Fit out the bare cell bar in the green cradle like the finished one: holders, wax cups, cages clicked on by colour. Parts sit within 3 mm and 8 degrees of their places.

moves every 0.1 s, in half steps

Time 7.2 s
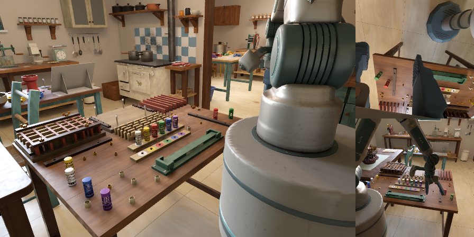C522 R590562472500600501426501432090e574424412

R500498497
B505501500
B515504500
B524506500
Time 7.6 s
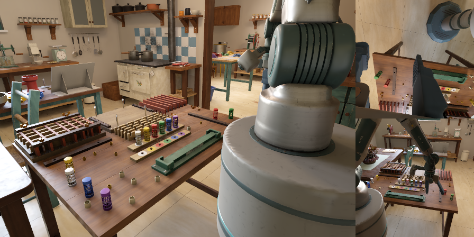C522 R587562474500600501426500432090e572424413

B523506500
B513503500
hold
hold
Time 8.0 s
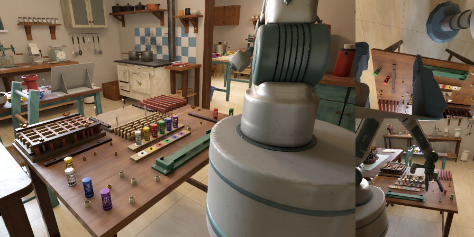C522 R583562477500600500426500432090e567424417

hold
hold
hold
hold
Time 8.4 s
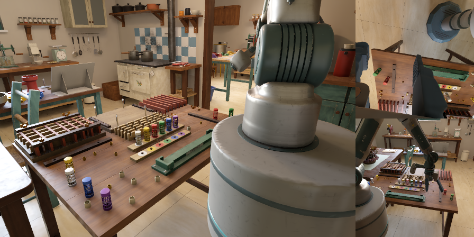C522 R582562477500600500426500432090e567424417

hold
R500498497
R500506497e500510503
R500518497e500522503
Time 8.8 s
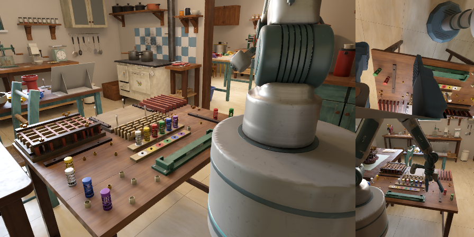C522 R583563477500600501426500432090e567425417

R500534497e500538503
R500546497e501548506
R500556497e503554510
R500550497e502550507
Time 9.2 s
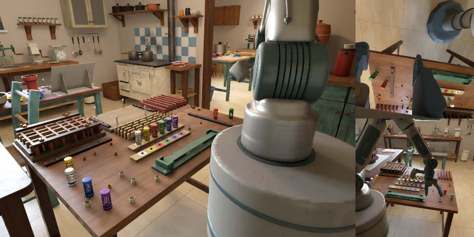C522 R583573477500600500426500432090e568433418

R500544497e500546503
R500538497e500544500
R500540497e502546501
R500540497e502546501
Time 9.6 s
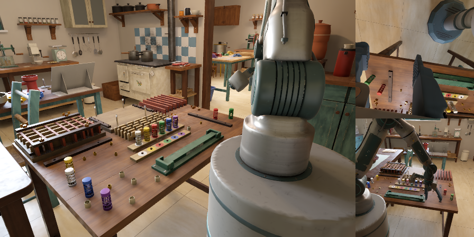C522 R583582477500600500426500432090e568442418

R500544497e500546503
R500540497e502546501
R500542497e502546501
R501540498e500546500
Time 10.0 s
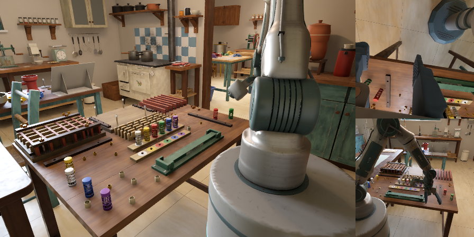C522 R582591477500600500426500432090e568451418

R500540497e500546500
R500528497e498540493
R500514497e499526494
hold
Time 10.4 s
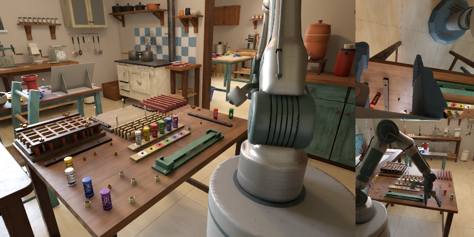C522 R583596477500600501426501432090e567459416

hold
hold
hold
hold
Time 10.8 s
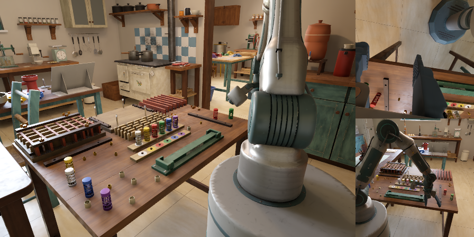C522 R583596477500600501426500432090e567459417

R474502495500490500462
R446504491500478500500
R421506491500468500500
R412506489500462500500
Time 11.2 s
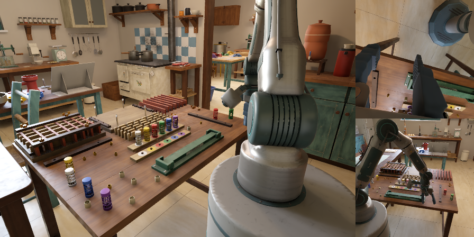C522 R571597476501600500438501421061e563458417

R410508488500460500500
R413506488500458503500
R416506490500458503500
R419506493500458503500
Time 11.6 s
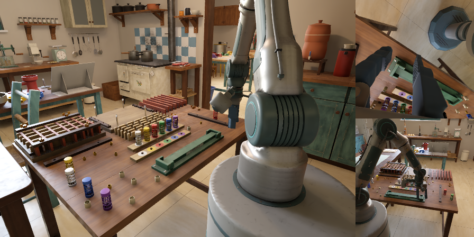C522 R554599474500600500463501407052e555458417

R421506491500460500500
R422506489499460502500
R422506489499458502500
R423506491500458503500
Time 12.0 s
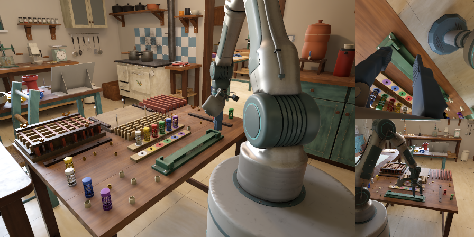C522 R538601473500600500492500400052e547459418

R423506491502458501500
R426506490502458501500
R423506491499458502500
R423506491499460502500
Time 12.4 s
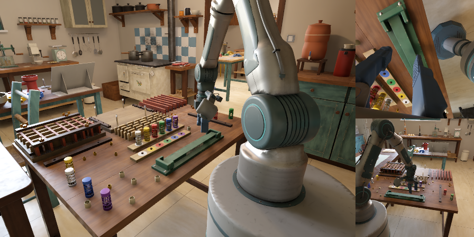C522 R523602471500600500521500402052e539460418

R422506492499460502500
R422506489502458501500
R419506490502458501500
R416506490500460500500
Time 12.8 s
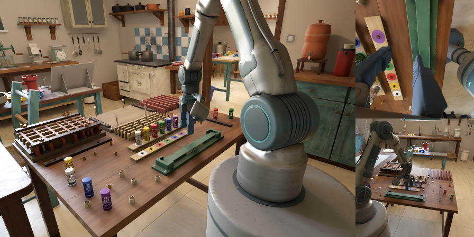C522 R507604470501600500548500412052e531462418

R413510490499460502500
R412512492499460502500
R416518490500462503500
R426522490502466501500
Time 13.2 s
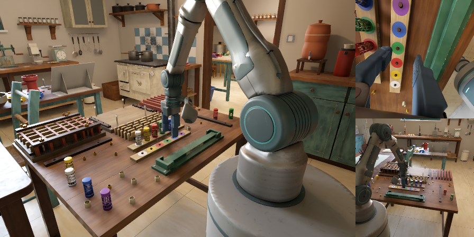C522 R489608468500600500570500428052e521466419

R452520493502478501500
R477512497499488502500
hold
hold
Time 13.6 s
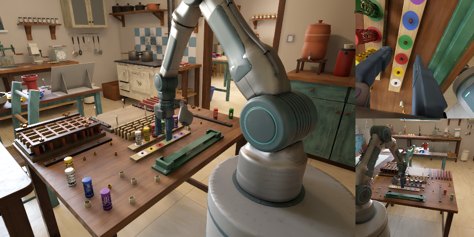C522 R485610468500600499576499434052e516469421

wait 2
R501498498
hold
R502496497
hold
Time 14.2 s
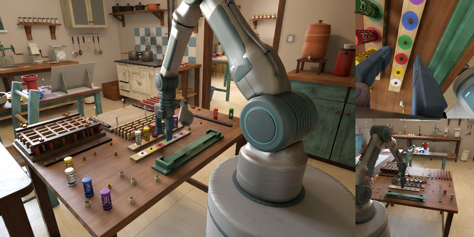C522 R485610468500600499575500434052e516469421

hold
hold
R497506500
R496514502
R495518506
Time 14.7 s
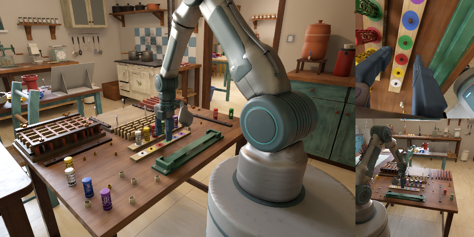C522 R484611468500600499575500434052e516470421

R495518506
R495516506
R495518503
R498522503
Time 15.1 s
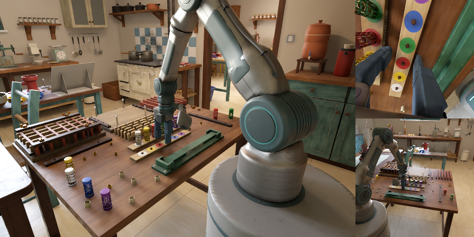C522 R483615470500600499575500434052e514473424

R500526500
R501524498
R501518498
R501508498503500500500
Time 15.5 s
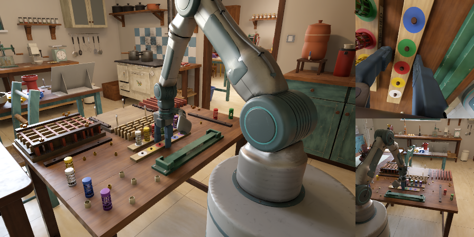C522 R483620470500600499575499434052e512476427

hold
hold
hold
R500498497500500500487
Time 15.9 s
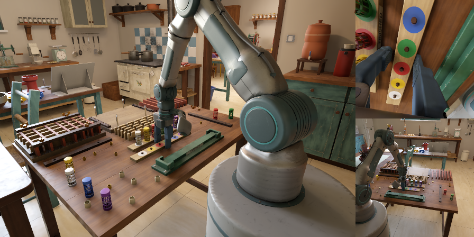C522 R483621470500600500575500434052e512476426

hold
hold
hold
R501494498
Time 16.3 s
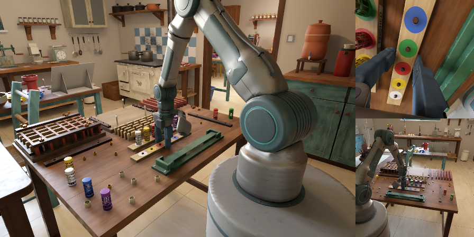C522 R483621470500600500575500434043e512476426

R504480498
R511462496500500500494
R530448488
R551444477
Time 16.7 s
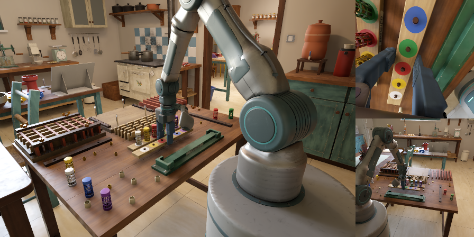C522 R487614468500600500575500434043e515472423

R572454470
R584468464
R591482462
R591490462
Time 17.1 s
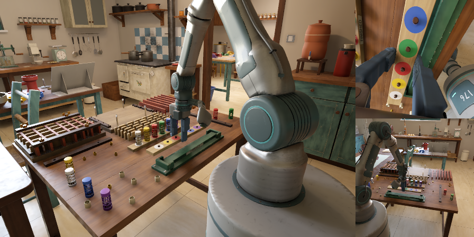C522 R504608462500600501575501434043e525463418

R580500466
R564506474
R538510484
R517508491501498498500
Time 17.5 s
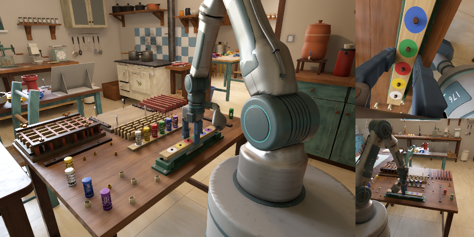C522 R515610457500600500575500434043e532461417

hold
hold
hold
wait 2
R501500498
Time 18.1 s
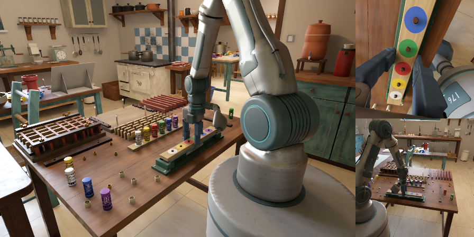C522 R515611457501600501576500435043e531461417

R501502498
R501506498
R500506497
R500506497
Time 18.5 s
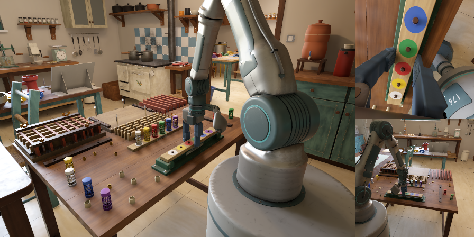C522 R515612457501600501576500435043e531462418

R500506497
R501506498
R501506498
R501504498
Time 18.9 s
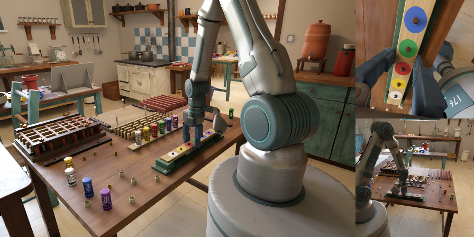C522 R515614457501600501576500435043e530463420

R500504497
R500502497
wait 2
R501500498500500500510
R501500498500500500509
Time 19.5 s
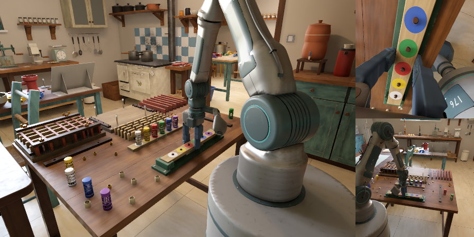C522 R515615457500600501576500435043e530464420

hold
hold
hold
R500498497
R500486497500502500500
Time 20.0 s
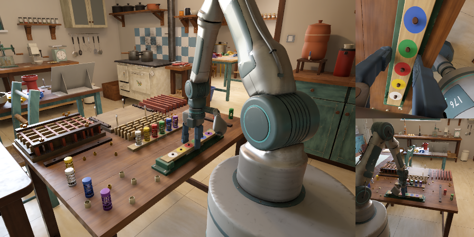C522 R515615457501600501576500435052e530464420

R500466500500504500500
R499454517500512500500
R497458543500524500500
R494472566498536499500
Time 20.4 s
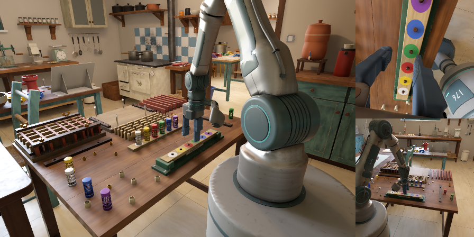C522 R515607463501600500568500426052e532461417

R492484575498540499500
R493494573498540499500
R493498571498540499500
R492500568498540499500
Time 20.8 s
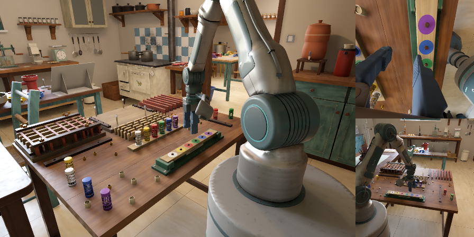C522 R513606478501600498544497410052e532465424

R491502567498540499500
R492504565498540499500
R491504567500540500500
R492502568500540500500
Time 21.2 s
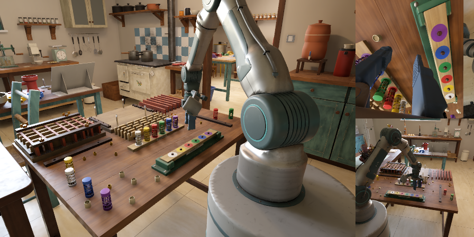C522 R511607492501600496517496402052e531472432

R492504568500540500500
R491506569500540500500
R490510571500538500500
R491518569499538502500
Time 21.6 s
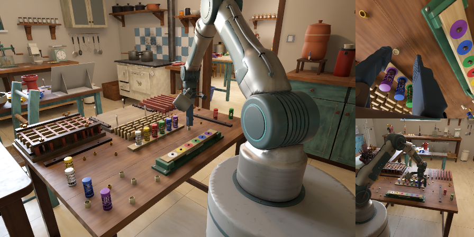C522 R510609506500600494490494401052e531481440

R493528563499536502500
R494530546500528500500
R496520525500516500500
R498510506
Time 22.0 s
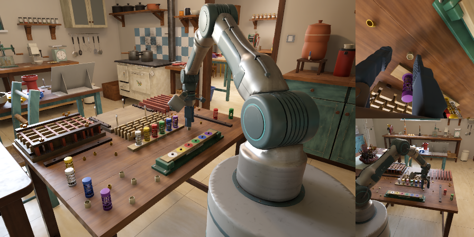C522 R509615515498600492473492404052e530491447

hold
hold
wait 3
R500496497
R498496496
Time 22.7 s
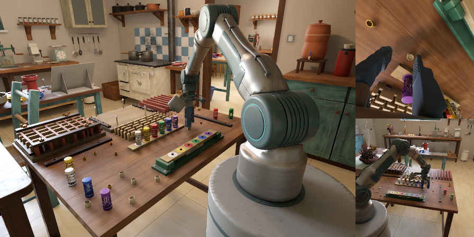C522 R509615515498600493473493404052e530491447

hold
R500496497
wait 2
R502500497500502500473
R504506498
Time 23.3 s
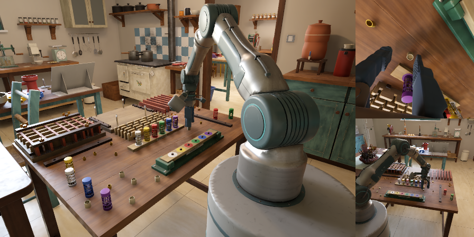C522 R509615514498600493473493404052e530491447

R504516498
R501522498
R500522497
R500514497
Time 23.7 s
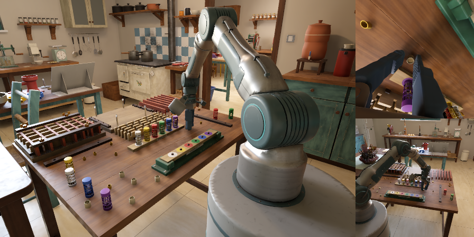C522 R509619515498600493472492404025e530494449

R500504497
hold
hold
R500498497503500500489
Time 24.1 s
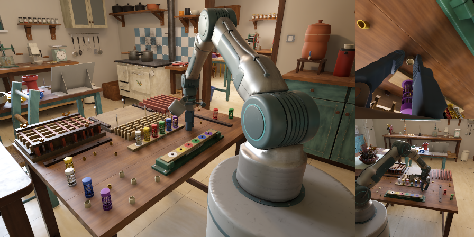C522 R509620514498600493472493404025e530494449

hold
hold
hold
hold
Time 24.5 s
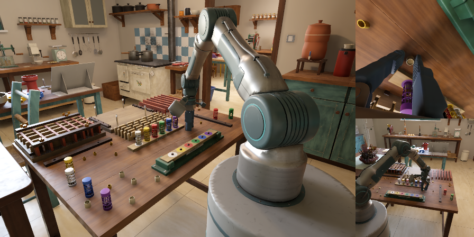C522 R509621514498600494472494404025e530494449

hold
hold
hold
R503484492500494500497
R508464486500488500500
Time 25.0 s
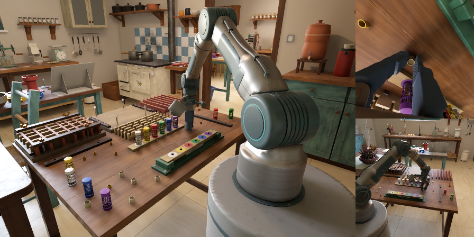C522 R510619514498600494475493403017e530493449

R519450472500478500500
R530452455500468500500
R540462442499460502500
R541470438497458500500
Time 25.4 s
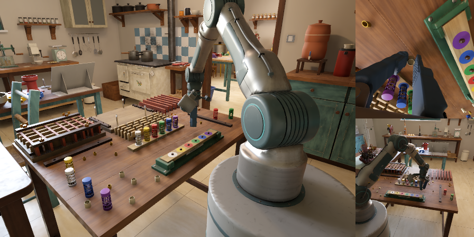C522 R516611505499600494497494400017e533483442

R541476441498460499500
R540480440498460499500
R543482439500460500500
R544484438498458499500
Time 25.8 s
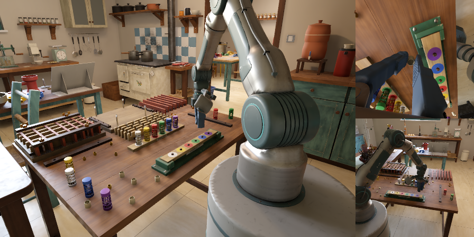C522 R524607494501600494526494404017e537474435

R544488438498460499500
R542494437498464499500
R535500449500472500500
R520504468500484500500
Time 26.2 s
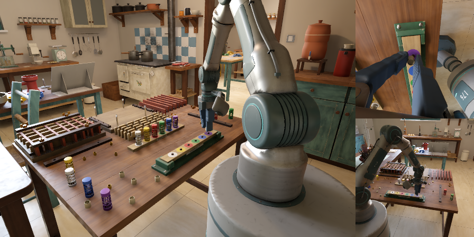C522 R532607483503600494547494412017e541468429

R507506488498494499500
R501502496498498499500
hold
hold
hold
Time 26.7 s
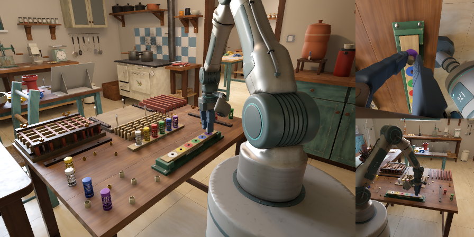C522 R532608482503600494549493413017e541468429

R501498498
R501502498498500496500
R502504497497500495500
R501506498
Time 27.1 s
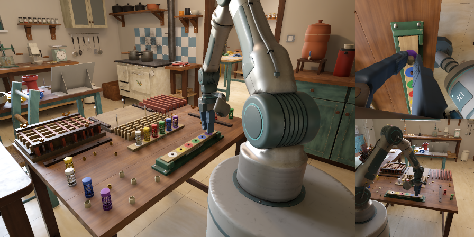C522 R533609482506600492549490413017e541469430

R501506498
R501504498
R500504497
R500504497
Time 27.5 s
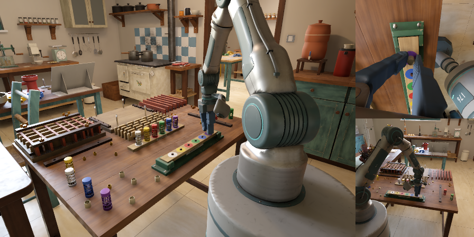C522 R533610482506600492548490413017e541470431

hold
R500500497
hold
hold
R500498497500500500508
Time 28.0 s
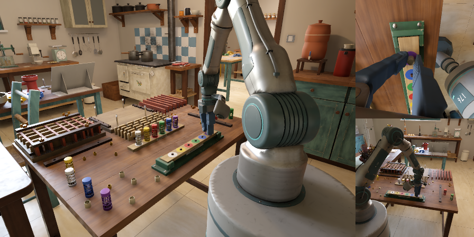C522 R533611482506600492548490413017e540470432

hold
hold
hold
R500486497
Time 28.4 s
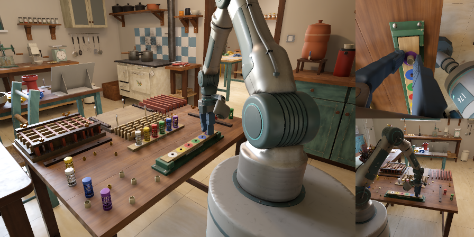C522 R533611482506600492548490413025e540470432

R501466496
R492454484500498500500
R477454461500496500500
R458468437500492500500
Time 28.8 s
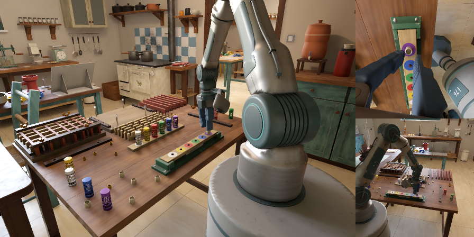C522 R530603478506600492550490414025e540465426

R445482421502490501500
R438496411502490501500
R436504409500490500500
R436506407499488502500
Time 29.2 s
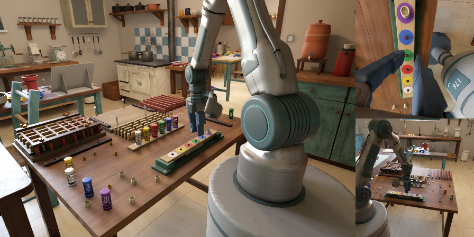C522 R518603461507600494556491418025e534460416

R438508408499486502500
R438508408500486503500
R436508409500488503500
R435508408499488502500
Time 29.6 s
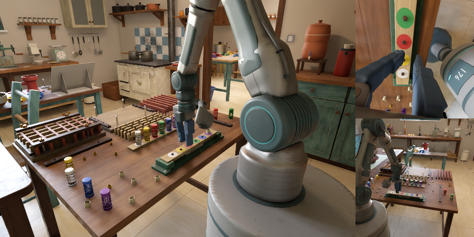C522 R505605443506600495563492423025e527457408

R435508408499488502500
R436510409499486502500
R436510409500486503500
R436512409499488502500
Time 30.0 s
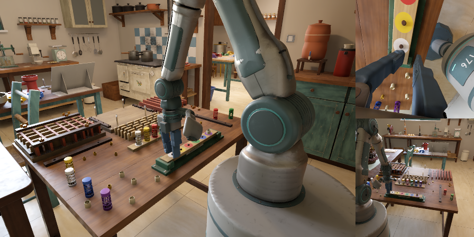C522 R492607424506600496570493429025e518457400

R436516409498490503500
R445524418498490503500
R453534433498492503500
R469532455499494502500
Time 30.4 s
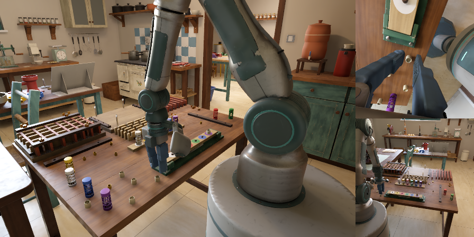C522 R481613409506600496574493434025e508459394

R484524478499496502500
R496512492
hold
hold
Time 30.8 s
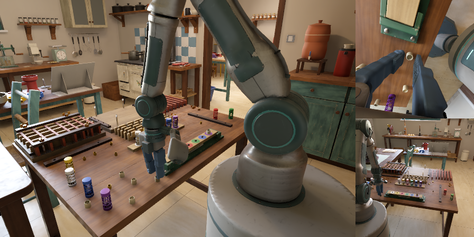C522 R480615408506600496576493435025e504462394

R502498501
hold
hold
hold
R504498501
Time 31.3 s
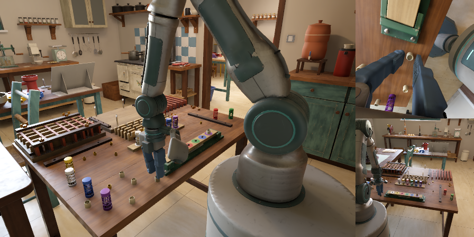C522 R480615408506600496575493435025e504462394

hold
hold
hold
R500504500
R499510502
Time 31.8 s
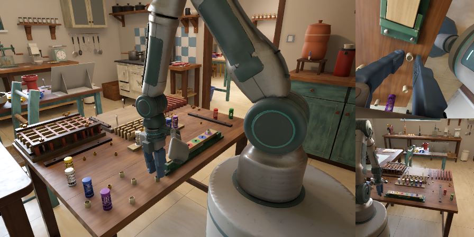C522 R480615408505600496575493435025e504462394

R499518502
R500522500
R501520498
R501514498
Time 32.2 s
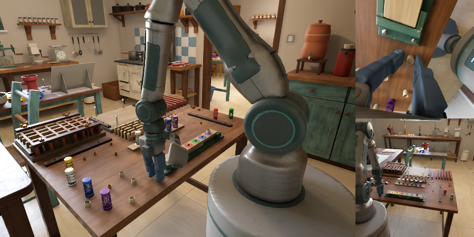C522 R479620408506600495575493435025e500465396

R503506500
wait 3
R501498498500500500489
hold
hold
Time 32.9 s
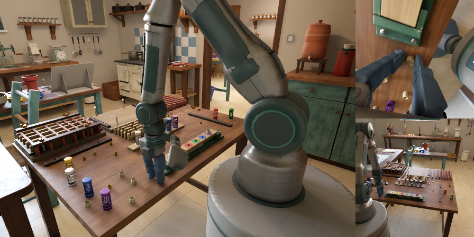C522 R479621408506600495575493435025e499466397

hold
hold
hold
hold
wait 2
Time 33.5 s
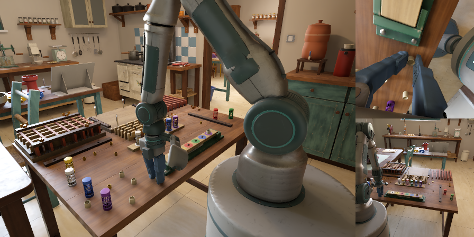C522 R479621408506600495575493435017e499466397

hold
R503484502
R505460507
R518440522
R535434546
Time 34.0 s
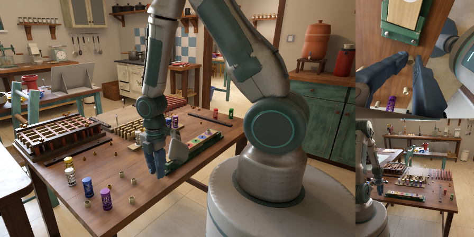C522 R480615410505600496576493435017e505461395

R552446569
R562462587
R568480594
R572488600
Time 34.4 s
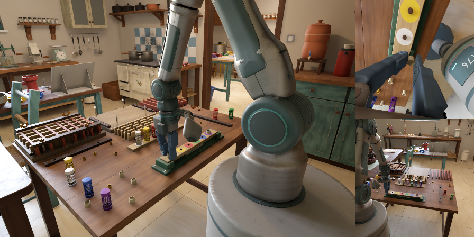C522 R492606426505600495576493435017e518457400

R572494600
R572496600
R572496600
R572496600
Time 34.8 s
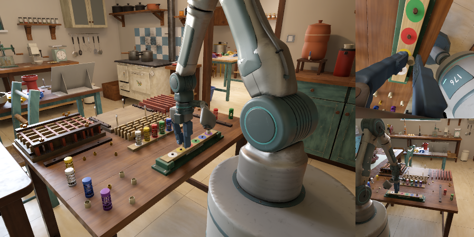C522 R506605446505600495576493435017e527458409

R572496600
R569498600
R566502595
R558510581
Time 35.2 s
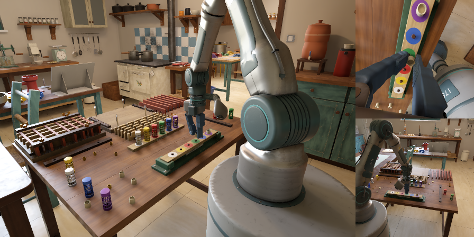C522 R520605465505600495576493435017e534462419

R543514559
R522514530
R507510511
hold
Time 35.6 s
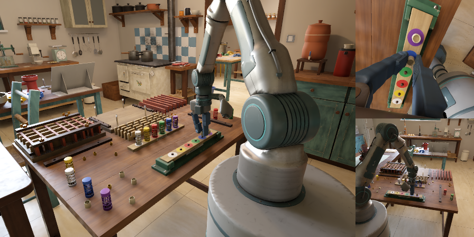C522 R526608474506600495575493435017e537465425

hold
hold
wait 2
R498496496
hold
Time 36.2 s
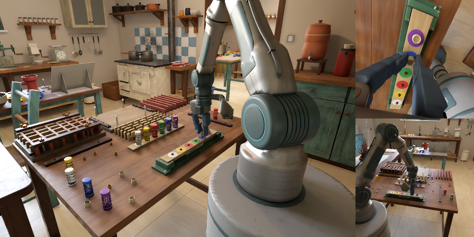C522 R526608474506600496575493435017e537465425

R498498496
hold
R500498497
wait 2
R500500497
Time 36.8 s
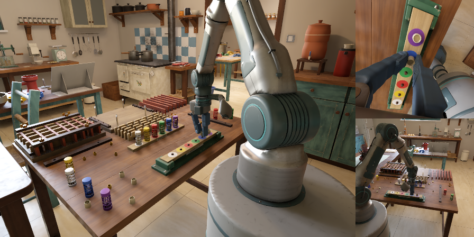C522 R525608474506600496575493435017e536465425

R500502497500500497500
R500504497
R500506497
R501506496
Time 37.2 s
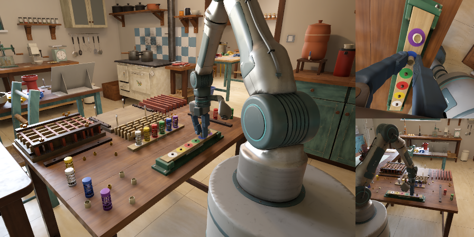C522 R525610474507600495575492435017e536466426

R501504496
R500504497
hold
hold
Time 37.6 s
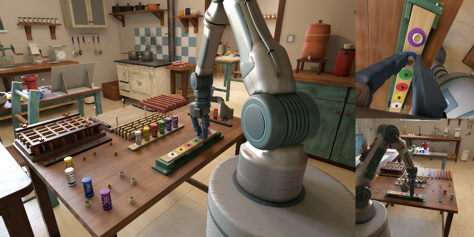C522 R525611473507600495575492435017e535467427

hold
R500498497500500500508
hold
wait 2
R501498498
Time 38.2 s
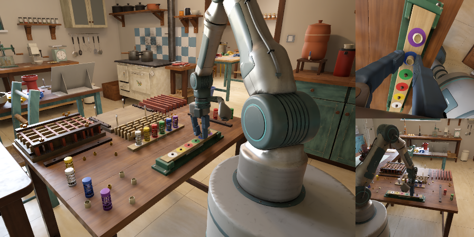C522 R525611473507600495575491435025e535467427

R500478497
R497462490
R481460472
R460472453
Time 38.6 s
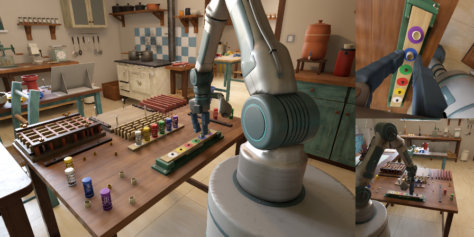C522 R524606472507600495575492435025e536463422

R437484435
R427494422
R423500414
R421504413
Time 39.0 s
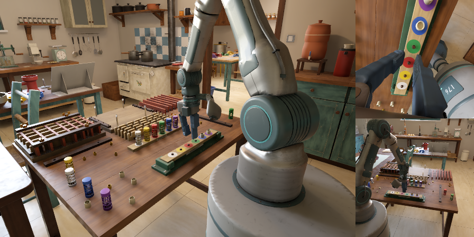C522 R511604457508600496575491435025e529460414

R420504414
R420506414
R421504415
R421506415499500504500
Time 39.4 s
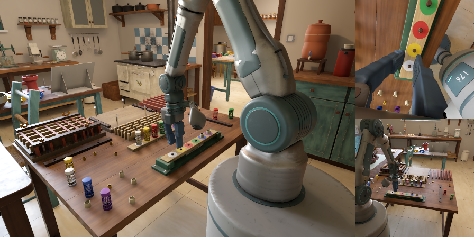C522 R494606441508600496575491435025e520459406

R421506415
R421506413
R420506414
R419506416
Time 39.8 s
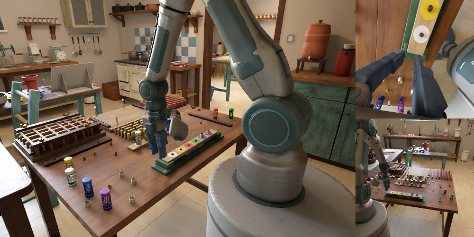C522 R479607424507600496575492435025e511460398

R420510417
R425516418
R436526429
R448532446
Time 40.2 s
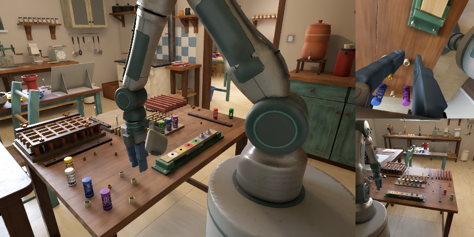C522 R463610408507600496575492435025e500463390

R471528469
R489518489500500503500
R500506497
hold
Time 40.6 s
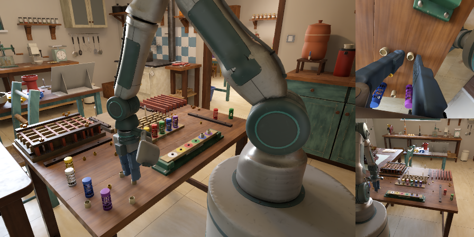C522 R459615404506600496575493435025e495466389

R503498500
hold
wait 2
R503498500
R504498501
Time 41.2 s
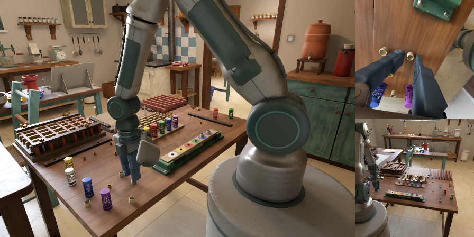C522 R459615404505600496575493435025e495466389

R506498502
hold
hold
hold
R500502500
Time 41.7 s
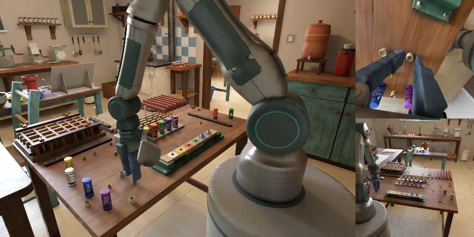C522 R460615404505600496575493435025e496466390

R498508499
R500518500
R503524500499500502500
R503520500
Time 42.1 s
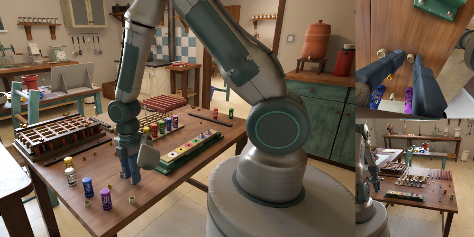C522 R459619404505600496575493435025e493468391

R503514500
hold
hold
hold
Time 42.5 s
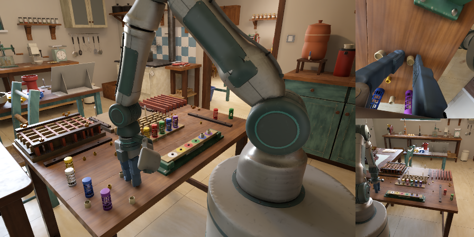C522 R459621404505600495575493435025e492469392

R503498500500500500489
hold
hold
hold
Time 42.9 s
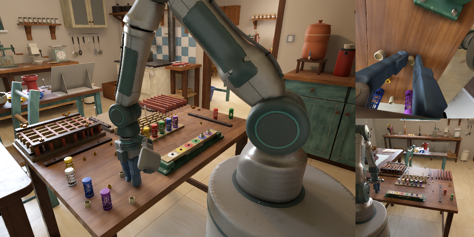C522 R459621404505600495575493435017e492469392

R503494500
R505478504
R513458510
R532448530
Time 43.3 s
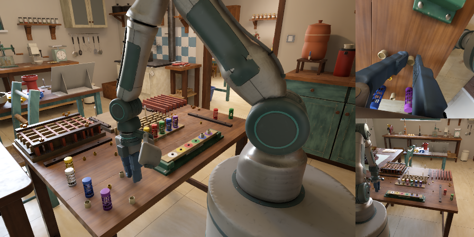C522 R461616406505600495575493435017e495467391

R552450551
R565460569
R574470574
R578480576
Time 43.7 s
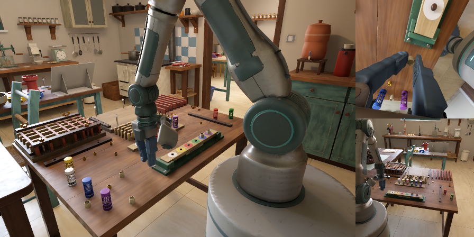C522 R474608419504600495576493435017e506461396

R578484579
R578486579
R578486579
R578486579
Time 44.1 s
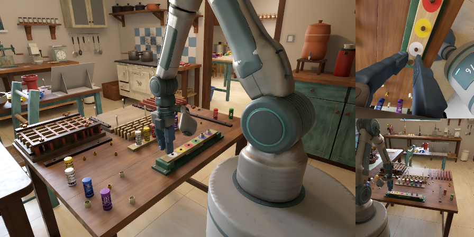C522 R489606435504600495576493435017e517459403

R578488579
R577488581
R578488579
R578492579
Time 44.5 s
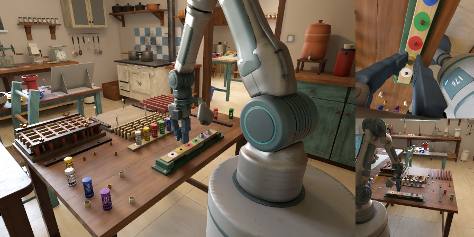C522 R504604451504600495576493435017e526459410

R576498578
R565512566
R550520552
R529522531
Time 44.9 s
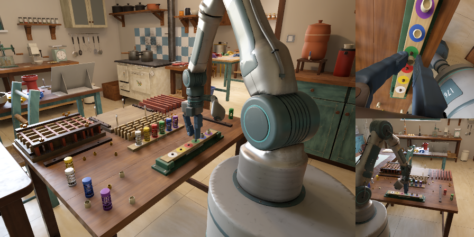C522 R517606464505600495575493435017e532461418

R513514513
R503506500
hold
hold
R498498499
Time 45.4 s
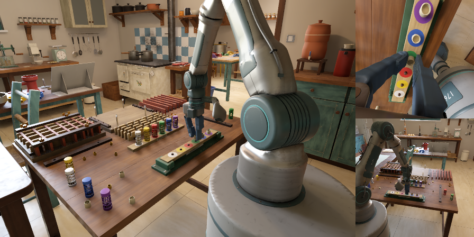C522 R517608464505600496575493435017e532463420

hold
hold
hold
R498498496
hold
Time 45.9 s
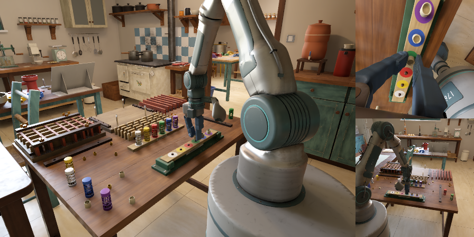C522 R517608464505600496575493435017e532463420

hold
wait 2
R501500496500500497500
R501502496498500496500
R500506497
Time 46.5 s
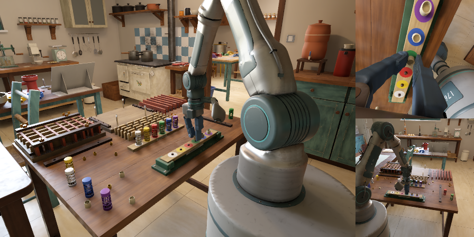C522 R517609464507600495575492435017e531463421

R500506497
R500506497
R501504496
R501504498
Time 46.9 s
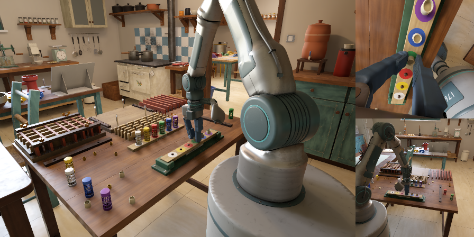C522 R517610464507600495575491435017e531464422

R501502498
hold
hold
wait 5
R500498497500500500510
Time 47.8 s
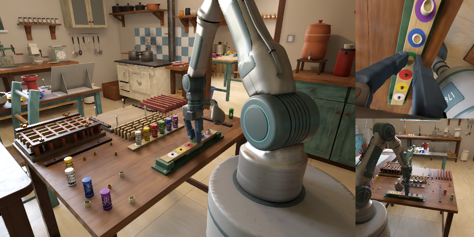C522 R517611464507600495575491435017e531465422

R500498497500500500508
hold
hold
R500494497
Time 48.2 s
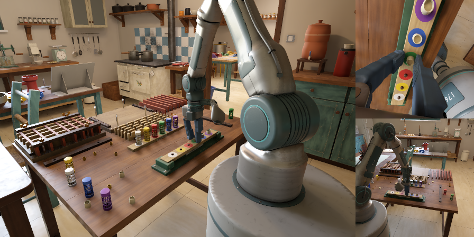C522 R517611464507600495575491435025e531465422

R501480496
R498462493
R478462480
R453472463
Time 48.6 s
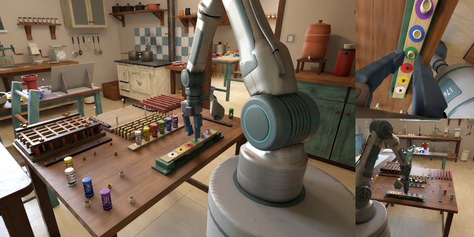C522 R514605462507600495575491435025e531462418

R428488446
R413496436
R406506431
R405508430
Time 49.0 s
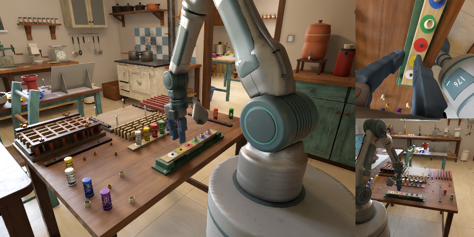C522 R497605450508600495575491435025e523460411

R405510430500500503500
R405510430
R406510431
R405510433
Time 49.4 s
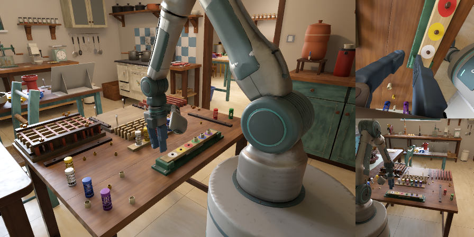C522 R478607436507600496575492435025e512462405

R405510433
R403510432499500504500
R405512433
R408516433
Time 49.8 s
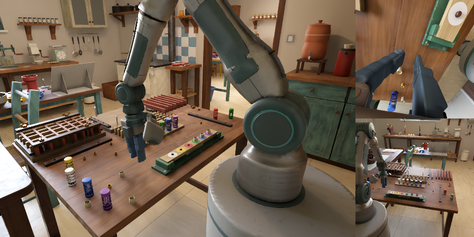C522 R459610422506600496575493435025e501465399

R417520440
R431522451
R458520469
R480514487
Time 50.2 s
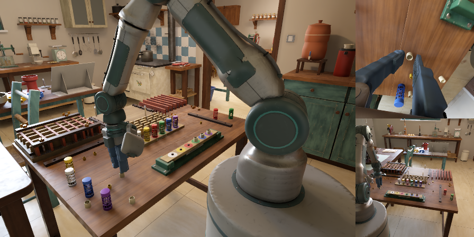C522 R447614414506600496575492435025e491471394

R497506498
hold
R503498500
hold
hold
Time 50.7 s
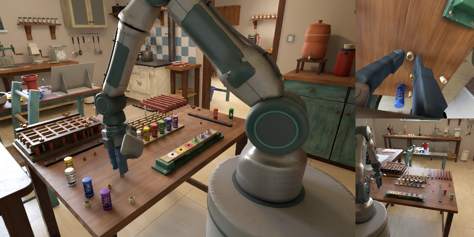C522 R446615414505600495575493435025e491471394

hold
hold
R505498504
hold
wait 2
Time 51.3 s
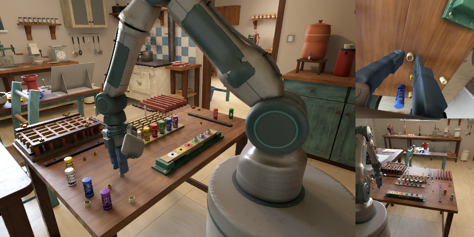C522 R447615414505600495575493435025e491471394

R501502498
R501508498
R502516501
R502522501
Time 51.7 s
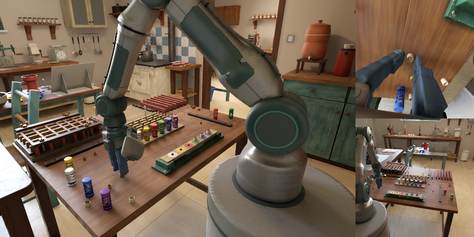C522 R446618414505600495575493435025e490473395

R503522500
R503514500
R503504500502500501500
R503500500
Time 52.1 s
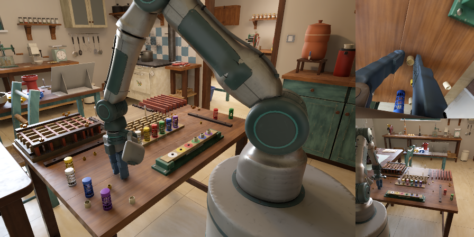C522 R446621414505600496575493435025e488475396

hold
hold
R503498500500500500489
hold
hold
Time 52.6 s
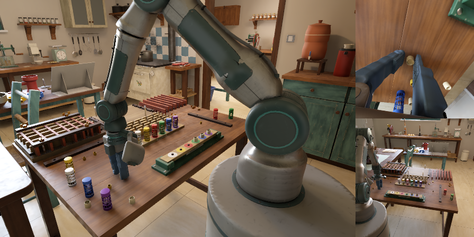C522 R447621414505600496576493435019e488475396

hold
R502494501
R506476502
R514458508
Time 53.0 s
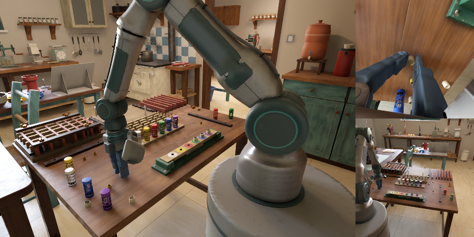C522 R447618414505600496576493435017e488474395

R540448524
R563450539
R583460553
R591472556
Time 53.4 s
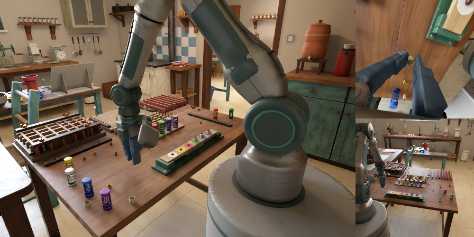C522 R460610423505600496576494435017e499466397

R594482559
R595486560
R595488560
R595488560
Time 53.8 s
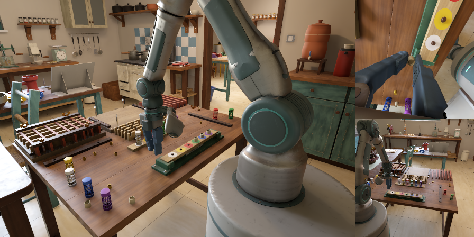C522 R478607435504600495576494435017e510462403

R595488560
R595490560
R594492561
R591494559
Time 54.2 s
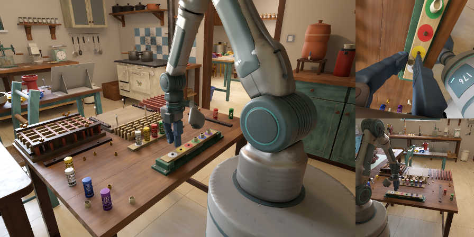C522 R497606447504600495576494435017e521460409

R583500553
R569508542
R543512526
R519510512
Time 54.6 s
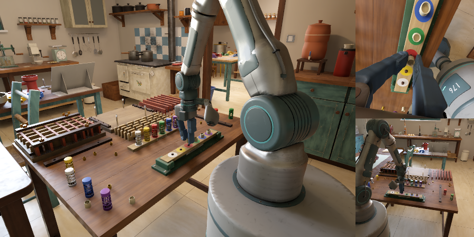C522 R509607454505600495575494435017e528460414

hold
hold
hold
R501498498
hold
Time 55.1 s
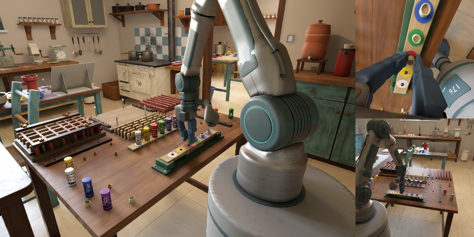C522 R509608455505600496576493435017e528461415

R500498497
hold
hold
R500498497
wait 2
R500500497
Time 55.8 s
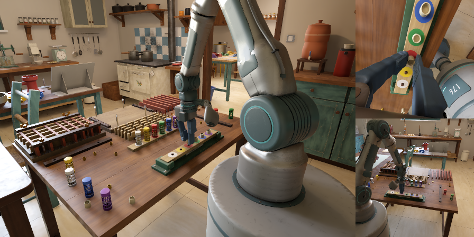C522 R509608455505600496575493435017e527461415

R500504497498500496500
R500506497497500495500
R500508497
R501506498
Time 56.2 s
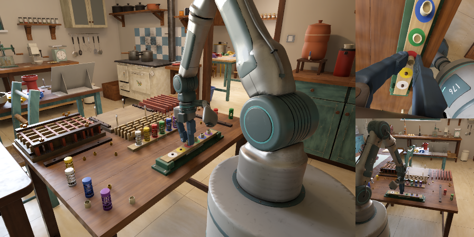C522 R509609454508600494575491435017e526462416

R502506497
R501504498
hold
R501502498
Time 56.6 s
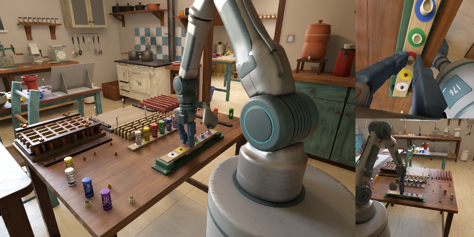C522 R509611454508600494575490435017e526463417

hold
hold
R500498497
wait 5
R501498498500500500508
hold
hold
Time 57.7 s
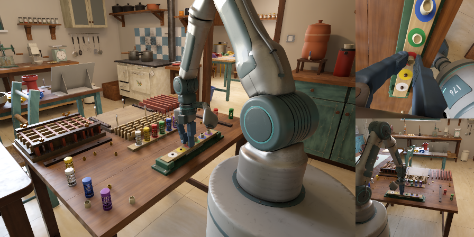C522 R509611454508600494575490435017e526463417

hold
hold
hold
R500488497
R501470496
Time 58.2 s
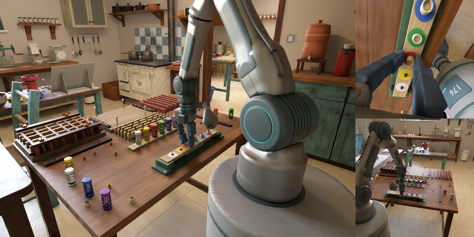C522 R509610454508600494575490435025e526463417

R492460484
R478466460
R459480435
R448494414
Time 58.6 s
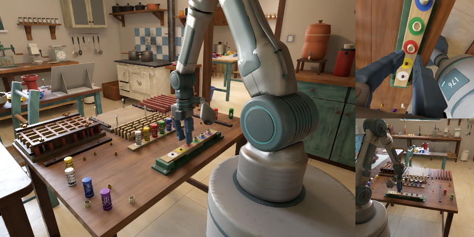C522 R505604448508600495575491435025e526459410

R441502403
R439508399500500503500
R439510399
R438510401
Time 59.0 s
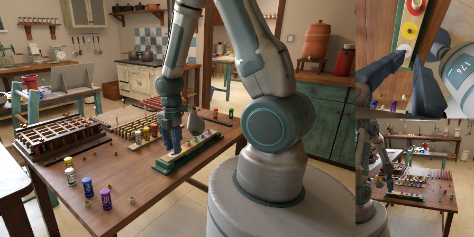C522 R493606428507600496575492435025e518457400

R438510401
R438510401499500502500
R439510399
R438510401499500504500
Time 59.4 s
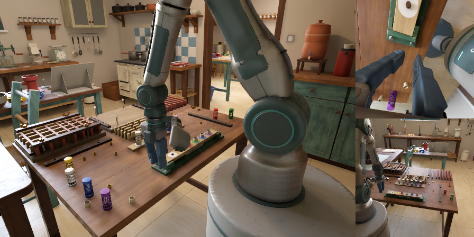C522 R480608409507600496575492435025e510457391

R438512401
R440514402
R443518407
R449522419
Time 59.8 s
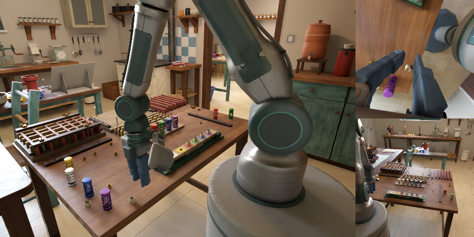C522 R468611389506600496575493435025e501460380

R463522440499500502500
R479518468
R494510488
hold
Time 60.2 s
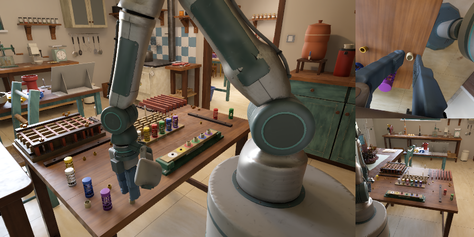C522 R463615381506600496575493435025e495463376

hold
hold
hold
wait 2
R503498502
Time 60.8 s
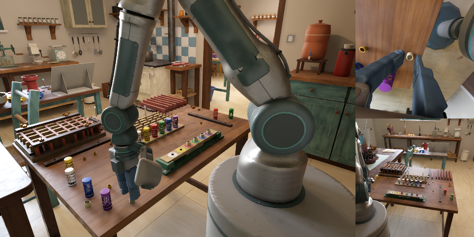C522 R462615381506600496575493435025e495463376

hold
hold
hold
R501502498
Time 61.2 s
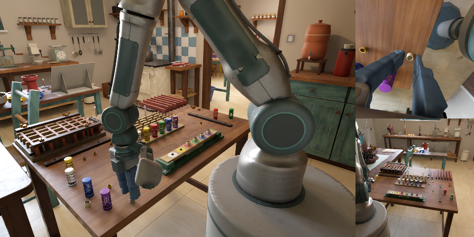C522 R463615381506600496575493435025e495463377

R501508498
R500518500
R500524500
R503522500
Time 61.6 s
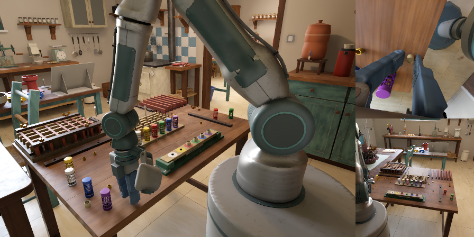C522 R462619381506600496575493435025e492466377

R503514500
hold
hold
hold
R503498500499500502489
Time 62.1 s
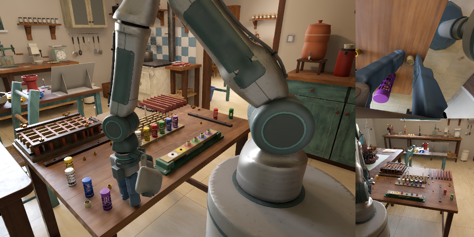C522 R462621381506600496575493435025e490467378

hold
hold
hold
R505490504
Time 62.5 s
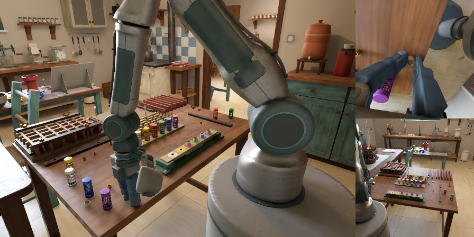C522 R462621381505600495576493435017e490467378

R509476512
R521464532
R538462558
R551466581
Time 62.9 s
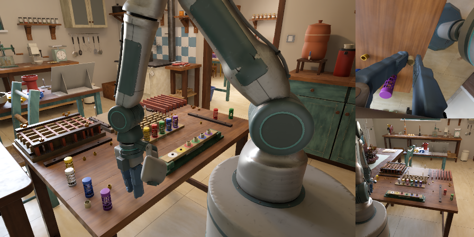C522 R466615387505600495576493435017e497463381

R556472590
R558476591
R558476591
R557476593
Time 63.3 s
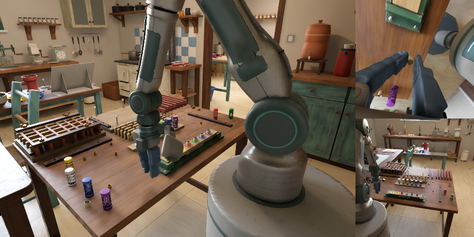C522 R477610406504600494576493435017e507459391

R558478594
R558480594
R557478593
R557480593
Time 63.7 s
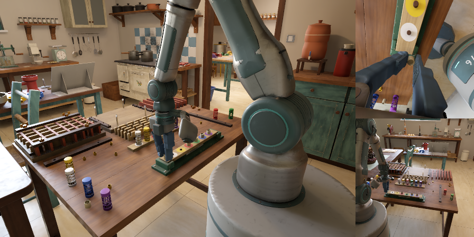C522 R488606424504600494576493435017e517457399

R557484593
R553496588
R546510574
R532518550
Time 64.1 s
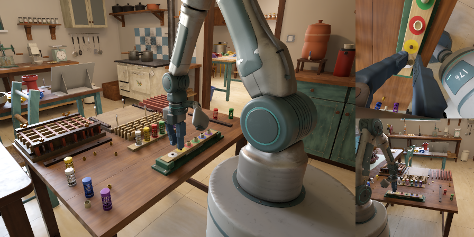C522 R499605441505600495575493435017e523458407

R516516525
R505510507
R500504500503500500500
R501500498
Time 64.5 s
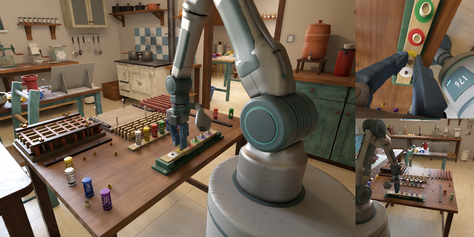C522 R501608445505600496575493435017e523460410

hold
hold
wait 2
R500498497
hold
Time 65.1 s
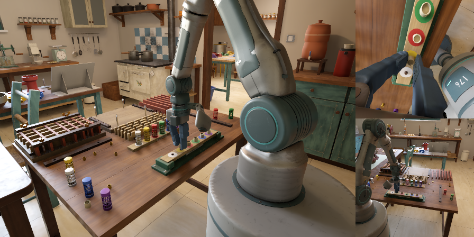C522 R501608445505600496575493435017e523460410

R500498497
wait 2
R501500498498500499500
R501502498498500496500
R501504498498500496500
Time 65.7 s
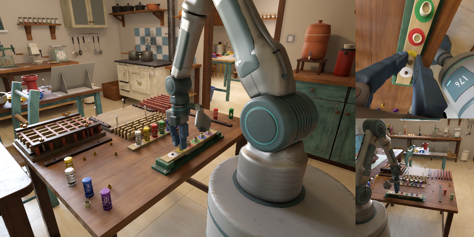C522 R500608445506600495575492435017e522460411

R500506497498500496500
R500506497
R501504498
R501504498
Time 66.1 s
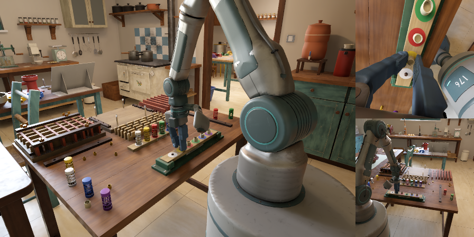C522 R500610445508600494575490435017e521462412

R501504498
hold
R501500498
R501498498
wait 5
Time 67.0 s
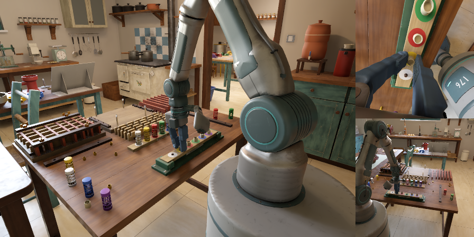C522 R500611445508600494575490435017e520462413

R501498498500500500510
R501498498500500500508
hold
hold
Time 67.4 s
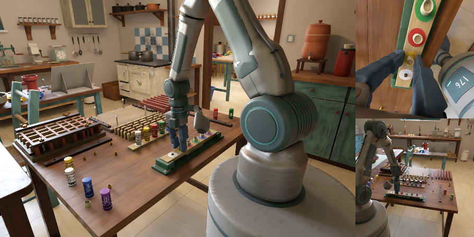C522 R500611445508600494575490435025e520462413

R501492498
R501474496
R494458488502498501500
R472458471502496501500
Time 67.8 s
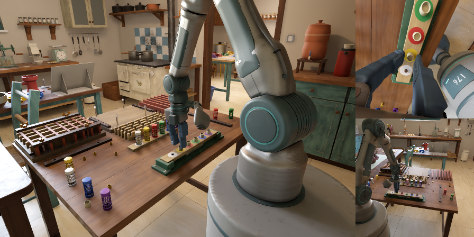C522 R500606444508600495576491435025e522460409

R451466449500492500500
R431478433500490500500
R421484423500488500500
R416490419499488502500
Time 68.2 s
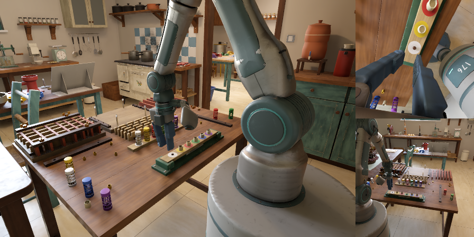C522 R486602430509600496580491441025e518457400

R416492419499488502500
R416492419499488502500
R416492419500486503500
R416492419499486504500
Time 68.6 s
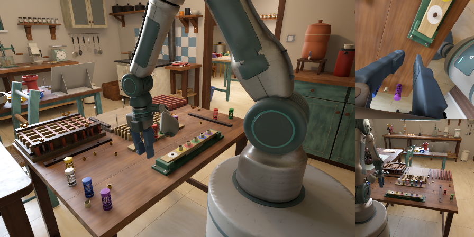C522 R469600414508600497585492448025e510457391

R416492419498486503500
R416492419498486503500
R416492419499486502500
R418492420499486502500
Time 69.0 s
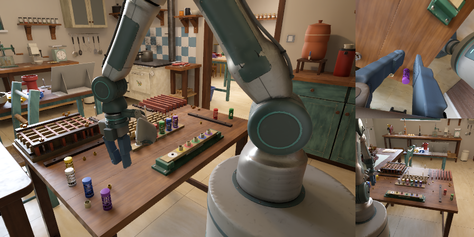C522 R452599398508600498590492457025e503459382

R417494422498486503500
R417494422498486503500
R423504427498488503500
R437530438499488502500
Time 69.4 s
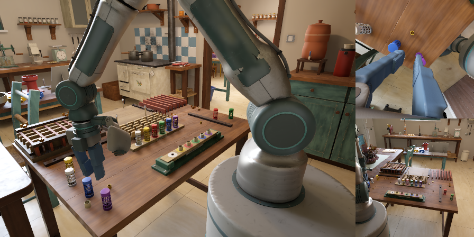C522 R437599384508600498593492464025e495463375

R453558456499490502500
R474576475500492503500
R489570489499494504500
R500546497
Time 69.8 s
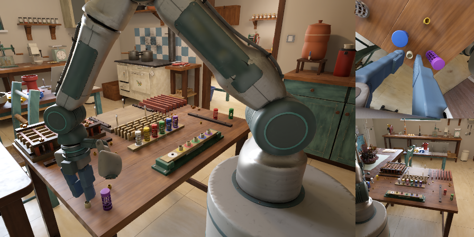C522 R430613378507600498595493470025e484472372

R500520500499498502500
R502506501
R503500500
hold
hold
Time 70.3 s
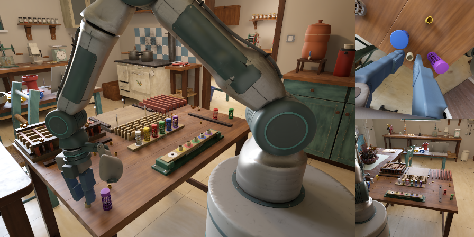C522 R430615378507600498595493471025e482474373

hold
hold
hold
R504496501
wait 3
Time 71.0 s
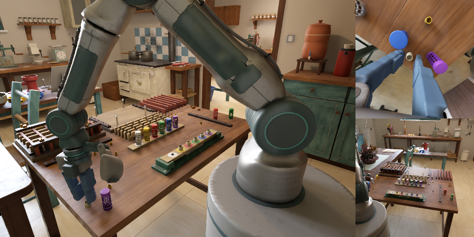C522 R430615378507600498595493471025e482474373

R500504500
R500510500
R500518500
R500522500
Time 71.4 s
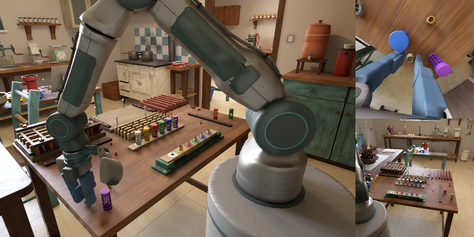C522 R430618378507600498595493471025e481475373

R503520500
R503514500
hold
hold
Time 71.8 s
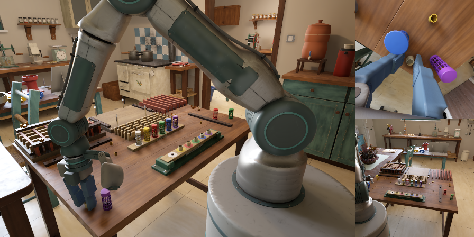C522 R430621378507600498595493471025e479477373

hold
R502498501500498500489
hold
hold
R503496500
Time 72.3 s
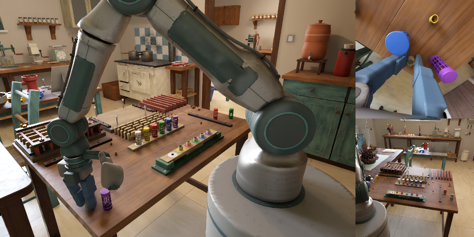C522 R430621378507600498596493472017e479477373

R503492500
R503472500499502502500
R504448501500506500500
R509416505500508500500
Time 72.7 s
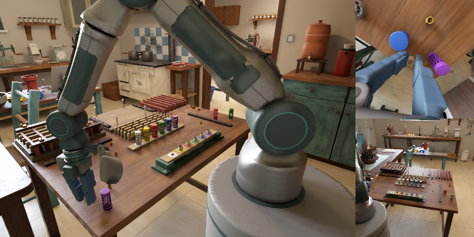C522 R430614378507600498595493469017e481474373

R516402512500510500500
R530408526500510500500
R545434540500512500500
R560466553500512500500
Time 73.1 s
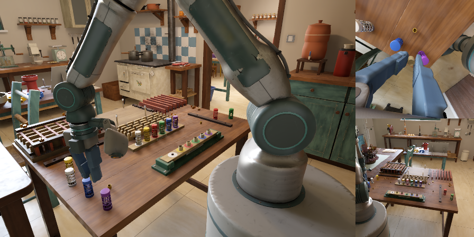C522 R437598384506600497592494462017e494464374

R572492564500512500500
R581506571500514500500
R585508577501514498500
R586506578501516498500
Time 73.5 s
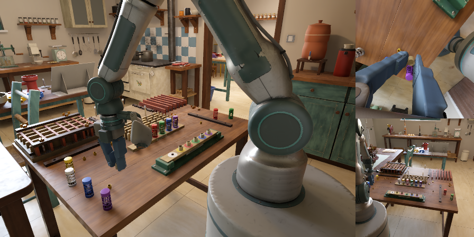C522 R452600399506600496589493454017e502459381

R586506578501514498500
R588508576500516500500
R586508575503514500500
R586508575503514500500
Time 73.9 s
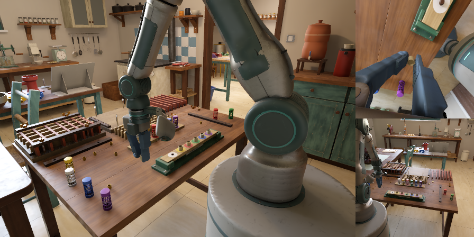C522 R469601414505600496583494445017e509457389

R585508577501514498500
R586512578501514498500
R582514577501512498500
R575518566501510498500
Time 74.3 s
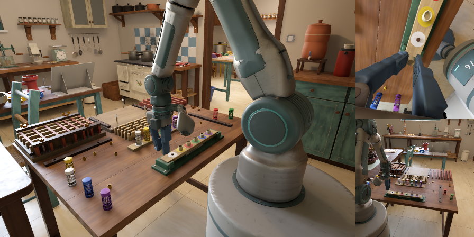C522 R486604430504600495578493438017e516457399

R561522555501508498500
R538520532
R516514515503502500500
hold
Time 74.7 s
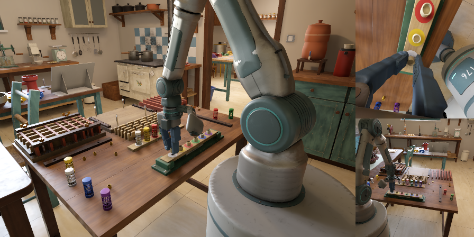C522 R492608436504600495576494435017e518459405

hold
R501498498501500498500
hold
hold
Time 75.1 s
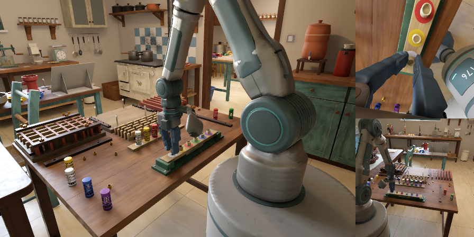C522 R492608436505600496576494435017e518459405

hold
hold
hold
R500498497
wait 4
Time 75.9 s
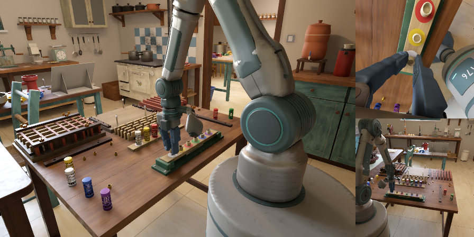C522 R492608435505600496576494435017e518459405

R501502498500500497500
R501506498499500494500
R501508498
R501506498500500497500
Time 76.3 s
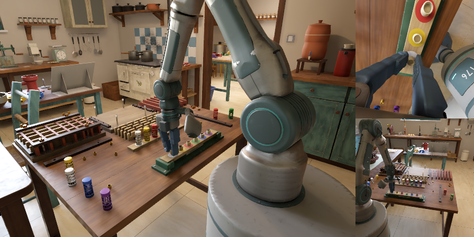C522 R492610435508600496576491435017e516460406

R501504498
R501504498
R501504498
R501504498
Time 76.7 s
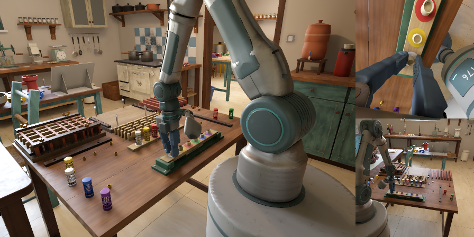C522 R492611435508600495576491435017e515461407

hold
R501498498
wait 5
R501498498500500500509
hold
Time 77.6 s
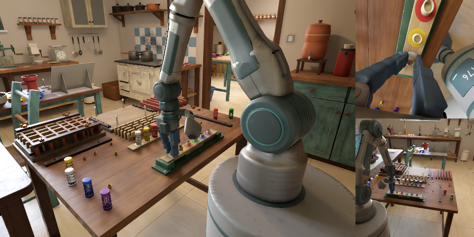C522 R492611435508600495576491435017e515461407

hold
hold
R501494498
R504476498
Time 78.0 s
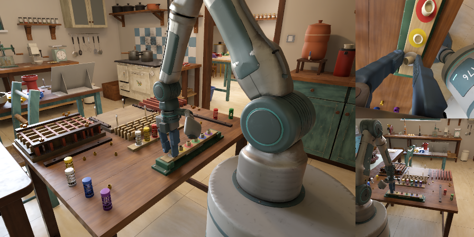C522 R492611435508600495576491435026e515461407

R506458505
R515454530498500499500
R523464559497500498500
R532482586495500496500
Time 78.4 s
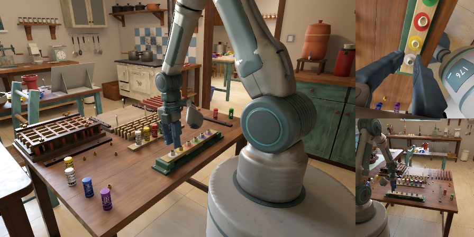C522 R495603441509599494576490435026e521458406

R536496600495502496500
R540504605497502495500
R540508605497500495500
R540510605495500493500
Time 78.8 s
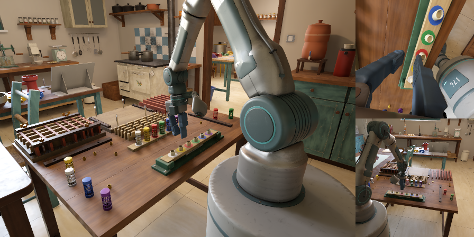C522 R502603462511599490575485435026e523464417

R540512605495500493500
R538512606498500493500
R538510604498500493500
R538510604498500493500
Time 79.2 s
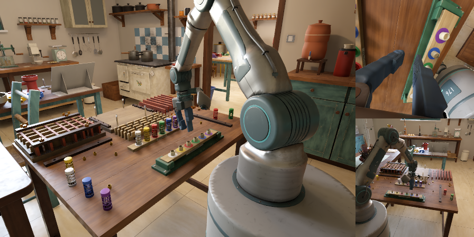C522 R510606483516598486574479436026e526474431

R538510604497500495500
R537512605497500495500
R538510604498498493500
R538512604498498493500
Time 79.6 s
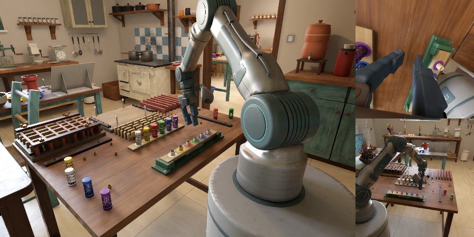C522 R518608504519596482573474437026e528487444

R538510604498500493500
R537514605497500495500
R535516601498500496500
R532522589500500497500
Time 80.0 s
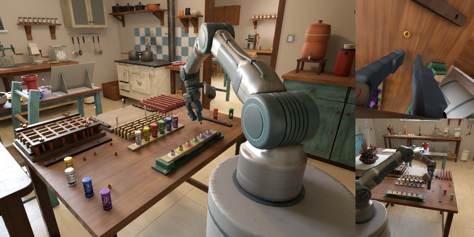C522 R525611525523595479572469438026e531507456

R525522568501500496500
R515520540
R503512515
hold
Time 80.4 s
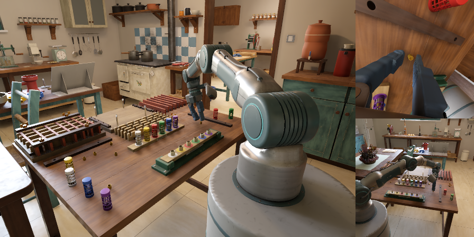C522 R529616536524594478571467438026e533523461

R500498497
hold
R500498497500500500500
hold
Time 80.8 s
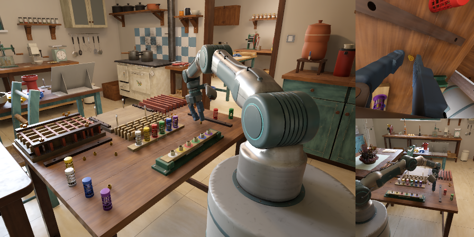C522 R529616536525595479572468438026e532523461

hold
R501496496
hold
R501496496500500500491
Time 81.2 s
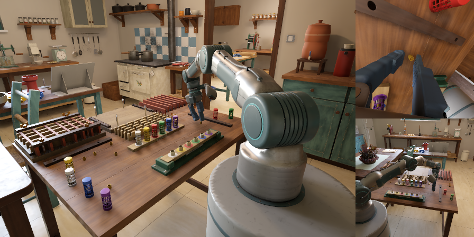C522 R529616536525595479572467438026e532523461

R504500495
R506504492
R506508492
R502508494
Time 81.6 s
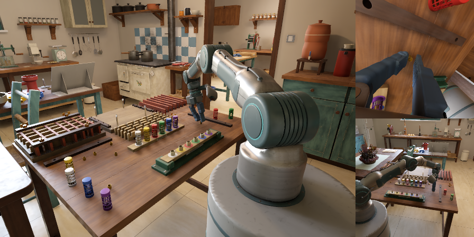C522 R530617535525594478572467438017e533523461

R500510497
R500510497
R500508497
R500504497
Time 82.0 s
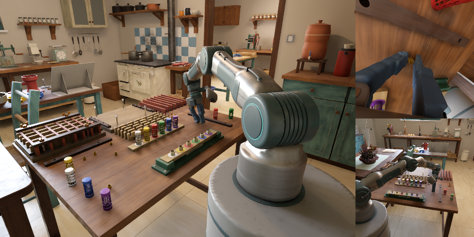C522 R530620535525595478572467438017e533524462

hold
hold
R501498496
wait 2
R499496494
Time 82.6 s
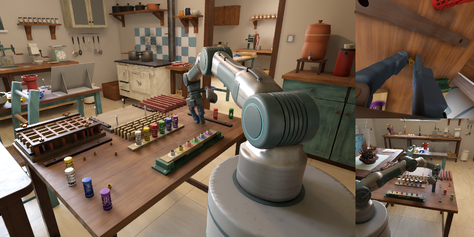C522 R530620535525595478572467438017e533525462

hold
R499496494
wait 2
R501496496500500500493
hold
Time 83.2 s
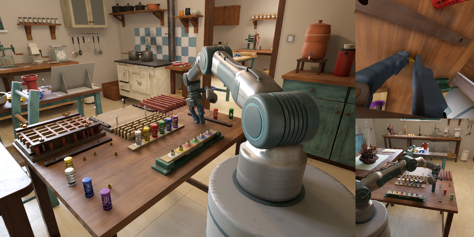C522 R530620535525595478572467438017e533524462

hold
hold
R501494496
R500480487
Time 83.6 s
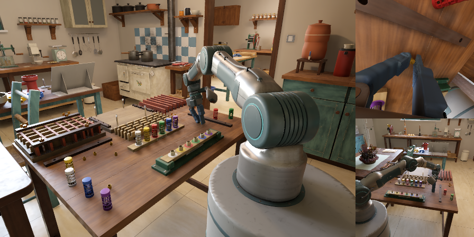C522 R530620534525594478572467438011e533524462

R502466471
R504454442
R507456414500500497500
R508458397
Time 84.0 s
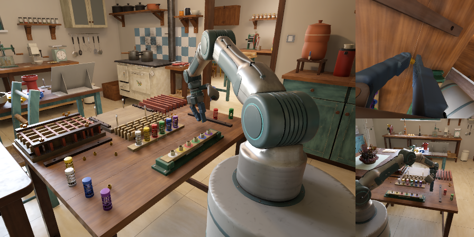C522 R531613525525594479571467438011e533507456

R507464394497500498500
R508466392
R508468392497500498500
R507470391497500498500
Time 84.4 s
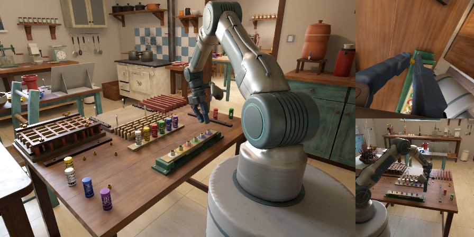C522 R532607504526594478571466439011e533487445

R507474394497500498500
R507484404497500498500
R506492421497500498500
R503500451
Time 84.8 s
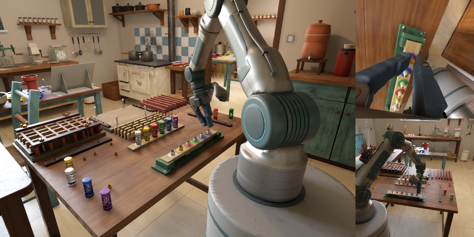C522 R534604485528593477571464439011e534476436

R500504477
hold
hold
hold
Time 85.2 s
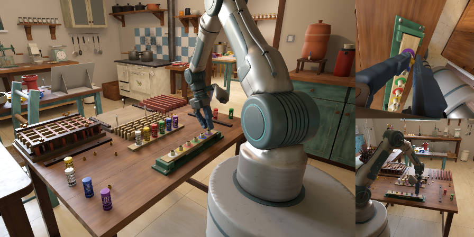C522 R534605482528593476571463439011e533475435

hold
hold
hold
R500498500
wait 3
R500496497498500499500
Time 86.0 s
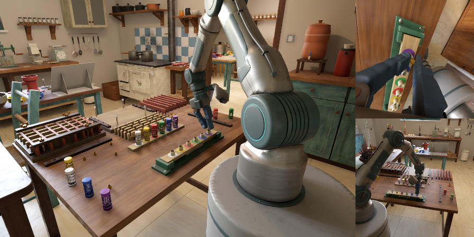C522 R534605483528593476571463439011e533475435

R500498497497500495500
R501500496493500489500
R499500494490500487500
R499500494490500487500
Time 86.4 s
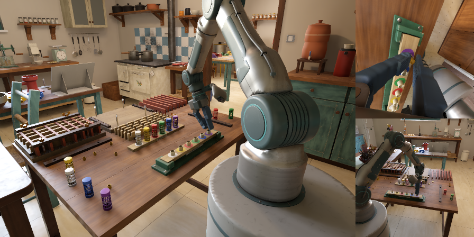C522 R534605482533590472568456441011e531478438

R501502496
R501504496
hold
R500502497
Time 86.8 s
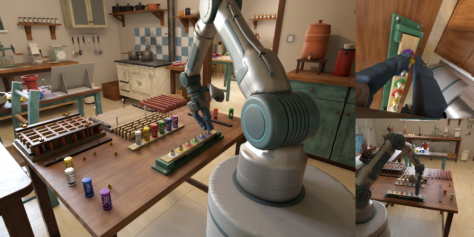C522 R534606482536588470567453442011e530480439

hold
hold
hold
R500496497500500500506
hold
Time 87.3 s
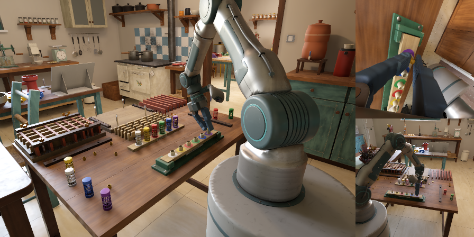C522 R534606482536588470567453442011e530481439

hold
hold
hold
R500484497
R498464496
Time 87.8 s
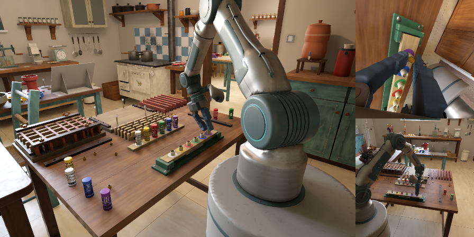C522 R534606482536588469567453443017e530480439

R482450491
R456448481502500501500
R426458475
R407474470502500504500
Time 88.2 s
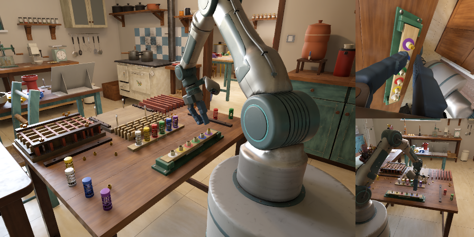C522 R526596479536589470567454442017e528475433

R396488467502502504500
R393496464502502504500
R392500463502500504500
R392502466503500505500
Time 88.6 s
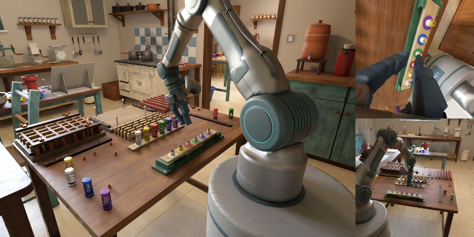C522 R504595473534590472568456441017e518475429

R394502467503500505500
R393502464503500505500
R393502464
R393502464503500505500
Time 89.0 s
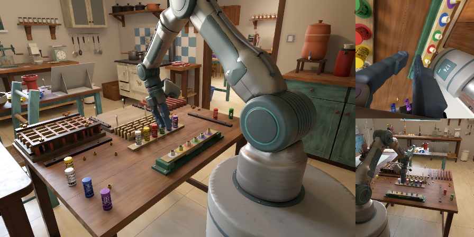C522 R483596466532591474569459440017e508478425

R392502466
R392502466502500507500
R394504467502500507500
R394502467
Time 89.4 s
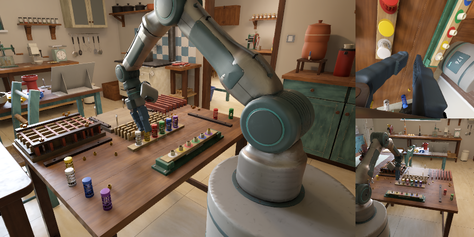C522 R461597460529593476570462440017e497482421

R394506467503502505500
R395514468
R404532470503500505500
R415552472
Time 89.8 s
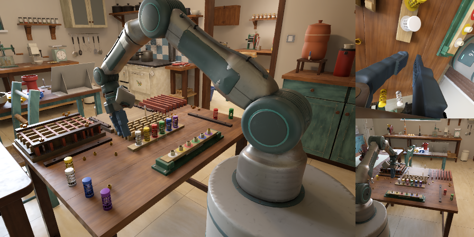C522 R440600454527594477571465439017e486491418

R438566479503500505500
R463572489
R485558496
R497536500500500503500
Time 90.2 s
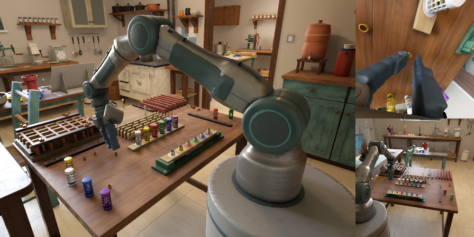C522 R430612451526594479571466438017e479502418

R500512500
R503500500
hold
hold
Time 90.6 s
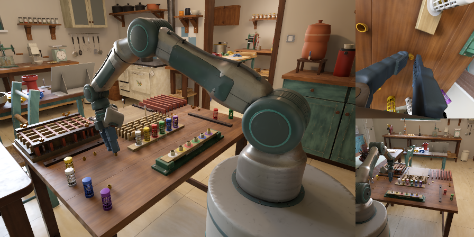C522 R430616451525595479572467438017e479502418

hold
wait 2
R504496501
hold
hold
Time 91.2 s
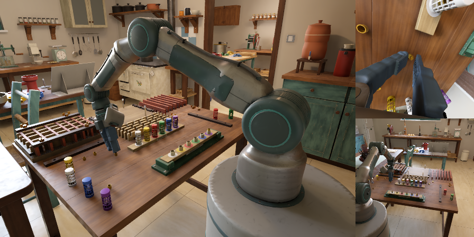C522 R430616451525595479572467438017e479502418

R503498500
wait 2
R504502498
R508508496
R509514495
R507516498
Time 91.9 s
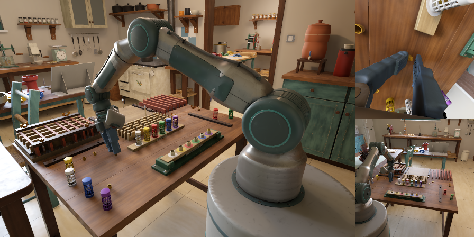C522 R431617450525594479572467438017e479502418

R503514500
R502510501
R503504500
hold
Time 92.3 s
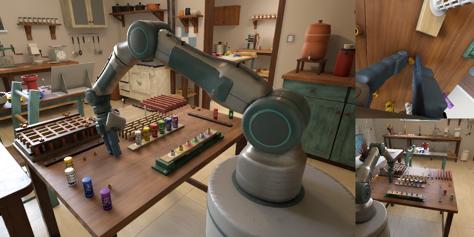C522 R431620451525595479572467438017e478504419

hold
hold
R501498498500500500493
hold
hold
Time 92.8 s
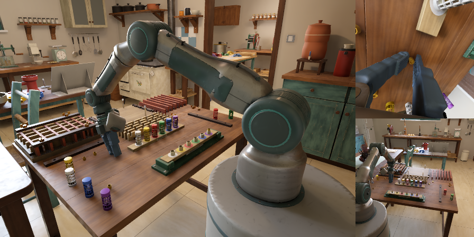C522 R431620450525594479572467438011e478504419

hold
R503490500500500500497
R504468501
R509440502
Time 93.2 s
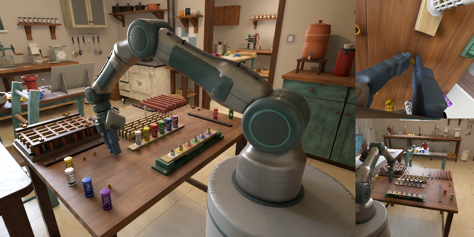C522 R431618450525594479571467438010e479503418

R525414504
R543404511
R566418516
R584440520498500499500
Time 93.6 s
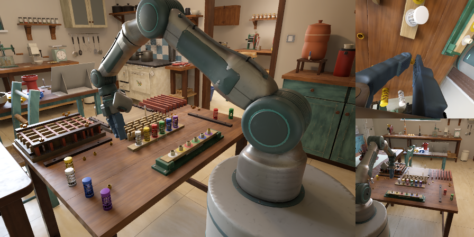C522 R441600453525595479572468438010e487490416

R603468525
R614484526497500498500
R621498527
R620500528
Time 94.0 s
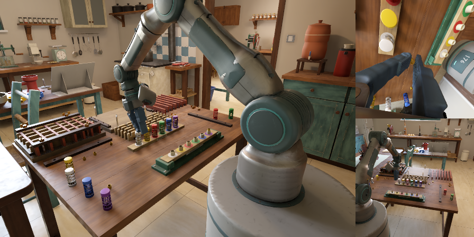C522 R463598458525594477571466439010e498480419

R620502528500500497500
R620504528
R620504528
R620504528500500497500
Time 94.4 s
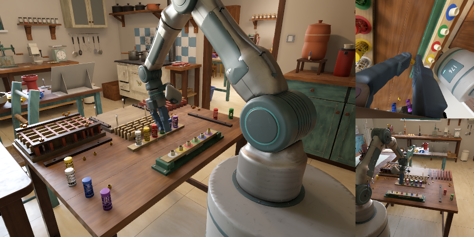C522 R484599464526594477571466439010e510474422

R620504528
R620504528500500497500
R620504528500500497500
R616508527
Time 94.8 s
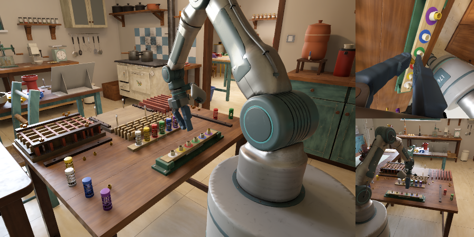C522 R511600470526593476571464439010e522471426

R601514523
R582518519500500497500
R550518511
R520512503
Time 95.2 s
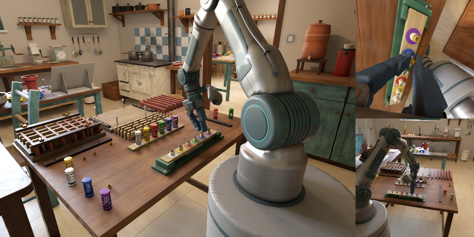C522 R525604474527593475570464439010e529472431

R503504500
hold
hold
R500498497
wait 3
R497498495
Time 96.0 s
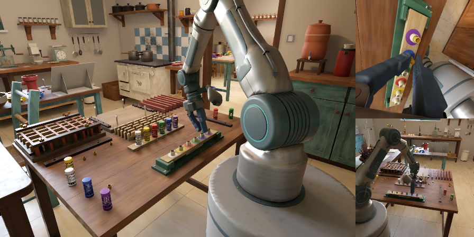C522 R526605474528593476570463439010e529473431

hold
hold
hold
R500498497500498497500
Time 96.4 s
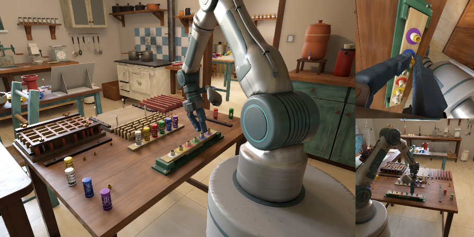C522 R525605474528593476570463439010e529473431

R501500496496498492500
R499502494494500488500
R501504496495500491500
R500506497
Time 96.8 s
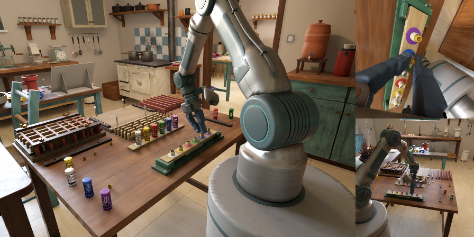C522 R525606473534590473568457441010e527475433

R502506497
hold
R501500496
R500500497
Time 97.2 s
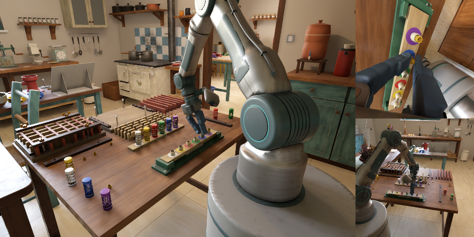C522 R525607473534590473568457441010e526476433

hold
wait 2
R501496496500500500507
hold
hold
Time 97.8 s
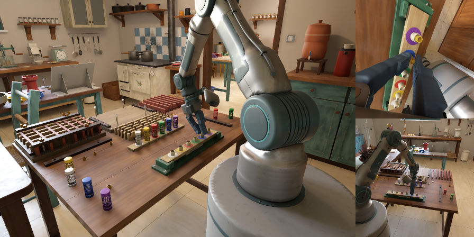C522 R525607473534590473568457441017e526476433

hold
R498490496
R498472493
R482464478
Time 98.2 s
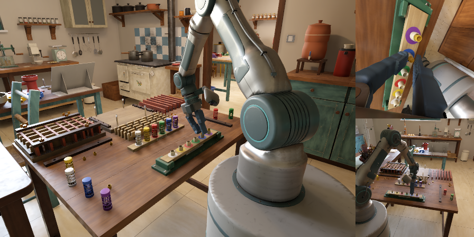C522 R525605473534590473568457441017e527475432

R455472457502500501500
R428486436502500501500
R417496425502500501500
R412502421502500504500
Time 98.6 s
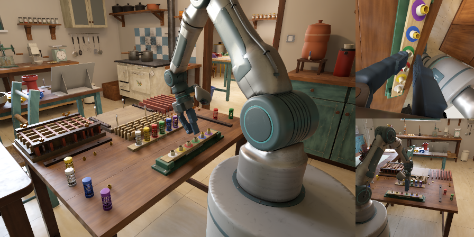C522 R513602462533591474568458440017e521470425

R411506420
R409508418502502504500
R409510418502502504500
R409508418
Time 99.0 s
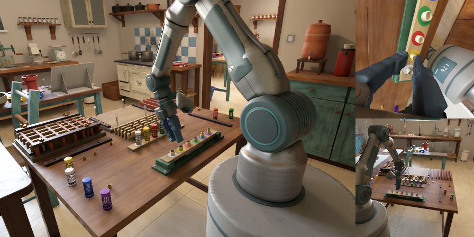C522 R495603446531592476569460440017e511469417

R411508420501500506500
R409508421
R411508420501500506500
R408508420501500506500
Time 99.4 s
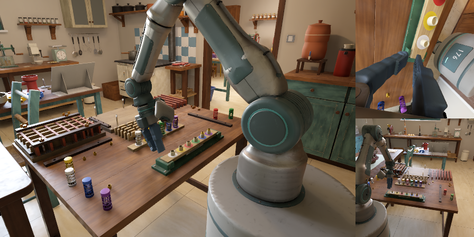C522 R477605430530593477570462439017e502470408

R411508420
R411510420502502504500
R409510421502502504500
R409512421501500506500
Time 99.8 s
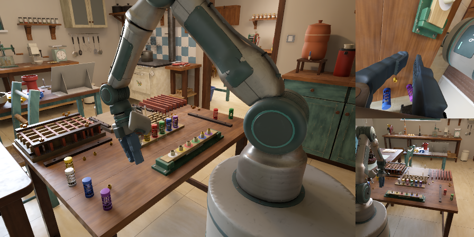C522 R459607414528594478571465439017e492472399

R411516422501500506500
R419524429
R432532441
R455534460499500504500
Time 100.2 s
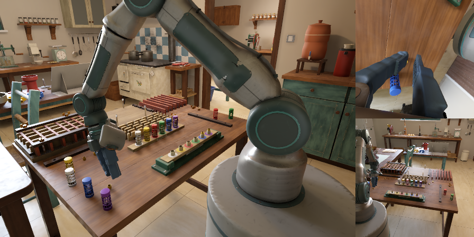C522 R442612400527594479571466438017e482478392

R478524480
R494512495
hold
hold
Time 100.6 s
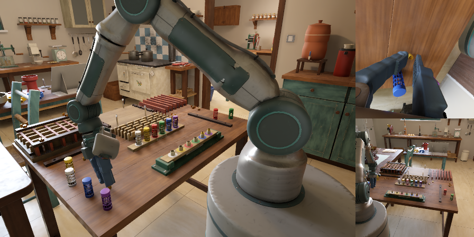C522 R439616398525594479572467439017e480481391

hold
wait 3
R506496502
hold
hold
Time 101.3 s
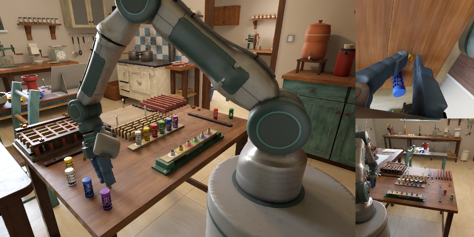C522 R440616398525594479572467439017e480481391

hold
R504506498
R505512497
R505516497
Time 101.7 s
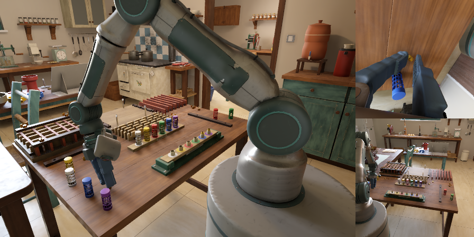C522 R440618398525595479572467439017e479481391

R504516498
R503514500
R503508500
hold
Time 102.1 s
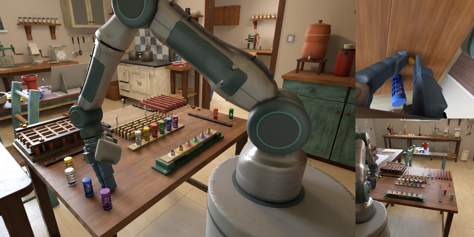C522 R440620397525594479572467439017e478483392

R503498500
hold
hold
R503498500500500500493
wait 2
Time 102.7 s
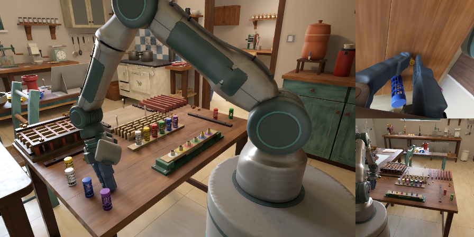C522 R440620397525594479572467439011e478483392

hold
R505486504
R509464507
R527448521
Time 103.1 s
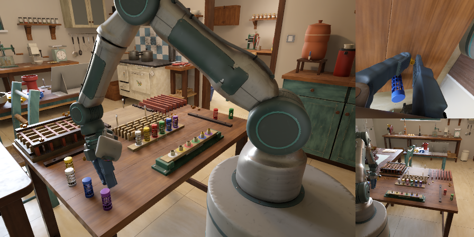C522 R441616398525595479572467439011e479482392

R550444540
R573452560
R584464571
R589476575500500497500
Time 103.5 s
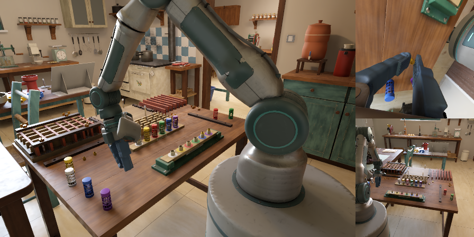C522 R455608410524595478572467439011e490473396

R590482576
R592484574500500497500
R592484577500500497500
R592484577
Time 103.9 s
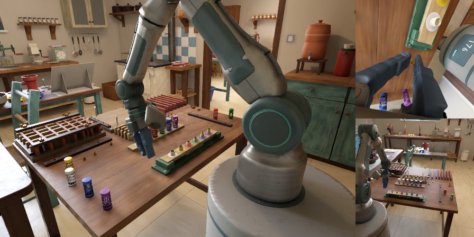C522 R473605426525594477571466439011e500469404

R592484577500500497500
R590484576
R590484576500500497500
R590484576
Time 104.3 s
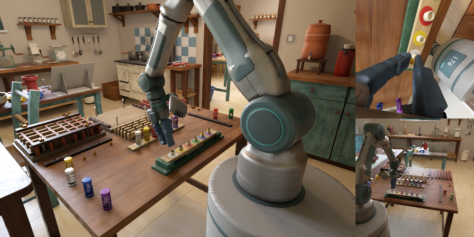C522 R491602441526594476571465439011e511466412

R590486576
R590488576
R592492577501500496500
R584500571
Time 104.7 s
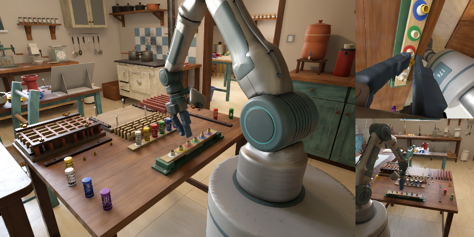C522 R509600457527593476570464438011e521466419

R571514561
R549522541
R524520521501498498500
R506512505
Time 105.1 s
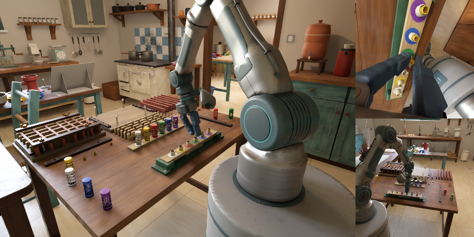C522 R517604464527593476570464439011e525469426

hold
hold
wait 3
R498498496
hold
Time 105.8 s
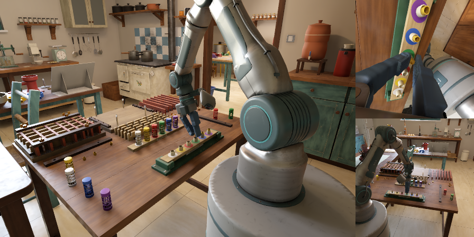C522 R517605464528593477570464439011e524470426

R498498496
hold
hold
R500500497500500497500
R501504496498500493500
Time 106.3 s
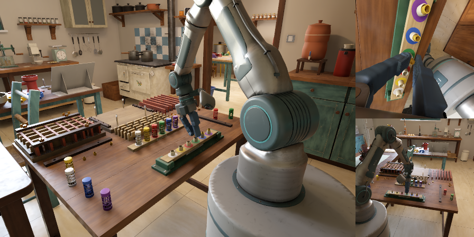C522 R517605464528593477570464439011e524470426

R501506496496500492500
R500506497
R501504498
R502502497
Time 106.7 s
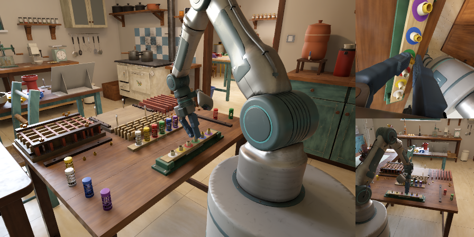C522 R517607464532591475569460440011e522472428

R502500497
hold
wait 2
R500500497500500500506
hold
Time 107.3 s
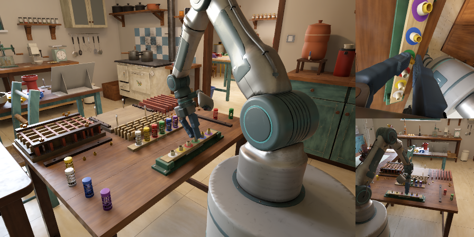C522 R517607463532591475569460440012e522472428

hold
hold
R500488497
R498464496
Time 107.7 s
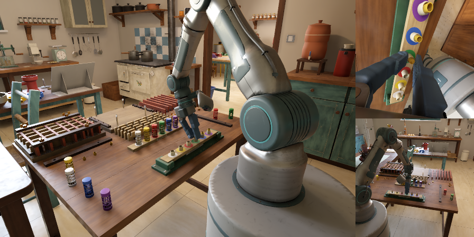C522 R517607463532591475569460440017e522472428

R482448494502500501500
R455446493
R426458490
R402472489502500501500
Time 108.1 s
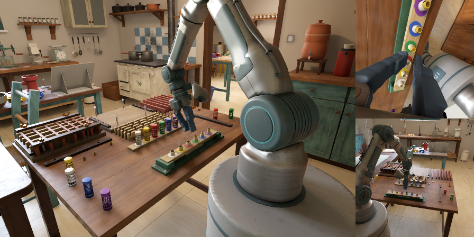C522 R509597462531592476569460439017e521468422

R390488488
R386496487500500503500
R387500485500500503500
R387502485
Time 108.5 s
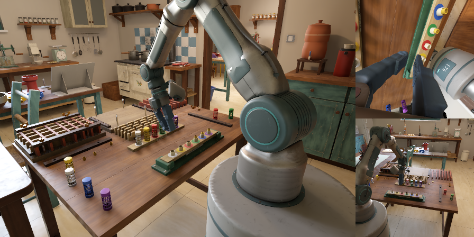C522 R487596460531592476569461439017e510472420

R387502485502500504500
R386502487
R387502488501500506500
R387502488
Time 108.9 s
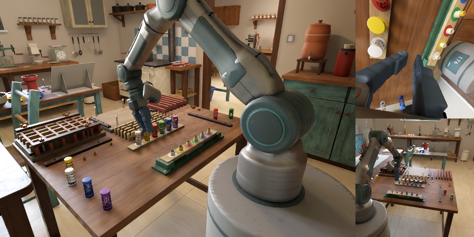C522 R464597458529593477570463439017e499479419

R387502488502502504500
R386502487
R387502488502500504500
R389502486
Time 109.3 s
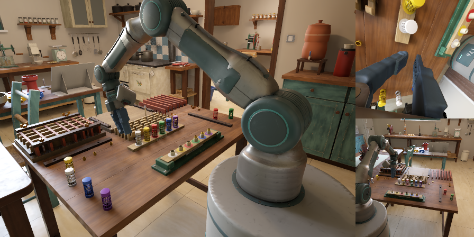C522 R441597455528593477570464439017e487490418

R390506488502500504500
R390514488502500504500
R396530490
R408548491
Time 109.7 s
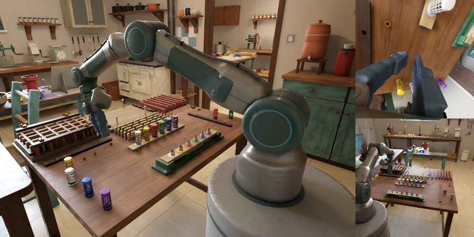C522 R418600453527594478571466439017e475507417

R432566492502500504500
R460574496
R483560499
R496538502
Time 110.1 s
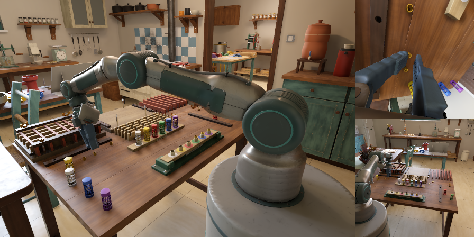C522 R408614452526594479571467438017e469526417

R500514500
hold
hold
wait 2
R506498499
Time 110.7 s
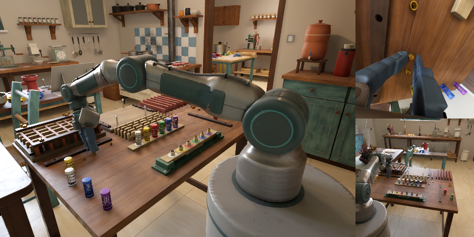C522 R407616452525594479572467438017e469527417

R509498502
R509496502
hold
hold
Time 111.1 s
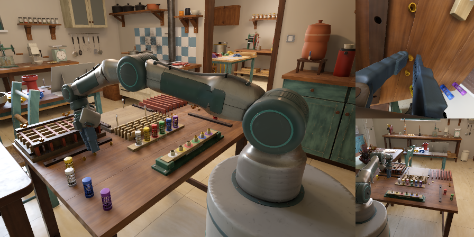C522 R408616452525595479572467438017e469526417

hold
R505502497
R509510495499500502500
R509514495
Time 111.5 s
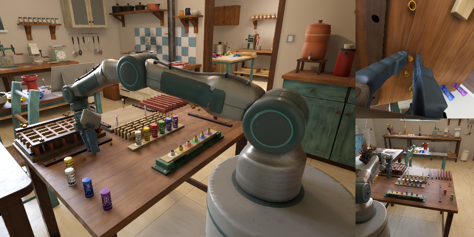C522 R409617451525594479572467438017e469526417

R507514498
R503512500
R503510500
hold
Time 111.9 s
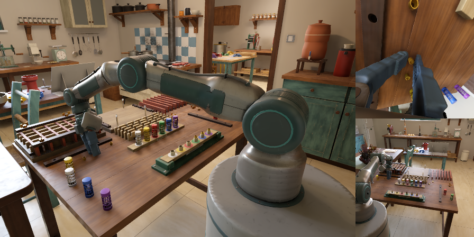C522 R408620451525594479572467439017e469527417

hold
hold
R503496500500500500492
hold
R504498498
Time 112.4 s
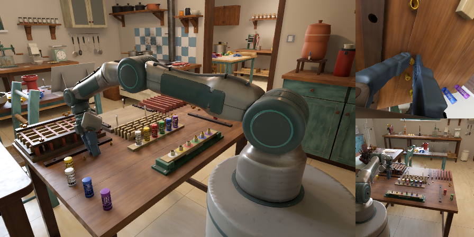C522 R408620452525594479572467439010e469528417

hold
R506494499
R511476499
R521456499
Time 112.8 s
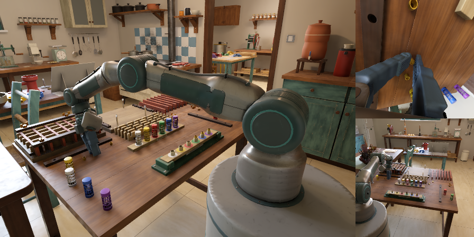C522 R409619451525594478572467439010e469526417

R548442500
R580446502
R604456503
R614468503498502499500
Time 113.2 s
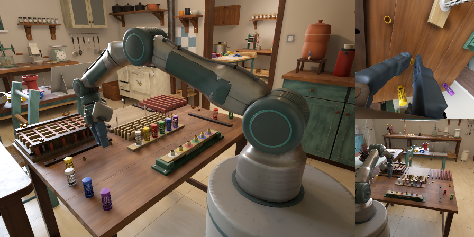C522 R422609452524595479572468438010e477505417

R617478503
R618482501498500496500
R618484501
R620484503
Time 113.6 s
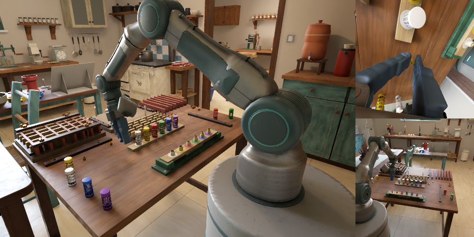C522 R445606452525594478571466438010e489488418

R620484503
R620482503
R617482503498500496500
R617484503
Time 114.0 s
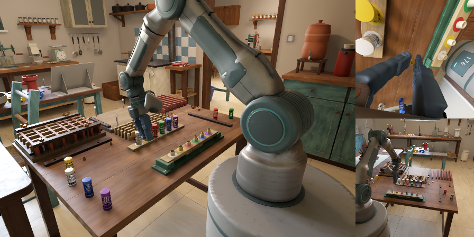C522 R469603453526594478571466438010e501477418

R617486503
R617486503
R617488503500500497500
R614494503
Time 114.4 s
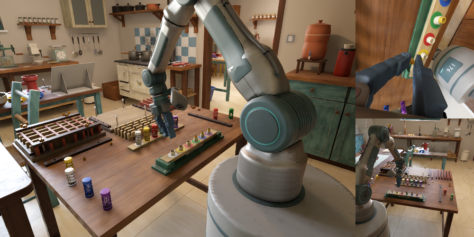C522 R492601454526594477571465439010e513469418

R600506502
R580518502500500497500
R547520501
R520516500
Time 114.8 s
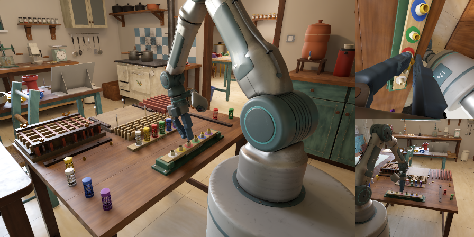C522 R508603454527593477570464439010e520467421

hold
hold
hold
R501498498
hold
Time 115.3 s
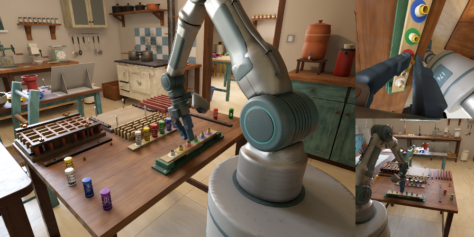C522 R509605454528593477570464439010e520468421

hold
R500498497
R498498496
hold
R497498498
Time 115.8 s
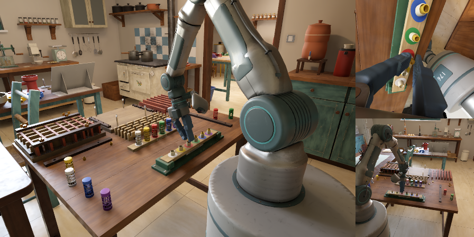C522 R509605454528593477570464439010e520468421

hold
hold
R501498498
R502500497498500499500
R502502497495500493500
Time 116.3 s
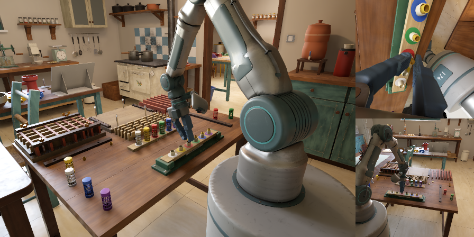C522 R509605454529593476570463439010e520468421

R502504497493500492500
R500504497
R500504497498500499500
R501504498
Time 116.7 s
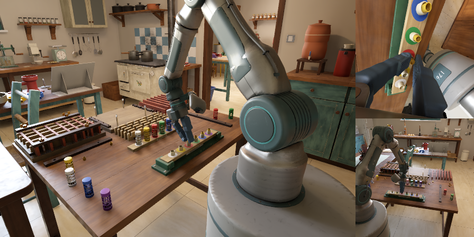C522 R509607454531591473569459440010e518471423

hold
R501500498
hold
hold
R501498498500500500507
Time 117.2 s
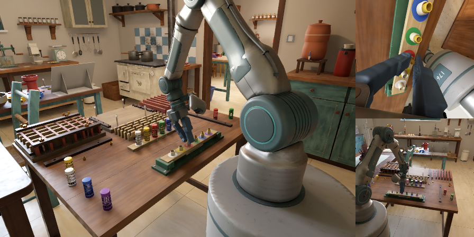C522 R509607454531591473569459440010e518471424

hold
hold
hold
R498492499
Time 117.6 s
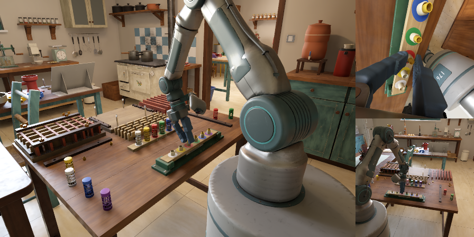C522 R509607454531591473569459440017e518471424

R497474498
R479464494
R450472489
R417486489502500501500
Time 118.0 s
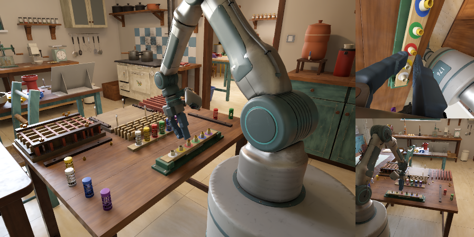C522 R503602453531591473569459440017e517469421

R399498487
R389504486502500501500
R387510485502500504500
R387510485
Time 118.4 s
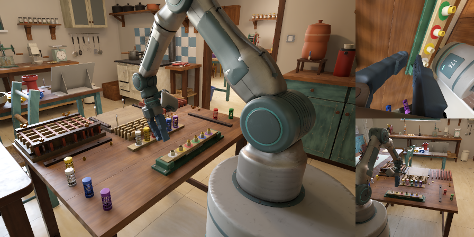C522 R480603451531592475569460440017e506474419

R389510486502500504500
R389512486502500504500
R389512486502500504500
R387512488502500504500
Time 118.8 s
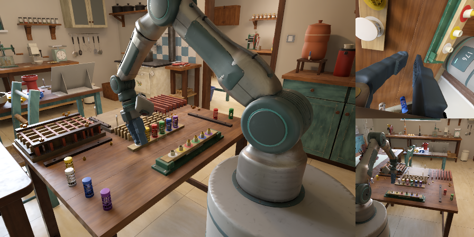C522 R458606448529592476570462439017e494482417

R387510488502500504500
R387512488503500505500
R389512486
R389512486502500504500
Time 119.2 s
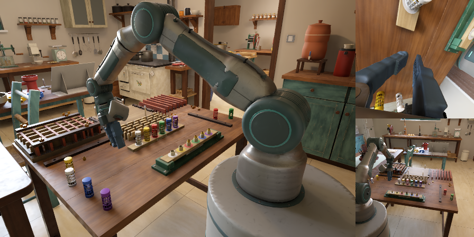C522 R435608445528593477571464439017e483493415

R387510488501500506500
R387512488
R389514489502502504500
R396520490502500504500
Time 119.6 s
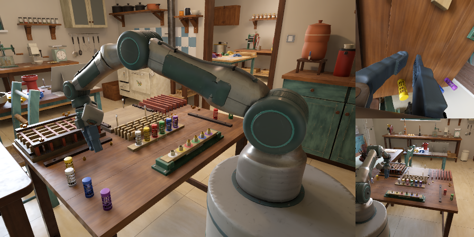C522 R412611443526594478571465438017e472510413

R411522491502500504500
R437524493502500504500
R467518497
R490510500
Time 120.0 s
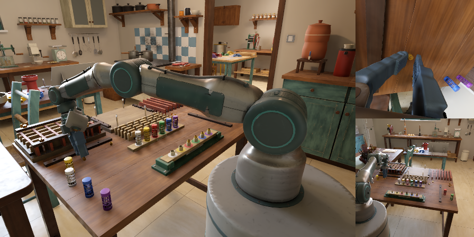C522 R400616442525594479571467438017e465530412

hold
hold
hold
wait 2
R507496501
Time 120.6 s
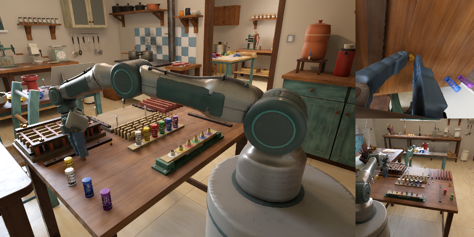C522 R400616442525595479572467438017e465530412

hold
R507496501
R506496499
hold
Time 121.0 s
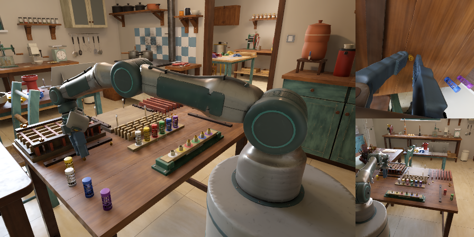C522 R400616442525595479572467438017e465529412

hold
R508502496
R509508495
R509514495
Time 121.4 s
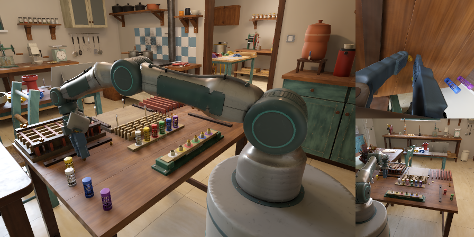C522 R401617442525595479572467438017e466528412

R505516497
R504514498
R503508500
hold
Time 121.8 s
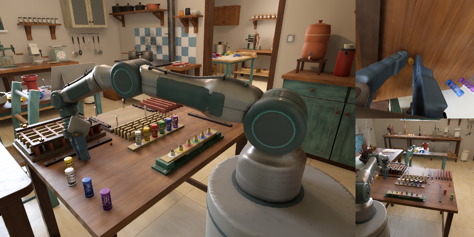C522 R401620441525594479572467438017e465530412

hold
hold
R504498498500500500492
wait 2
R503496500
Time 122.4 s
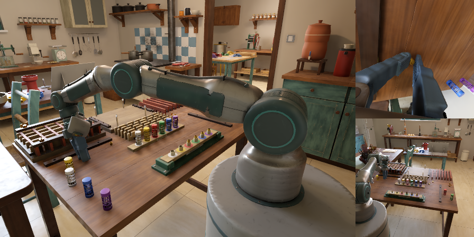C522 R401620441525594479572467438011e465530412

R510488500
R520474500
R543464501
R574462502
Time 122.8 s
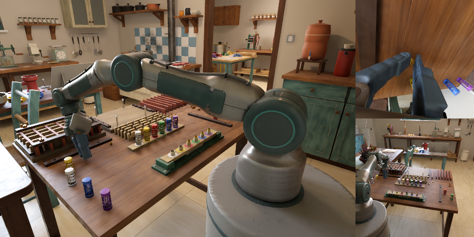C522 R404617442525594479572467438011e467522412

R600468502
R613472502498500499500
R613478502
R614480503
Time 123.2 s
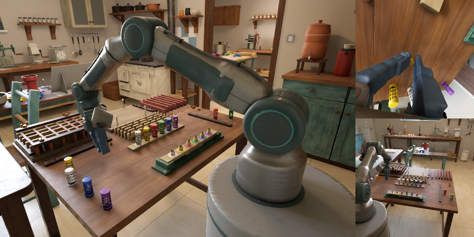C522 R425612442525594478572467438011e477500413

R614480503500500497500
R614480503
R613480505498500496500
R614482503
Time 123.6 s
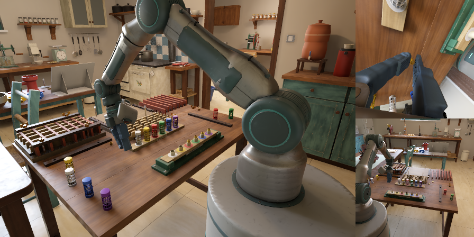C522 R447609443525594478571466438011e488485414

R614482503
R614482503
R612480504500500497500
R612482504
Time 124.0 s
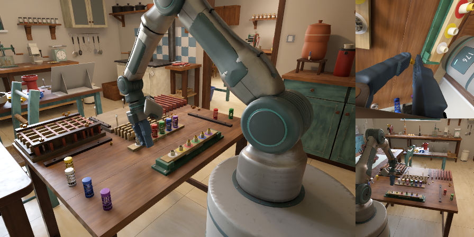C522 R470605444526594478571466439011e500475414

R612482504498500496500
R614484503
R606490504
R592498503
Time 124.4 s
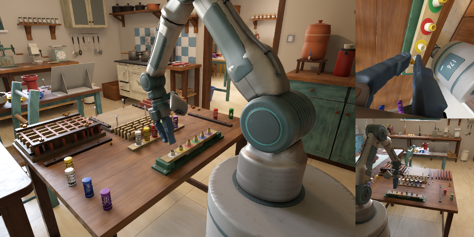C522 R492603445527593477571464439011e512467415

R566506501
R536508500
R513506500
hold
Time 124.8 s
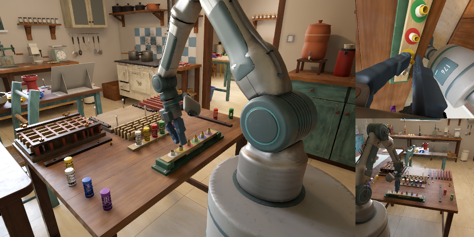C522 R501605445527593477570464439011e516466416

hold
hold
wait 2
R497500498
hold
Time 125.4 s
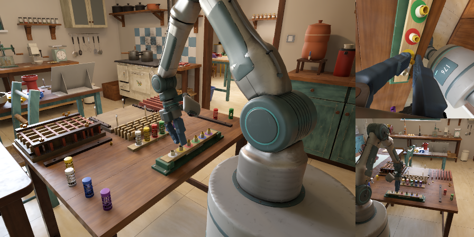C522 R501605445528593477570464439011e515467416

hold
hold
R501498498498500499500
R502500497497500495500
R502504497495500491500
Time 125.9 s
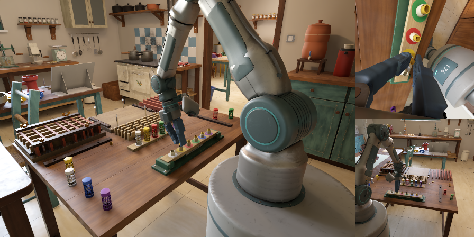C522 R501605445529593476570462439011e515467417

R501506496
R500506497497500498500
R502504497
R503502500
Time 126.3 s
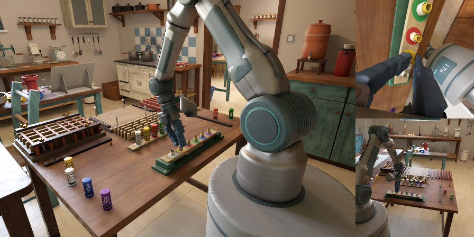C522 R501607445532591473569459440011e513470419

hold
R501500498
hold
hold
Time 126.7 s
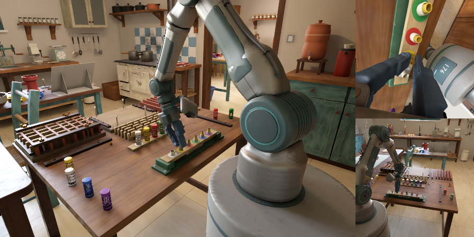C522 R501607445532591473569459440011e513470419

hold
R501498498500500500506
hold
hold
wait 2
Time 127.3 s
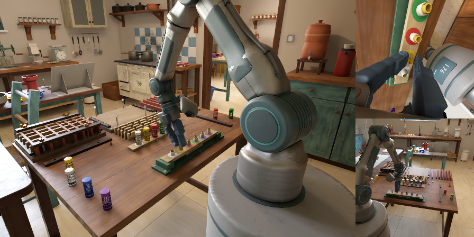C522 R501606445532591474569459440016e513470419

hold
R500492497
R500470497500504500500
R483452502500512500500
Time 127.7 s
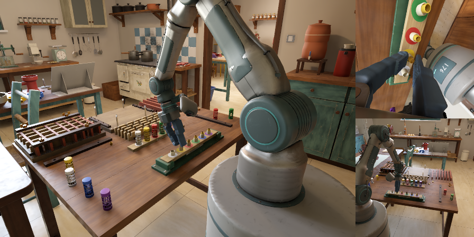C522 R500605445531591473568459440017e514468418

R455446513502522501500
R426458523502532501500
R408474530502538501500
R401488532502540501500
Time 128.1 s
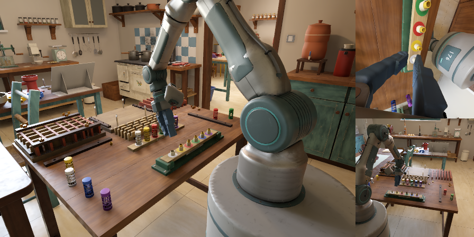C522 R488596449525592469555460427017e512469417

R403498530502540501500
R405502530503542502500
R408502530503542502500
R411502529503542502500
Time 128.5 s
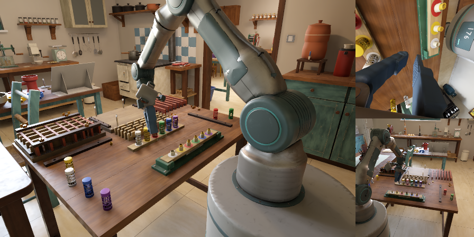C522 R468596455515592464532461414017e506476422

R411502529503540502500
R411502529505540504500
R411502529505542504500
R411504529503542502500
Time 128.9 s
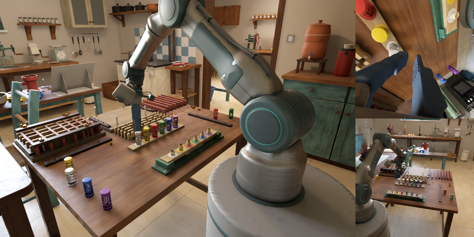C522 R450597461504593463507463407017e500484425

R410504531503542502500
R408506532504542501500
R408512532504542501500
R410526531504540501500
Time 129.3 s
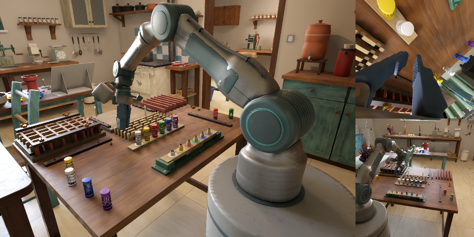C522 R432598468494594465481465408017e494494428

R415546530506540502500
R430562524506538502500
R454574517503534502500
R477568510503526502500
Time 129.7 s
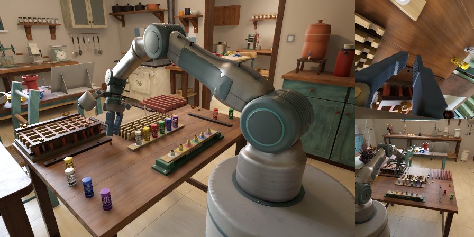C522 R418609473486594470458467416017e487507431

R492544504503516502500
R499518502502508501500
hold
hold
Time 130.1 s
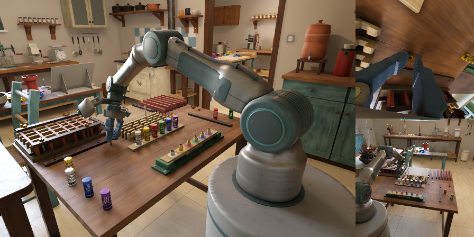C522 R416616473484594471451467419017e487510432

R503498500502500501500
hold
hold
R501504496
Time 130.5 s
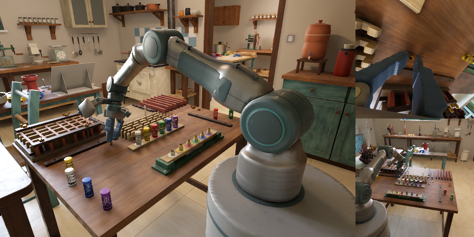C522 R416616474483594472452467419017e487509432

R501510493
R501516493
R501514496
R501512498
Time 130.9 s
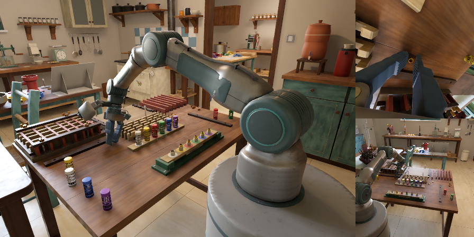C522 R416618473483594472452467419017e486511432

R501508498
hold
hold
hold
hold
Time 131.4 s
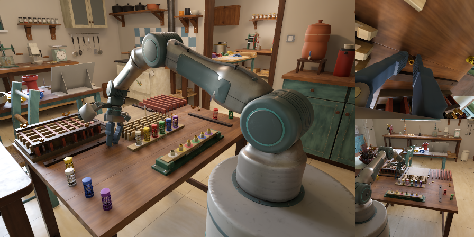C522 R416620473483594472452467419017e486512432

hold
R503496500500500500493
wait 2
R501498498
R501498498500500500497
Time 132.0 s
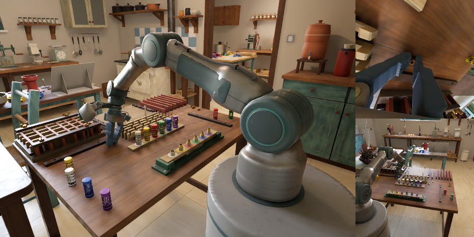C522 R416620473483594472452467419011e486512432

hold
R502484497500498500500
R504458498500494500500
R513428493500486500500
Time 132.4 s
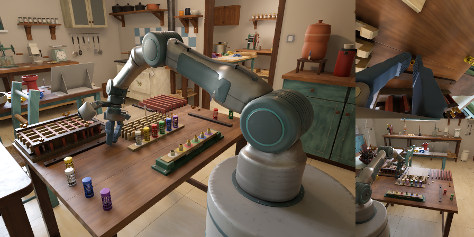C522 R416619473484594471452467419010e486510432

R527408485500480500500
R547410476499476502500
R566426465499474502500
R586452456497472500500
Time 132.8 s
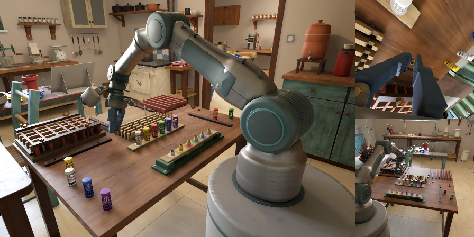C522 R424601469487594469466467412010e492495428

R599474448497468500500
R607492444498466499500
R611502442497464498500
R613504441497464498500
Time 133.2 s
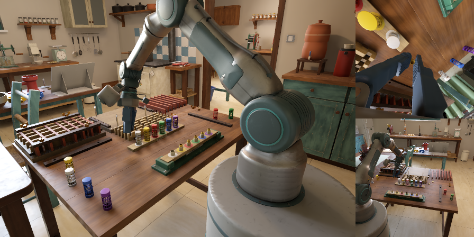C522 R445598458494594467487466407010e500481423

R611506442496464499500
R613506441497466500500
R613506441498466499500
R611506442497468498500
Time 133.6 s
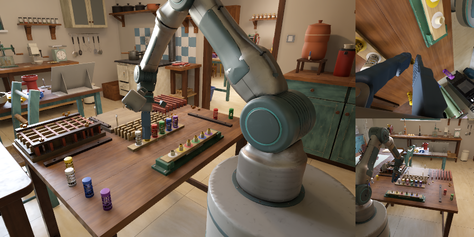C522 R467600447502594465509465407010e509471418

R611508442497468498500
R605514448497472498500
R591520452498476499500
R564520467500482497500
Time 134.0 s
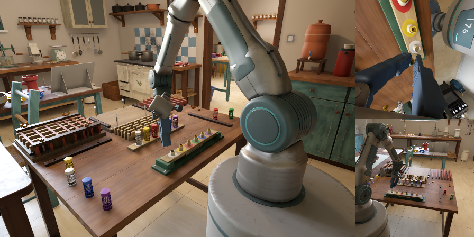C522 R487602437509593465527464411010e515466415

R535516482500490497500
R512508494
R504504498
hold
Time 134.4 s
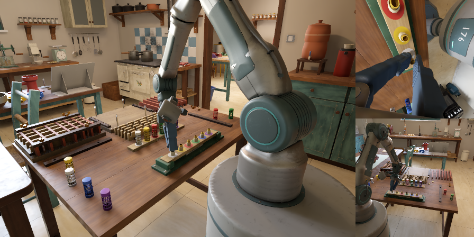C522 R491605434511593465531464412010e516466415

hold
hold
R502500497496498499500
R502502497487498494500
R502504497483500492500
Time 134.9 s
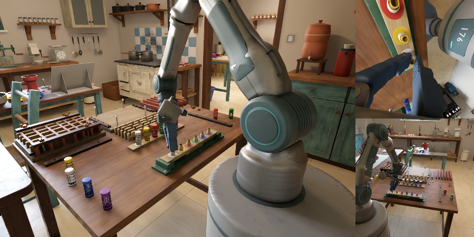C522 R492605434513592462531460414010e515467417

R501504498
R502504497
hold
R501500498
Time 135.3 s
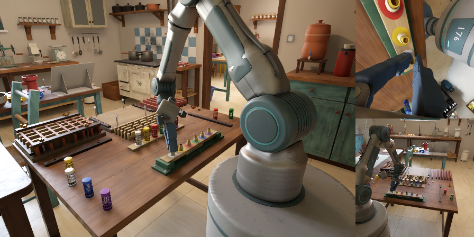C522 R492606434515589458529455416010e513470419

R500500500
hold
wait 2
R500498497500500500525
hold
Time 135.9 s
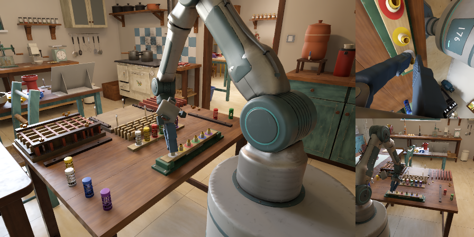C522 R492607434515589458529455416010e513470419

R501498498
hold
hold
hold
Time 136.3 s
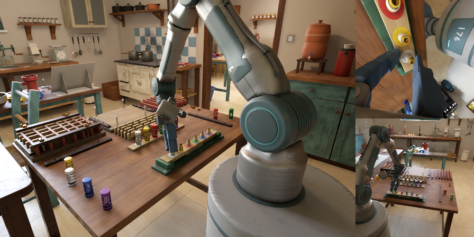C522 R492607434515589458529455416035e513470419

R501486496
R499468492502498501500
R486454476506494502500
R466456453510488503500
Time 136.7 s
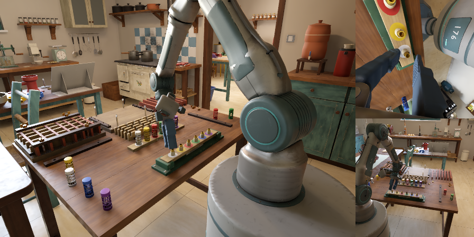C522 R490601431515591460532458415035e515466415

R447468428513484506500
R437482415515480507500
R434490410517478511500
R432496408517476511500
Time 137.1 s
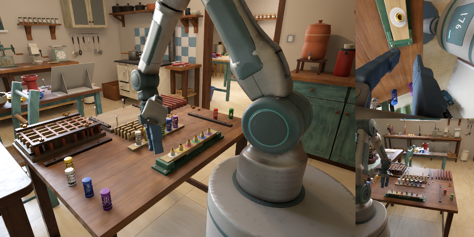C522 R477598415515595473546469417035e512460400

R434498410516476512500
R431500410516476512500
R431498410516476515500
R431498410516476515500
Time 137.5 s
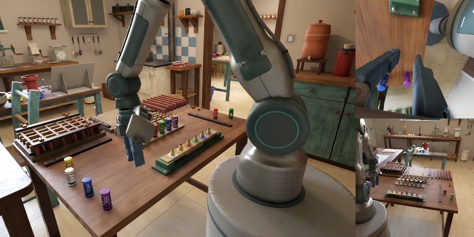C522 R463598397511599488561483423035e508457385

R431500410514478514500
R431506410513478516500
R436514419512480514500
R448526431509484512500
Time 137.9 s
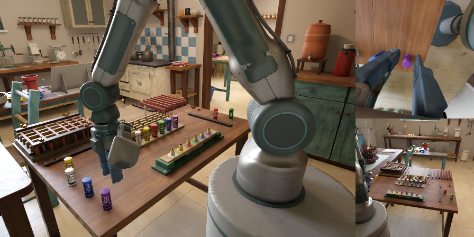C522 R450600380503600499573497432035e503457373

R463528453505490509500
R483522476501494506500
R497510495499496504500
hold
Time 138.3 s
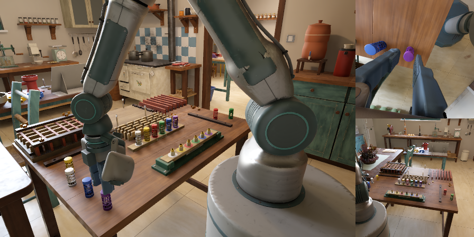C522 R446604375500600500576500435035e499460370

hold
hold
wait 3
R504498501
hold
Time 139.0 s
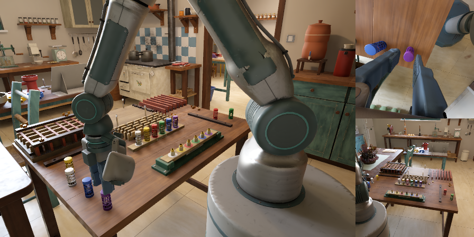C522 R446604375500600500576500435035e499460370

hold
hold
R500502500
R500508500
R500520500
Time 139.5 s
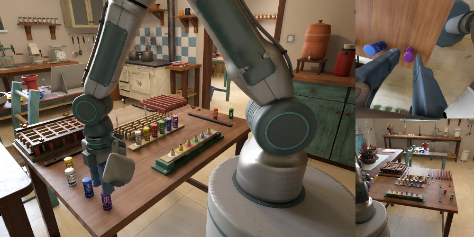C522 R446605375500600500576500435035e498461370

R503528500
R503524500
R503514500
R503504500
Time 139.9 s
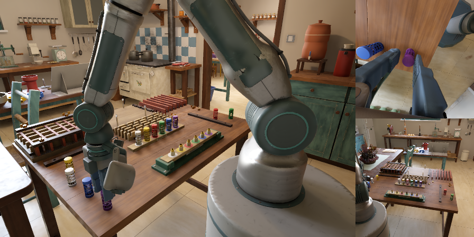C522 R446610375500600500576500435035e494463370

hold
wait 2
R502498501500500500487
hold
hold
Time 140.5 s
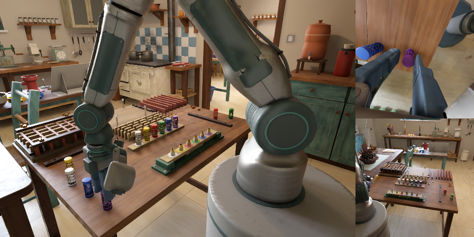C522 R446610375500600500576500435035e494464370

hold
hold
hold
R504484501
R506462502
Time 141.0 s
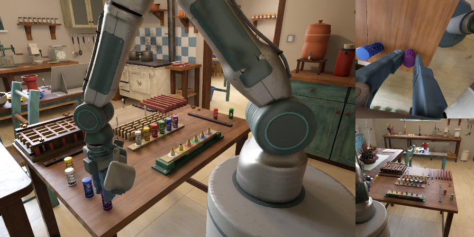C522 R446610375500600500576500435026e494463370

R516442515
R531434535
R550440557
R563454572
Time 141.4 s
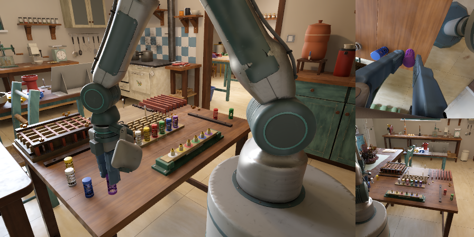C522 R451598382499600500576500435026e506456373

R571470581
R573480585
R574484586
R574486586
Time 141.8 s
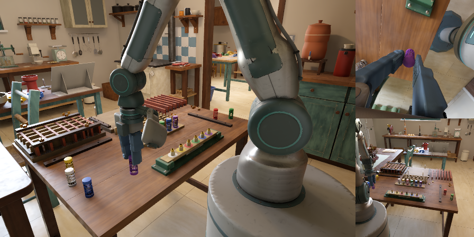C522 R465593398499600499576500435025e517452379

R576488588
R576488588
R575488589
R573488588
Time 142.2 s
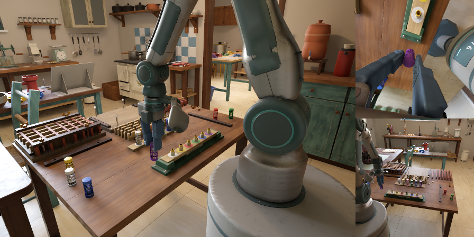C522 R479591416499600499576500435025e526450384

R573488588501502498500
R574488586
R576488588
R573488588
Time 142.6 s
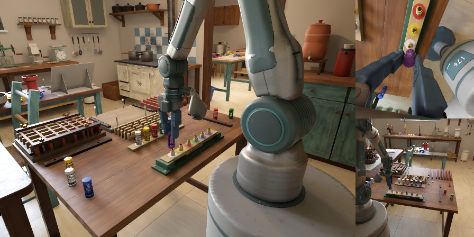C522 R494589433499600499576500435025e532449390

R573488588
R573488588
R575488589
R573488588
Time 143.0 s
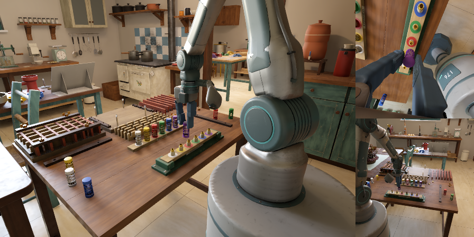C522 R509587451499600499576500434025e538450396

R573488588
R573490588
R573494588
R573500588
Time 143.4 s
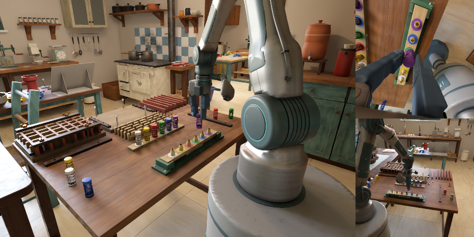C522 R523585468499600499576500434025e542453405

R565514579
R551530561
R533536539
R515526517501500498500
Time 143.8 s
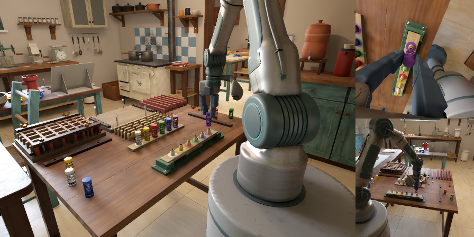C522 R534590481500600499575500434025e545458416

R505512504
hold
R500500497
hold
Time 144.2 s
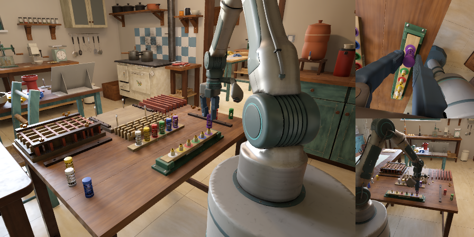C522 R535592482500600500575499434025e545459417

hold
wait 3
R498496496
hold
hold
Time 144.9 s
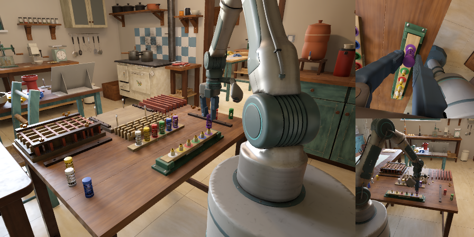C522 R534592482500600500575499434025e545459417

R500498497
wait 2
R500502497
R500506497
R501510498
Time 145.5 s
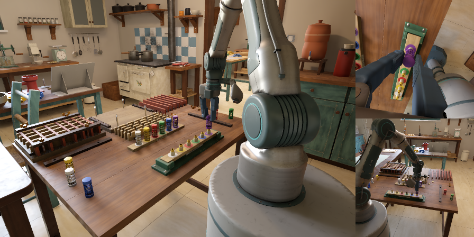C522 R534593482500600500575499434025e545459418

R501510498
R500510497
R500510497
R500510497
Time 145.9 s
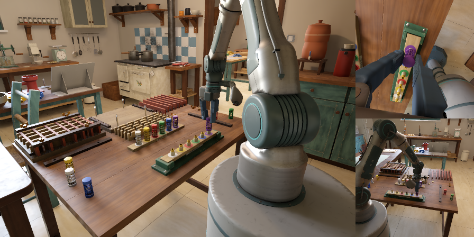C522 R534595482500600499575499434025e545460419

R500510497
R500508497
R500508497
R500508497
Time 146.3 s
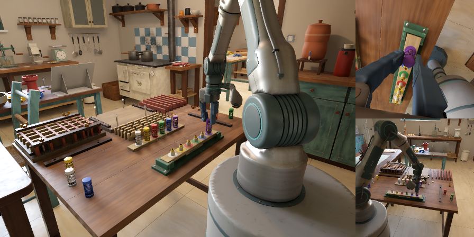C522 R534598482500600499575499434025e544461421

R500508497
R500506497
R500504497
hold
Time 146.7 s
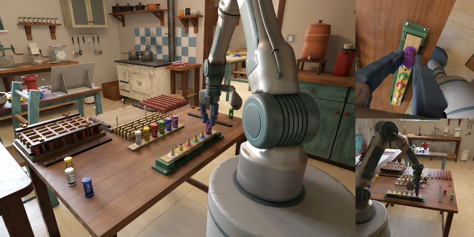C522 R534599482500600500575499434026e544462422

hold
hold
R501498498500500500510
hold
hold
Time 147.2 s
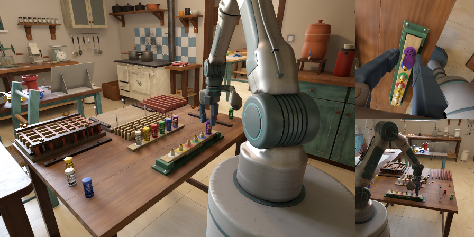C522 R534600482500600499575499434036e544462422

hold
R501486496
R501464496
R494454501
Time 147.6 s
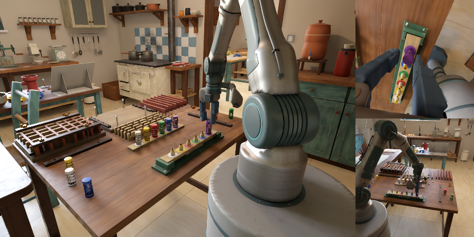C522 R535596482500600500575499434036e545461420

R482466514
R475488519
R482504514
R492512504
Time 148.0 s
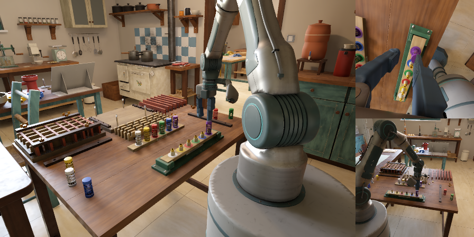C522 R531594485501600499575499434036e543461420

R498516499
R500516497
R499518494
R499524494
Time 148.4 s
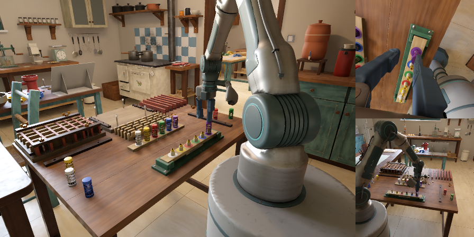C522 R531595485500600500575500434036e543462422

R501530496
R502530494
hold
R499524494
R499516494
R500504497
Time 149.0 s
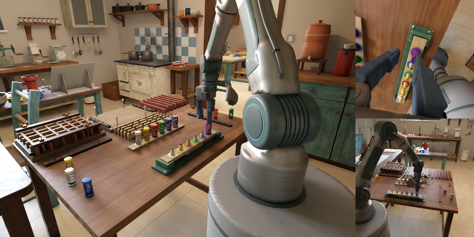C522 R531596485501600500575499434036e543462422

R500494497
R500488497
R501488496
hold
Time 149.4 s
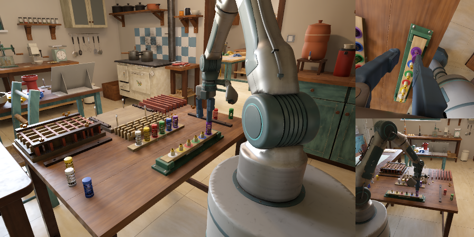C522 R531594485500600499576499434036e543461421

hold
hold
R487486484
R471474469
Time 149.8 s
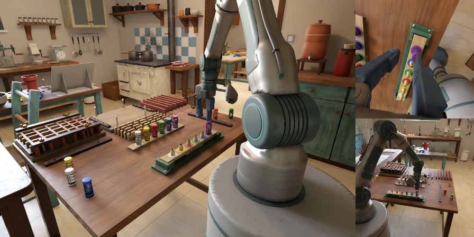C522 R529593484500600499575499434036e543461420

R445474447
R428486430
R416498419
R415502418
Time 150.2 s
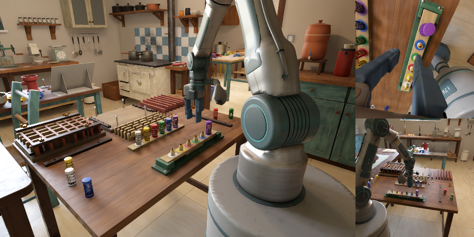C522 R515591470501600500575499434036e538456411

R415506418
R415508418
R416508416
R415506418
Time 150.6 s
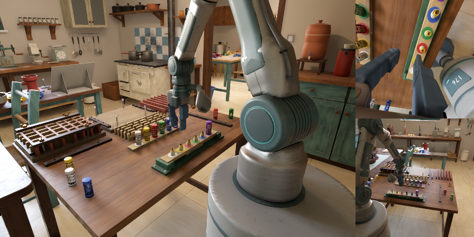C522 R498593454501600500575499434036e530455404

R415506418
R415508418
R416508419
R416506419499498502500
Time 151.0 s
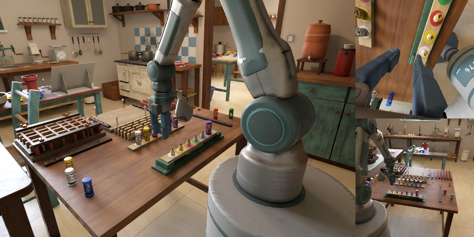C522 R481594438501600500575499434036e522455398

R413506419
R413508419
R413508419499500502500
R416508419
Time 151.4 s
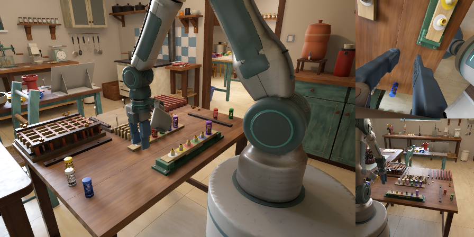C522 R463596422501600500576499435036e513456392

R416506419
R416508419499500502500
R415508420
R415508420
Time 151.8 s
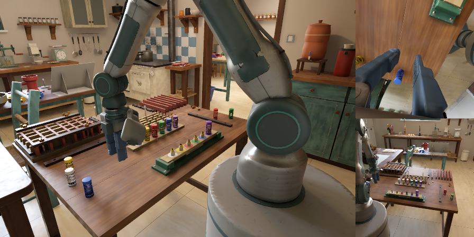C522 R446598406501600500576499435036e503459385

R415510420
R417512422
R425518431
R440520443
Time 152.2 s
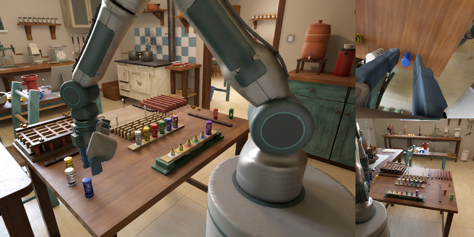C522 R430601391501600500576499435036e493465378

R466518466
R484512485500500503500
hold
hold
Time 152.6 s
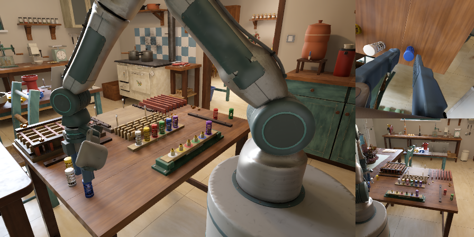C522 R427604388500600500576500435036e489468376

hold
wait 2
R506498502
hold
hold
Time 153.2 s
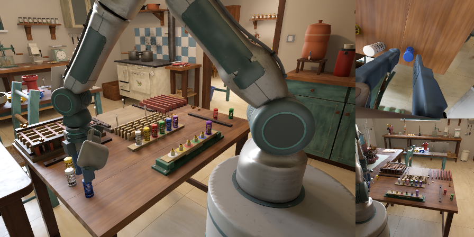C522 R427604388500600500576500435036e489468376

hold
R502502501
R500510503
R500520503
R502528501
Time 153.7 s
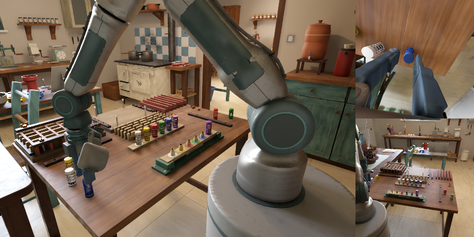C522 R427606389500600500576500435036e488469377

R503524500
R503514500
R503504500
hold
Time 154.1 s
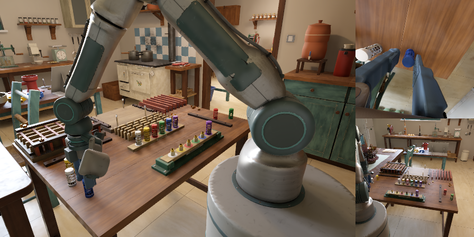C522 R427610389500600500576500435036e485471377

hold
hold
R501496498500500500487
hold
hold
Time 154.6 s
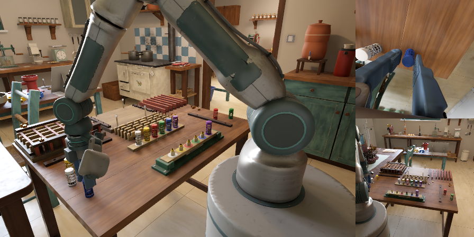C522 R427610389500600500576500435026e485471377

hold
hold
hold
R505486504500500500496
R511464509
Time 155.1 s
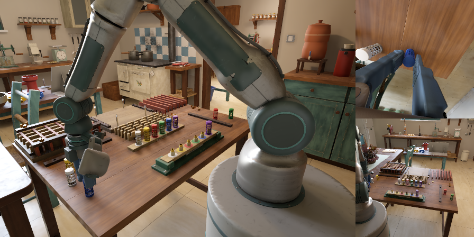C522 R427609389500600500576500435026e486471377

R528448522
R556444542
R576452562
R589464575
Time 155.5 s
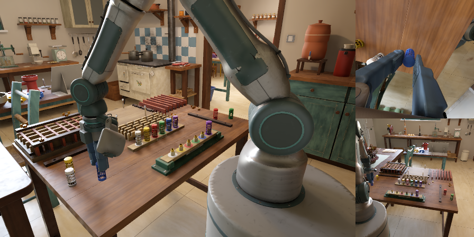C522 R438599398499600500576500435026e496463380

R593476579
R595484577
R595486577
R596486578500500497500
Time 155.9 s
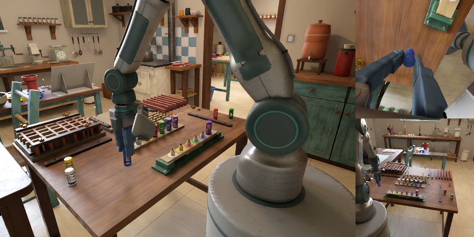C522 R454596412499600500576500435026e508457386

R596484578
R596484578
R596484578
R595484580
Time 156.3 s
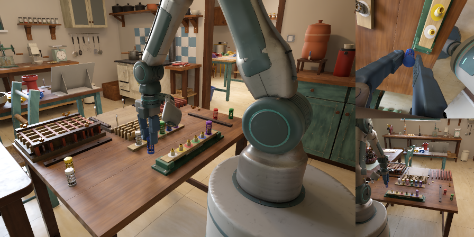C522 R475593430500600499576499435026e519454392

R595486580501500498500
R593486579
R593486579
R593484579
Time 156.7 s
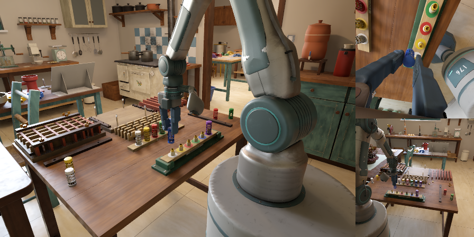C522 R494590445500600499576500435026e529452397

R595484580
R595484580
R593488579
R592490580
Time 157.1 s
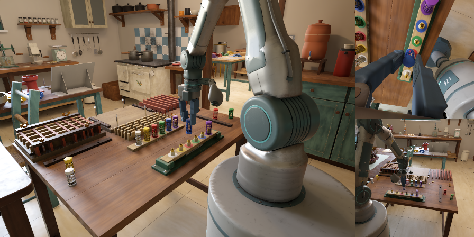C522 R513588461500600499576499435026e537452402

R587502574
R575514564501500498500
R552522544
R527520521
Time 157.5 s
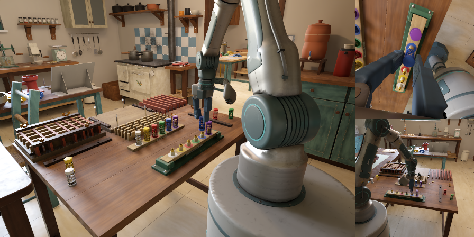C522 R526591473500600499576499435026e542455411

R508510506
hold
R500498497
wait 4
R498498496
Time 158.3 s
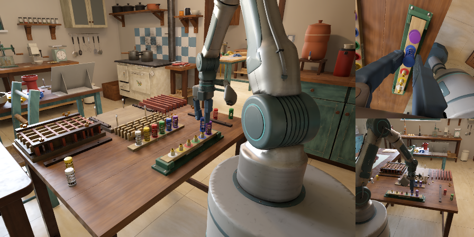C522 R526592473501600499576499435026e542456412

hold
R498498496
hold
hold
R500500497
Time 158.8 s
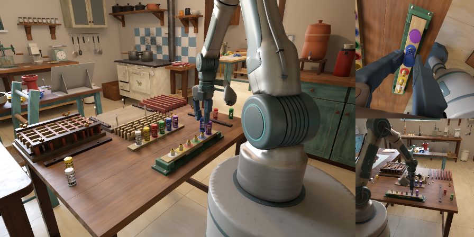C522 R526592473501600499576499435026e542456412

R500504497
R499508494
R501510496
R500510497
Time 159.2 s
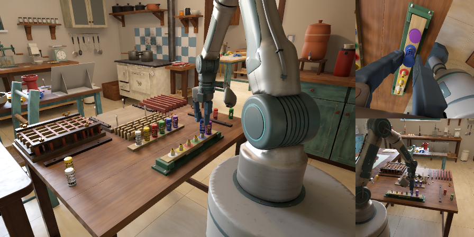C522 R526594472501600499576499435026e541457413

R500510497
R500510497
R500508497
R501508498
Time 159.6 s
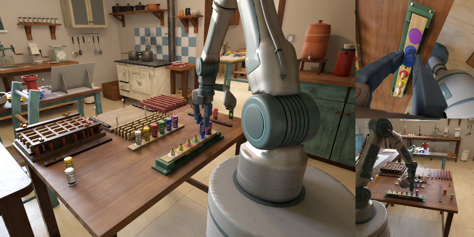C522 R526596473501600499576499435026e541458415

R500508497
R500510497
R500508497
R500506497
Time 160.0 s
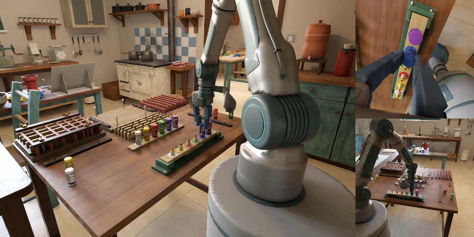C522 R526599473501600499576499435026e540459416

R500504497
R500502497
hold
hold
R500498497500500500510
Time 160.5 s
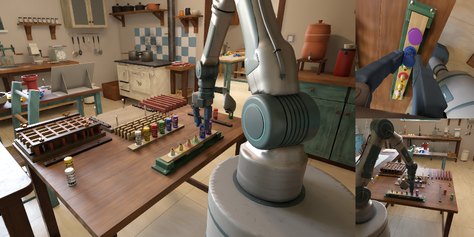C522 R526600473501600499576499435026e540459417

R500498497500500500509
hold
hold
hold
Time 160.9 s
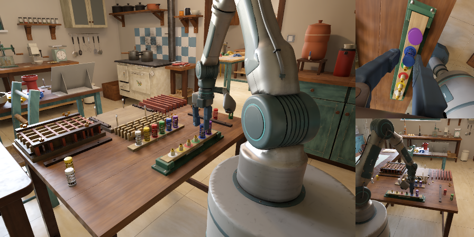C522 R526600473501600499576499435035e540459417

R502482497
R502460497
R493456505
R479470514
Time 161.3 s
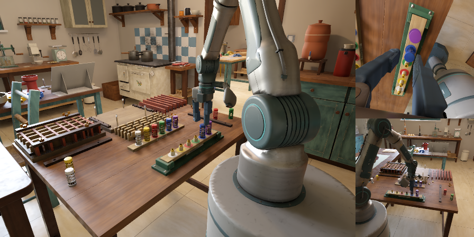C522 R525593473500600500576499435035e541457413

R475492519
R483506512
R495514503
R498516499
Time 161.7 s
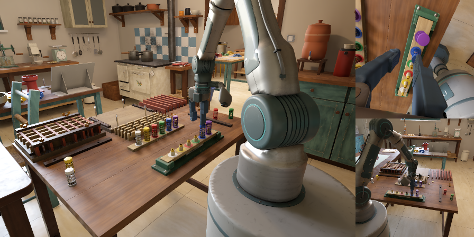C522 R522595476501600499576499435035e539459416

R501518496
R499520494
R499526494
R499530494
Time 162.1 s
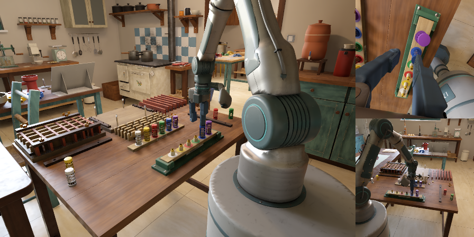C522 R522596476501600500576499435035e539459417

R502530494
hold
R501522496
R501514496
R501502496
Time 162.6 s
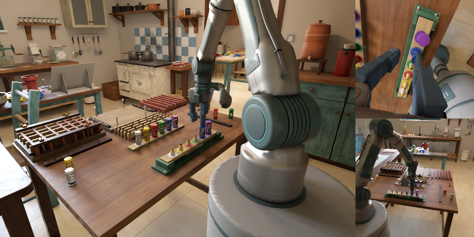C522 R522596476501600499576499435035e539459417

R501492496
R501488496
R501488496
hold
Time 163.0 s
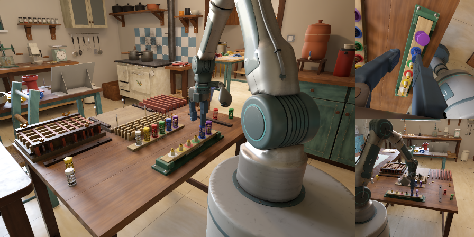C522 R522594476501600499576499435035e539459416

hold
R486486489
R467476477
R441476459
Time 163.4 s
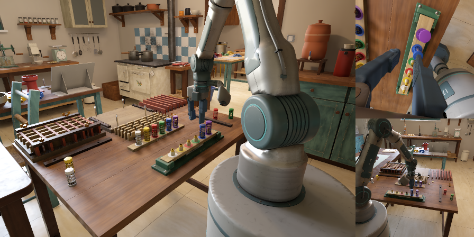C522 R520592474501600499576499435035e538457413

R419486444
R407496437
R404502437
R407506437
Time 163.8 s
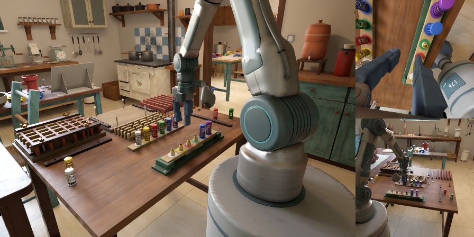C522 R502591463501600500576499435035e531456407

R406506439
R405506436
R404508437
R404508437
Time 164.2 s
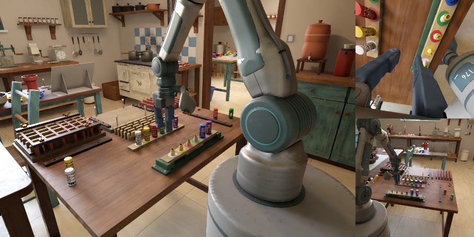C522 R483593450501600500576499435035e522456403

R404506437
R405506436
R407508437
R406508439
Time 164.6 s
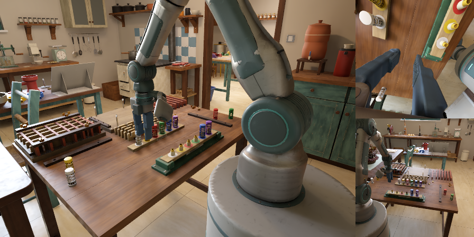C522 R464594438501600500576499435035e512459398

R406508439
R406506439500500503500
R406508439
R406506439
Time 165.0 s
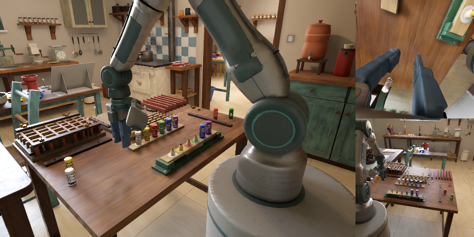C522 R445596426501600500576499434035e502463394

R406508439
R406506439
R406508439
R406510439
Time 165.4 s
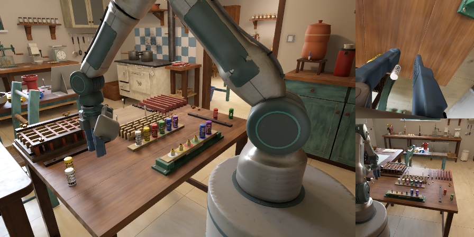C522 R426598413501600500576499434035e491469388

R409512441
R421516448
R437520458
R464518474
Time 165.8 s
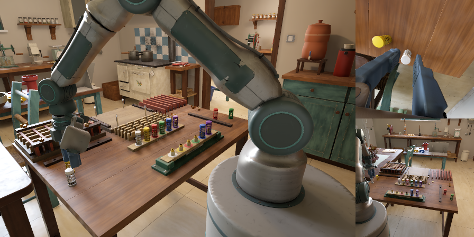C522 R409602403501600500576499434035e481477384

R484512488
hold
hold
hold
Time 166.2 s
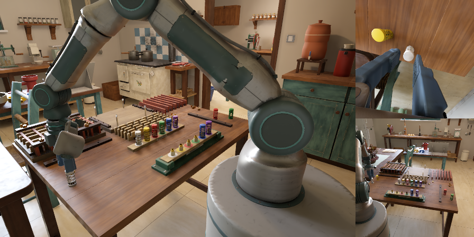C522 R407604401500600499576500435035e479479383

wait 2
R503498502
R505498504
hold
R504496501
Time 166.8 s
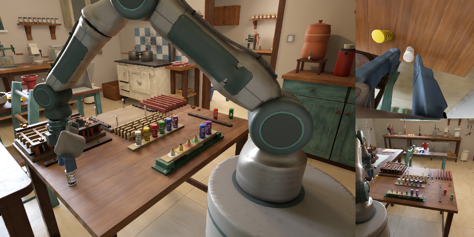C522 R407604402500600499576500435035e479479383

hold
hold
R502502501
R500508500
R500518500
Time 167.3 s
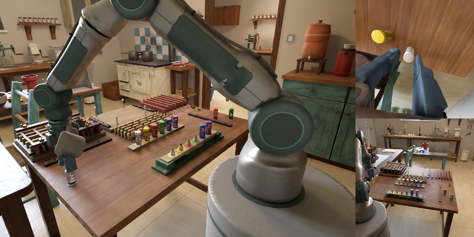C522 R407605402500600499576500435035e479480384

R502526501
R503524500
R503514500502500501500
R503504500
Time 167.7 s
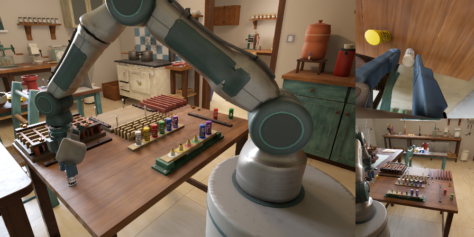C522 R407610402500600500576500435035e477482384

hold
hold
hold
R503498500500500500487
hold
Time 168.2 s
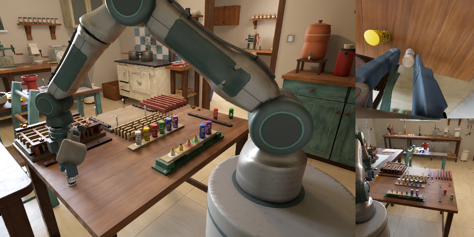C522 R407610402500600500576500435033e476482384

hold
hold
R504494501
R513482503
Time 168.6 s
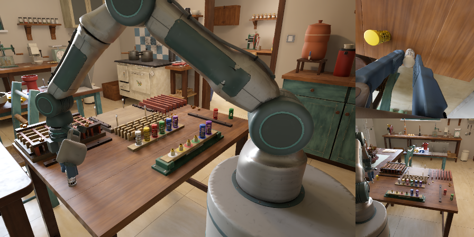C522 R407610402500600500576500435025e477482384

R528466509
R560458521
R586460532
R604468539
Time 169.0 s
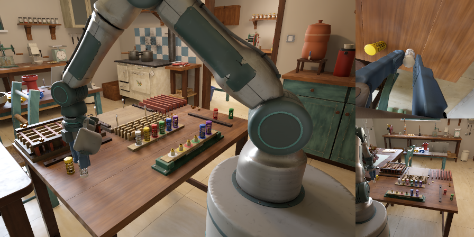C522 R420603407499600500576501435025e485474385

R609472540500500497500
R610476541
R610476541
R612476539
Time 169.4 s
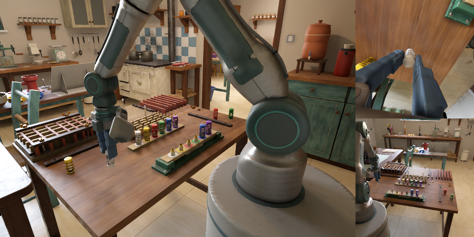C522 R441598415500600500576500435025e498464388

R612476539
R610476541
R610476541
R610476541500500497500
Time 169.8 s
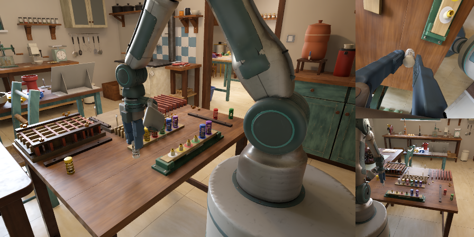C522 R463594423500600500576500435025e512456390

R610478541
R610478541
R608482541
R597490535
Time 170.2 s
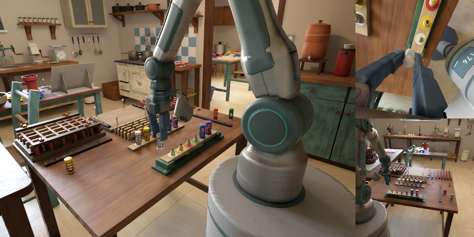C522 R484590431500600499576500435025e525451391

R581498530
R551504520
R525508510
hold
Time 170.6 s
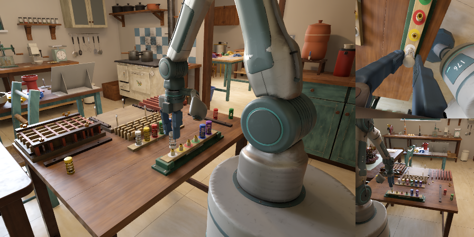C522 R493591435501600500576499435025e530450392

R501500498500500500500
hold
R501498498
hold
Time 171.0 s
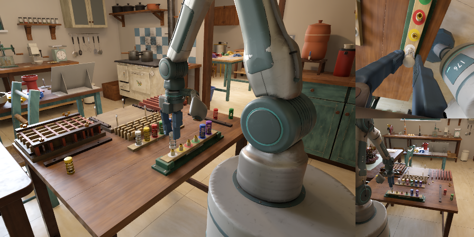C522 R493592435501600500576499435025e530450392

R500502500
R500504500
R500508500
R500510500
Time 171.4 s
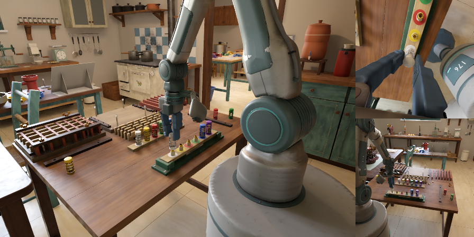C522 R493593435501600500576499435025e529451393

R500510500
R501510498
R501510498
R501510498
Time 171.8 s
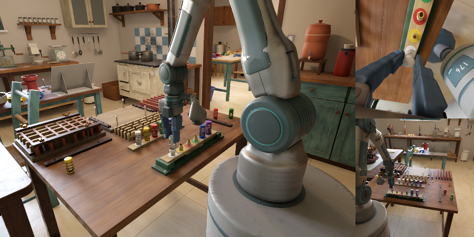C522 R493596435501600500576499435025e527452395

R501510498
R501510498
R501510498
R501508498
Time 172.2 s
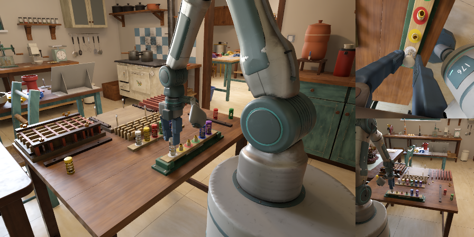C522 R493598435501600500576499435025e526453397

R501506498
R501504498
R501504498
hold
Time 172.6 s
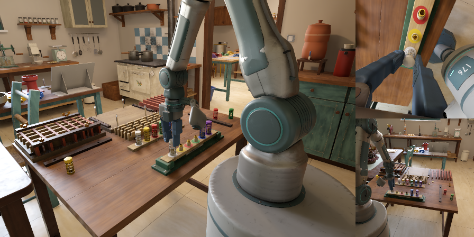C522 R493599435501600500576499435025e525454398

hold
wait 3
R500498497
hold
hold
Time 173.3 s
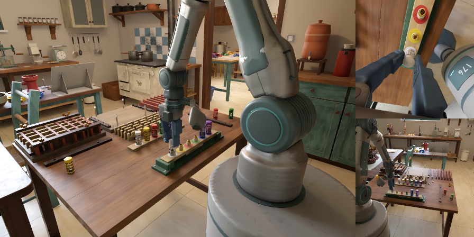C522 R493599435501600500576499435025e525454398

hold
R501498498500500500510
hold
hold
hold
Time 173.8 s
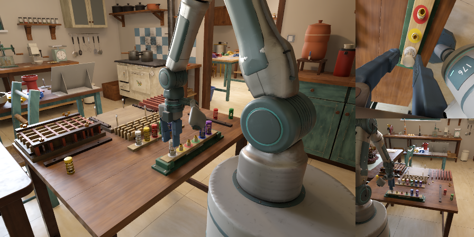C522 R493600435501600500576499435035e525454398

R501490498
R502470497
R497458500
R486464512
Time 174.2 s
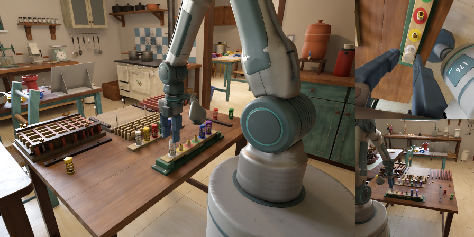C522 R493594435501600500576499435035e528452395

R477484520
R480502515
R491512505
R500516500
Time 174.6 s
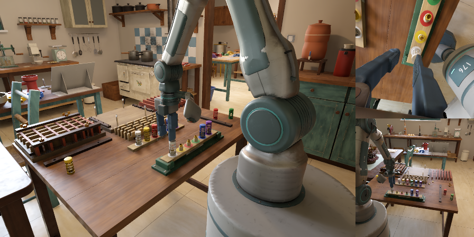C522 R489594438501600499576499435035e526453396

R503516500
R503518500
R502524497
R502528497
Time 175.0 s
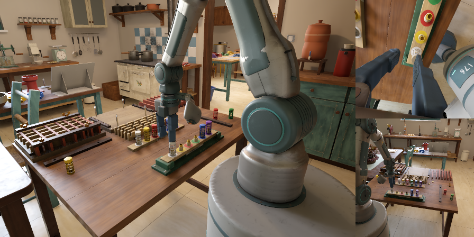C522 R489596438501600500576499435035e525453397

R502530497
hold
R504526498
R504518498
R503508500
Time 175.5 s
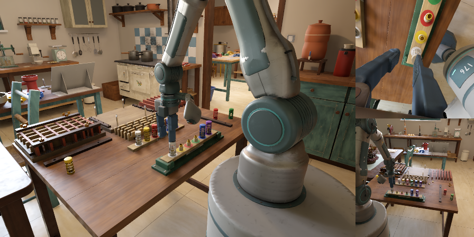C522 R489596438501600499576499435035e525454398

R501496498
R501490498
R503488500
hold
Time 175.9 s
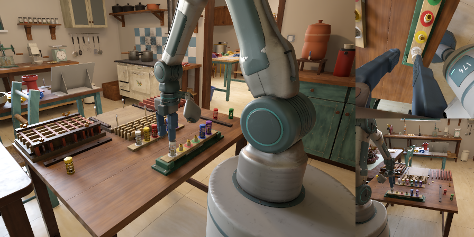C522 R489594438501600499576499435035e526453396

R502496497
hold
hold
hold
R485486496
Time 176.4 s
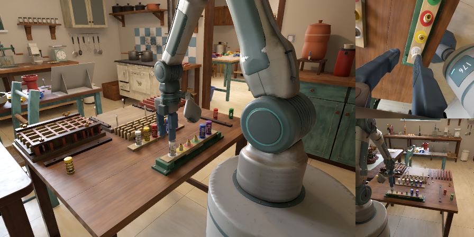C522 R489594438501600500576499435035e526453396

R463476492
R428478484
R403492477
R389504476
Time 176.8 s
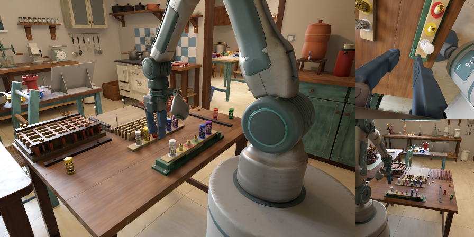C522 R477591435501600500576499435035e521454394

R386508477
R389510476
R387512475
R389512476
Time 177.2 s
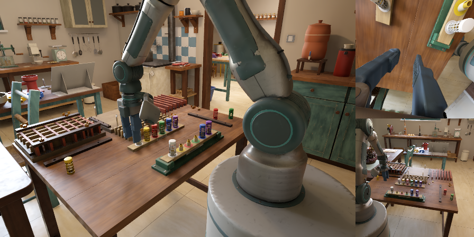C522 R454593431502600500576498435035e508460395

R389512476
R389512476500500503500
R389512476
R388512478
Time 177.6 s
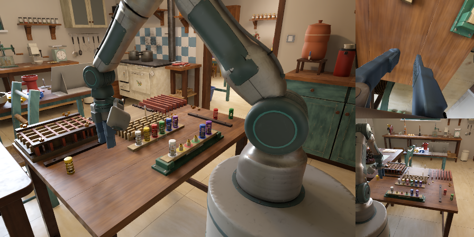C522 R431596426501600500576499435035e494468394

R389512476
R389514476
R393516477
R405520481
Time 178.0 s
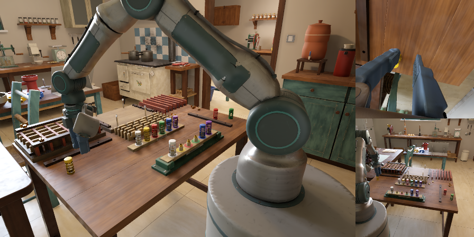C522 R409599421501600500576499435035e481480393

R424522483
R455518490
R481512498
R499504502
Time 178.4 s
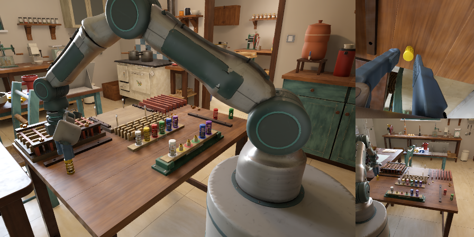C522 R398604419501600500576499435035e474489392

hold
hold
R503498500502500501500
hold
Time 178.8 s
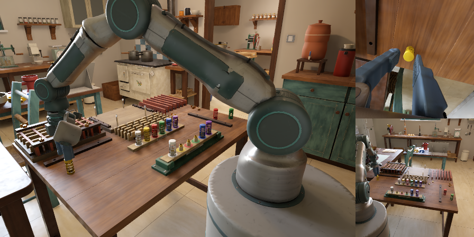C522 R397604419500600500576500435035e474489392

R502498501
R502502504
R502512504
R503524502
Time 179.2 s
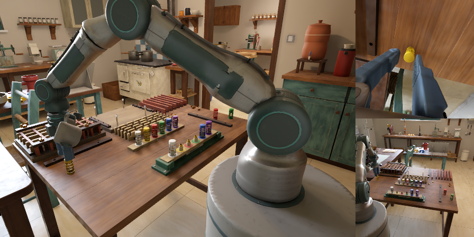C522 R397605419500600500576500435035e473490392

R503526500
R503520500
R503508500
R503502500
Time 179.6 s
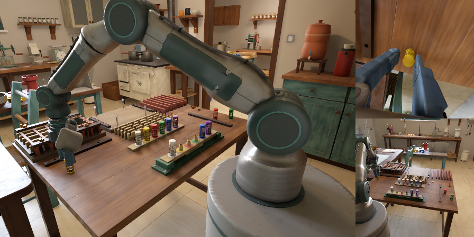C522 R397610419500600500576500435035e472492393

hold
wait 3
R504496501
hold
R504496501
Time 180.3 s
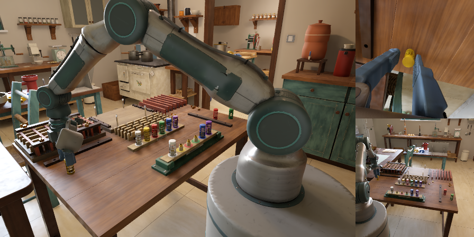C522 R398610420500600500576500435035e472492393

hold
hold
R503498500500500500487
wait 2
R503496500
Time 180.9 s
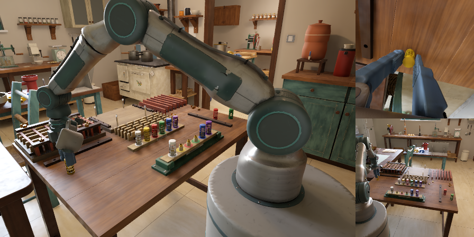C522 R398610420500600500576500435026e472492393

R509486502
R522470504499500502496
R547456511
R579450519
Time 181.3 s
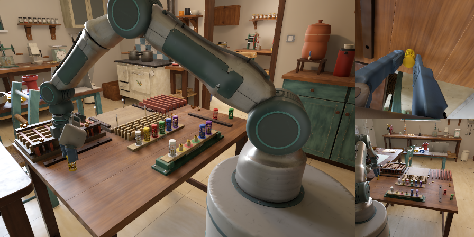C522 R401606421500600500576500435026e476487393

R602454522
R613458525
R614462526
R616464527
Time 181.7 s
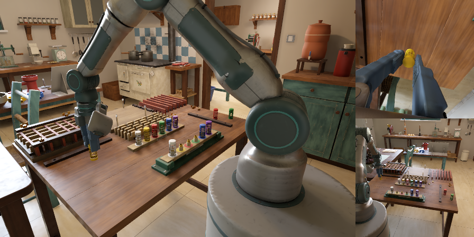C522 R422597426499600500576501435026e490472394

R617464526
R617464526
R616464527
R616464527
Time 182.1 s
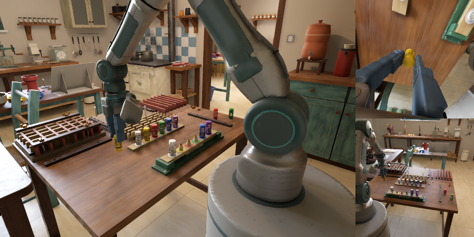C522 R445591431499600500576501435026e505461394

R616464527
R616464527
R616464527
R614464526
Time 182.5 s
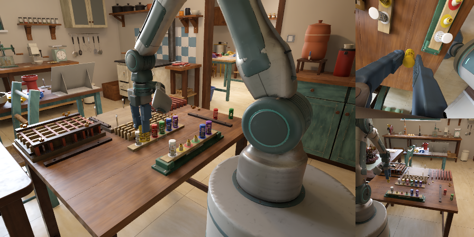C522 R468584436499600500576501435026e521453392

R614468526
R616474527
R610490525
R598512524501500496500
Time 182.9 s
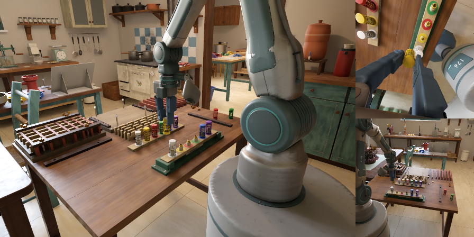C522 R490580442499600500576501435026e534449389

R575538518
R547560511
R523558506
R509538502
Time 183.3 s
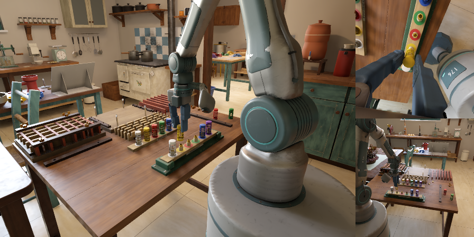C522 R501590444501600500576499435026e533451395

R503514500
R502502497
hold
hold
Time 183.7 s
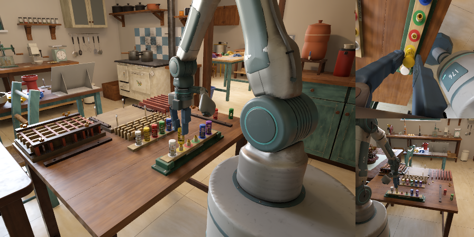C522 R502592445501600500576499435026e533451397

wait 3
R498498499
hold
R500500497
hold
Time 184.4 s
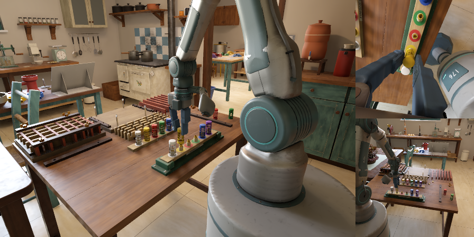C522 R501592445501600500576499435026e532451397

hold
hold
R501500498
R501504498
R501508498
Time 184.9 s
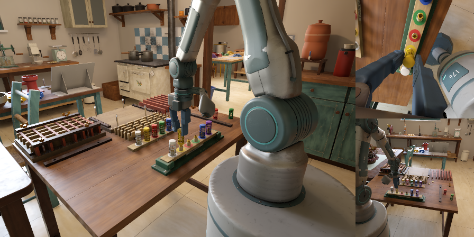C522 R501593444501600500576499435026e532452397

R501510498
R501510498
R501510498
R501510498
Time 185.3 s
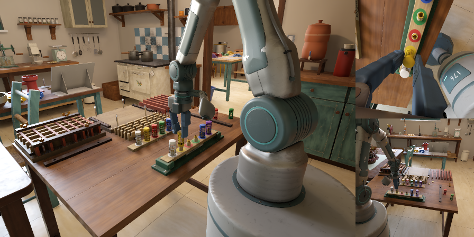C522 R501595445501600500576499435026e531452399

R501510498
R501510498
R501508498
R501508498
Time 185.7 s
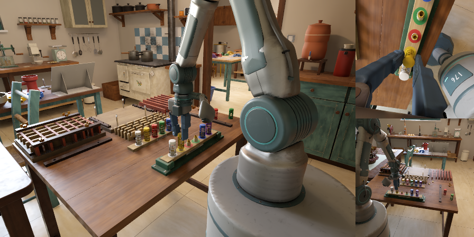C522 R501598445501600500576499435026e530453401

R500508497
R500506497
R501504498
R502504497
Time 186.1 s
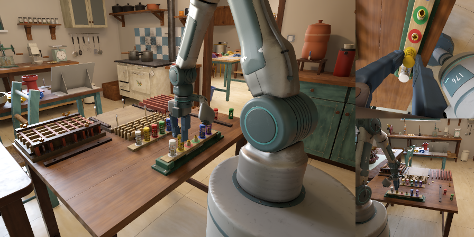C522 R501599445501600500576499435026e529454402

hold
hold
hold
R501496498500500500510
hold
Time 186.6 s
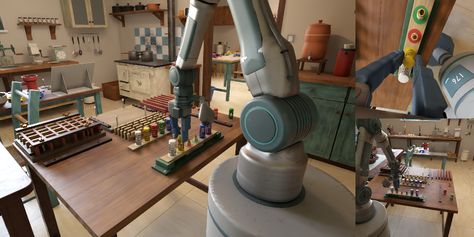C522 R502600444501600500576499435028e529454402

hold
hold
R501490498
R501470498
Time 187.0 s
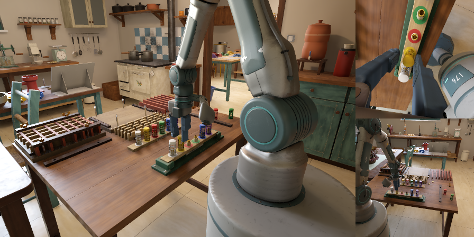C522 R502599444501600500576499435036e529454402

R497456500
R484464510
R476484517
R479502517
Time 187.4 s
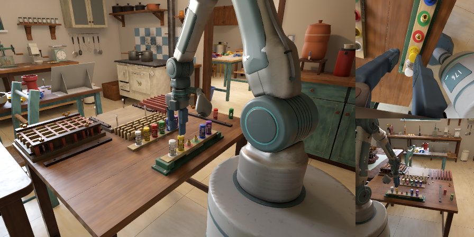C522 R498593447501600500576499435036e530452399

R491512508
R499516502
R501516498
R502518497
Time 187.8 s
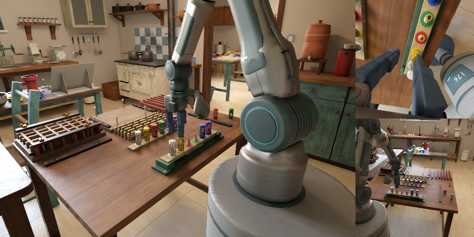C522 R497595448501600500576500435036e529454401

R504524495
R502528497
R502528497
hold
R502526497
R502518497
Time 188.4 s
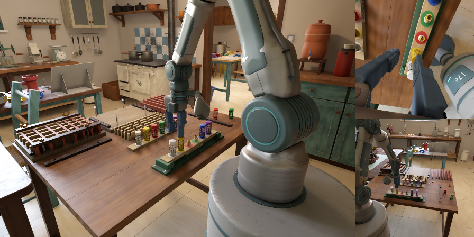C522 R497596448501600500576500435036e528454402

R502508497
R502496497
R502488497
hold
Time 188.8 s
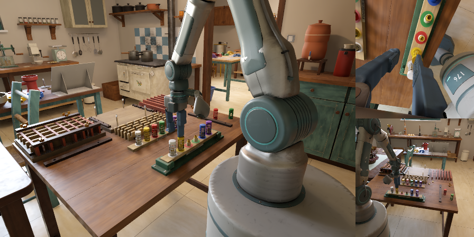C522 R497595448501600500576499435036e529454401

R502492497
hold
hold
R509484515
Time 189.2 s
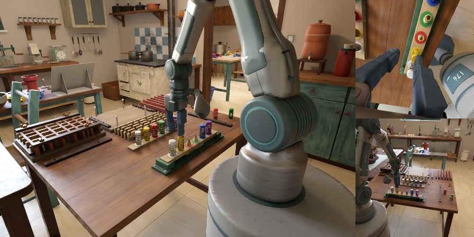C522 R498594448501600500576499435036e529453401

R520474536
R535476566
R548490588
R555502602500500500500
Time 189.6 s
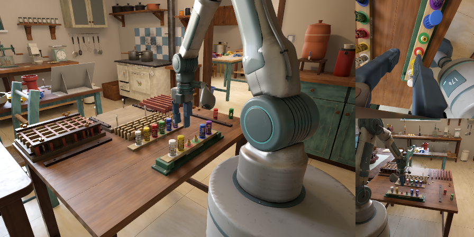C522 R505591462501600500576499435036e533454405

R555506604
R557508603
R555508604502500501500
R555510602
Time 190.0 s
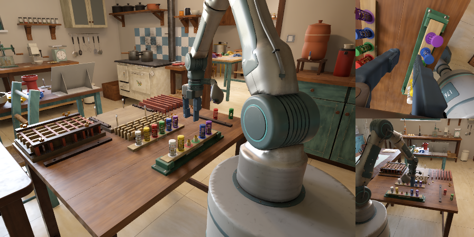C522 R516593483500600499576500435036e536460417

R554508603
R554508603
R554508603
R555510602
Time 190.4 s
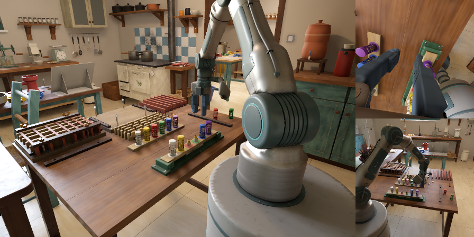C522 R526595502500600499576500435036e541469430

R555510602
R555508602
R554508603
R554508603
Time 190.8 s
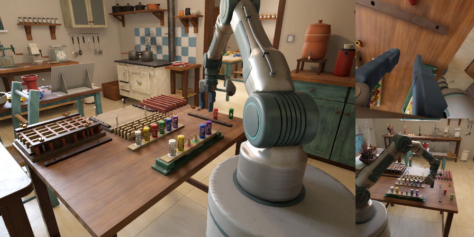C522 R538597525500600499576499435036e546481443

R553510600
R553510600
R552512599
R546518590
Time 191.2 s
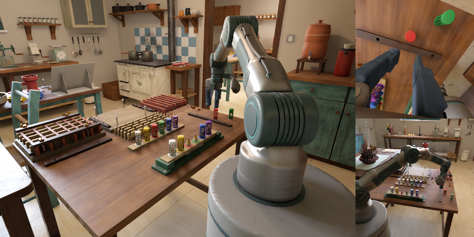C522 R549600546500600499576499435036e551499455

R539524574
R522520543
R509512517
hold
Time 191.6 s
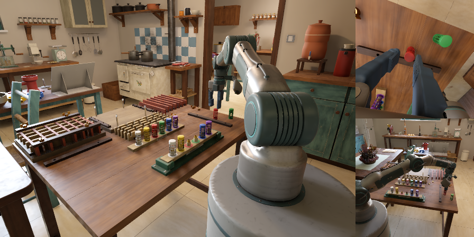C522 R554604554500600499576500435036e554515462

R500498497
hold
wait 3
R499496494
hold
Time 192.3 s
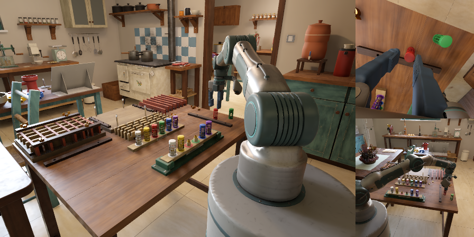C522 R554604554500600500576500435036e554515462

R499496494
hold
hold
R500500497
R501504498
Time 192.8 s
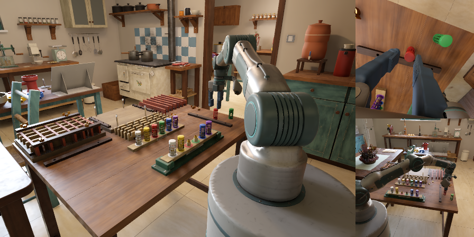C522 R553604554500600500576500435036e554515461

R501516498
R501526496
R501526496
R500516497
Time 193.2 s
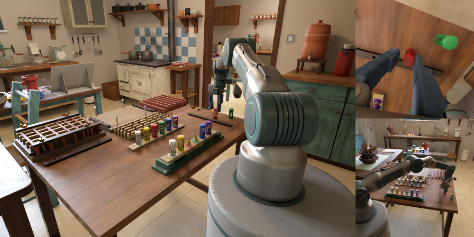C522 R554609554500600500576500435036e554517462

hold
hold
hold
R501496496502500501487
hold
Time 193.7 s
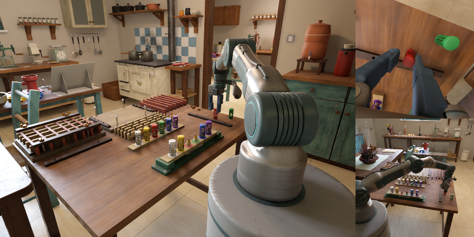C522 R554610554500600500576500435035e554518462

R501496496500500500500
hold
R498494496
R496480486500500500497
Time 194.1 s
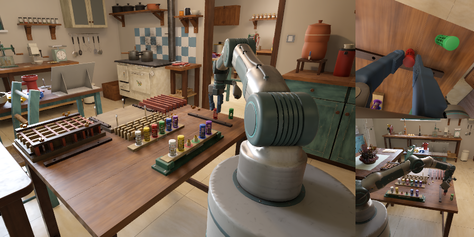C522 R554609554500600500576500435025e554517462

R490466474
R476454446500500500497
R466454420500500500497
R458456401500500500497
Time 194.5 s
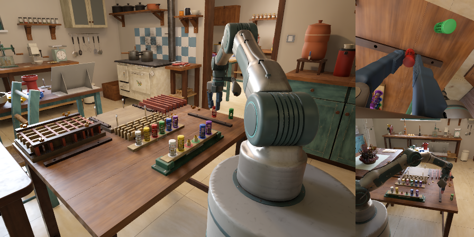C522 R550603545500600500576500435025e552501456

R456460397
R458466395
R456468397497500500497
R456468397
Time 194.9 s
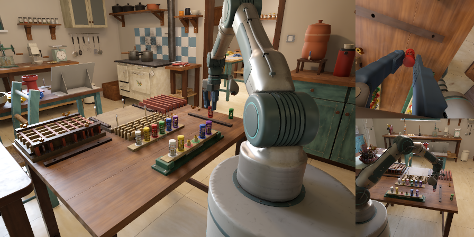C522 R541596525500600501576501435025e548481443

R456466397
R456466397
R456466397498500499497
R456468397
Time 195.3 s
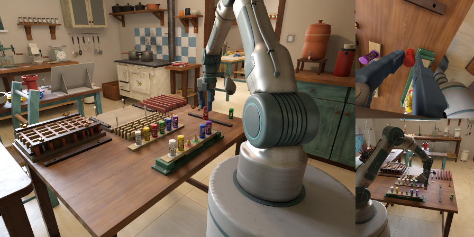C522 R532590505500600501576500435025e544467429

R455468399497500500497
R455468399
R456466397
R456466397
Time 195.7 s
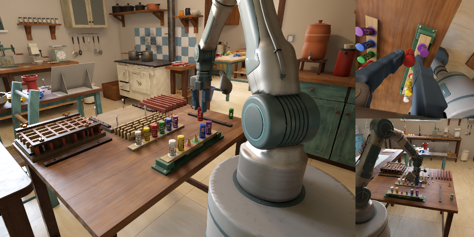C522 R523584485500600500576500434025e541457414

R456468397500500500500
R455476399
R457488400
R462508412
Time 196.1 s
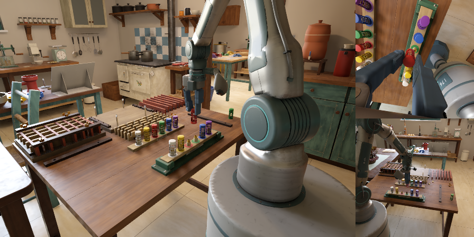C522 R515579465501600501575500434025e540451399

R468530427
R478552450
R488560470
R496546486
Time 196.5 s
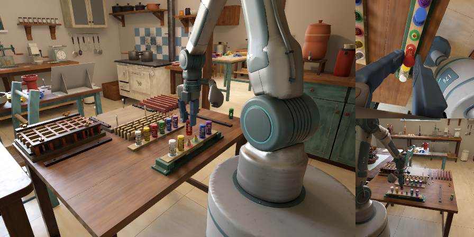C522 R510589454501600500576500434025e537451399

R498522496
R500506497500500500497
R500500497500500500497
hold
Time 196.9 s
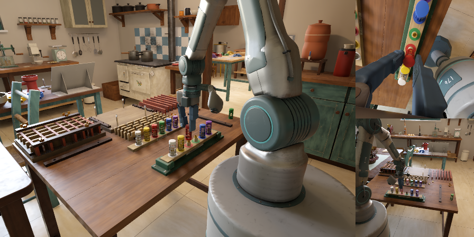C522 R509592453500600500576500434025e535452401

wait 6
R503498500
hold
hold
hold
hold
R501502498
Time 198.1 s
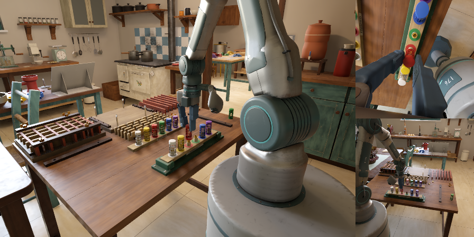C522 R509592454500600500576500434025e535452401

R501508498
R501512498
R498510499
R500510497
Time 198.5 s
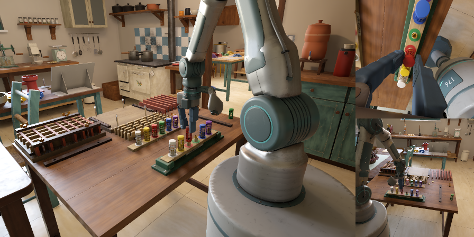C522 R510594454500600500576500434025e535453403

R501508498
R501510498
R501510498
R500510497
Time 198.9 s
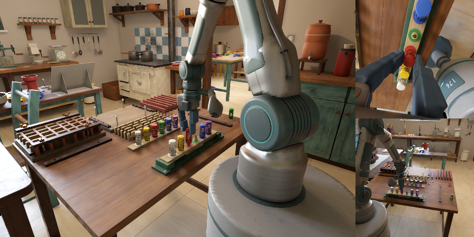C522 R510597454500600500576500434025e534454405

R500510497
R501508498
R501506498
R501504498
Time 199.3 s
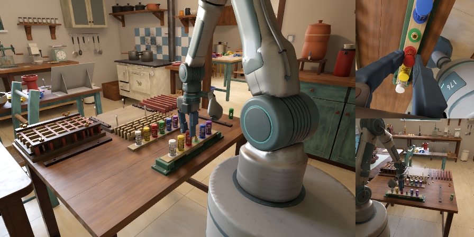C522 R510599454500600500576500434025e533455407

R500504497
hold
R500500497
R501498498
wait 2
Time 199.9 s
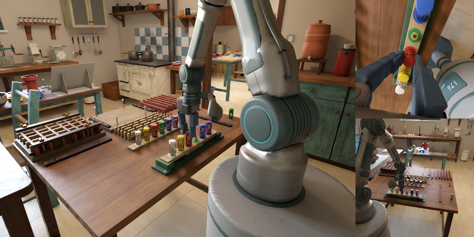C522 R510600454500600500576500435025e533455407

hold
hold
hold
R500498497500500500510
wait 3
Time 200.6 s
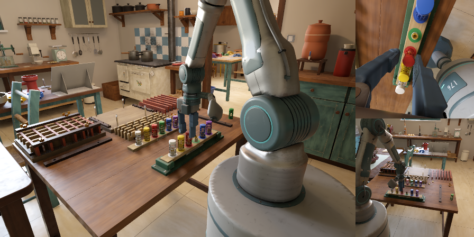C522 R509600454500600500576500434035e533455407

R501494498
R501476498
R500458500
R489460507
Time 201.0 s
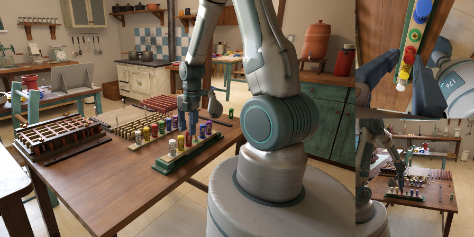C522 R510596454500600500576500434035e534454404

R479478517
R478498518
R487508510
R497514500
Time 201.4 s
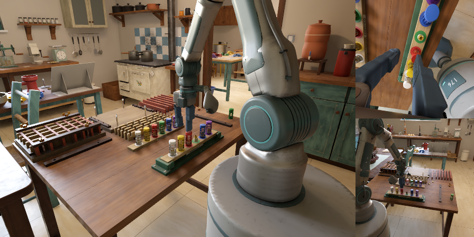C522 R506594457501600500576499434035e533454405

R501516498
R501518498
R502522497
R501528496
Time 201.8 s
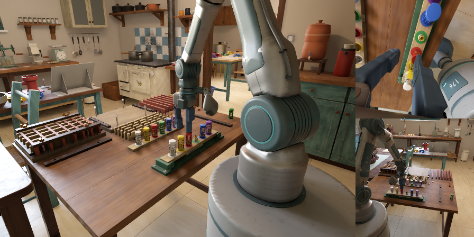C522 R506595457500600500576500434035e532455406

R501532496
hold
R502528497
R502522497
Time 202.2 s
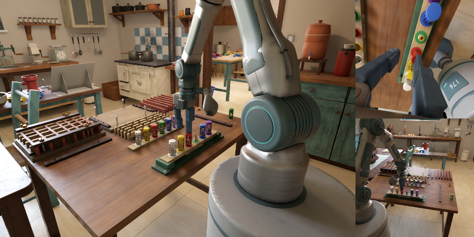C522 R506596457500600500576500434035e532455407

R502512497
R501500498
R501490498
R501488498
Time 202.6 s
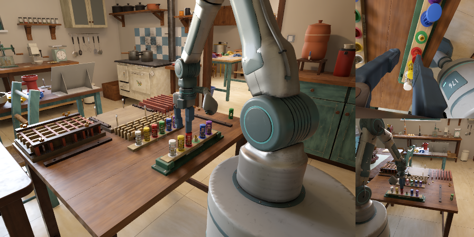C522 R506595457501600500576499434035e532455406

hold
hold
hold
R510486513
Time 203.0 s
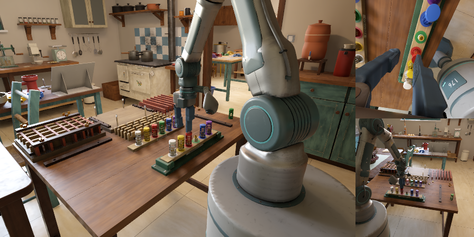C522 R506594457500600500576500435035e533455405

R525474533
R546474561
R561486581
R570498593
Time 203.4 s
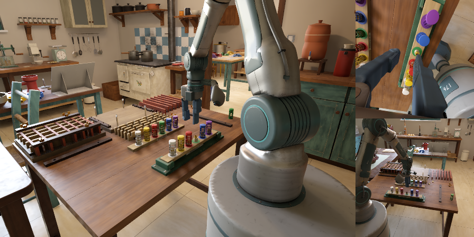C522 R515590470500600499576500435035e537455409

R573504595
R571506594
R570506596
R570506596
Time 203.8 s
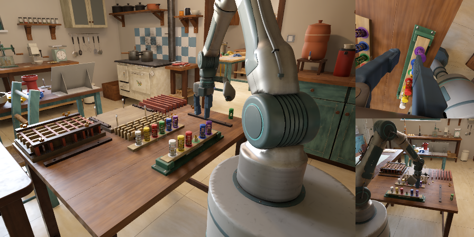C522 R530592490500600499576499435035e542461421

R570508596
R571508594
R571506594
R570506596503500500500
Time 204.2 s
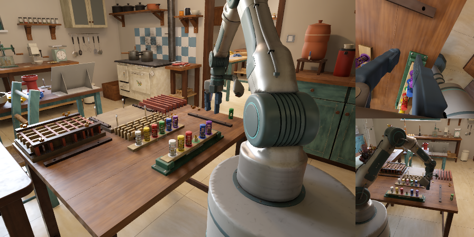C522 R544594509500600499576499435035e548470433

R570506596
R570506596
R570506596
R570506596
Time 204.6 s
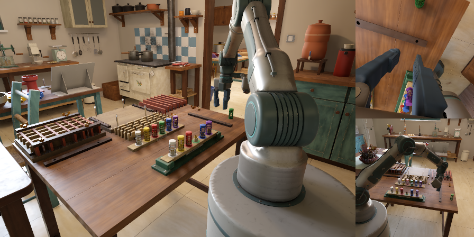C522 R558595529500600499576500435035e555482444

R568506594
R568510594
R568516592
R559528580
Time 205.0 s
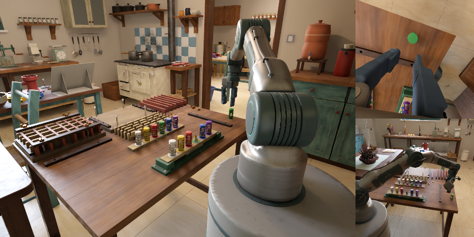C522 R572598548500600499576499435035e562502456

R546534561502500501500
R524528534
R510516513
R500504500
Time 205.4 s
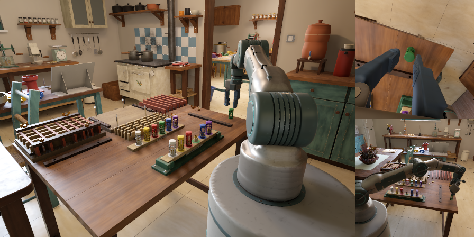C522 R577603554499600499576500435035e566519462

hold
hold
hold
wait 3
R499494494
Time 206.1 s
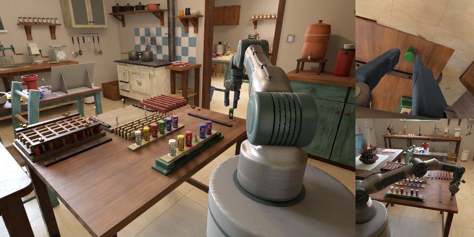C522 R577604554500600500576500435035e566519462

hold
hold
hold
R500502497
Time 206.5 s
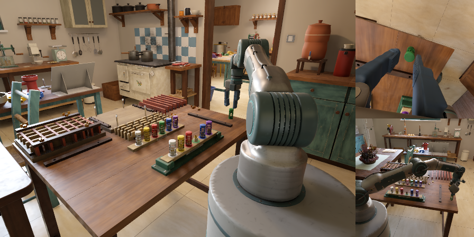C522 R577603554500600500576500435035e566518462

R500508497
R500520497
R501526496
R499526494
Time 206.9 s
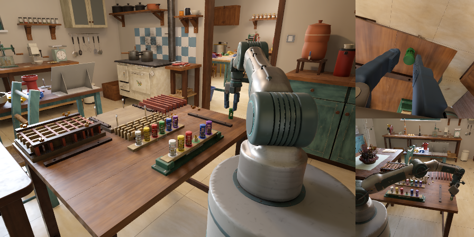C522 R577608554499600499576500435035e566521462

R501516496501500498500
hold
hold
R498496496
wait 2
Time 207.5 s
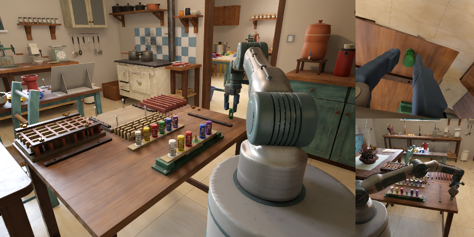C522 R577610554500600500576500435035e566521463

R501496496500500500487
hold
hold
hold
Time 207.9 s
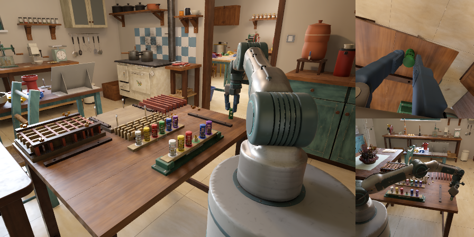C522 R577610554500600500576500435026e566521463

hold
hold
R498486493500500500496
R494464488
R484444472
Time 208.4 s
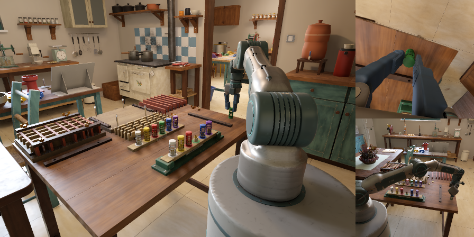C522 R576607554500600500576500435025e566519462

R468436450
R454442426
R445450411
R442462406
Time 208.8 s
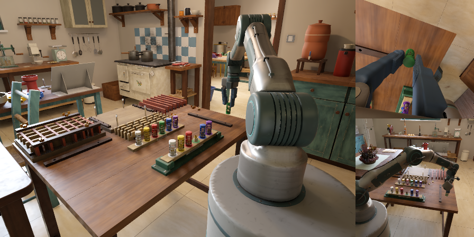C522 R568596541500600501576500435025e561495453

R440468405
R439472403
R440470402
R440470402
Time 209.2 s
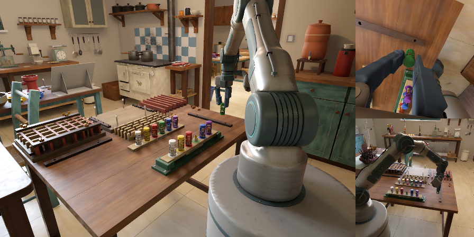C522 R556591523500600501576500435025e555477440

R440470402
R439472403
R439472403
R440472405500500500500
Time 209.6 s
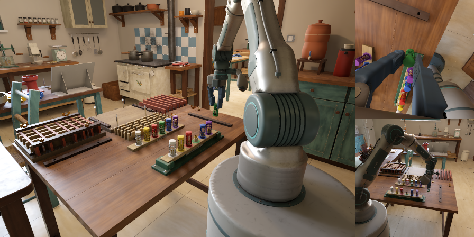C522 R544586504500600501576500435025e549465427

R440472405
R439470403
R439472403
R439476403
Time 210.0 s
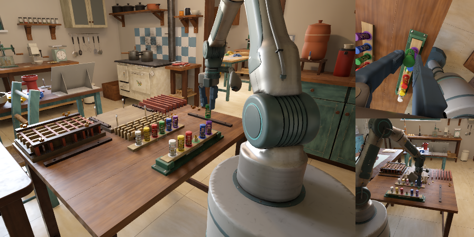C522 R532581485501600501576500434025e545456412

R440484405
R445500411
R452522422
R463544443
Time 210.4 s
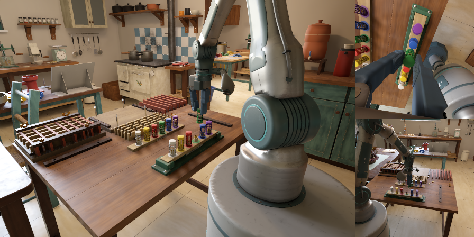C522 R521581467501600501576500434025e542451401

R476560463
R488556480
R496534492500498500500
R501512496
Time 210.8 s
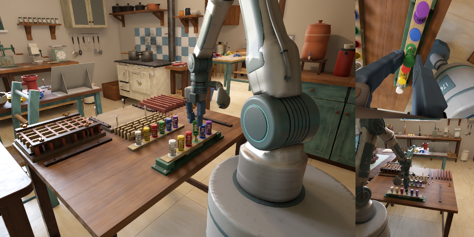C522 R517592463501600500576500435025e538453406

hold
hold
R500498500
hold
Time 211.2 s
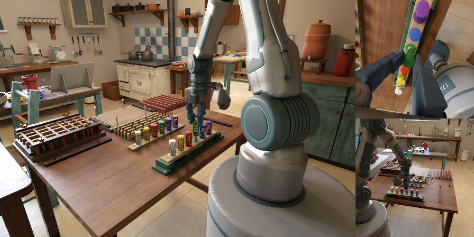C522 R518592462501600501576500435025e538454406

hold
R500498497
hold
R501500498
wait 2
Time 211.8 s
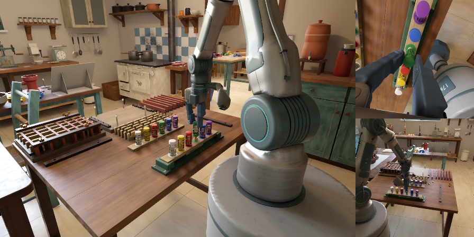C522 R518592463501600501576500435025e538454406

hold
R500498497
R498502499
R500506500
R500510500
R501510498
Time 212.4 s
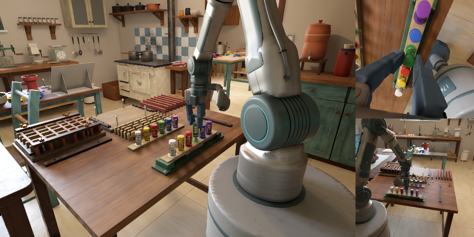C522 R518594463501600500576500435025e538455408

R501510496
R501508496
R500510497
R500510500
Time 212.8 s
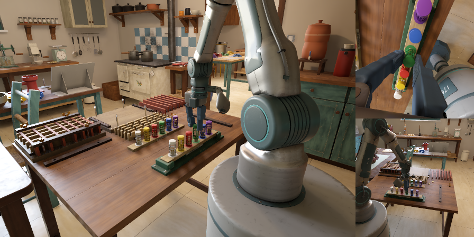C522 R518596463501600501576500435025e537455409

R501510498
R500508497
R500508497
R500506497
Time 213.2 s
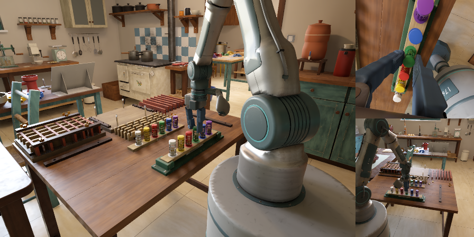C522 R518599463501600500576500435025e537456411

R501504498
R500504497
hold
R500500497
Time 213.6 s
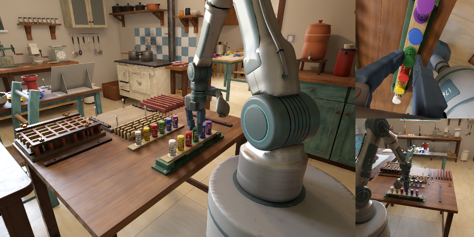C522 R518599463501600501576500435025e536457412

R500498497
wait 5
R501498498500500500510
hold
hold
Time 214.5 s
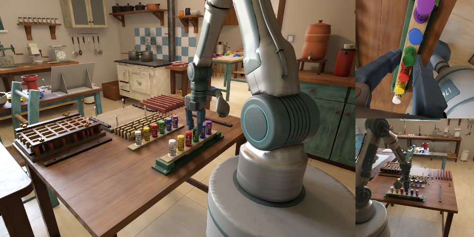C522 R518600463501600500576500435035e536457412

hold
R501486496
R501466496
R496456502
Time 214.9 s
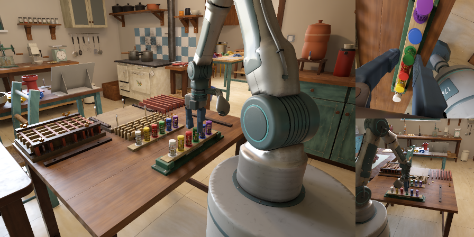C522 R518597463501600500576500435035e537456410

R482466514
R477488520
R482504514
R492512504
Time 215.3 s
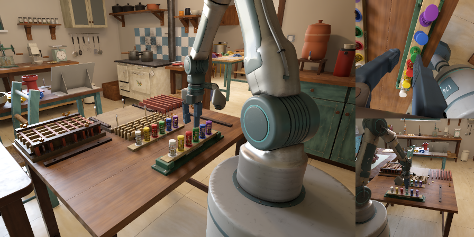C522 R514594466501600500576500435035e536456409

R498516499
R501518498
R502520497
R501526496
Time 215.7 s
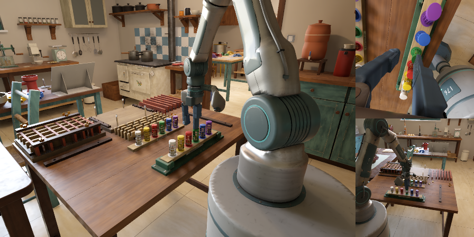C522 R514595466500600501576500435035e535457411

R501530496
R504532495
hold
R502526497
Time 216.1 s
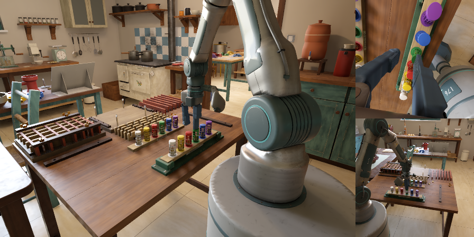C522 R514596466500600501576500435035e535457411

R502516497
R502506497
R501494498
R501488498
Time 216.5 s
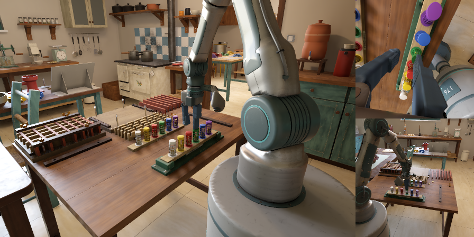C522 R514595466501600500576499435035e535457411

hold
hold
hold
hold
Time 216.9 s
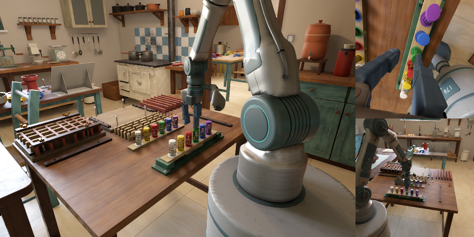C522 R514594466501600500576500435035e536456410

R500482497500500500525
R500466497
R500450497
R501440498
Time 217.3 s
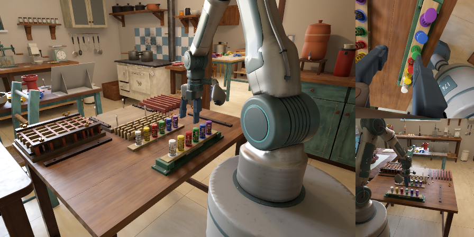C522 R514588466501600500576500435060e537454406

R501426498
R500420497
R500432497
R500452497
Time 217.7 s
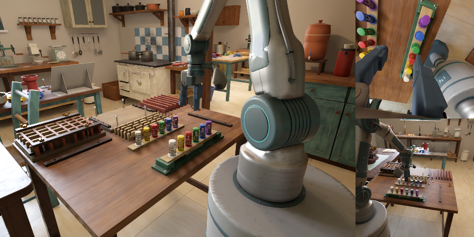C522 R514574466501600501576500435060e541450397

R501476498
hold
hold
hold
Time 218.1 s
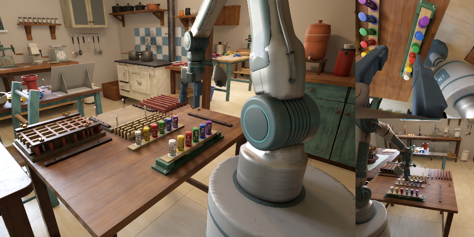C522 R514572466501600500576500435060e541449396

hold
hold
hold
hold
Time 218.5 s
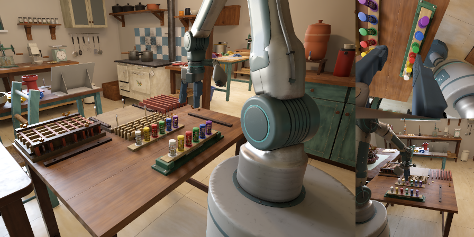C522 R514572466501600500576500435060e541449396

hold
hold
hold
hold
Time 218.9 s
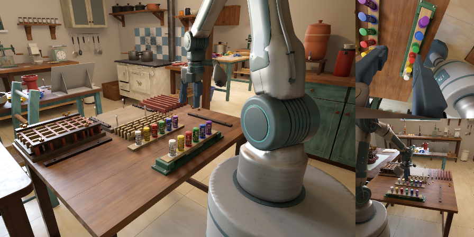C522 R514572466501600500576500435060e541449396

done
